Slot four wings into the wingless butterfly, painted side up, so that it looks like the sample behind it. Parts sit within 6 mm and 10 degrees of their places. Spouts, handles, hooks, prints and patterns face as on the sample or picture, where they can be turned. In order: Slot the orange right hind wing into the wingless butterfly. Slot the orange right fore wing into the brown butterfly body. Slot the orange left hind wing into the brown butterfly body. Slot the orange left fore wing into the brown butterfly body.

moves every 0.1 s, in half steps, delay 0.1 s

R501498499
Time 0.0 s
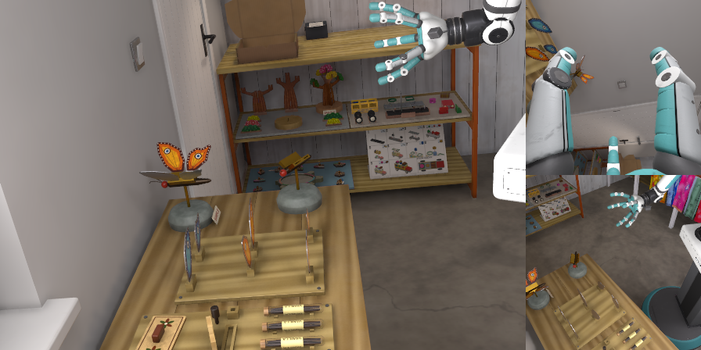C523 R556579598402507516512463592158t500410647i585472647m553573647r447573647l415472647e625490532

Ri502499499l498499499
Ri510497495l490497495
Ri519494489l481494489
Ri518494489l482494489
Ri516495489l484495489
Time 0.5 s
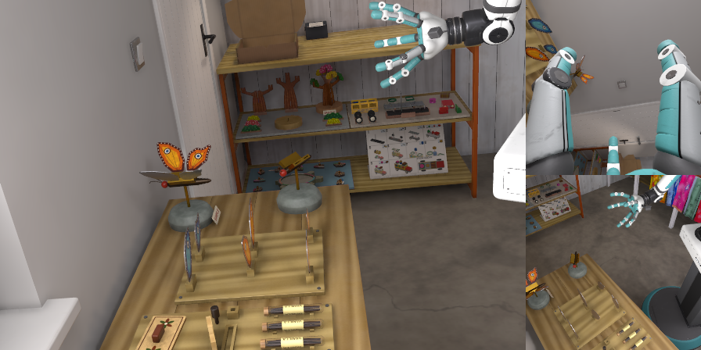C523 R556579598402507516512463592158t500410647i598468640m553573647r447573647l402468640e625490532

Ri512496491l488496491
hold
hold
hold
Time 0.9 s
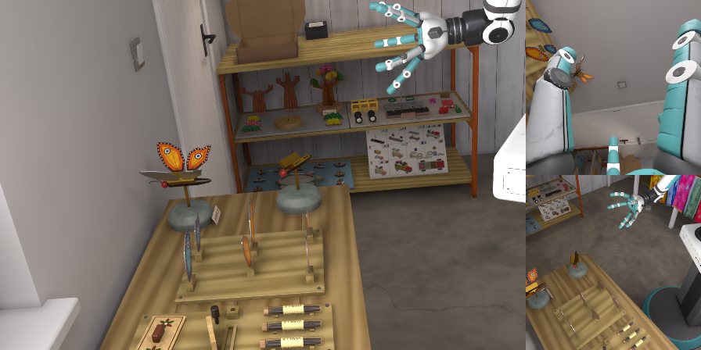C523 R556579598402507516512463592158t500410647i613463629m553573647r447573647l387463629e625490532

B500499501
B500496504
B499492508
B498487513
B498482517
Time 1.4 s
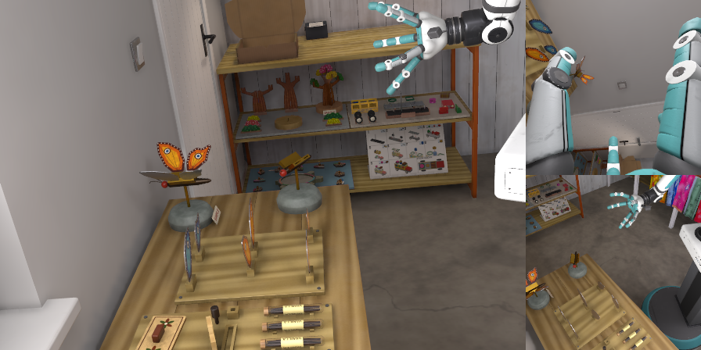C523 R556579598401507515511463592158t500410647i613463629m553573647r447573647l387463629e625490533

B498478521
R503500503 B498475524
B497471528
B497467533
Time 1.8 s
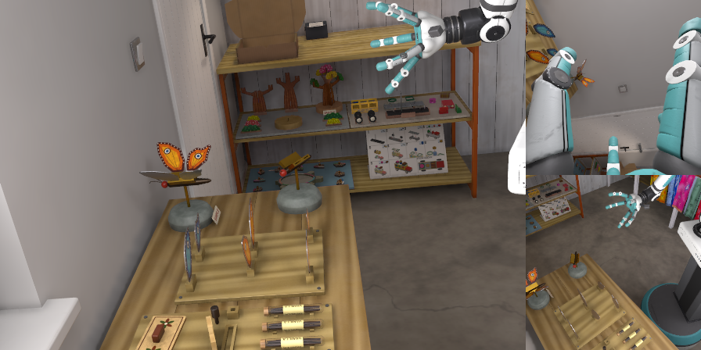C523 R555579600401507509506463593158t500410647i613463629m553573647r447573647l387463629e629490539

B497464537
B497460539
B496457542
B496453546
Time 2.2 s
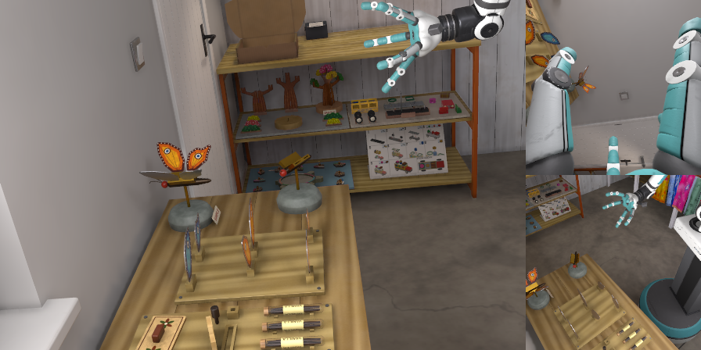C523 R554579602400507498496463593158t500410647i613463629m553573647r447573647l387463629e633490550

B497450549
B497447552
B496445555
B496443557
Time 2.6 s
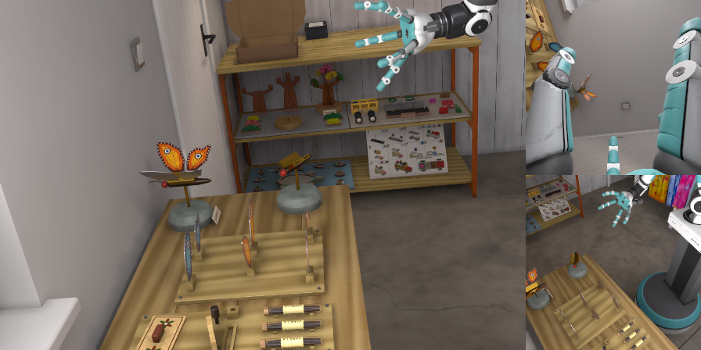C523 R552579606402507484482463591158t500410647i613463629m553573647r447573647l387463629e638490565

B496440559
B496438561
B496436562
B496435563
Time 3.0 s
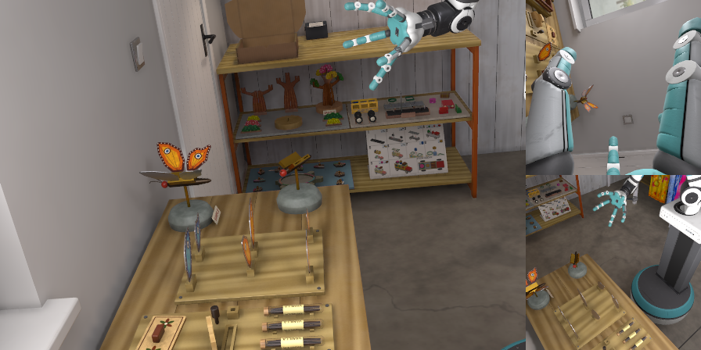C523 R548579609406507467466463587158t500410647i613463629m553573647r447573647l387463629e640490585

B496434565
B496433566
B496433567
B496432567
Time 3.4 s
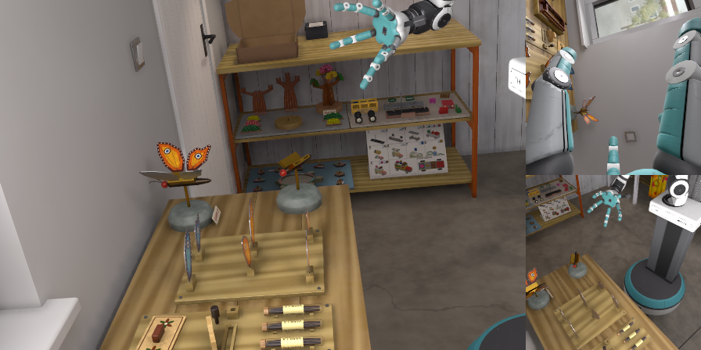C523 R544579612414507449450463578158t500410647i613463629m553573647r447573647l387463629e639490606

B497432567
B497432567
B496432567
B496433566
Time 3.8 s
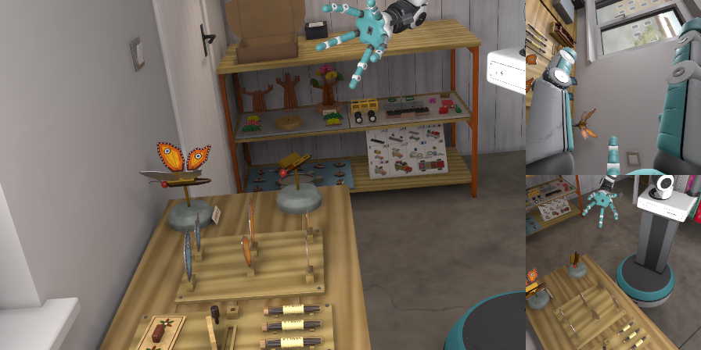C523 R539579615426507433435463567158t500410647i613463629m553573647r447573647l387463629e633490628

B496434565
B496436564
B496437562
B496438560
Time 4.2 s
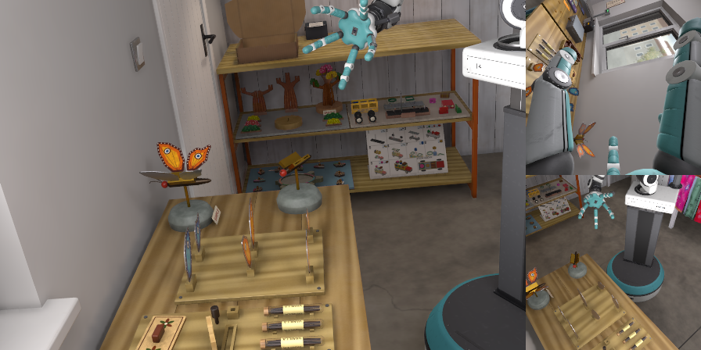C523 R533579616441507419424463553158t500410647i613463629m553573647r447573647l387463629e623490647

B496440559
B496443557
B496445554
B497448551
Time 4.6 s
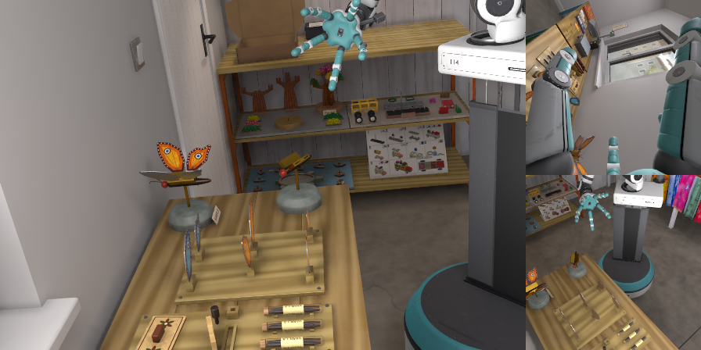C523 R528579616457507410415463538158t500410647i613463629m553573647r447573647l387463629e611490663

B497451549
B496454546
B496457543
B497460539
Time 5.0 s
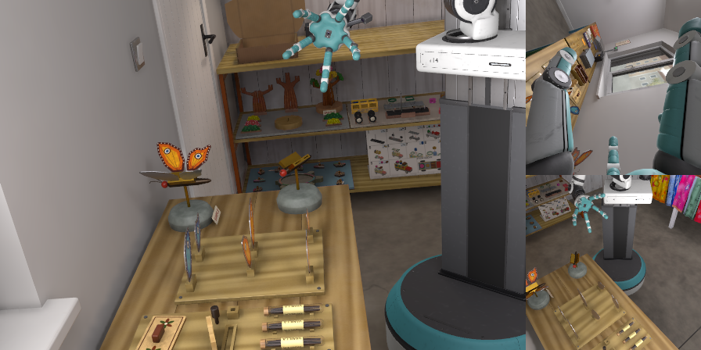C523 R524579615470507405411463525158t500410647i613463629m553573647r447573647l387463629e599490674

B497464536
B497467532
B497471528
B498475524
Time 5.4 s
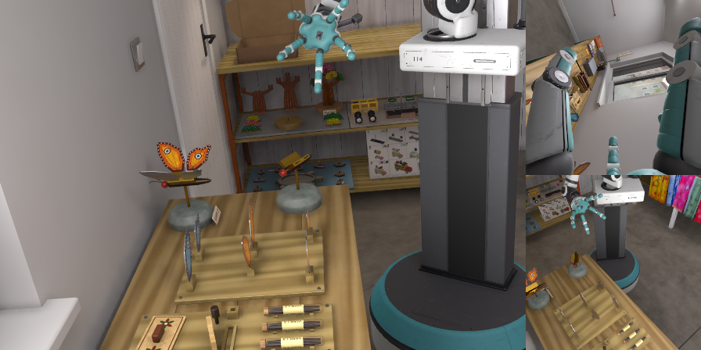C523 R521579614481507402408463515158t500410647i613463629m553573647r447573647l387463629e589490681

B498480520
B498484517
B498488513
B499492508
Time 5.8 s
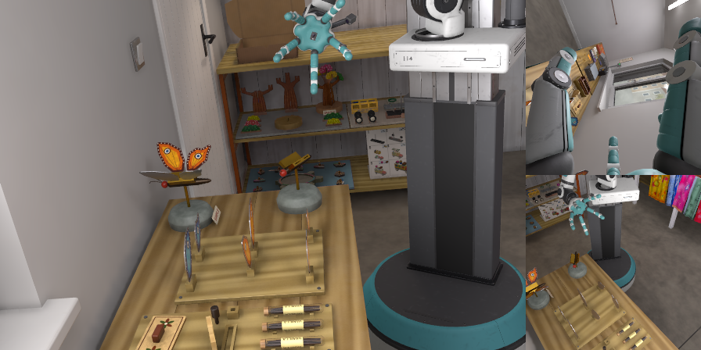C523 R519579614487507401408463509158t500410647i613463629m553573647r447573647l387463629e583490685

B500496503
hold
hold
hold
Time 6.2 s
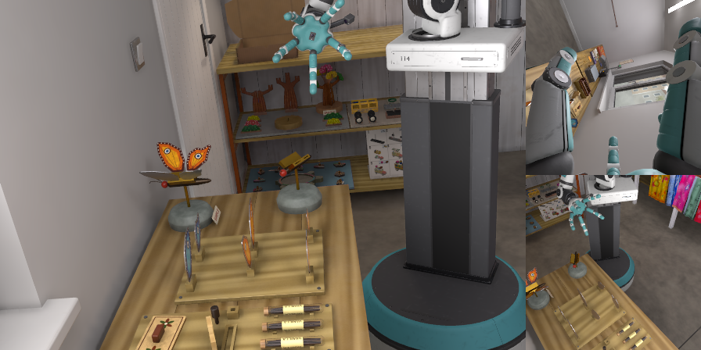C523 R519579614489507401407463508158t500410647i613463629m553573647r447573647l387463629e581490685

hold
hold
R500502497501500499500t500503500m499498500r501498500
R498508491504498496500t500506500m497495500r503495500
R498512486507498493500t500509500m495493500r505493500
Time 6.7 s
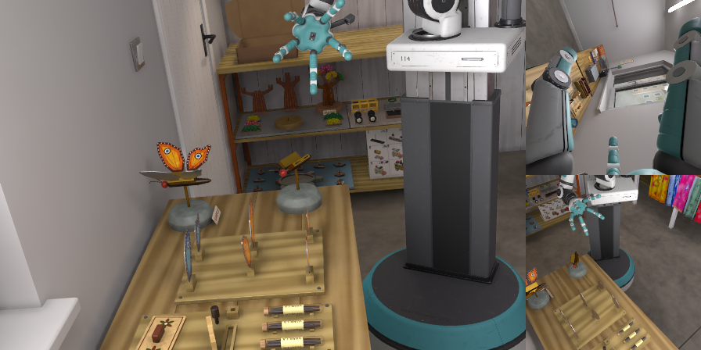C523 R519579613489507401407463508158t500411647i613463629m552572647r448572647l387463629e581490685

R498514483510498493500t500510500m494492500r506492500
R495518477512498492500t500509500m494492500r506492500
R493524471515498489500t500507500m494492500r506492500
R493532463520498487500t500505500m494491500r506491500
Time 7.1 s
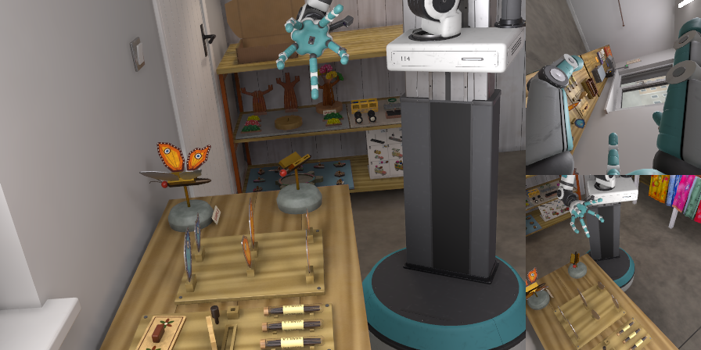C523 R518583609491515402405468504139t500423647i613463629m546563647r454563647l387463629e581490684

R492536459523500484500t500505500m493491500r506491500
R491540454525500486500t500506500m493491500r507491500
R491542451526498484500t500507500m493491500r507491500
R491544451528500486500t500508500m494491500r507491500
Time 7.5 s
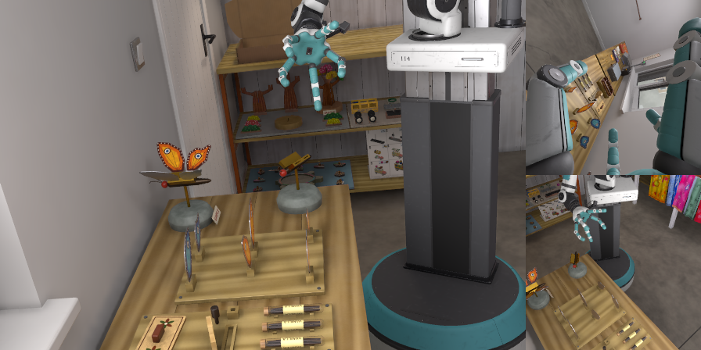C523 R516591600495531405402478498117t500430647i613463629m538552647r462552647l387463629e579491680

R489546453526502487500t500508500m494491500r507491500
R489546453525502488500t500508500m493491500r507491500
R489550453526504490500t500508500m493491500r507491500
R492550453524504491500t500508500m493490500r507490500
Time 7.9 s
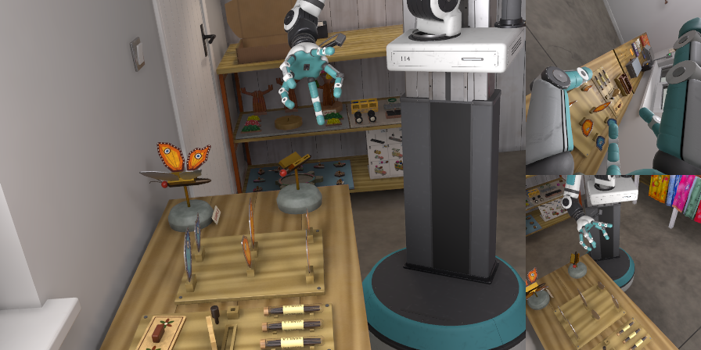C523 R514602589499549413401489495093t500440647i613463629m530542647r470542647l387463629e575494673

R492550456523504493500t500509500m493490500r507490500
R492552459522504494500t500510500m496494500r503495500
R492554459520506495500t500511500m496495500r503495500
R493556460520506495500t500511500r503496500
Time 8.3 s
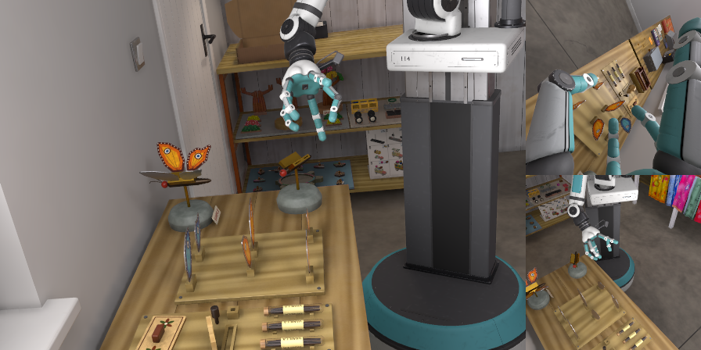C523 R511614579500564423400496497068t500451647i613463629m523531647r477531647l387463629e570499665

R493556460519506497500t500511500
R493554460517506498500t500504498m497496498r503496498
R493552463516506496500t500510496i497501503m494491496r506492496l503501503
R493550466514506498500t500503500i500501500m500499500r500501500l500501500
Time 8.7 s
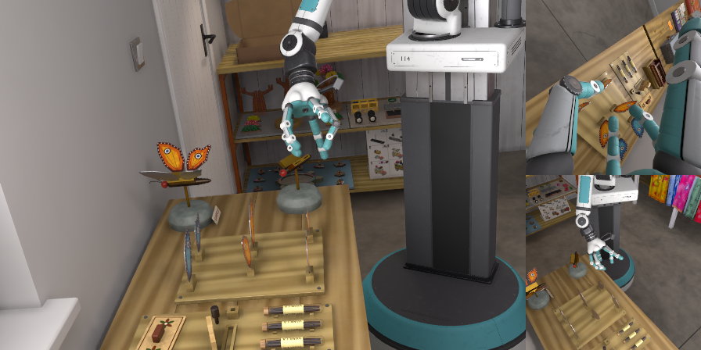C523 R510627570499574433400499501053t500463647i613463629m520528647r480527647l387463629e565506655

R494548467513506499500t500504500i499500501m499498500r501498500l501500501
R496542471511506501500t500507498i497501502m497496498r503496498l503501502
R497534476508506500500t500499501i503499497m502503501r498503501l497499497
R497526481507504502500i503499497l497499497
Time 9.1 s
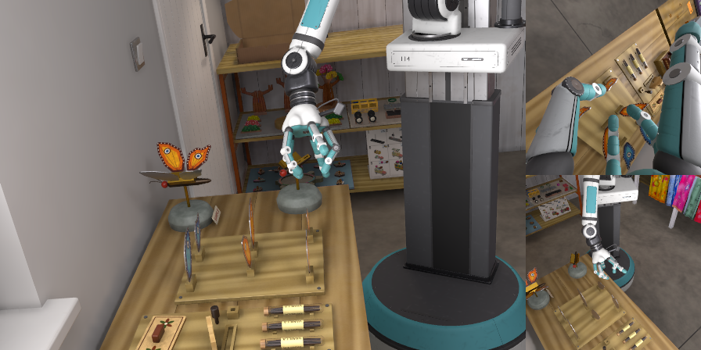C523 R508638563497581441400501505043t500469645i610464632m517523645r483523645l390464632e562514647

R496520487506502500500t500495502i503499497l497499497
R499514490503502500500
R500510494503502500500
R500504497
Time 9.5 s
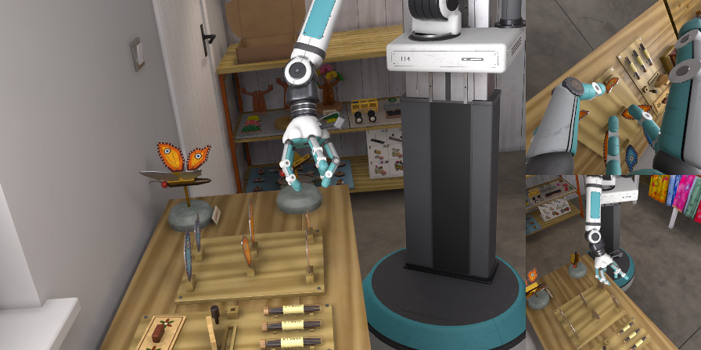C523 R507644559496583445400500508051t500467646i612464629m520527647r480527647l387464629e561518643

hold
hold
R500498503
hold
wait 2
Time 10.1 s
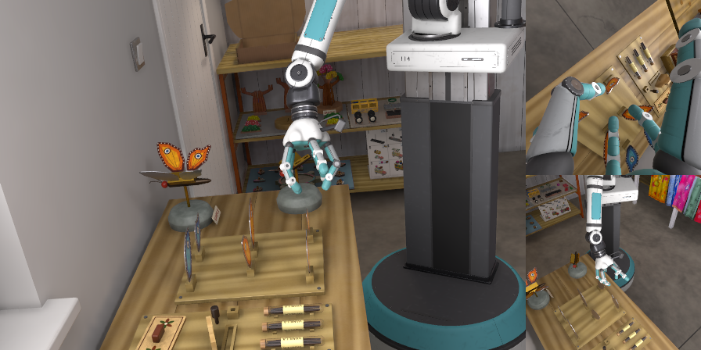C523 R507644559496584446400500508051t500466646i613463629m520527647r480528647l387463629e561518642

R501496504
hold
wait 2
R497506497
R493514493501500499500
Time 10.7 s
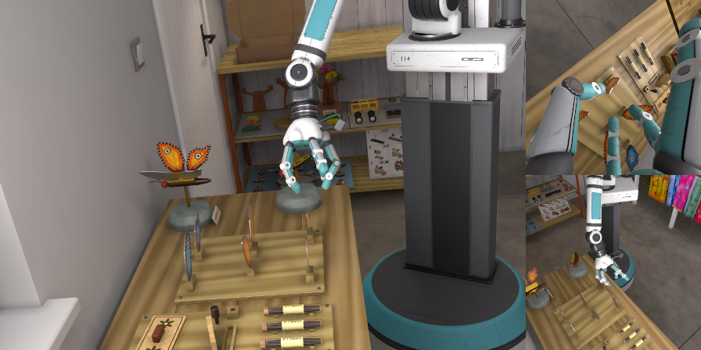C523 R507644559496584446400500508051t500466646i613463629m520527647r480528647l387463629e561518642

R489526488504500499500
R482536484506500500500
R481542482506500500500
R482538481504500499500
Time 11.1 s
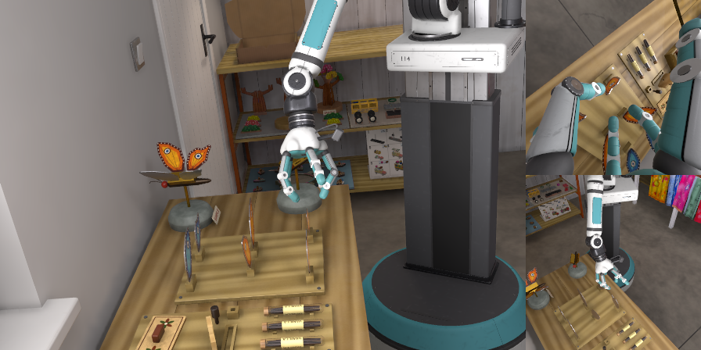C523 R505650556496585448400500508051t500466646i613463629m520527647r480528647l387463629e558524639

R487528485503500500500
R492518491
R497508497
hold
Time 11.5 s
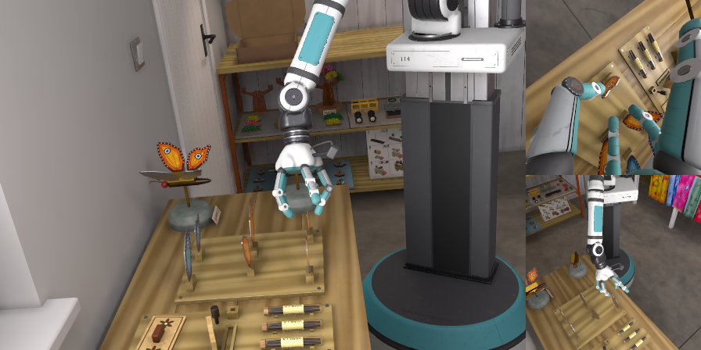C523 R501657553496587450400500508051t500466646i613463629m520527647r480528647l387463629e556531636

R500496500500500500500
hold
R500498503
R500500503t500501500m499499500r501499500
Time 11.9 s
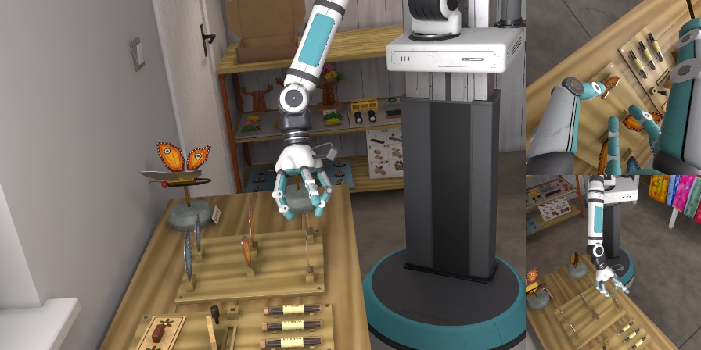C523 R501657552496587450400500508051t500466646i613463629m520527647r480528647l387463629e556532635

R500506497t500504500m497496500r503496500
R500514492
R498530486t500504500m497496500r503496500
R498542480t500504500m497496500r503496500
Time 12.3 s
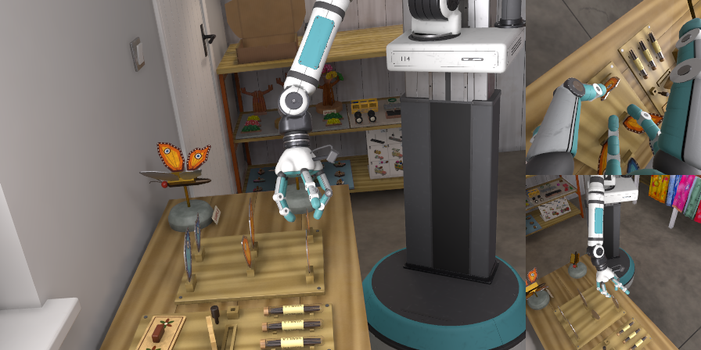C523 R501659551496587450400500508045t500469646i613463629m518524647r482525647l387463629e555533635

R497548476t500504500m497496500r503496500
R498548474499502501500t500504500m497496500r503496500
R498544477t500504500m497496500r503496500
R500538479t500504500m497496500r503496500
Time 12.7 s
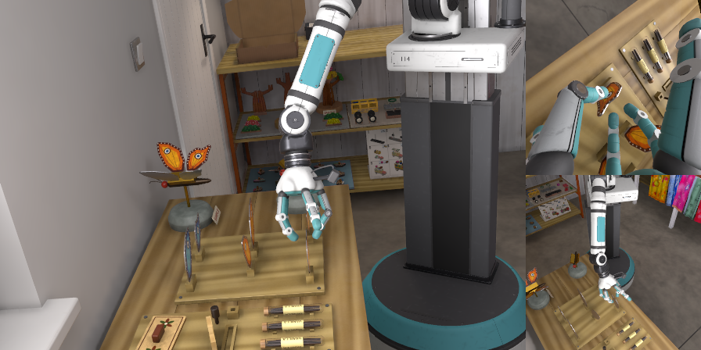C523 R500669546496587450400500508035t500474646i613463629m515520647r485521647l387463629e553544630

R498532480t500504500m497496500r503495500
R499526484t500504500m497496500r503495500
R499518490t500504501m496496500r503495500
R499510496t500504500m496495499r504495499
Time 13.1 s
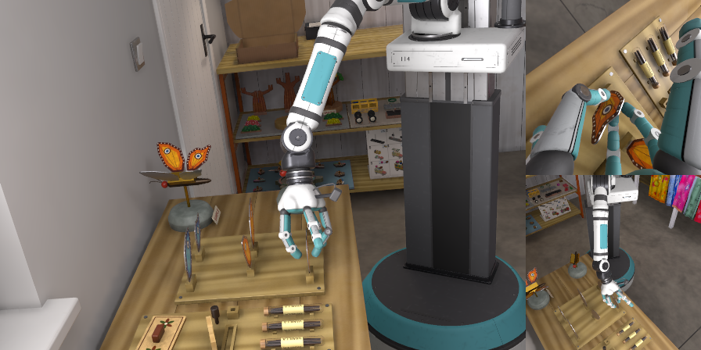C523 R500677541496587450400500508024t500479646i613463629m512516647r489516647l387463629e553552627

R500502500t500505500m496495500r504495500
Rt500506500m497495500r503496500
Rt500505500m497496500r503496500
Rt500505500m496495500r504495500
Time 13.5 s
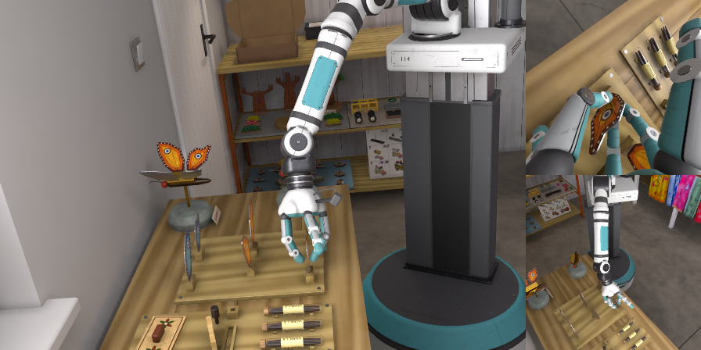C523 R500678541496587450400500509011t500485647i613463629m508510647r492510647l387463629e553554627

Rt500506500m496494501r504495501
Rt500504500m495494501r505494501
Rt500504497i499500501m496496496r504496496l501500501
Rt500509493i496501504m493493491r507493491l504501504
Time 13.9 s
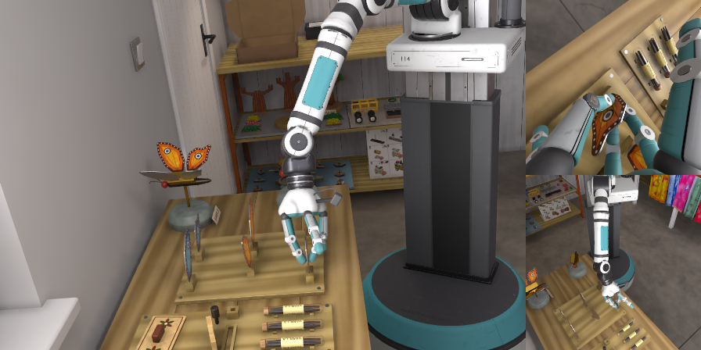C523 R500678541496587450400500509003t500490648i613463629m507506650r493506650l387463629e553554627

Rt500514490i494502505m490490488r510490488l506502505
Rt500515490i494502505m490490489r510490489l506502505
R500490503i494502505r510490491l506502505
R498484504i494502505m490490491l506502505
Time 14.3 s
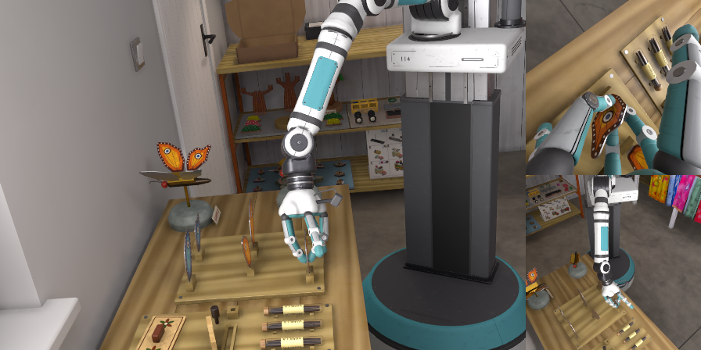C523 R500679540496587450400500509000t500491646i607465634m506504646r494504646l393465634e553554627

R498476504i494502504l506502504
R500470503i494502504l506502504
R500464503i494502504l506502504
R501468504t500513492i493502504l507502504
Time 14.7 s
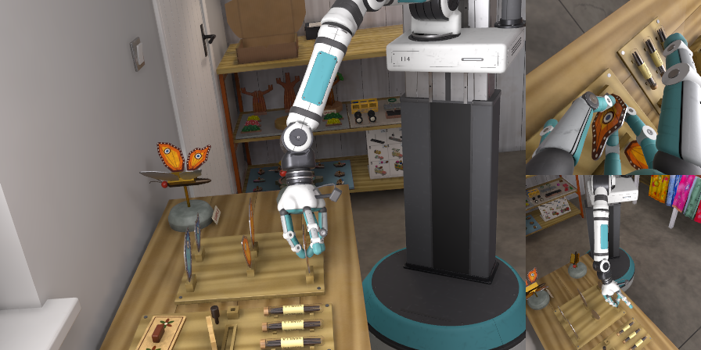C523 R500675540496586450400500509000t500491645i600467639m506504646r494504646l400467639e553551627

R501476501i493502504l507502504
R503486503i494502503l506502503
R503492503i495502503l505502503
hold
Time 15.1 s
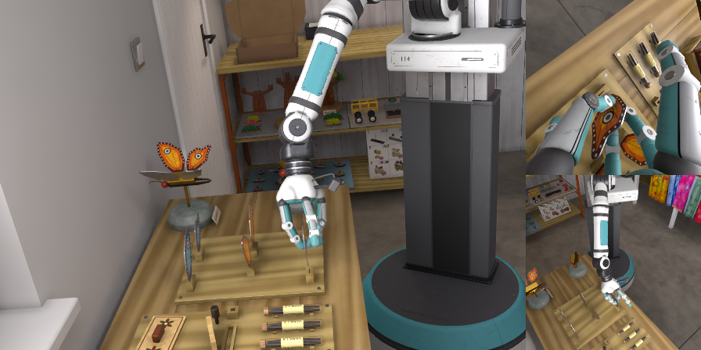C523 R500670541496587450400500509000t500492645i593470643m506504646r494504646l407470643e554547628

hold
hold
R500492506t500512493m489489491r511489491
R498482510500500497500
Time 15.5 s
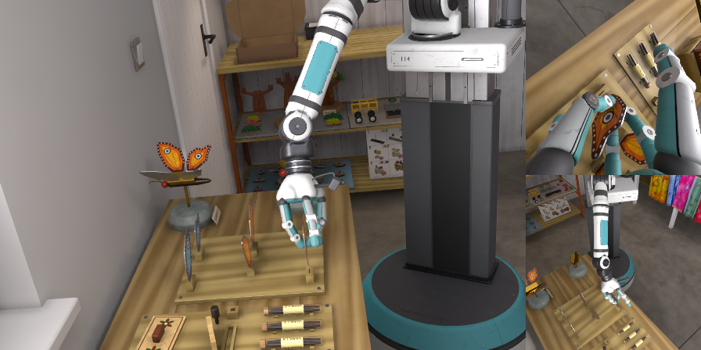C523 R500669541496587450400500509000t500491645i590471645m506504646r494504646l410471645e554547628

R498468521499502496500
R495456537499506493500
R492440556499508490500m490490491r510490491
R491430573499510487500
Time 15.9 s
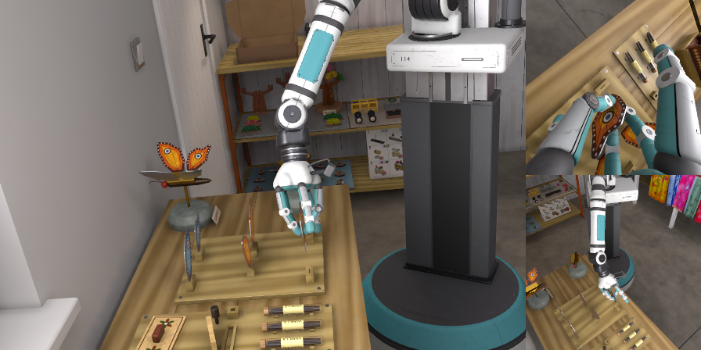C523 R499662546498586450401504512000t500491646i590471645m506504646r494504646l410471645e554541631

R487430587498512483500
R486436597497512481500
R485450605497514479500
R485462611497514479500
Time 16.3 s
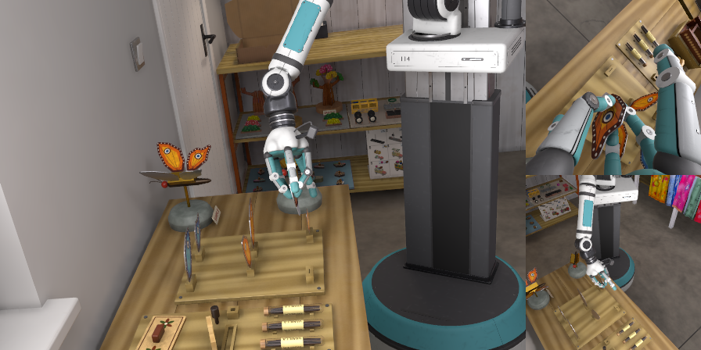C523 R496648565503585448403516520000t500491646i590471645m506504646r494504646l410471645e553526643

R483474615495516477500
R483482618495516477500
R483488621495516477500
R483490621493516477500
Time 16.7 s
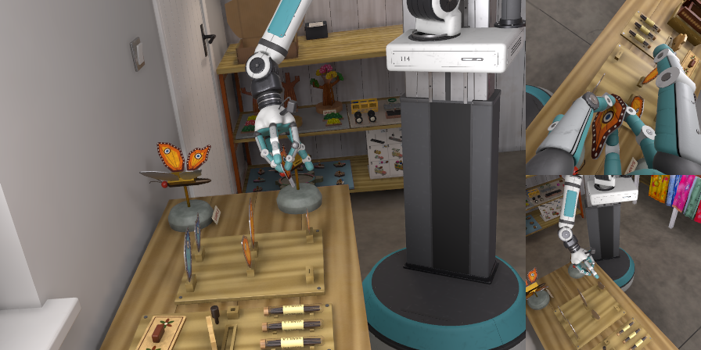C523 R493643590511582444411533531000t500491646i590471645m506504646r494504646l410471645e550519657

R483490621493516477500
R483490621491516478500
R485490620491518478500
R485492620491518478500
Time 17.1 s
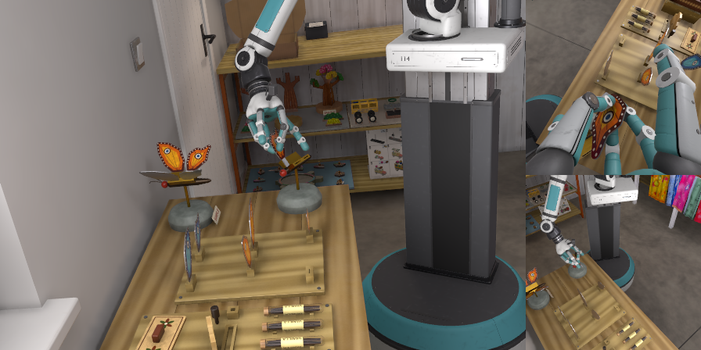C523 R489641616516576436422549538000t500491646i590471645m506504646r494504646l410471645e545517671

R485492620491516478500
R486490618490516480500
R486490615488516481500
R486490610489514483500
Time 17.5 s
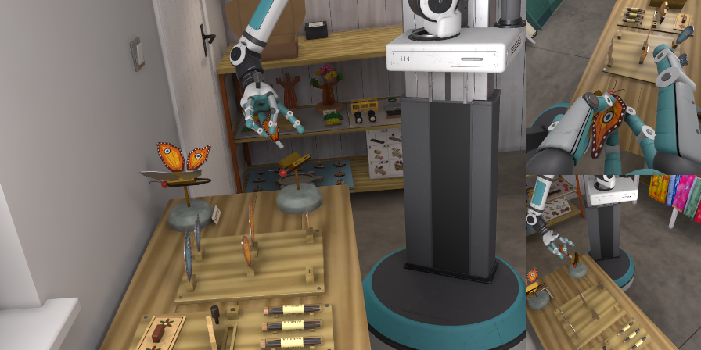C523 R486639642519567429436564543000t500491646i590471645m506504646r494504646l410471645e541519687

R489492594492512485500
R492494575494510487500
R495496551495508491500
R499496531496504496500
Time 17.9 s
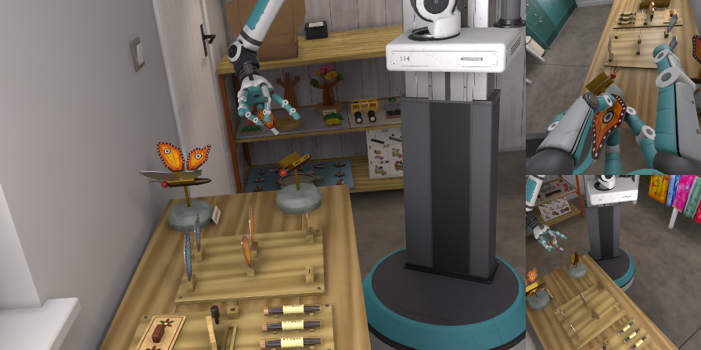C523 R483637661519560423447573544000t500491646i590471645m506504646r494504646l410471645e539523699

R502496514499502499500
hold
hold
hold
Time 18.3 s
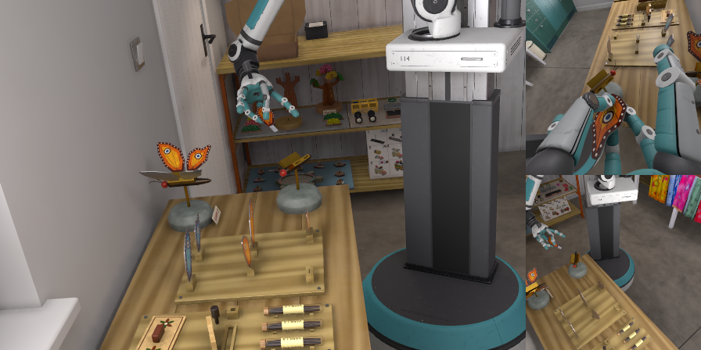C523 R483637664519559422449574544000t500491646i590471645m506504646r494504646l410471645e539524702

hold
hold
R503500497t500511493r511489490
hold
Rr510490491
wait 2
R506502495
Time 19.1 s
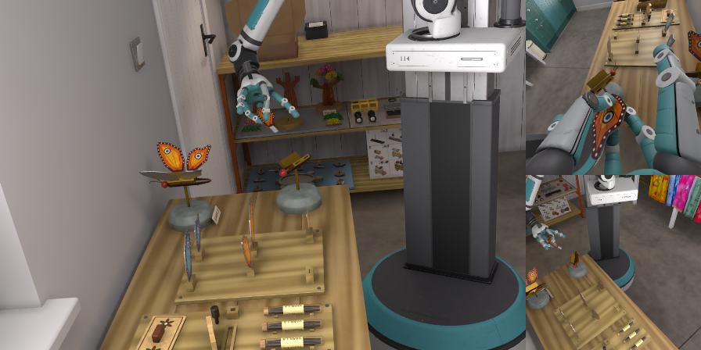C523 R483637663519559422449574544000t500491646i590471645m506504646r494504646l410471645e539524702

R510510491
R515520484
R518528478501500499500
R522534474
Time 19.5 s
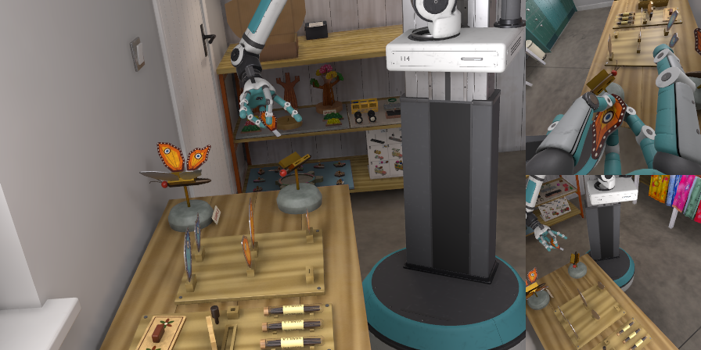C523 R485640661519559422449574544000t500491646i590471645m506504646r494504646l410471645e538524701

R525536474501498499500
R522532480
R516524485
R510514491
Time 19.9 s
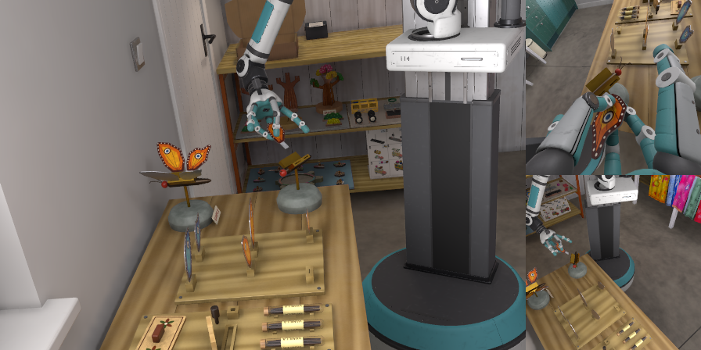C523 R489648656520560423449574544000t500491646i590471645m506504646r494504646l410471645e536527699

R507506496
R504502499
hold
R503498500
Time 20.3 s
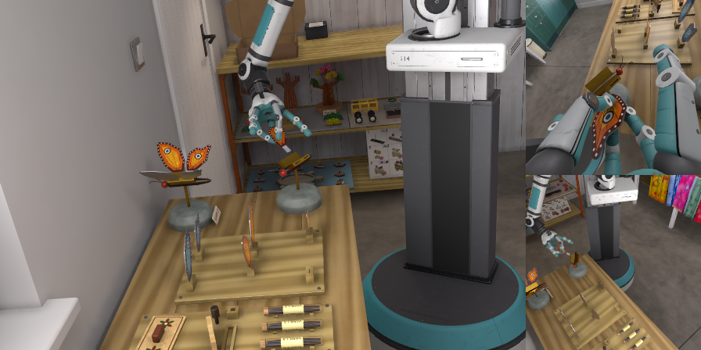C523 R490650655520560423449574544000t500491646i590471645m506504646r494504646l410471645e535528698

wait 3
R504500499
R507504496
R509506495
R507504496
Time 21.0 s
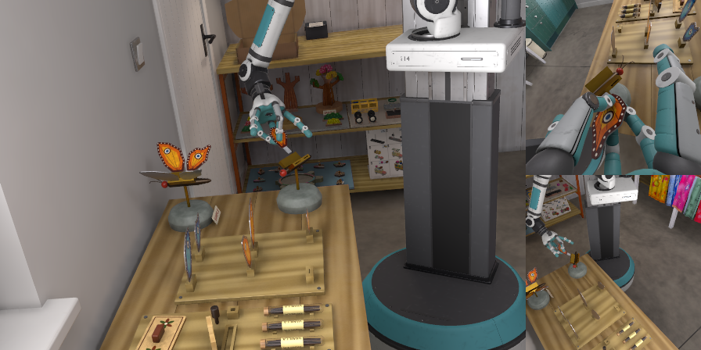C523 R491651654520560423449574544000t500491646i590471645m506504646r494504646l410471645e535528698

hold
hold
hold
R503498500499502501500
R504500499
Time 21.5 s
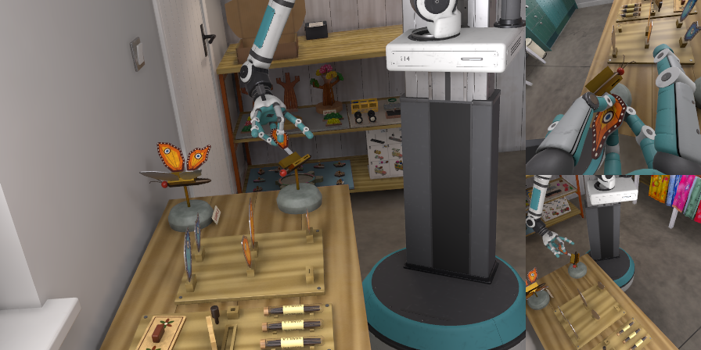C523 R491651654520560422449574544000t500491646i590471645m506504646r494504646l410471645e535529697

R507502499
hold
R504500499
hold
hold
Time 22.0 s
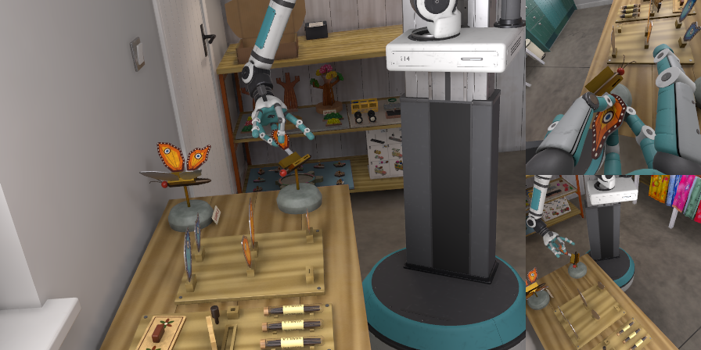C523 R492652653519560422449574544000t500491646i590471645m506504646r494504646l410471645e535529698

hold
R504498499
R506500497500498500500
R507502496
R507504496
R507502496
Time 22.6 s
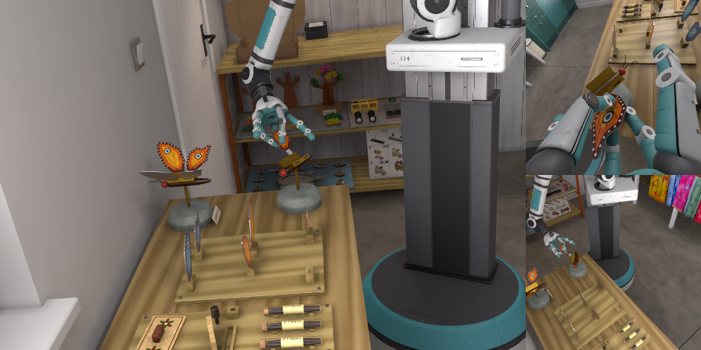C523 R492652653520560422449574544000t500491646i590471645m506504646r494504646l410471645e535529697

R507502496t500511494
R506502497
R506504497
hold
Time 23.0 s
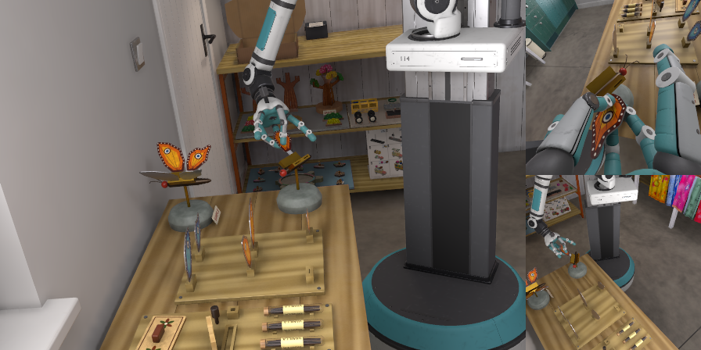C523 R493653652520560422449574544000t500491646i590471645m506504646r494504646l410471645e535529697

hold
hold
R503500497r511489490
R504500496
R504502496
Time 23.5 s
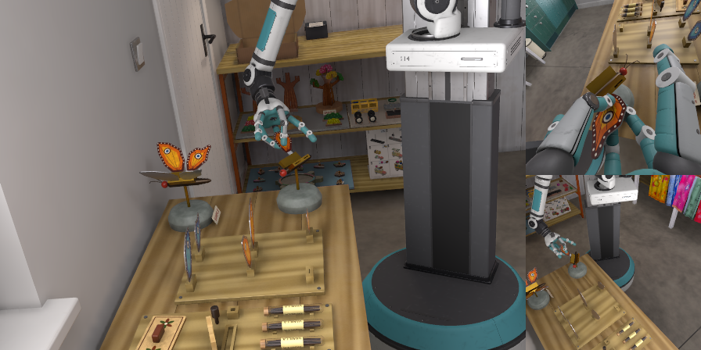C523 R493653652520560422449574544000t500491646i590471645m506504646r494504646l410471645e534529697

R506502497
R506502497
R506502495
R506504495
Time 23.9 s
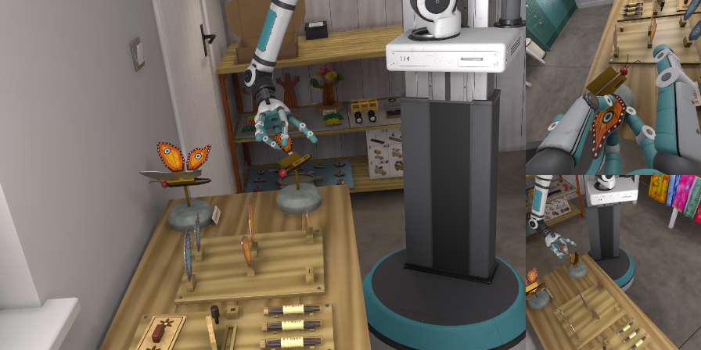C523 R494654652520560422449574544000t500491646i590471645m506504646r494504646l410471645e534530697

R507504496
hold
R506500497
Rt500510494r511488489
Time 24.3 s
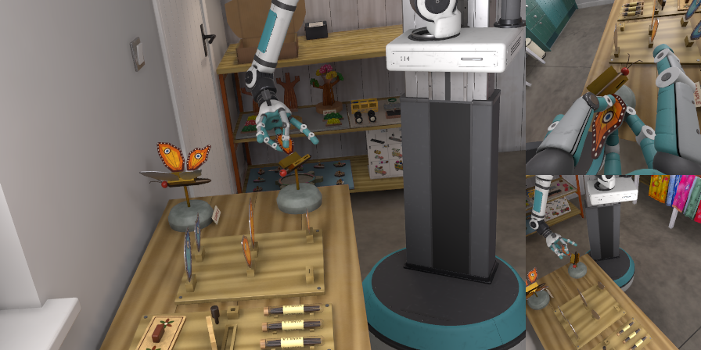C523 R494655651520560422449574544000t500491646i590471645m506504646r494504646l410471645e534530696

R503500497
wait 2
Rt500507496m492493494r509491492
Rt500503499m497497498r503497498
Rt500499500m500501500r500501500
R503498500
R500494503t500499499m500501499r500500499
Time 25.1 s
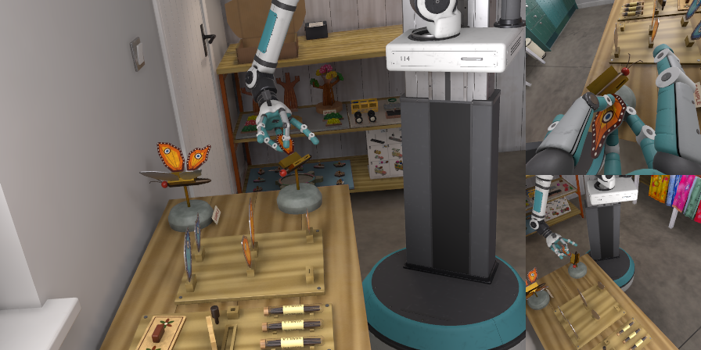C523 R495655651520560422449574544001t500490647i590471645m506504647r494504647l410471645e534530696

R494490508m500500499r500500499
R486480518t500497499m501502499r499502499
R482470525t500493500i508497496m504507500r496507500l492497496
R474464519503498503500t500490500i513496492m505510500r495510500l487496492
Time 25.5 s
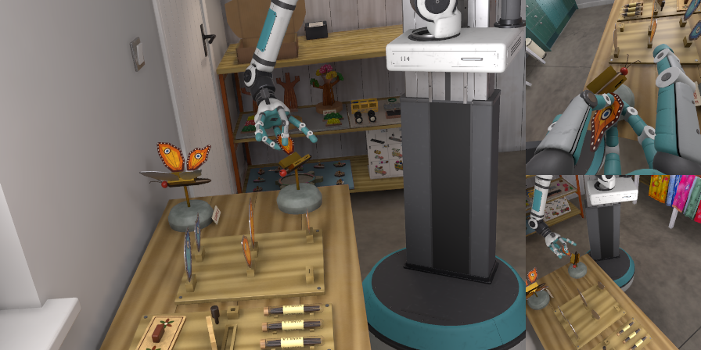C523 R493653653520560422449574544004t500488646i590471645m507506646r493506646l410471645e534529697

R466462504507494507500t500489501i516495489m506512501r494512501l484495489
R459464475509488513500t500490501i514496490m506510501r494511501l486496490
R456466448511482517500t500495501i511496491m504507501l489496491
R454468423515480522500t500498500
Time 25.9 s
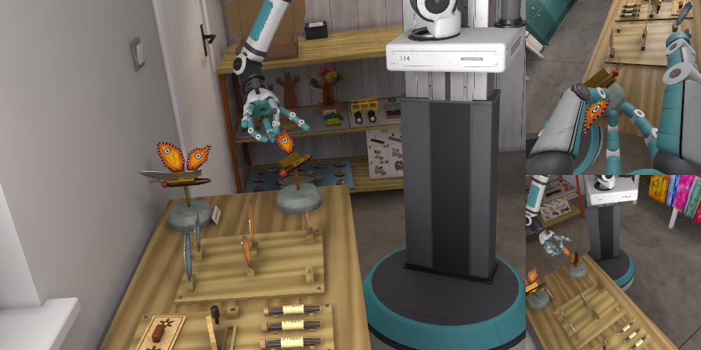C523 R485646653520564426443569544029t500476646i605466635m513517646r487517646l395466635e536526696

R455472403516478526500i503499497l497499497
R458474392514478528500i504499496l496499496
R464478389513478526500i504499496l496499496
R470488390511480527500
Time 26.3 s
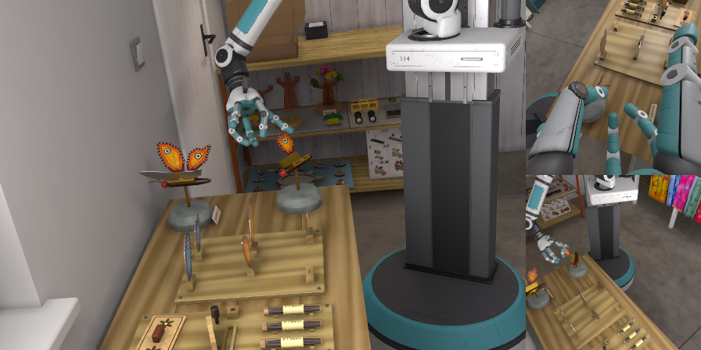C523 R475640634519575437425553540036t500474646i610464632m515521647r484521647l390464632e538524682

R475502390509480527500i502499498
R481518393506482527500
R487534393504482526500
R491542392503484524500i504499496
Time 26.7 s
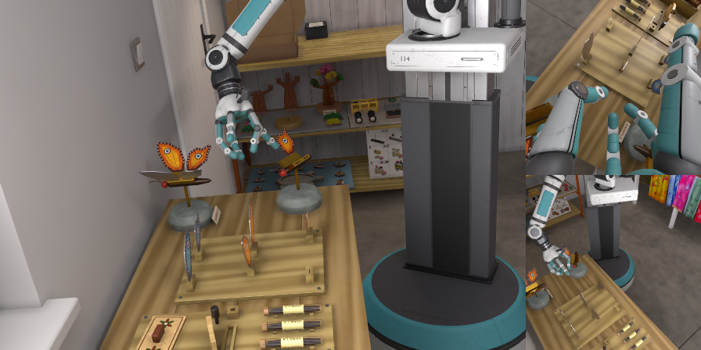C523 R469641610513582445411534531036t500474646i610464632m516521647r484521647l390464632e538528668

R495546391502484526500
R502544390502484526500
R506542391500484524500
R509540397499486523500
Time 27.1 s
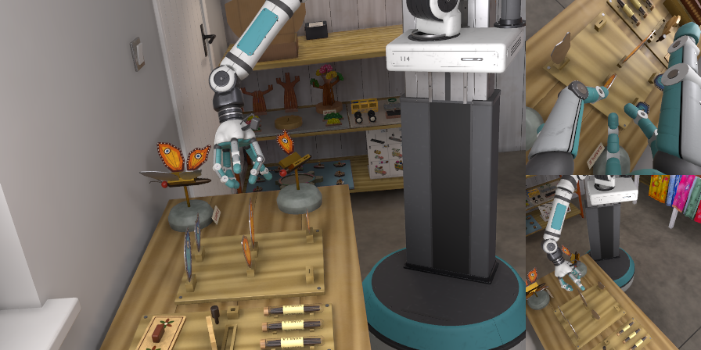C523 R467651586505586448403517519036t500474646i610464632m516521647r484521647l390465632e538538655

R510538407499488520500
R511530425498492515500
R508524447497494511500
R504516469498496507500
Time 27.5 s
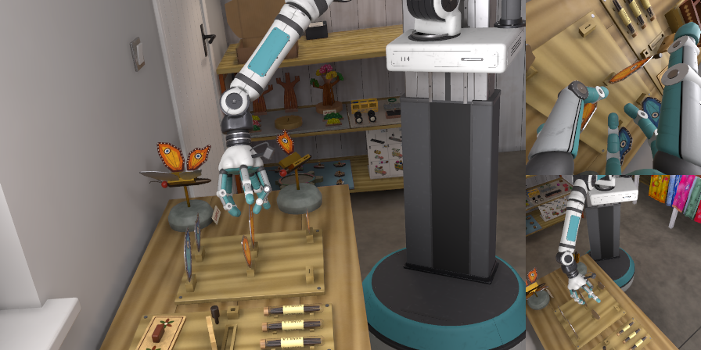C523 R468659565498586449401503510036t500474646i610464632m516521647r484521647l390465632e540548644

R503510486
R502502496
hold
hold
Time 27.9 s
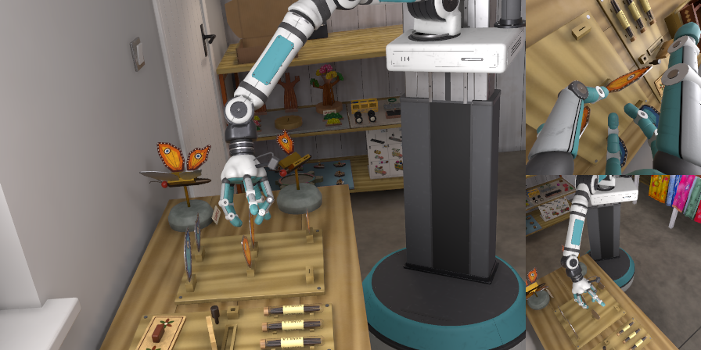C523 R469662560496585448400500508036t500474646i610464632m516521647r484521647l390465632e541551642

hold
hold
hold
R501498504
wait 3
R500502497t500503500i503499497m497497500r503497500l497499497
R500510494t500505500m496496500r503496500
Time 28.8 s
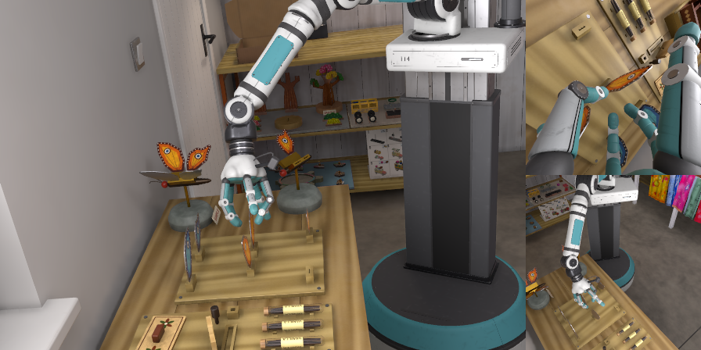C523 R469662561496585448400500508036t500474646i610464632m516521647r484521647l390465632e541551642

R501522489m496495500r503496500
R499530482t500505500m496495500r503495500
R500536476499500501500t500505500m497495500r503495500
R500534476t500505500m497495499r504495499
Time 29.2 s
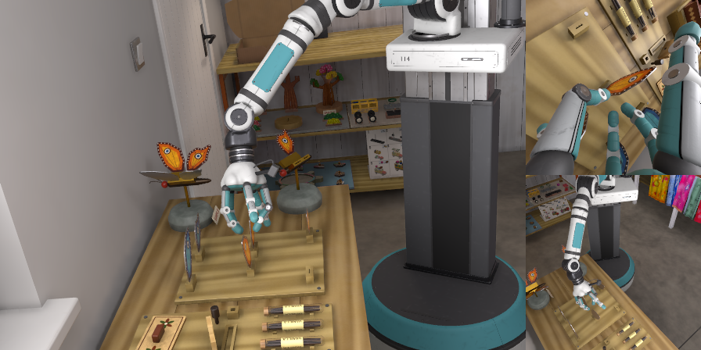C523 R468667558496585448400500508025t500479647i611464631m511516647r487517647l390465632e540557640

R501532480t500505500m496495499r504495499
R499526484t500505500m496495500r504496500
R501518489t500505500i502499498m497496500r503496500
R500510494t500505500m497495500r503496500
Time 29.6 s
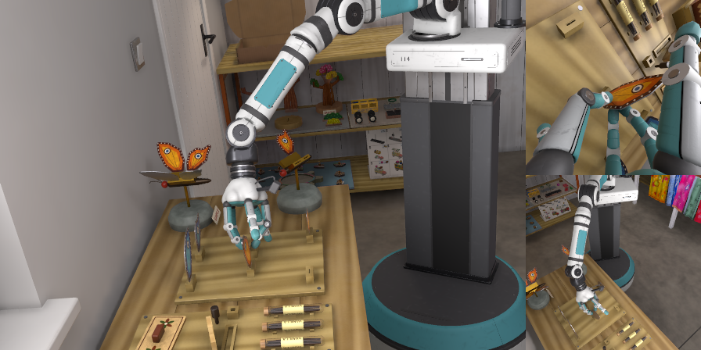C523 R468674553496585448400500508012t500485647i611464631m508511647r492511647l390464632e540567638

R501504499t500505500m496494501r503495500
R500498500t500505500m495494502r504496500
R501498501500498500500t500505500r505494502
R501498501t500503498m495495496r505495499
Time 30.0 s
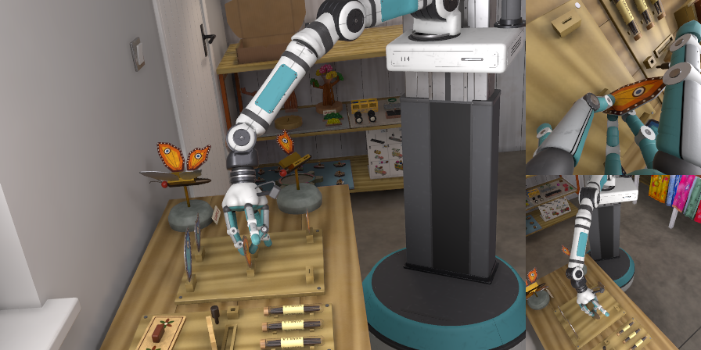C523 R468676552496585447400500508003t500491647i611464631m506507650r493508648l390464632e540570638

Rt500509494i499500501m492490491r507492492l499500499
Rt500514489i496501504m488486487r511488486l503501502
Rt500515489i493502506m488486488r511488487l505502504
Rt500515490i493503506m487485490l505502504
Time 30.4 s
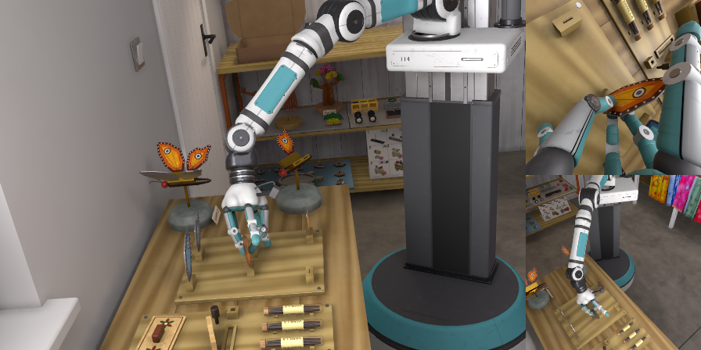C523 R468676552496585448400500507000t500493646i610464632m505505649r494506648l392465634e540570638

R501492501i494502505m487484491l503501502
R501486501i495502504l501500501
R503476503
R503468503
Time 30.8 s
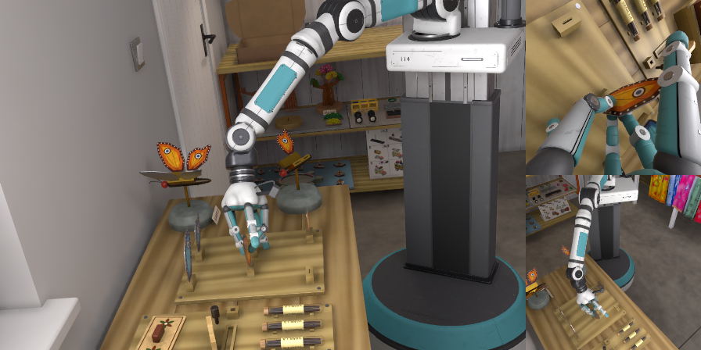C523 R468675552496585447400500507000t500492646i603467638m505504650r494505647l401468641e540569638

R501466501
R503468500i499500501l500499500
R503474500
R501484501
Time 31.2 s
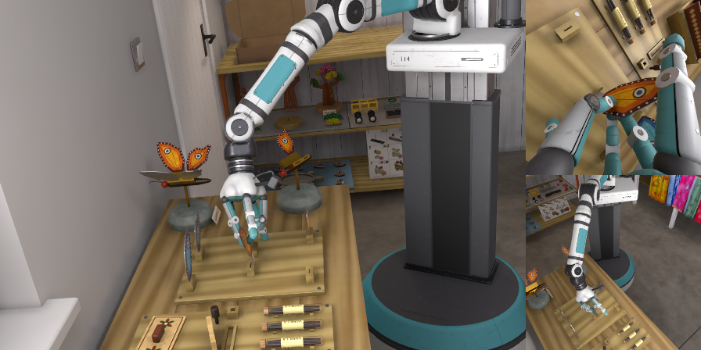C523 R468669552496585447400500507000t500493646i600467640m505504650r494505647l400468640e541564638

R501492501
hold
Rm488484488l500501500
hold
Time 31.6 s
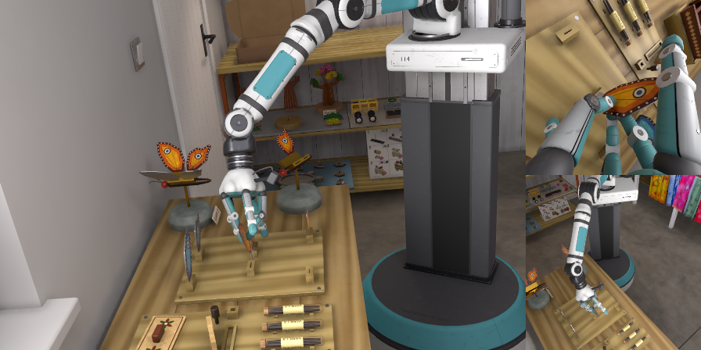C523 R468667552496585448400500507000t500493646i600467640m505504650r494505647l401467640e541562638

R503496503
R503492506500502500500t500515491l501500501
R502484511499502499500
R504472526496504496500
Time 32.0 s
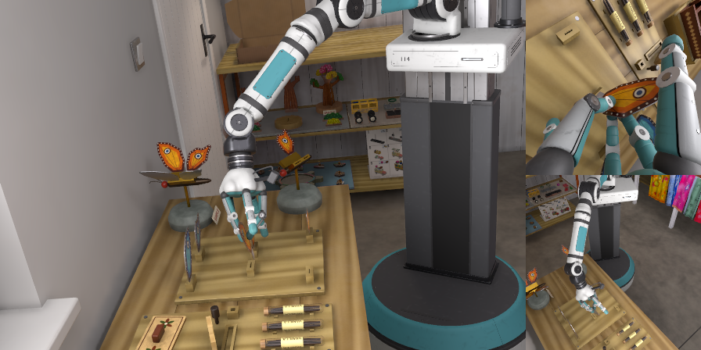C523 R468666552496585448400500508000t500493646i600467640m505504650r494505647l401468640e541561638

R505462544496508493500r510488490l500500499
R505452565495514488500
R509446581494516484500l500501500
R511442595492518480500l505502503
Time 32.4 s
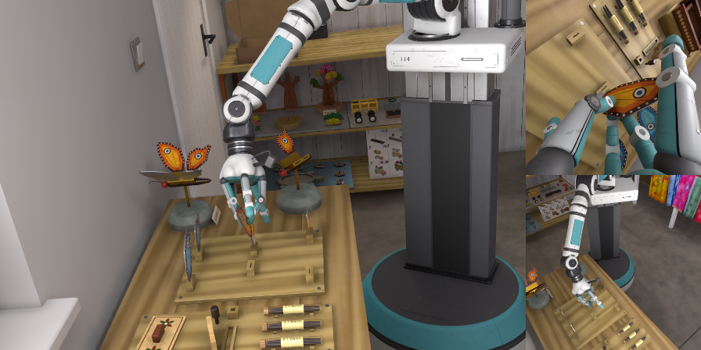C523 R469659561497584445401506514000t500493646i600467640m505504650r494505647l403468641e540549643

R512442602492520480500
R512444605491522478500
R513446607491522478500
R513452610491522478500
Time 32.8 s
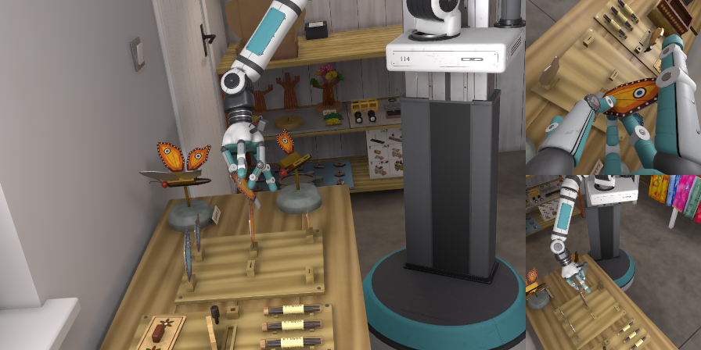C523 R471647582500580440406521528000t500493646i600467640m505504650r494505647l407470644e541532655

R512460611491522478500
R513472612491522478500
R515484614490522477500
R514496617490522477500
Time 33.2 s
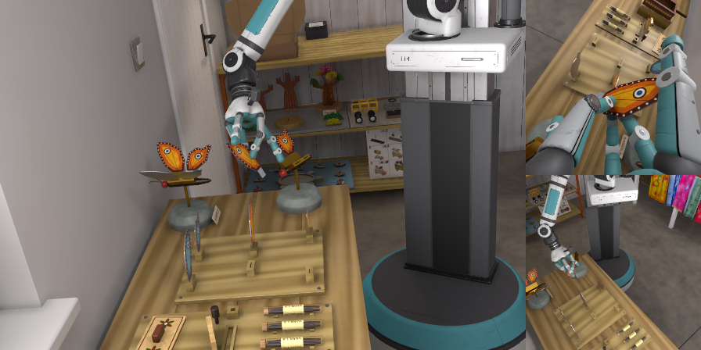C523 R473639606501575434417537541000t500493646i600467640m505504650r494505647l407470644e543521669

R513502618490524477500
R513508618491524476500
R515510614490524477500
R517514598491520481500
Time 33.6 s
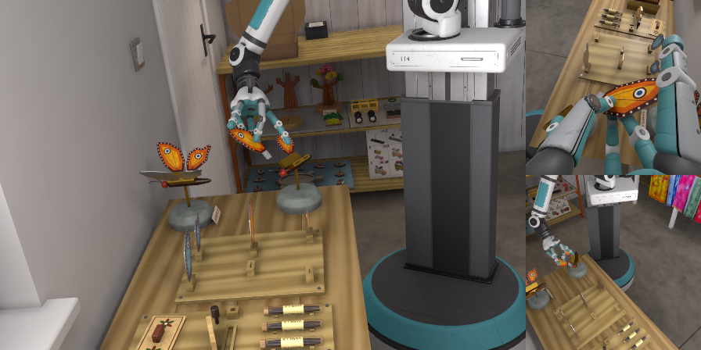C523 R476639631502570428433554551000t500493646i600467640m505504650r494505647l407470644e542519683

R518518579494516484500t500514492m488483488r510487490l502500500
R519522550496512487500
R520524528498508491500t500514491l502501501
R518522508
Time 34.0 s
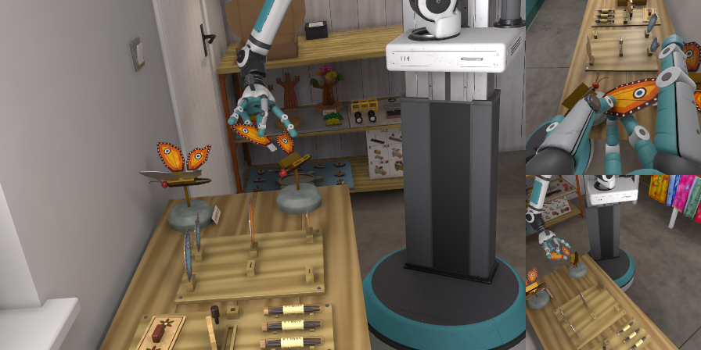C523 R479643648501565424448565555000t500493646i600467640m505504650r494505647l409470644e540520693

R514520495
R510514493
R507508496
R506502497
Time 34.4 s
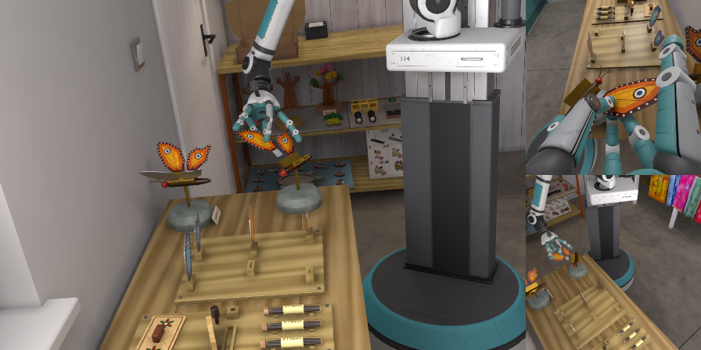C523 R482647649501565424450566556000t500493646i600467640m505504650r494505647l410471645e539522694

hold
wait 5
Rt500513492m488482487r510486489l501500500
R504498499
hold
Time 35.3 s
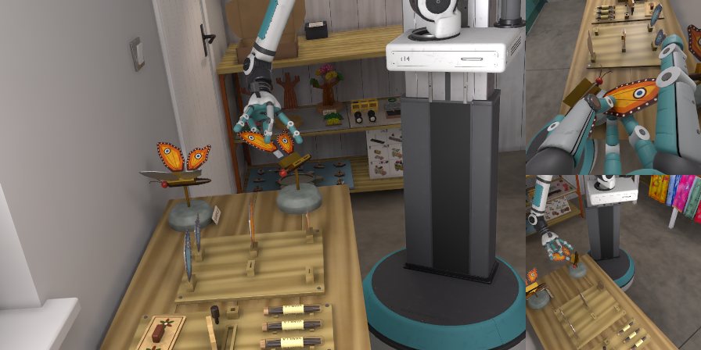C523 R482648648501565424450566556000t500493646i600467640m505504650r494505647l410471645e539523694

hold
R503500497501498501500
R504502496503496500500
R506502495
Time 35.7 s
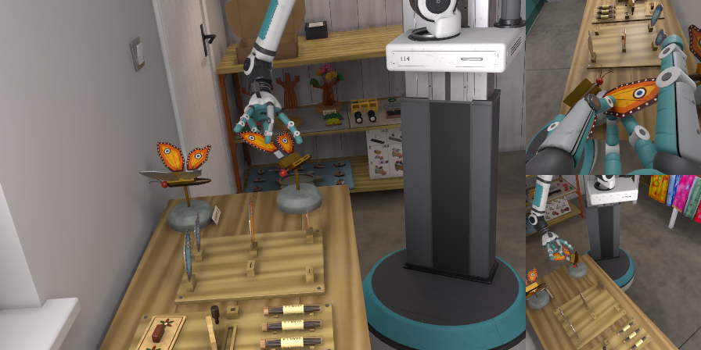C523 R483648648501565424449566556000t500493646i600467640m505504650r494505647l411471645e539522693

R506502497
hold
hold
R503498500
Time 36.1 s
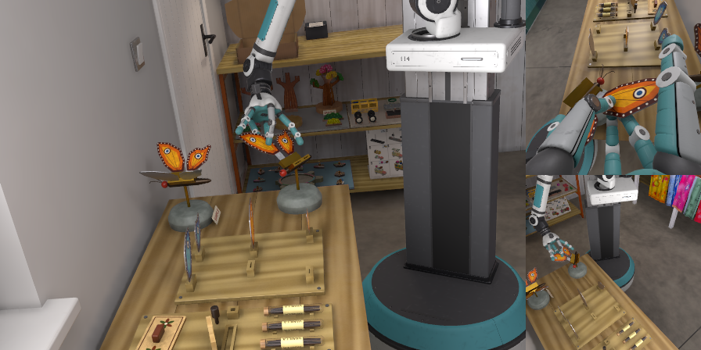C523 R483649647502566425449565556000t500493646i600467640m505504650r494505647l411471645e538523693

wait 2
R504500499
hold
R506500497
hold
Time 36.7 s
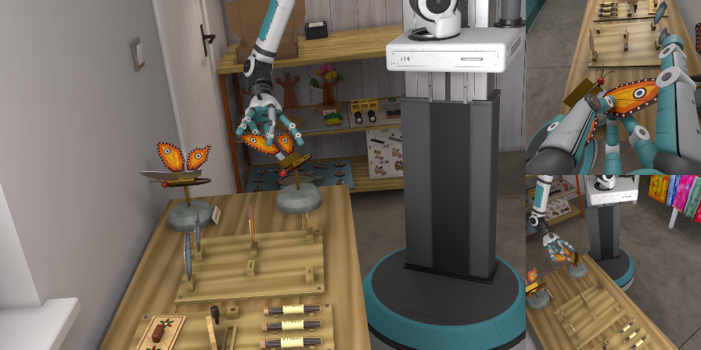C523 R484649647502566425449565556000t500493646i600467640m505504650r494505647l411471645e538523693

R506500500
R507502499
hold
hold
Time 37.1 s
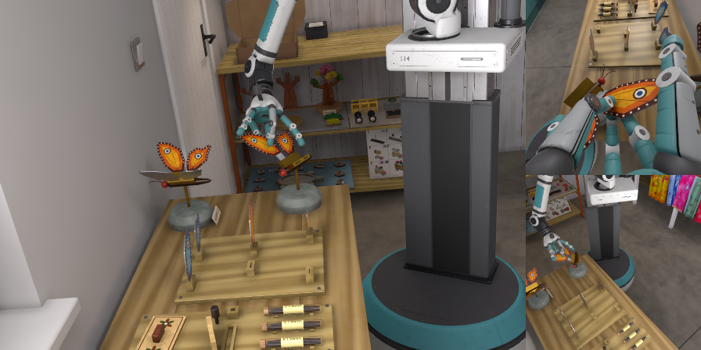C523 R484650647502566425449565556000t500493646i600467640m505504650r494505647l411471645e538523693

hold
R503500497
hold
R506502497
R507504496
R509504495
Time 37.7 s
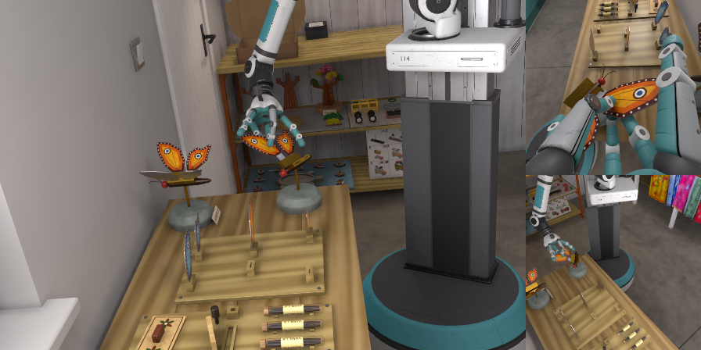C523 R484650646502566425449565556000t500493646i600467640m505504650r494505647l411471645e538523692

R507502496t499512492m488481487r509486489
R506502497
R506502497
hold
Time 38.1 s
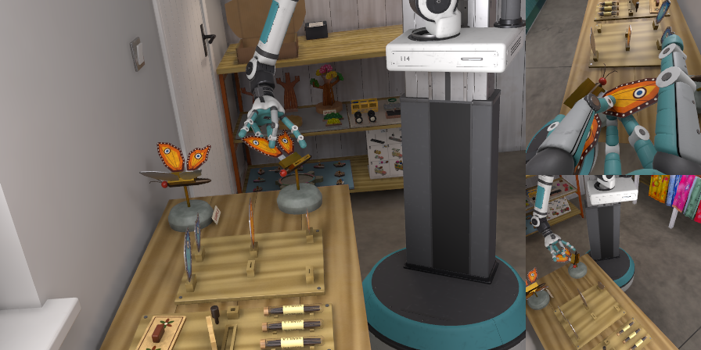C523 R485651646502566425449565556000t500492646i600467640m505504650r494504646l411471645e538523692

hold
hold
R504500499
R504502496500498500500
R506502495
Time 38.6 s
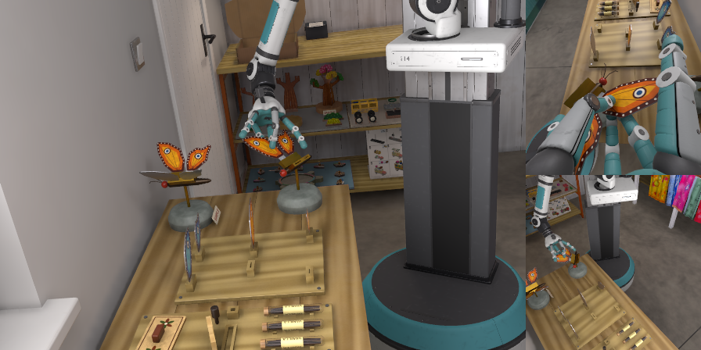C523 R486652645502566425449565556000t500492646i600467640m505503650r494504646l411471645e538524692

R506502497
R506502497
R506502497
R507502496
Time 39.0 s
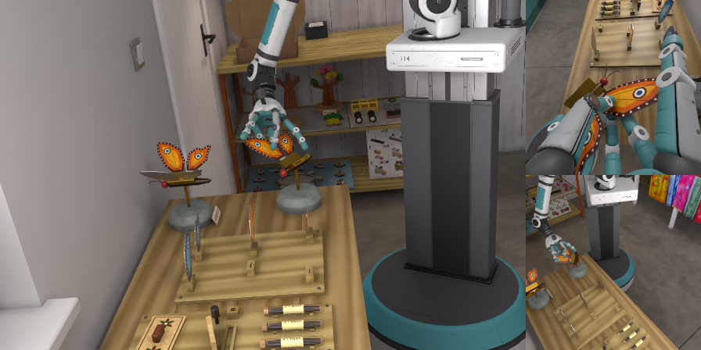C523 R486652645503566425448565555000t500492646i600467640m505503650r494504646l411471645e537524692

R507502496
R507502496
hold
R504500499
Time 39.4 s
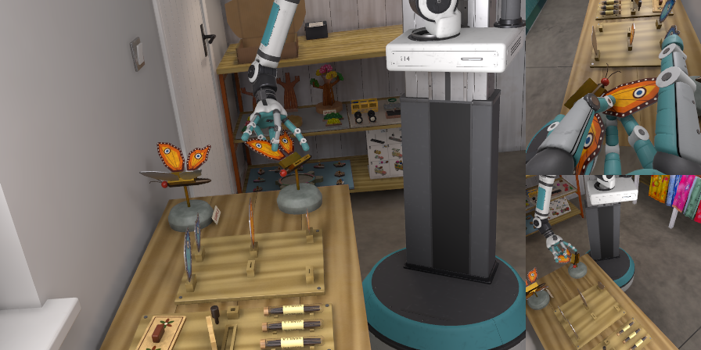C523 R487653644503566425448565555000t500492646i600467640m505503650r494504646l411471645e537524691

hold
Rt499513493m489482487
hold
Rt499510495m491486491r507490493
Rt500503498m497495497r502496498
Rt500500499m500501500r500501500
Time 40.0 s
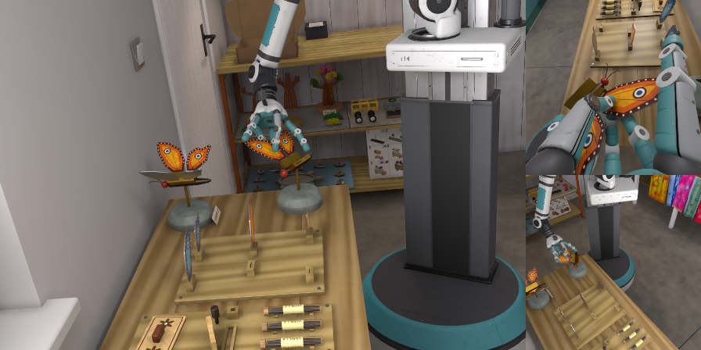C523 R487653644503566425448565555000t500492647i600467640m505503650r494504646l411471645e537524691

Rt500499499m501501498
Rm503504499r500500499
R500494503t500499500m502503499r499500499
R497488508t500497500m501502498r498502499
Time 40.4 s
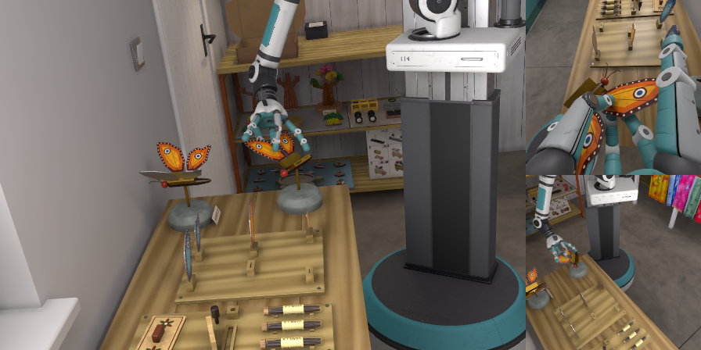C523 R487653644503566425448565555003t500490646i600467640m507506649r493506647l411471645e537524691

R491478517t500493500i504499497m503505498r497506499l492497496
R488470525t500490500i507498495m504508498r495510500l485495491
R485458528501498499500t500489500i507498494m506510499r495510500l484495490
R483446523501496499500t500489500i507498494m506511500r494510501l486495490
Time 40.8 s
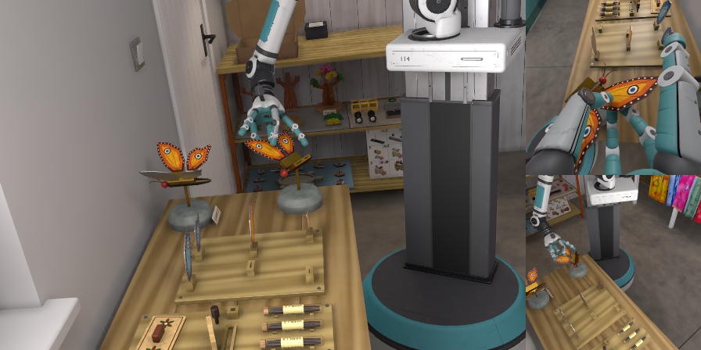C523 R485649647503566425448565555014t500484646i603467638m509510647r490511646l404469642e539522693

R490440507506490497500t500493500i507498494l490497492
R503444486510484496500t500497500i506498495l493498494
R515456460514478495500
R524476440520470495500i502499498r500501500
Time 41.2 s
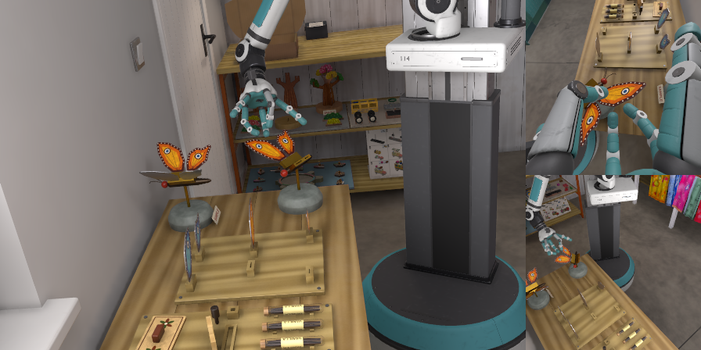C523 R483638649509569428446564554035t500473646i611464631m515520647r484520647l390464631e543517692

R530502424526464496500
R534522415530462497500
R535538411533460500500
R534544410532460503500
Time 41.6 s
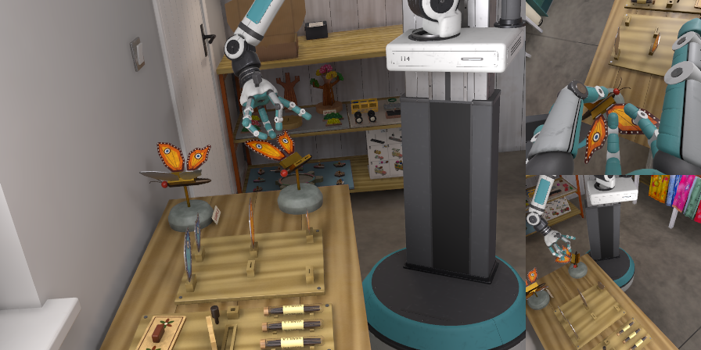C523 R489638634528580447435556550036t500473646i613463629m515521647r484521647l388464630e544517679

R534544410532460509500
R532542411533462513500
R530542408532464517500
R529542404530464521500
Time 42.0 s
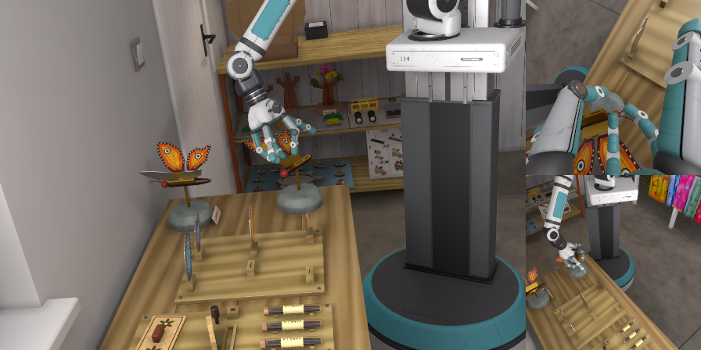C523 R496648615535591478418541541036t500473646i612463629m515521647r484521647l388464630e544524660

R527540399527464527500
R526536401523466528500
R525532409519472526500
R522530420514476525500
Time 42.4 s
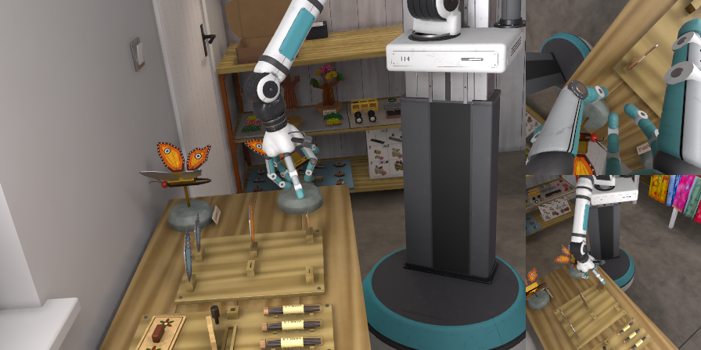C523 R501658594520598506404518523036t500473646i612463629m515521647r484521647l388464630e550532641

R517526438510482520500
R513522458508488515500
R508514479502492509500
R503508494
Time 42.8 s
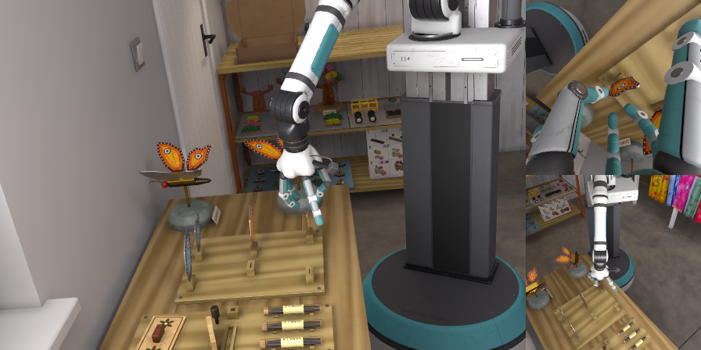C523 R504664580504598517401502510036t500473646i612463629m515521647r484521647l388464630e556540630

hold
R500500503500500500500
hold
hold
hold
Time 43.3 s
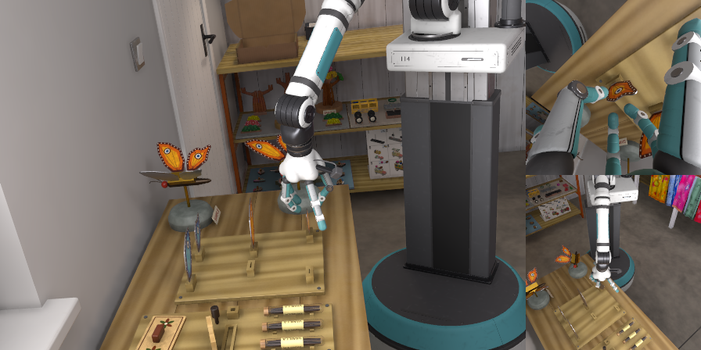C523 R505665579502598517400500508036t500473646i612463629m515521647r484521647l388464630e557540629

hold
R500498503
R498498504
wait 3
R501504501t500503500m498497500r502497500
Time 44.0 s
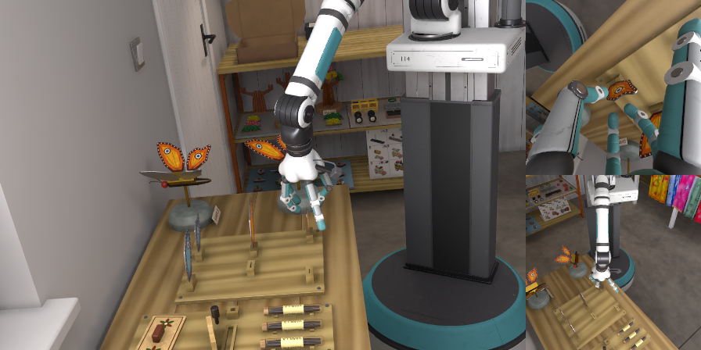C523 R504665579502598517400500508036t500473646i612463629m515521647r484521647l388464630e557540629

R500512503t500504500m497496500r503496500
R500522506t500504500m497496500r503496500
R500530508501500501500t500504500m497495500r503496500
R501534510t500504500m497495500r503496500
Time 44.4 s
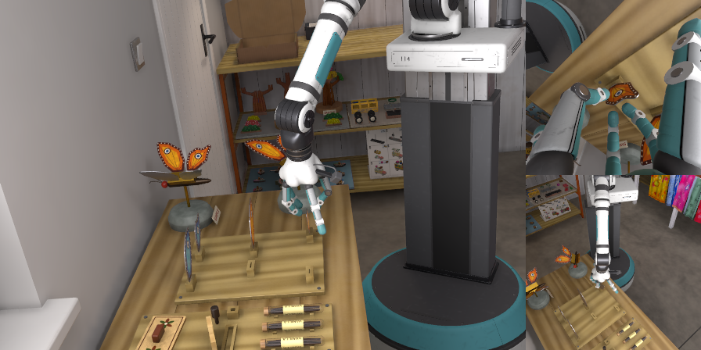C523 R504669580502598517400500508028t500478646i612463629m513518647r487517647l388464630e556542629

R502536511503498500500t500504501m497495500r503496500
R501534510t500504500m496495499r504496499
R500530508t500505500m496495500r504496500
R500518506t500506500m496495500r503496500
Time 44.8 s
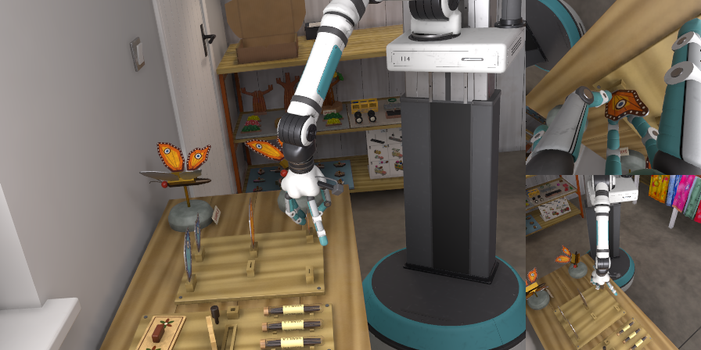C523 R504677582501598519400500508016t500483647i612463629m509512647r491513647l388464630e555547627

R501510504t500505500m497496500r503496500
Rt500505500m496495500r503495500
Rt500505500m495494502r504495500
Rt500505500r505494501
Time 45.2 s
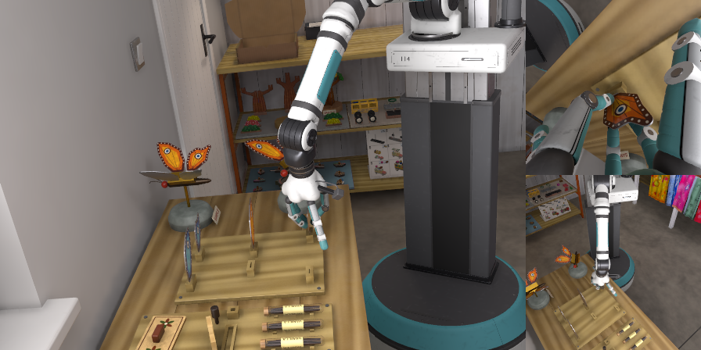C523 R504679582501598519400500508005t500489647i612463629m506508648r493509648l388464630e554549627

R500498503t500505500r505494501
Rt500503498m494493496r506494498
Rt500509494i498501502m491489493r508492491l503501503
Rt500515489i495502505m487485489r511488486l506502505
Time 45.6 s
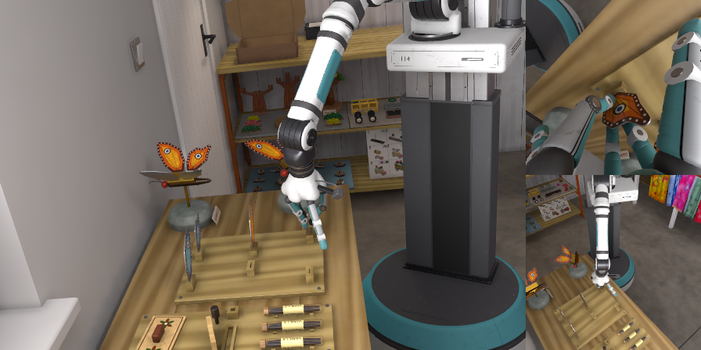C523 R504679582501598519400500508001t500491648i612463630m506505651r493505651l388464630e554549627

Rt500517488i492503507m487485488r512487486
R504492502i492502506m488486489r512488488l506502505
R504486502i493502505m489487490r512489490l506502505
R503476500t500516489i494502505m489487489l506502504
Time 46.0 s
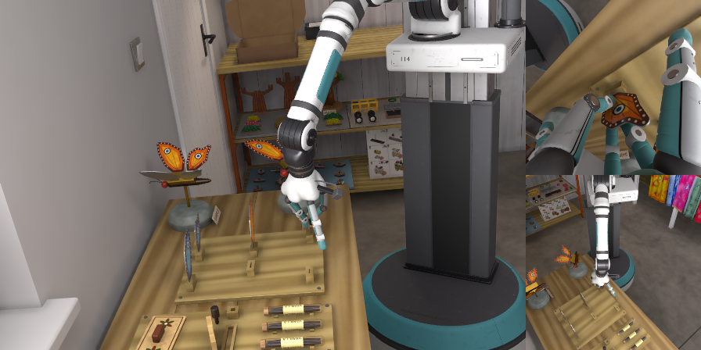C523 R504679582501598519400500508000t500492646i604466637m504504650r493504647l394466635e554549627

R503468500i494502504m489487490l506502504
R501466501i494502504l507502504
R501468501t500515490i496501502m488485489l507502504
R500476500i497501502l507502504
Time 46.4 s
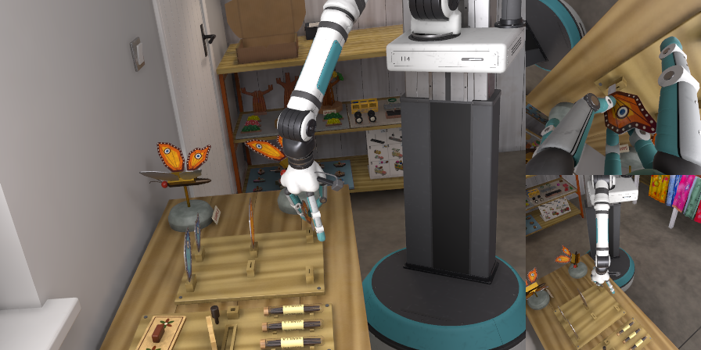C523 R504673582501598519400500508000t500493646i597468641m505504650r494505647l402468640e555545628

R500484500t500514491i497501502l507502503
hold
R500496503r511487489l504501502
R500498503
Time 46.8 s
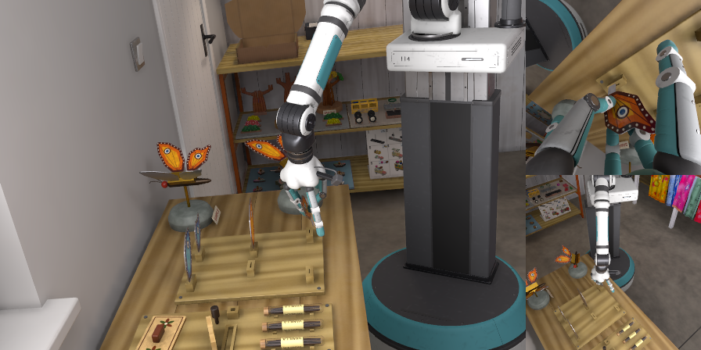C523 R504670582501598519400500508000t500493646i594469644m505504650r494505647l410471644e556543629

hold
hold
R500492503501498499500
R501486504503496500500
R504482510503488500500
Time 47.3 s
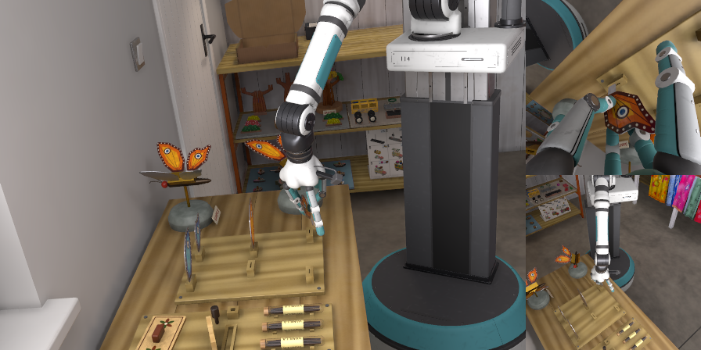C523 R504669582502598520400500507000t500493646i594469644m505504650r494505647l411471645e556543629

R508478515507478499500
R512474522511468498500
R513474526513460496500
R513476532514452495500
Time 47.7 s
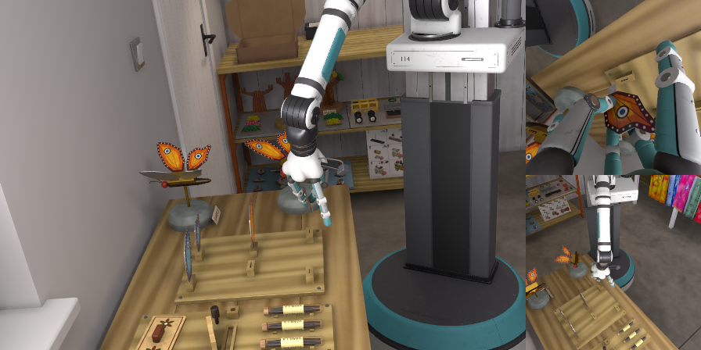C523 R506665586498597526401501488000t500493646i594469644m505504650r494505647l411471645e558539629

R515480535516448496500
R515480535517446495500i501500499r510486489
R515480535517448495500
R515480535519448494500
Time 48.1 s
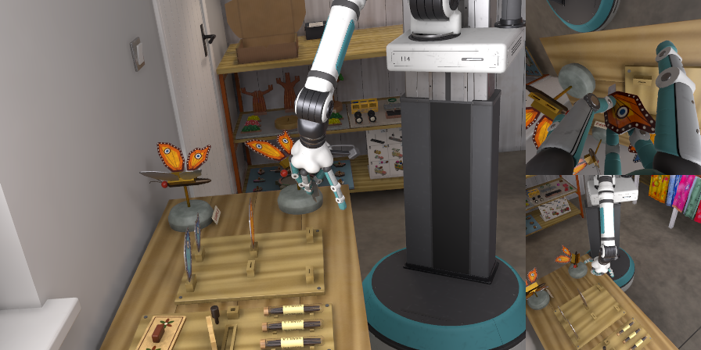C523 R509660593490593535413508451000t500493646i594470644m505504650r494505647l411471645e561533629

R517480536519448494500t500513492i498501501
R517482536519448494500
R515482535517448492500
R517482533517448492500
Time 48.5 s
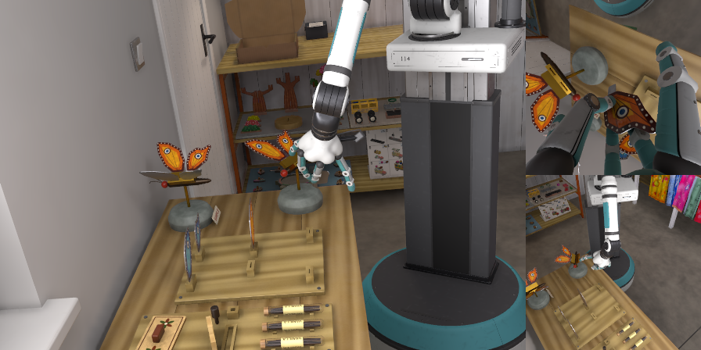C523 R512657600479589541439521423000t500492646i593470644m505504650r494504647l411471645e566526630

R515480535519448494500i498500501r511486488
R515480535520448492500
R515480535520450492500
R515482535519450491500
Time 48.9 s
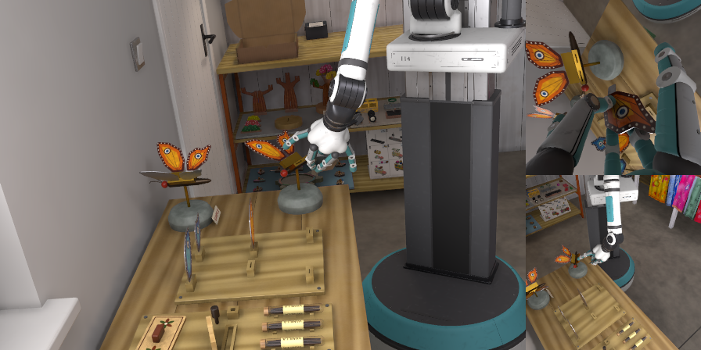C523 R515653608467584542474535410000t500492646i591470645m505504650r494504647l411471645e571520633

R515482535519448491500
R515482538520448492500
R515482538520450492500
R515480535519450491500
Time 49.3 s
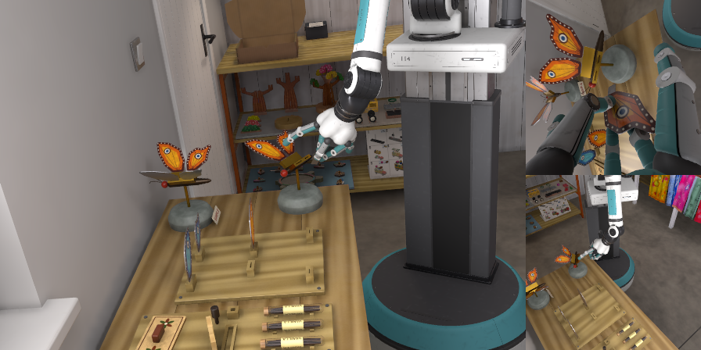C523 R518649615456581539512549414000t500492646i591470645m505504650r494504647l411471645e575513636

R515480535520450490500
R514482536522450491500
R513484535520452492500
R508490533517458492500m487486489r510485488
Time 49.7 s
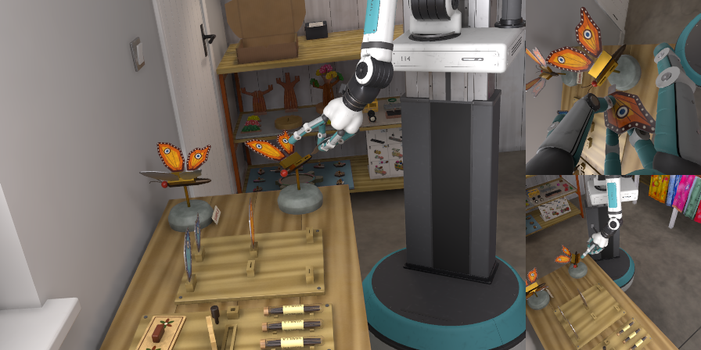C523 R521645622448579533546559433000t500492646i591470645m505504650r494504647l411471645e579507641

R504498531513464494500
R499508528510474496500
R492514524506484497500
R489520518504492499500
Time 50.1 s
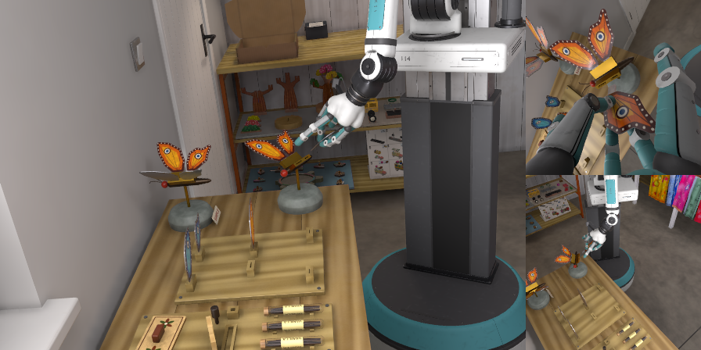C523 R521645628444578528562562452000t500492646i591470645m505504650r494504647l411471645e581504645

R488520514
R491516511
R494508508
hold
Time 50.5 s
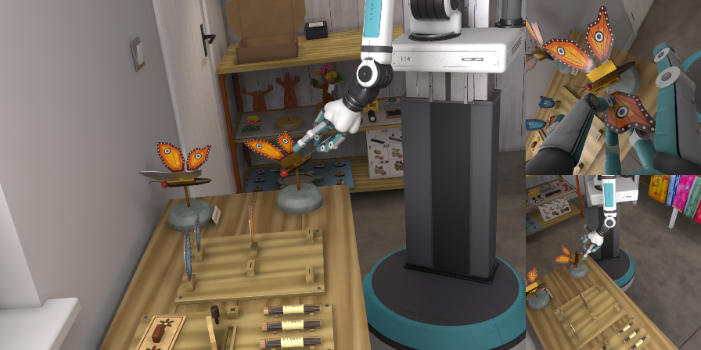C523 R519650630443578527564562455000t500492646i591470645m505504650r494504647l411471645e577506644

hold
hold
R498502504500498500500
R497506506501498499500
R497506506
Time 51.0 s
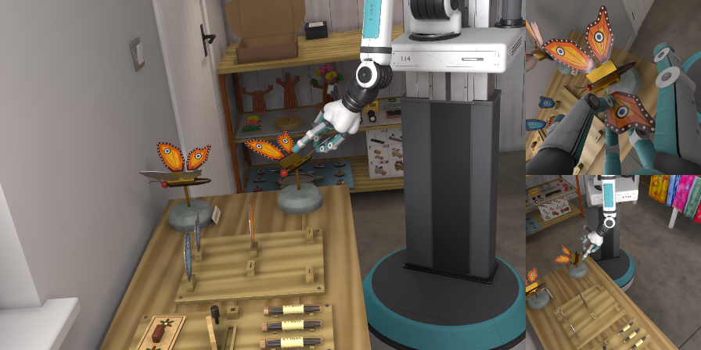C523 R519650630443578527564563455000t500492646i591470645m505504650r494504647l411471645e577506644

R497504506t500513492m488486489r511484487
R498502504500498500500
hold
hold
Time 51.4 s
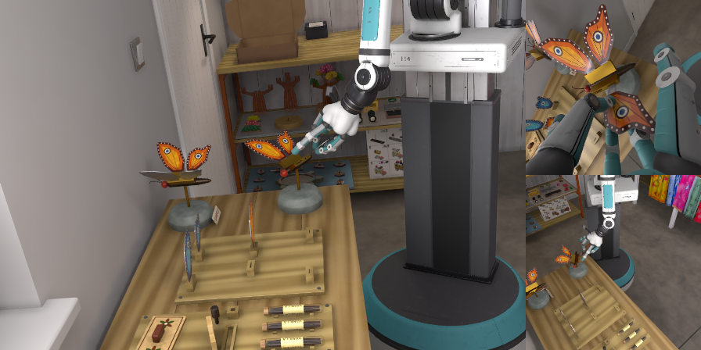C523 R518651631443578527565562456000t500492646i591470645m505504650r494504647l411471645e576507643

R500498503501500501500
R498498504
hold
hold
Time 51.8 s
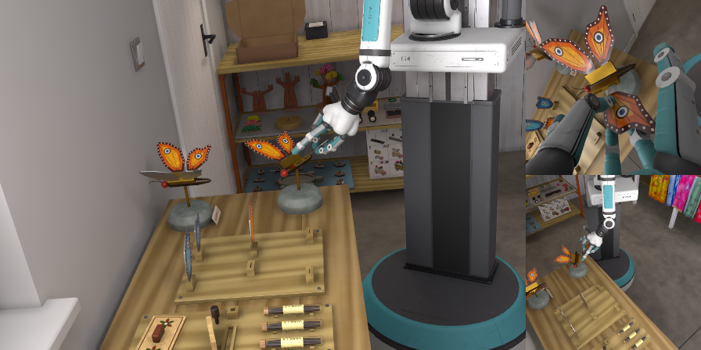C523 R518651631443577528564563457000t500492646i591470645m505504650r494504647l411471645e576508643

hold
R500500503
R498502504
R496502504
R496502504
R498502504
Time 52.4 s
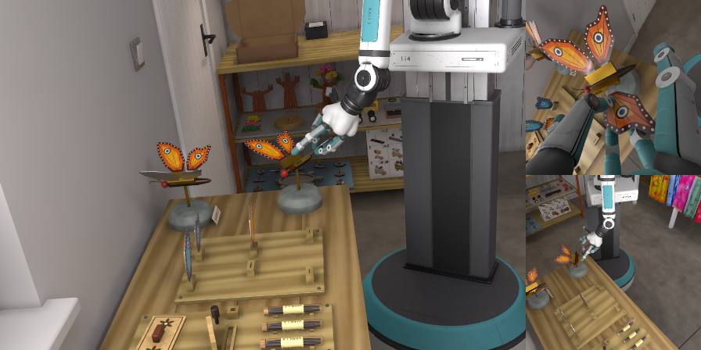C523 R518652631443577528564563457000t500492646i591470645m505504650r494504647l411471645e575508643

hold
hold
hold
hold
R498500504
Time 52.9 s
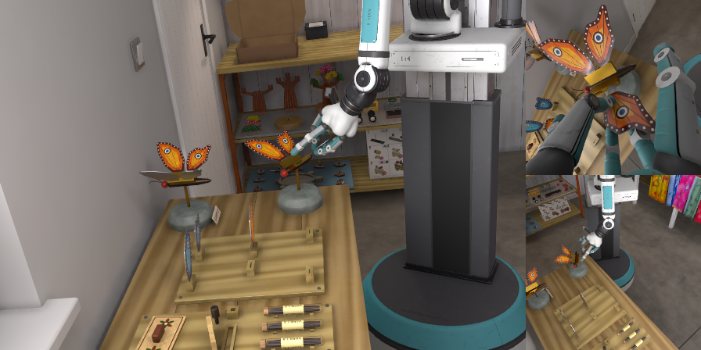C523 R517652632443577528564563457000t500492646i591470645m505504650r494504647l411471645e575508643

R497500506t500512493m489486490r511483486
R497502506
R497504506
R496504504
R494504505
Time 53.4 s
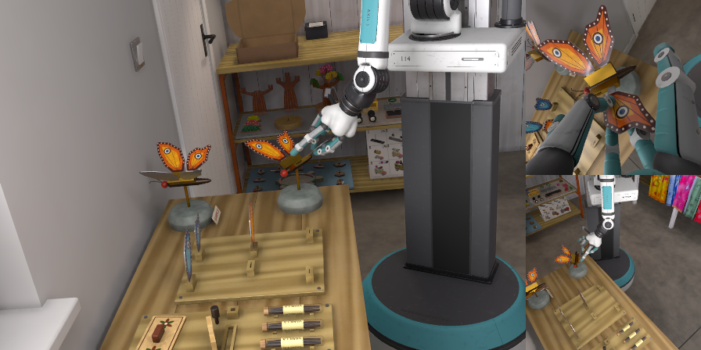C523 R517653632443577528564563457000t500492646i591470645m505504650r494504647l411471645e574509643

R495504507
hold
hold
R497500503
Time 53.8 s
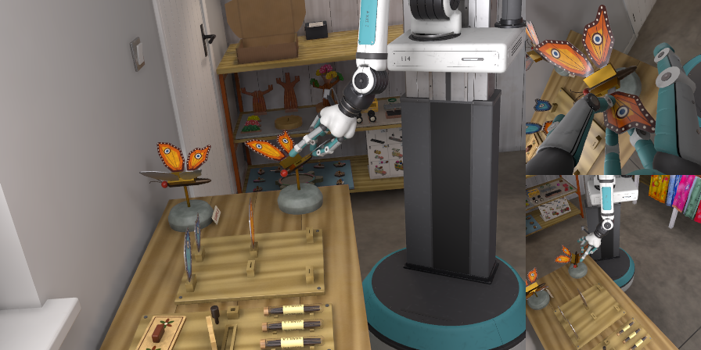C523 R516653633443577528564563457000t500492646i591470645m505504650r494504647l411471645e573509642

hold
hold
R498502504
R497504506
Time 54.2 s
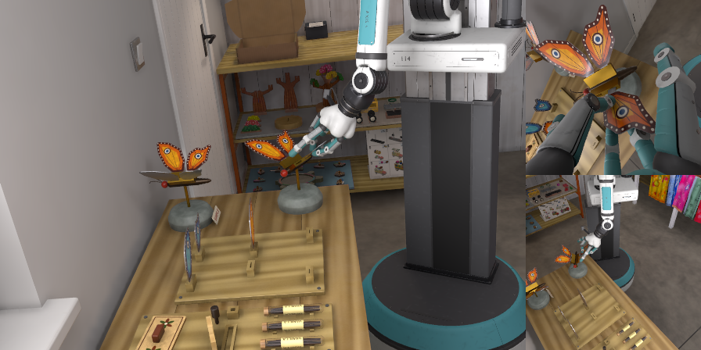C523 R516653633443577528564563457000t500492646i591470645m505504650r494504647l411471645e573509643

hold
R496504504
R494504505
R495504507
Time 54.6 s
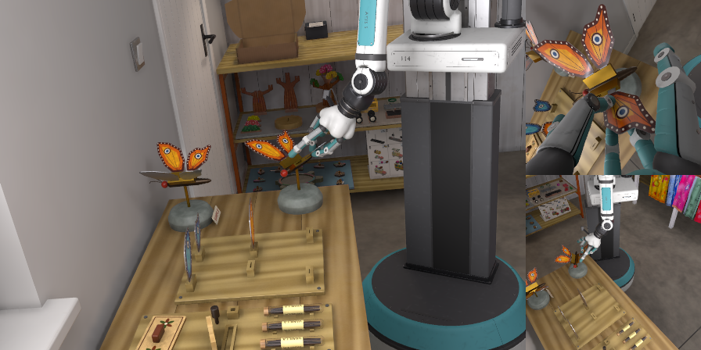C523 R516654633443577528564563457000t500492646i591470645m505504650r494504647l411471645e573510642

R495504507
R495504507
hold
R497502506
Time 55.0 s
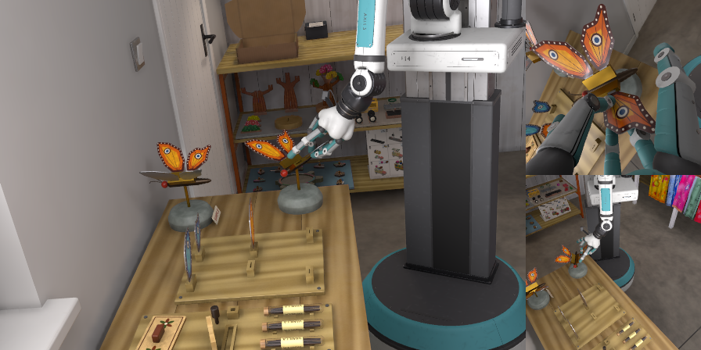C523 R515655634443577528564563457000t500492646i591470645m505504650r494504647l411471645e572510642

hold
hold
hold
Rt500506497m495493496r506491494
Rt500501500m500499500r500499500
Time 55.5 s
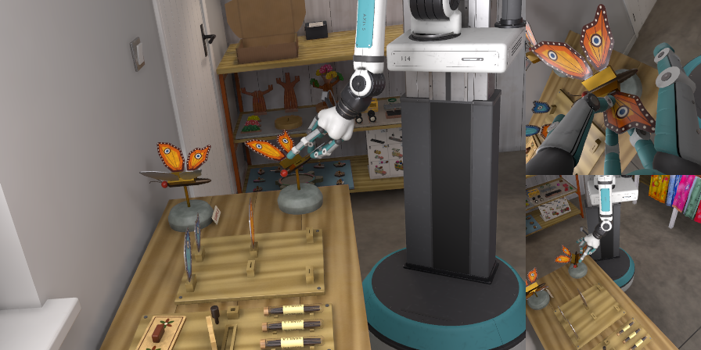C523 R515655634443577528564563457000t500492646i591470645m505504650r494504647l411471645e572510642

Rt500499500m500501499r500501500
Rm502503499r500500499
R501496499t500499499m503504499r500500499
R507490496t500499499m501501498r499500499
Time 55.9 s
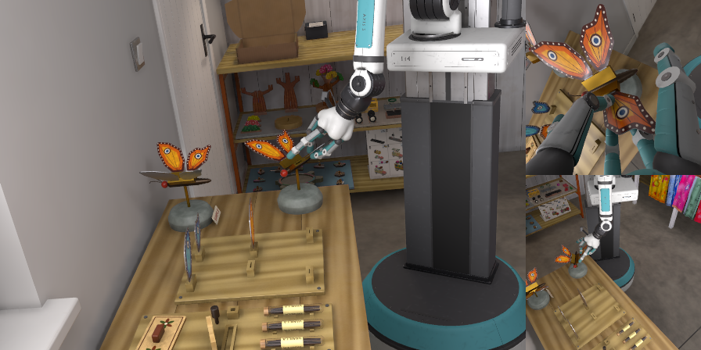C523 R515655634443577528564563457003t500490647i591470645m507506650r493506647l411471645e571510642

R516478491t500495499i501500499m502503498r497504499l498499499
R523470484t500491500i511496493m504507498r495509499l488496494
R522462477497506500500t500489501i516495490m505509499r494512500l484495491
R518460473494514500500t500489501i515495490m506510500r495511501l482495488
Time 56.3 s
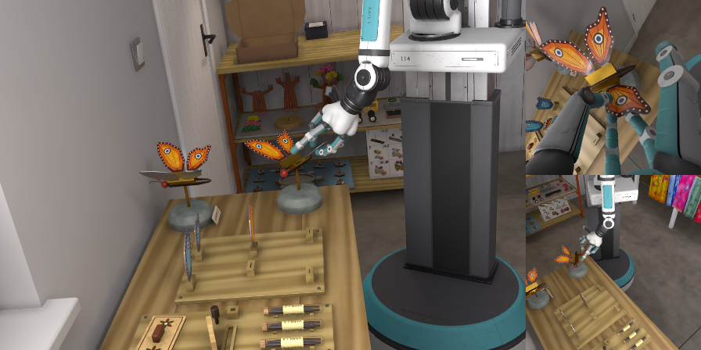C523 R519650631443577528564563456014t500483646i596468642m509511647r490511646l405469642e575508643

R507464469490522501500t500491501i512497491m505509500r496508501l489497492
R492470467487532501500t500495500i508498493l491497493
R477478466485542498500t500499500
R466484466482548498500l497499497
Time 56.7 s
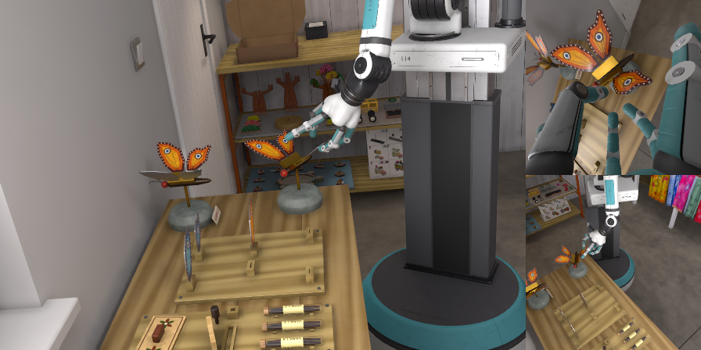C523 R519643624448579532553559440035t500474647i611464631m515520647r485520647l389464631e580504645

R462488467480550499500r500501500
R459492467479552500500l497499497
R459498467479552500500
R460502468480552499500
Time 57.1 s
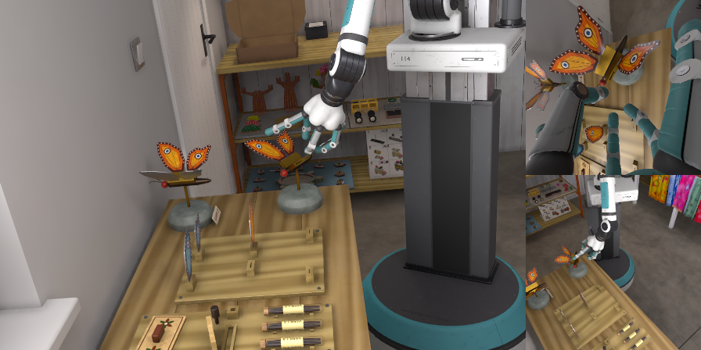C523 R511641616463585537525548416036t500474647i612464630m515521647r485521647l389464631e575508643

R462506467480550499500
R460508468479550500500
R460508468479550500500
R460508468480552499500
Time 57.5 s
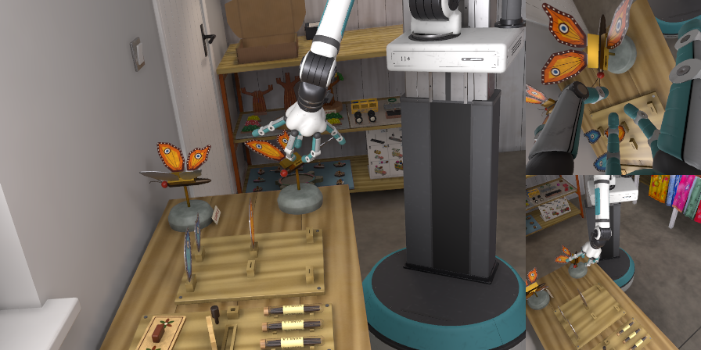C523 R503643609477591536490534407036t500474647i612464629m515521647r485521647l388464630e567514641

R462508467480552499500
R462508467479550500500
R460508468479550500500
R462510470479552500500
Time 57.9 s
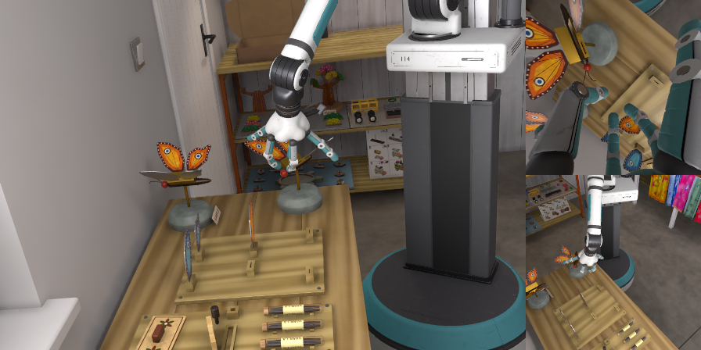C523 R495646601490596528455521413036t500474647i612464629m515521647r485521647l388464630e560522640

R463510469479552500500
R463508469479550500500
R463508469480550499500
R463512469480550499500
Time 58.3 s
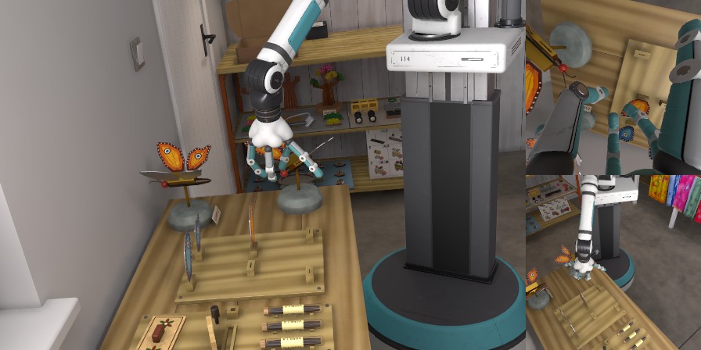C523 R487648593499599515425509435036t500474647i612464629m515521647r485521647l388464630e553530640

R463516469479550500500
R463520469479552500500
R463526469479552500500
R463530469479550500500
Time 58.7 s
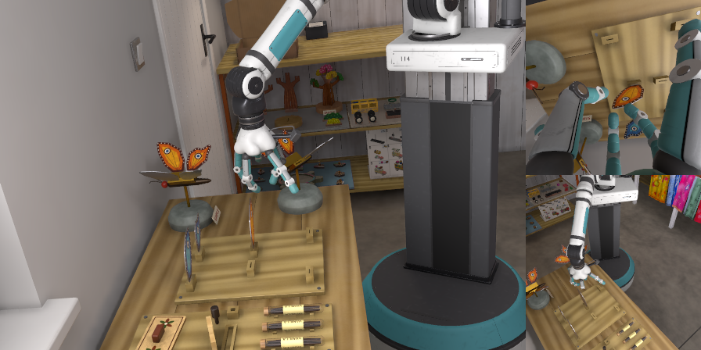C523 R478652585503600500405503468036t500474647i612464629m515521647r485521647l388464630e547538640

R469532472482546501500
R473534473483540502500
R478530479487532501500
R485524487490522501500
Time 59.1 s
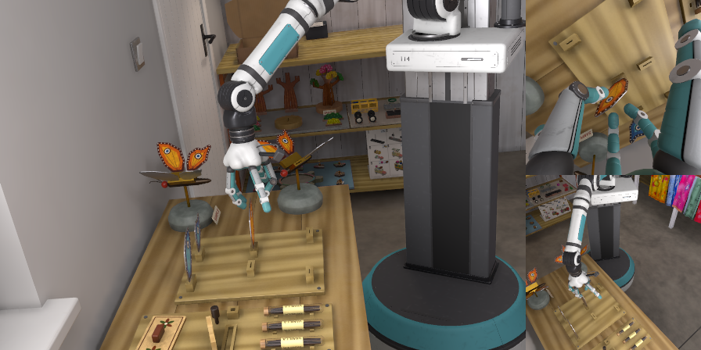C523 R471660579500599487400500500036t500474647i612464629m515521647r485521647l388464630e543547640

R493516493493512501500
R499508496
R500502500
hold
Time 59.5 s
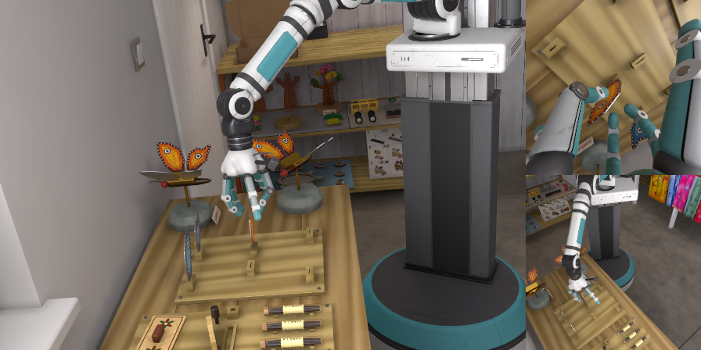C523 R470663577499599483400500508036t500474647i612464629m515521647r485521647l388464630e542551640

hold
hold
R503504500t500504500m498497500r502497500l499500499
R501512499t500505500m497495500r503495500
R502524496t500506500m497495500r503495500
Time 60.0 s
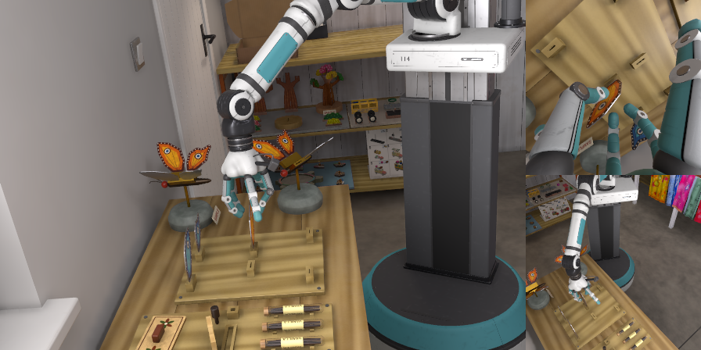C523 R470664576499599483400500508033t500476647i612464629m514520647r486520647l389464631e542551640

R502534493499500501500t500506500m496495500r504495500
R502540493496500501500t500505500m496495500r504495500l498499498
R502540493t500506500m496495500r504495500
R500536494t500506499m496495499r504495499
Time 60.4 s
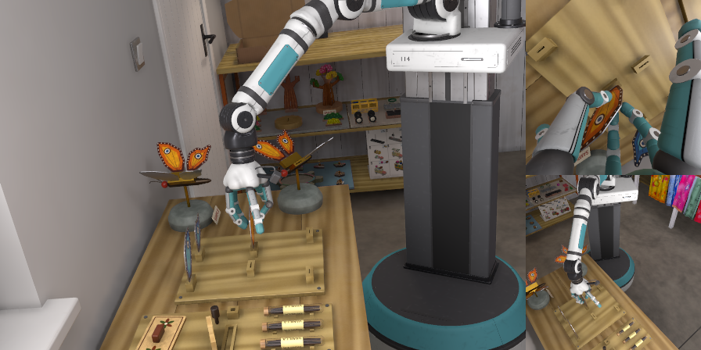C523 R470672575499598482400500508018t500483647i612464629m510514647r490514647l389464631e541557639

R500530494499498501500t500506499m496495499r504495499
R502520496t500505500m496495500r504495500
R501512499t500504500m497496500r503496500
Rt500504500m496495500r504495500
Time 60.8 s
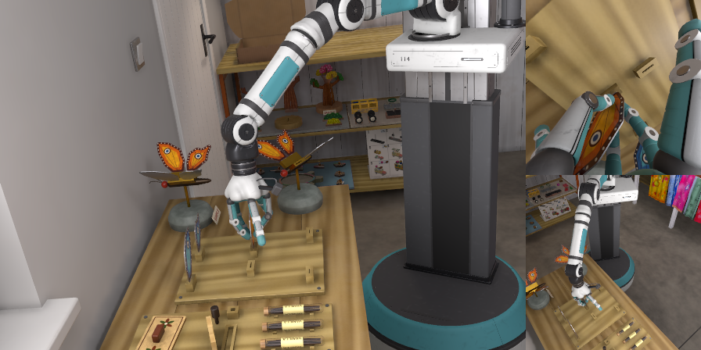C523 R470678573498598481400500507006t500490647i612464629m507509648r493509648l388464630e541564638

Rt500505500m495494501r505494501
Rt500502498m495494499r505494499
Rt500508494i497501503m493492492r507492492l502500501
Rt500514490i494502505m490488487r510488487l505501504
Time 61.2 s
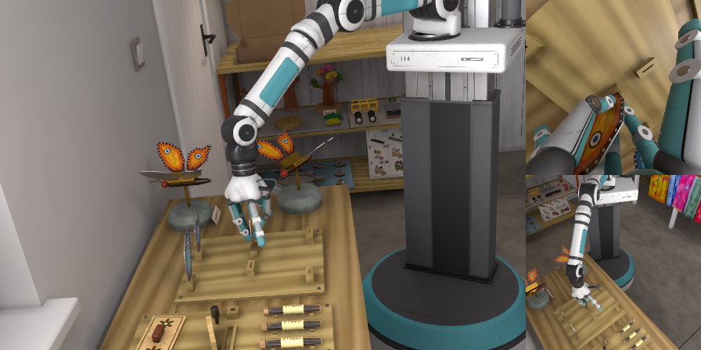C523 R469678573498598481400500507001t500491647i612464629m506506650r494506650l388464630e541564638

Rt500516489m489488487r511488487l507502506
Rt500515491i494502505l506502505
Ri494502505l504502503
R501492501i494502504
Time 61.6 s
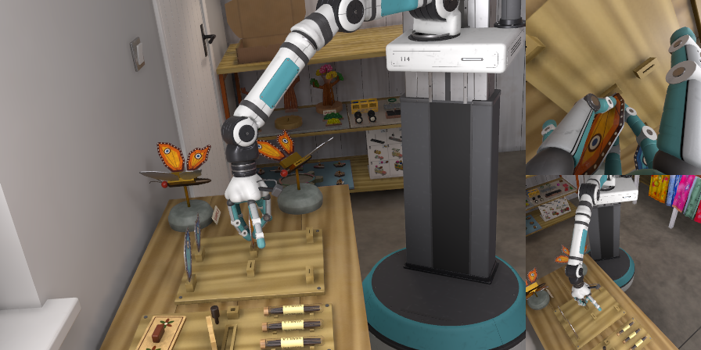C523 R469679573498598481400500507000t500494645i606466635m506506647r494506647l397466638e541564638

R501486501i494502504l502501501
R503478503i493502504l503501502
R503470503i493502504l505501503
R501466501i493502504l505502503
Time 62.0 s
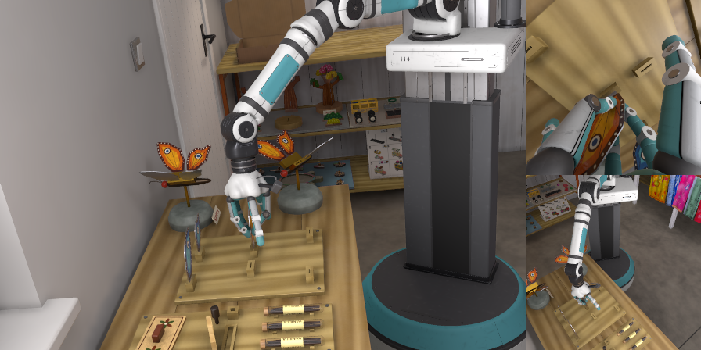C523 R469676573498598481400499507000t500494645i598468640m506506647r494506647l401468640e541562638

R501468501i494502503
R501476501i494502503l503501502
R501484501
hold
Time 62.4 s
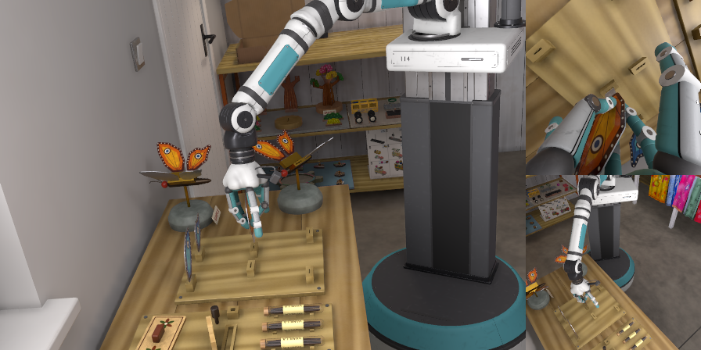C523 R469670574498598481400500507000t500494645i590471644m506506647r494506647l405469643e541557638

R501496501
hold
Rl499500499
R503496503
R503492503
R504486504500496500500l502500501
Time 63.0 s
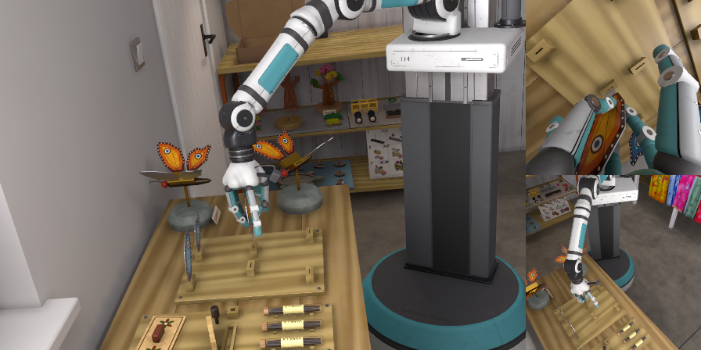C523 R470670574498598481400500507000t500494645i589471645m506506647r494506647l406470643e541557639

R510480508506488500500
R515476513510480502500
R523474519514470503500
R530474527518460502500
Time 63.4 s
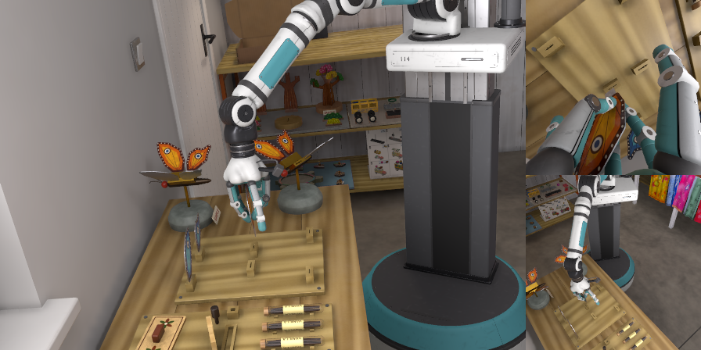C523 R471666575499599484400499499000t500494645i589471645m506506647r494506647l408470644e542553639

R534474531523454501500
R535478533523450501500
R538480533524450500500
R538480533524450500500
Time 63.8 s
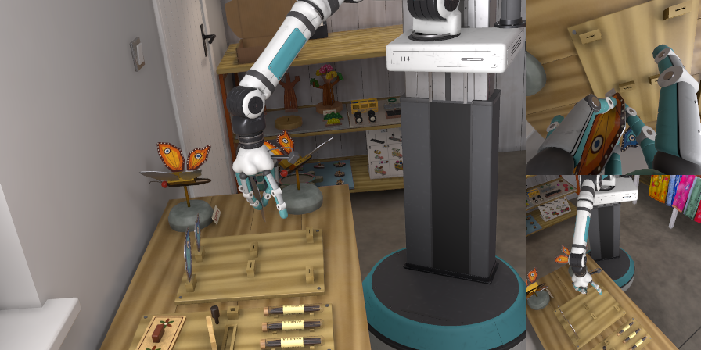C523 R478662582500600499406500466000t500494645i589471645m506506647r494506647l408470644e546546638

R538480533524448497500
R537480534524448497500
R537480534524450497500
R537480534524450497500
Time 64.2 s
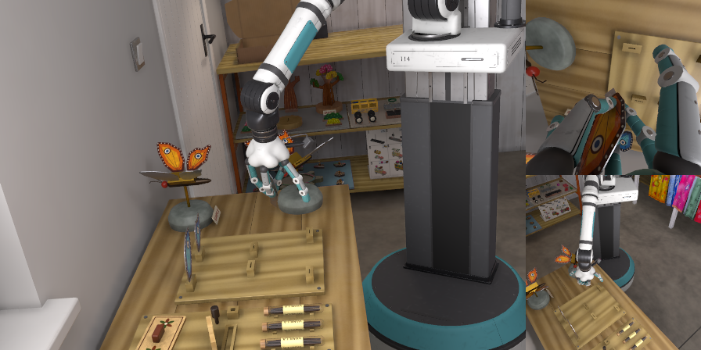C523 R486658589498599517426510433000t500494645i589471645m506506647r494506647l408470644e550539636

R538480533524450494500
R538482533524450494500
R537482534524450494500
R535480533526452493500
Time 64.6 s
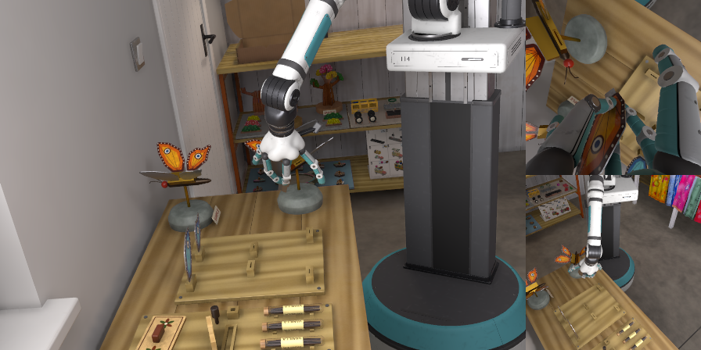C523 R493654597492594532456526414000t500494645i589471645m506506647r494506647l408470644e556533635

R537480531526452493500
R538482533526452493500
R537482534526452493500
R537482534526454490500t500514491m488487489r511488490
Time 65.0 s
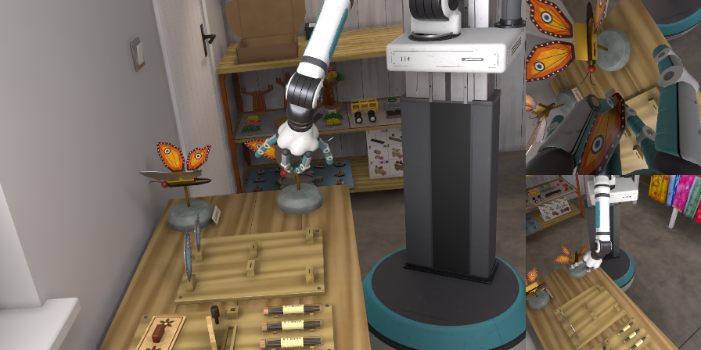C523 R501650604482588545491544411000t500494645i589471645m506506647r494506647l408470644e562527634

R537482534527454491500
R537482534527452491500
R537484534529454490500
R534484534529456490500
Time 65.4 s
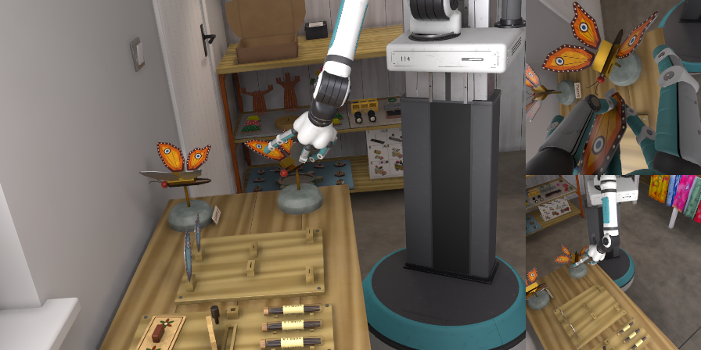C523 R509646611470579553525560424000t500495645i589471645m506507647r494507647l408470644e568521633

R527490532524462491500
R520498531520470492500
R509508527514478495500
R499516523509486498500
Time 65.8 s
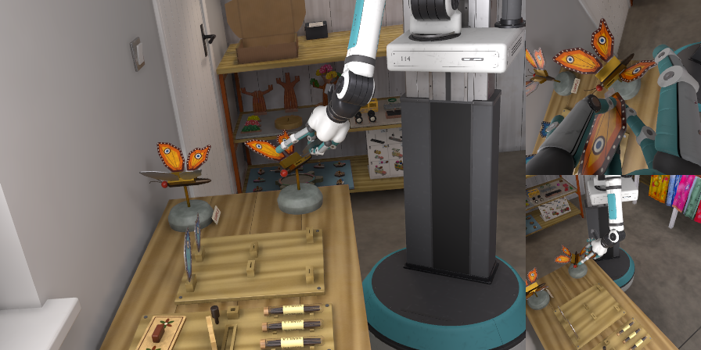C523 R514644618459571557549570447000t500495645i589471645m506507647r494507647l408470644e573517633

R492520518504494499500
R490520512
R491516511500500500500
R494508508
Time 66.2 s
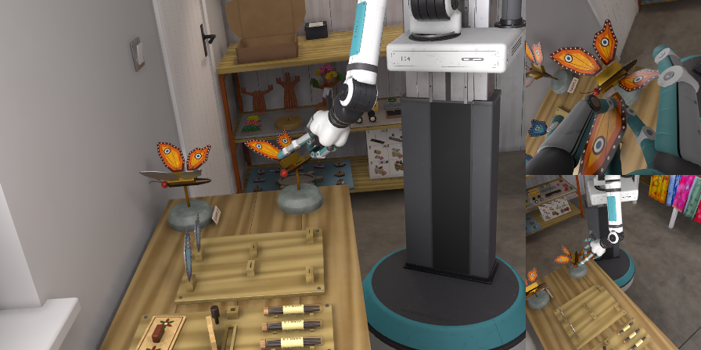C523 R513648621456569557553571454000t500495645i589471645m506507647r494507647l408470644e572519632

hold
hold
hold
R497502503496500498500
R494504505490500495500
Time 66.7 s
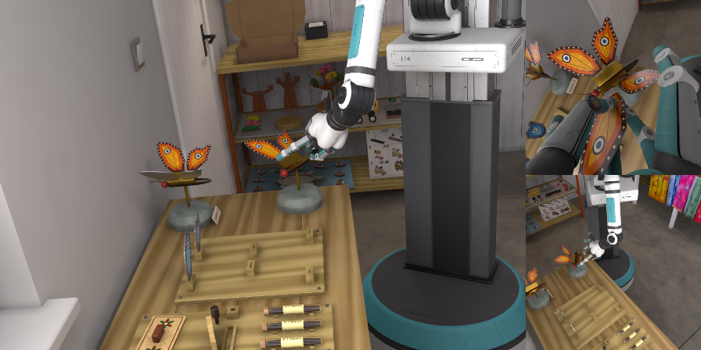C523 R512649622456569557553571454000t500495645i589471645m506507647r494507647l408470644e571520632

R494504508
R497504508497500497500
R498504504
hold
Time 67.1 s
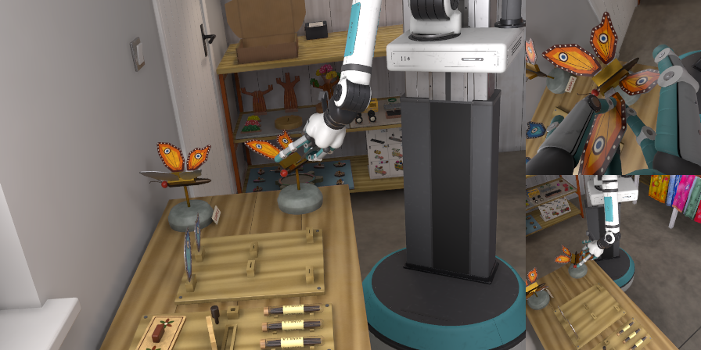C523 R511651623458573554555568451000t500495645i589471645m506507647r494507647l408470644e570519634

R500498503
hold
hold
R500498503
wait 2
R498500504497500500500
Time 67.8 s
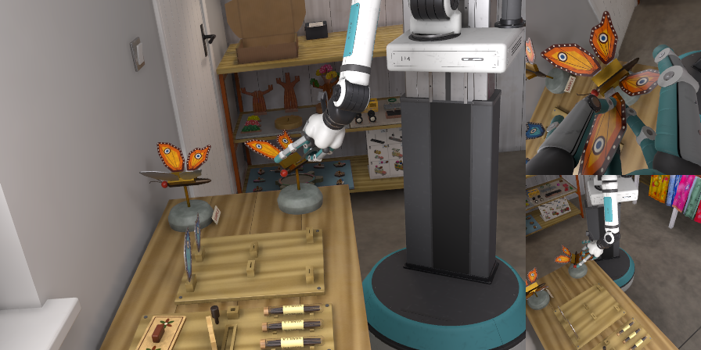C523 R511651623458573554555568451000t500495645i589471645m506507647r494507647l408470644e570519634

R498500507
R497500506
R496502504
hold
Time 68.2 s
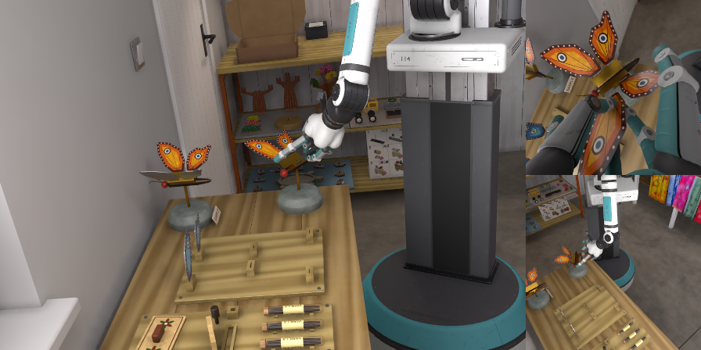C523 R511651624458574553555567450000t500495645i589471645m506507647r494507647l408470644e569519634

hold
Rm487487489r512488490
hold
hold
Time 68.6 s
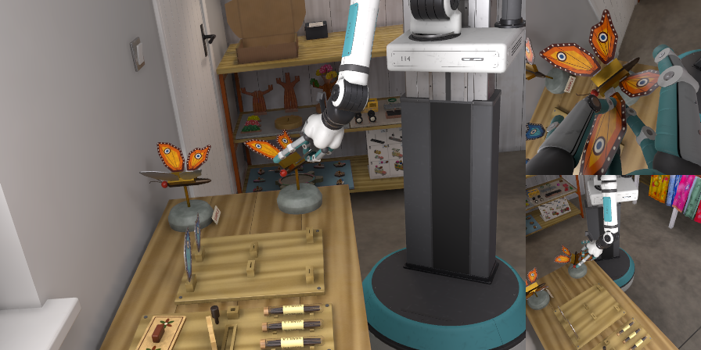C523 R511651624458574553555567450000t500495645i589471645m506507648r494507648l408470644e569519634

R501498501
R503496500
hold
R500496503500502500500
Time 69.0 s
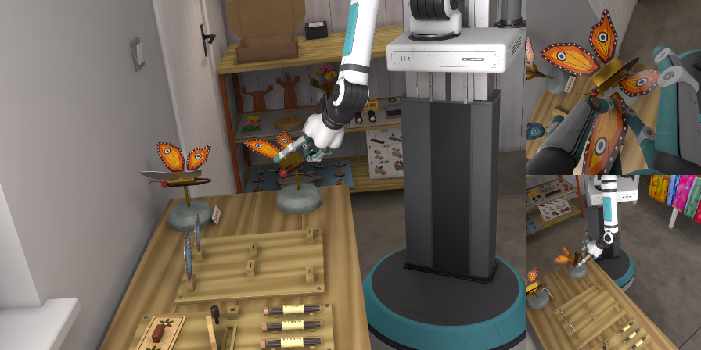C523 R511651624458574553555567450000t500495645i589471645m506507648r494507648l408470644e569519634

hold
hold
hold
R499498501496500496500
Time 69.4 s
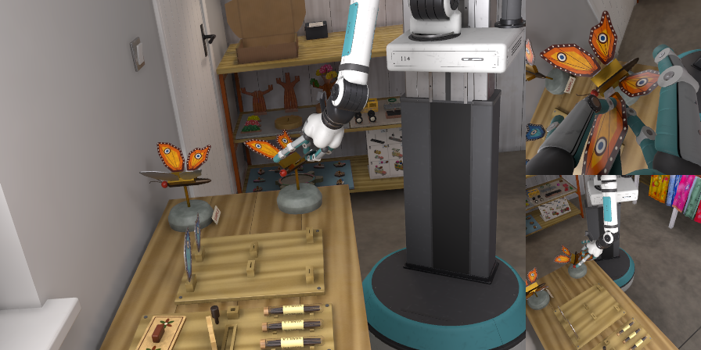C523 R511651624459574554554567450000t500495645i589471645m506507648r494507648l408470644e569519634

R499496501490502492500
hold
hold
hold
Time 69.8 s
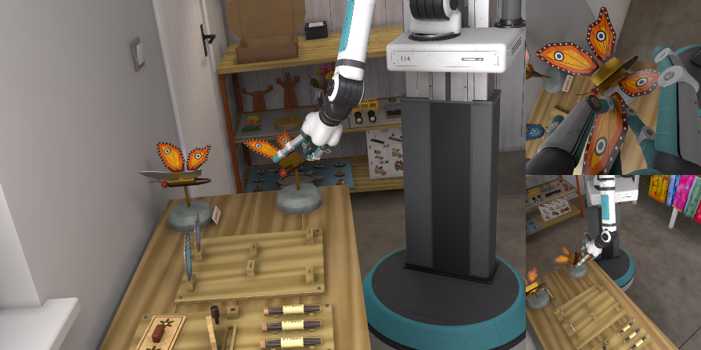C523 R511651624462577551556563447000t500495645i589471645m506507648r494507648l408470644e569517636

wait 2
R498500504
R497500506
R497502506
R497502503
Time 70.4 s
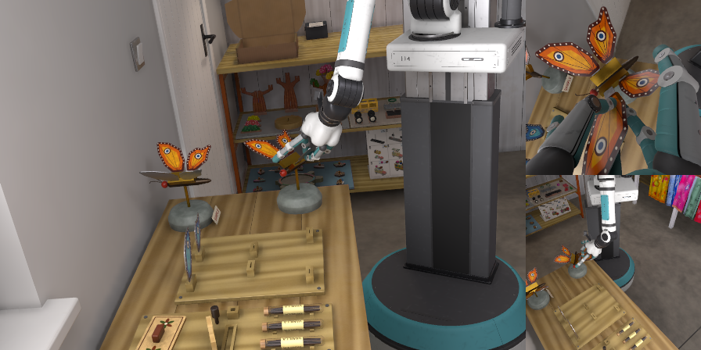C523 R510651624462577551556563447000t500495645i589471645m506507648r494507648l408470644e569518636

hold
R498500504t500512492m486487488
hold
hold
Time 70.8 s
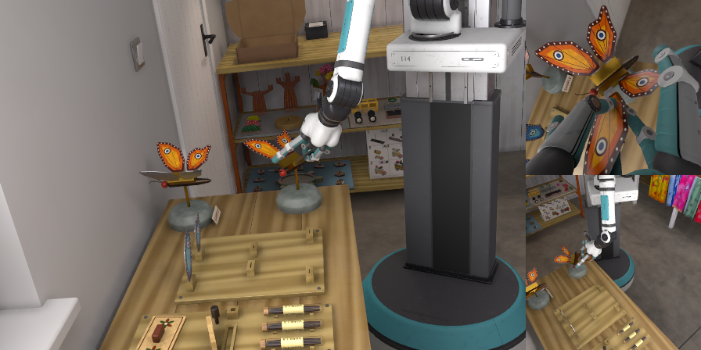C523 R510651624462577551556563447000t500495645i589471645m506507648r494507648l408470644e568518636

R501498501
R503496500
R501496501
R499496501499502499500
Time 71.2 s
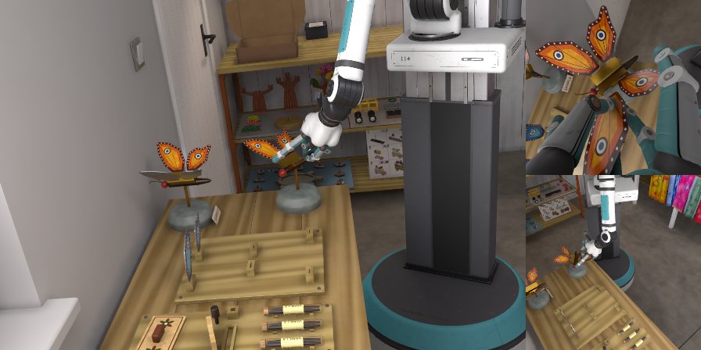C523 R510651624462577551556563447000t500495645i589471645m506507648r494507648l408470644e569518636

hold
hold
hold
R498498504499500499500
R497500506497500497500
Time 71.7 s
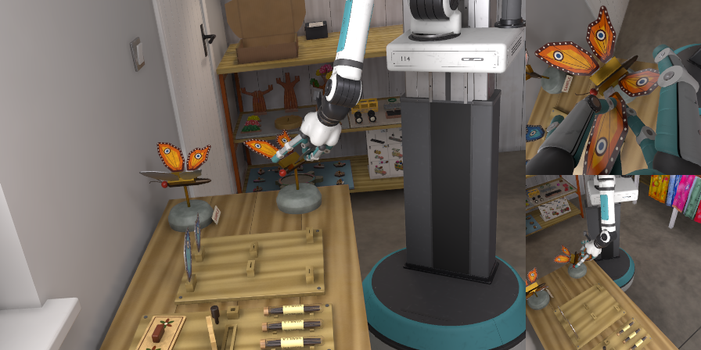C523 R510651624463577551556563446000t500495645i589471645m506507648r494507648l408470644e568517636

R497502506
R498502504
hold
hold
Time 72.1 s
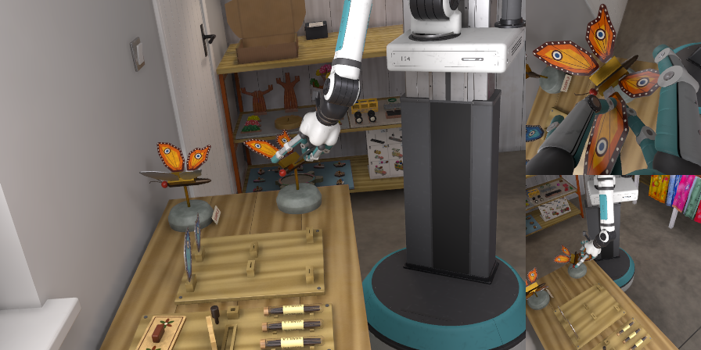C523 R510651624464579550557561445000t500495645i589471645m506507648r494507648l408470644e568517637

R500498503
hold
R501496501
hold
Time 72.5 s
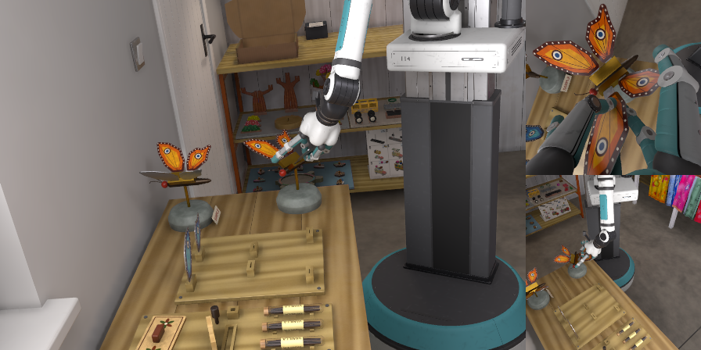C523 R510651624464578550557561445000t500495645i589471645m506507648r494507648l408470644e568517637

hold
hold
R500498503497500497500
Rt500511493r513487489
hold
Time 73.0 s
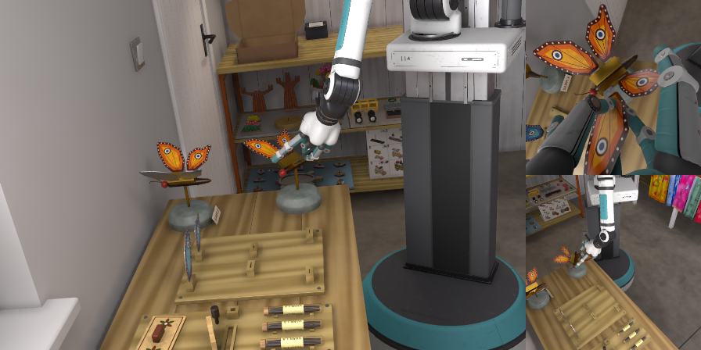C523 R510651624464579550557561445000t500495645i589471645m506507648r494507648l408470644e568517637

R500500503499500499500
hold
R501498501
R501498501
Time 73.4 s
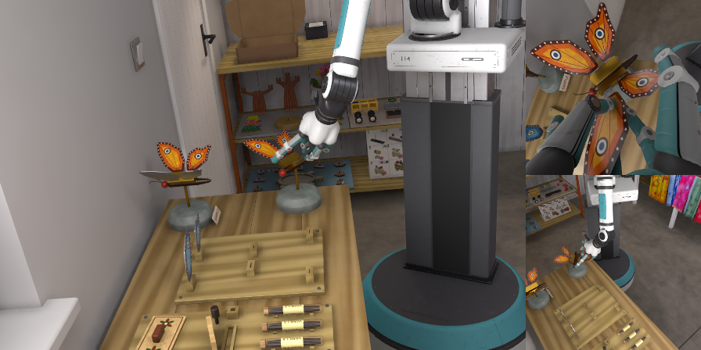C523 R510651624465580549558559444000t500495645i589471645m506507648r494507648l408470644e568517638

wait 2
R500500503m485486487
R498500504
R497502506
hold
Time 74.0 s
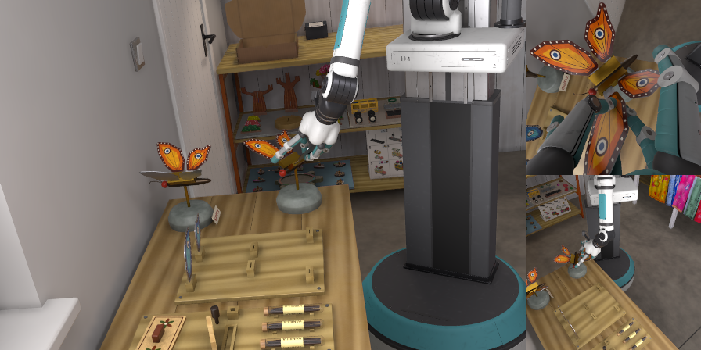C523 R510651624465580549558559444000t500495645i589471645m505507648r494507648l408470644e568517638

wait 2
R497500503
R496502504
R497504506501500501500
R497504506
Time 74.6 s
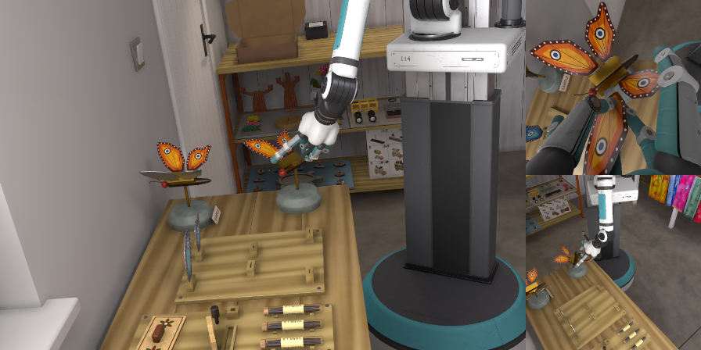C523 R509651624465580549558559444000t500495645i589471645m505507648r494507648l408470644e567517638

R497502506
R495502507
R495504507
R495504507
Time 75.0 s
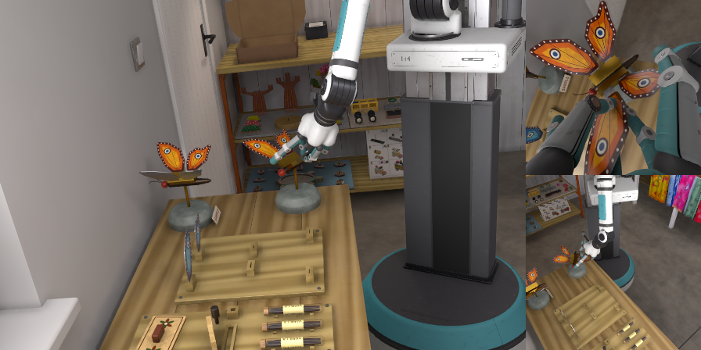C523 R509652625465579550558560445000t500495645i589471645m505507648r494507648l408470644e567518638

hold
R497502506t499511493r511486489
hold
hold
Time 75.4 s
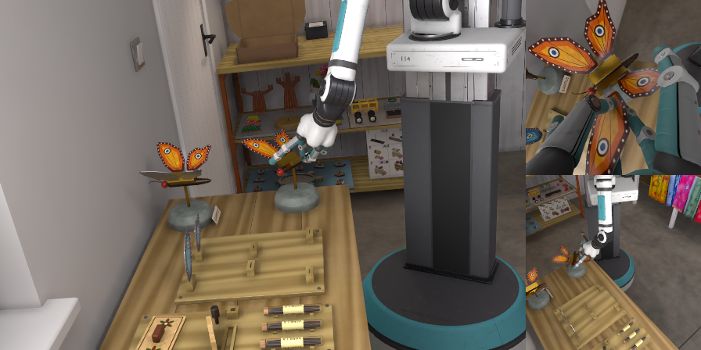C523 R508653626465579550557560445000t500495645i589471645m505507648r494507648l408470644e566518638

hold
R500496508494494503500
R498494513493494504500t499511493r513486488
R494494508501506499500
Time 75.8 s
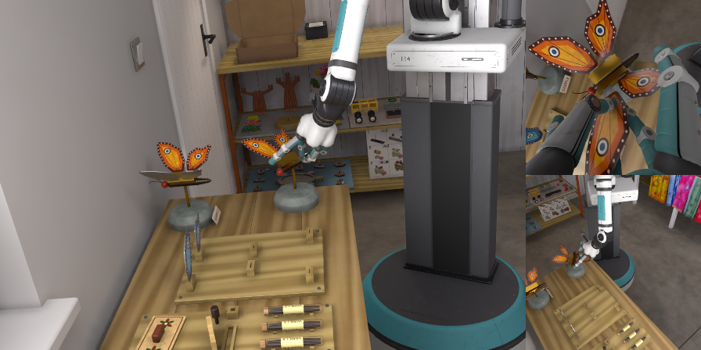C523 R508652626463580548558560445000t500495645i589471645m505507648r494507648l408470644e567517638

R490498498509518492500
R494502500501504499500
R504500510493486507500
R502498509499496501500
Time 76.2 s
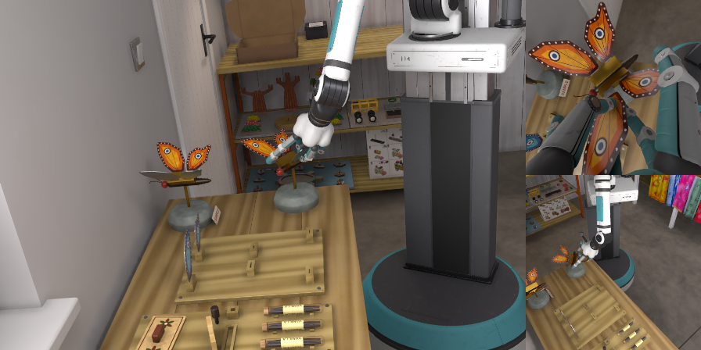C523 R507652626467579551556560443000t500495645i589471645m505507648r494507648l408470644e566518638

R494498497507514493500t499510493m487485487r514486488
R496502498501504499500
R505500509491486508500
R507498510493490504500
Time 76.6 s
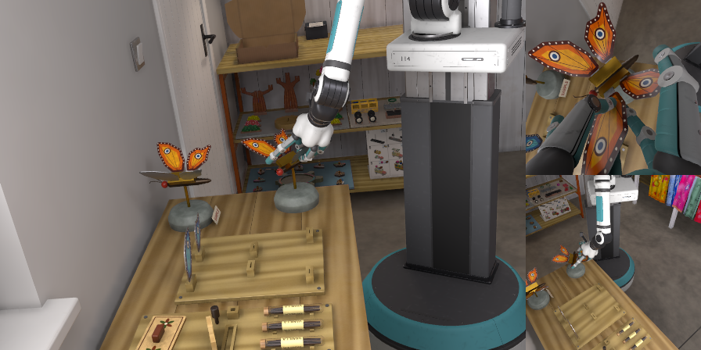C523 R506652626467579551556560443000t500495645i589471645m506507647r494507648l408470644e565518638

R501498501502504496500t499511494r514487488
hold
R499500499
hold
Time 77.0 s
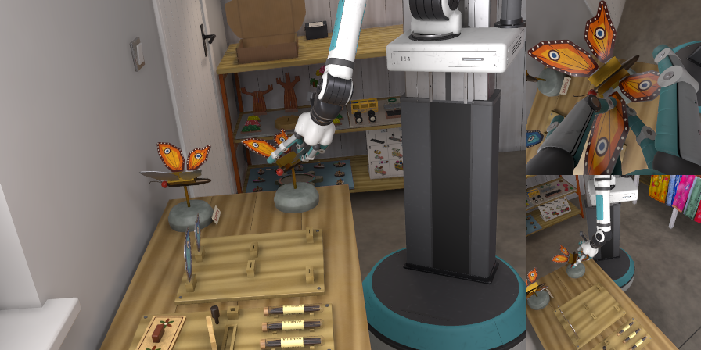C523 R507652627466580549557559444000t500495645i589471645m506507647r494507648l408470644e566517639

R501498501500502500500t499511493m487486488r515487488
hold
R501498501500500500500
hold
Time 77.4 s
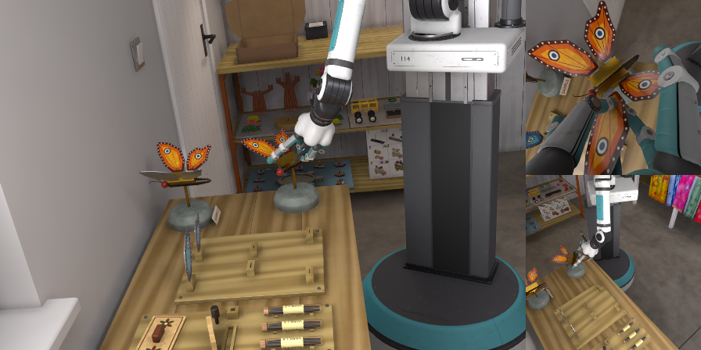C523 R507652627466580550557560443000t500495645i589471645m506507648r495507648l408470644e566518639

R500498503t499510493r510486489
R497500503
R496502504
hold
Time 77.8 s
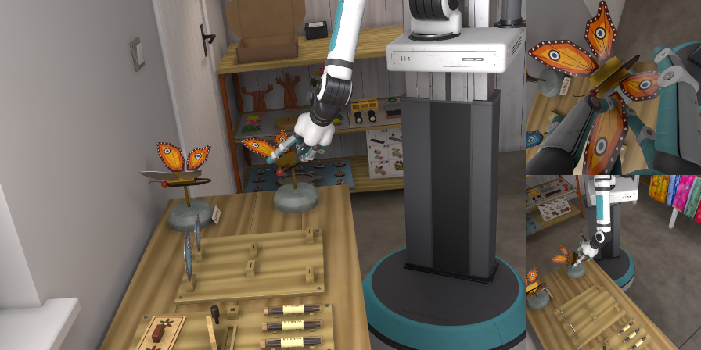C523 R507652627466580550557560443000t500495645i589471645m506507647r494506648l408470644e566518639

R497504506t499511494r512487489
R495504507
hold
R497502506
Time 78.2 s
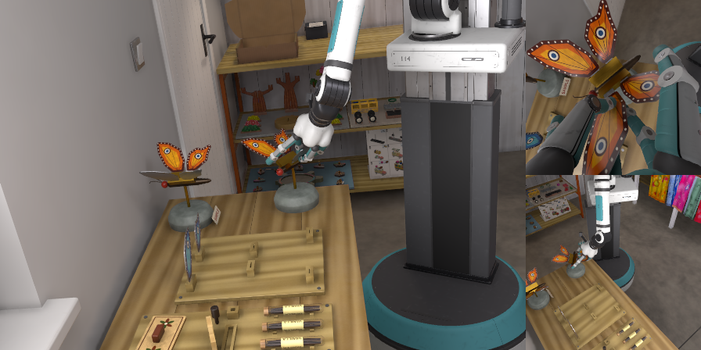C523 R506653627466580550557560443000t500495645i589471645m506507647r494507648l408470644e565518639

R498502504
Rt499510493m488486488r513487488
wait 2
R498500504
R498502504
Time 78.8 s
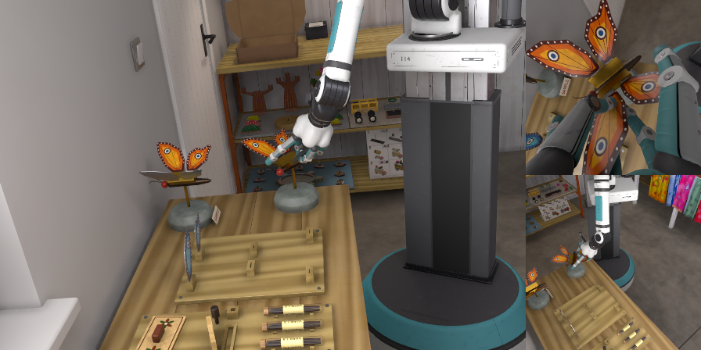C523 R506653628466580550557560443000t500494645i589471645m506506647r494506647l408470644e565518639

R497502506
R497502506t499510494m489487489r514488488
R497504506
R495504507
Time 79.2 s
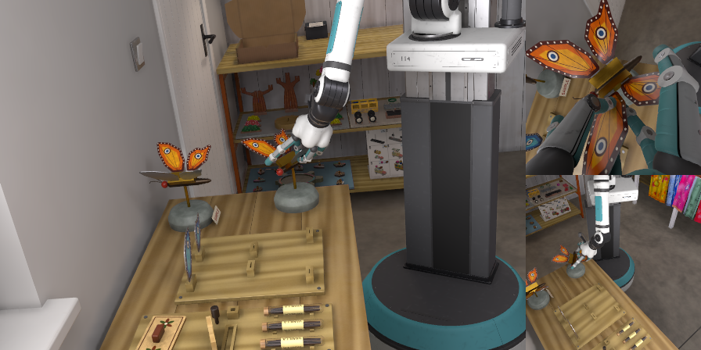C523 R505654628466580550557560443000t500494645i589471645m506506647r495506647l408470644e564519639

hold
R497502506
hold
hold
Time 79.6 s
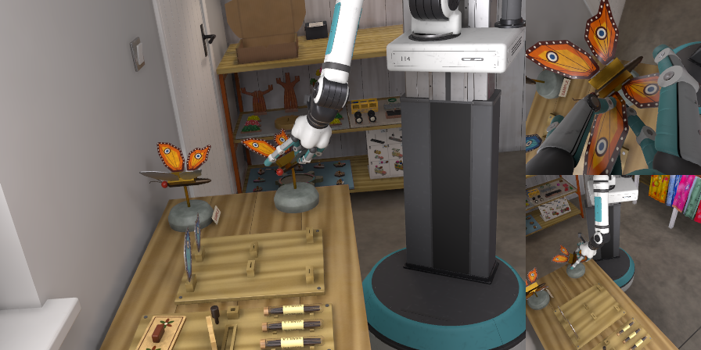C523 R505654628466580550557560443000t500494645i589471645m506506647r495507647l408470644e564519639

Rt499510494r515487488
hold
Rt500508496m491490492r511490491
Rt500503499m497496498r504497498
Rt500500499m500501500r500501500
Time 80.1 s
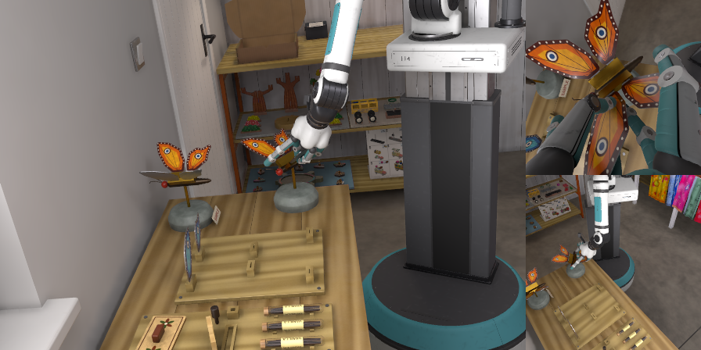C523 R505655629466580550557560443000t500494645i589471645m506507647r495507647l408470644e564519639

Rt500499500
Rm500500499r500500499
R504494499t500499500m500500499r500500499
R509486492t500497499m501502499r499502499
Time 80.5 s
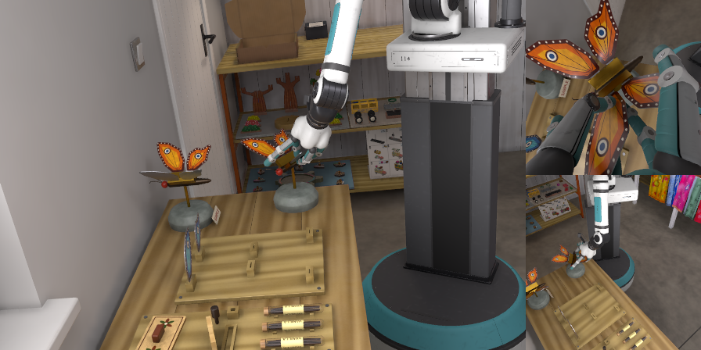C523 R505655629466580550557560443004t500493646i589471645m507508648r493509648l408470644e564519639

R516474485t500492500i508497496m503505499r497505499l493498496
R524464478t500488501i513496492m504507499r495507499l488496492
R528452472t500487502i513496492m506509500r494509500l485495489
R533444470t500488501i513496491m506509500r494509500l487496490
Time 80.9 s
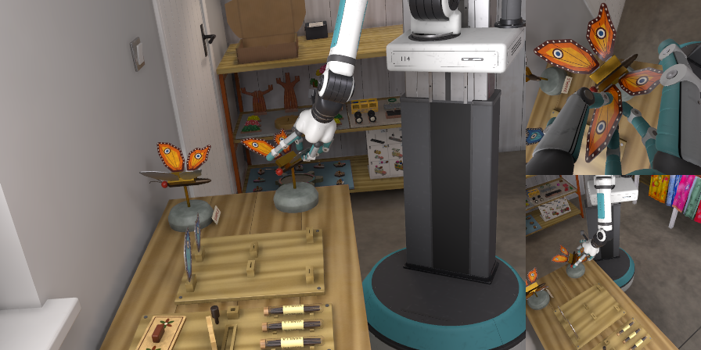C523 R509649625466580550557560443018t500483646i598468640m510513647r490513647l400467639e567516639

R531436472t500493500l490497492
R527432476i507498495
R519434482t500499500i506498496l497499497
R516442488i505498496
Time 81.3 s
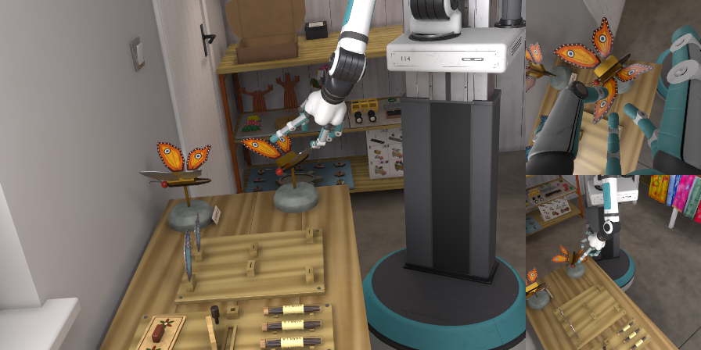C523 R515635618465580549557560443035t500474646i609465633m515521647r485521647l389464630e575509641

R510458493l499500499
R507474496
R501488499
hold
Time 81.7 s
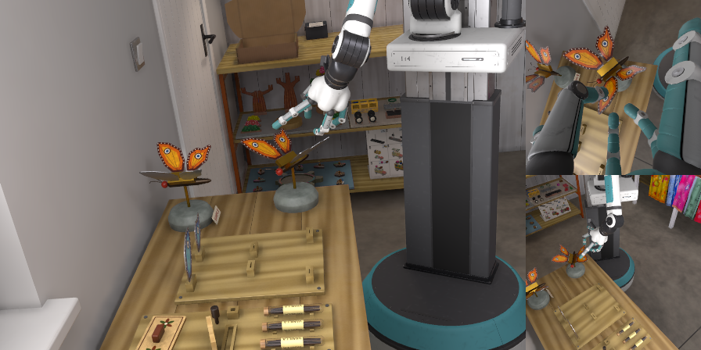C523 R517627616466580549557560443036t500474646i613463629m516521647r485521647l387463629e579505644

R500498503
hold
hold
hold
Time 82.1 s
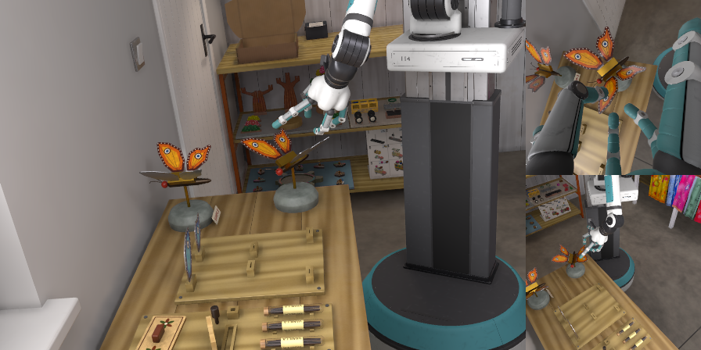C523 R517627616466580550557560443036t500474646i613463629m516521647r485521647l387463629e579504644

hold
hold
hold
hold
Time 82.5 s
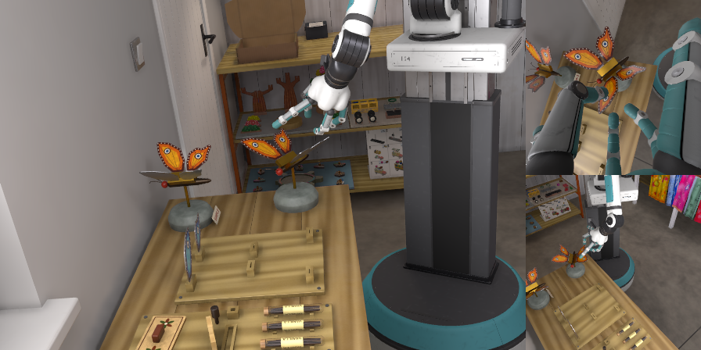C523 R517627616466580550557560443036t500474646i613463629m516521647r485521647l387463629e579504644

done
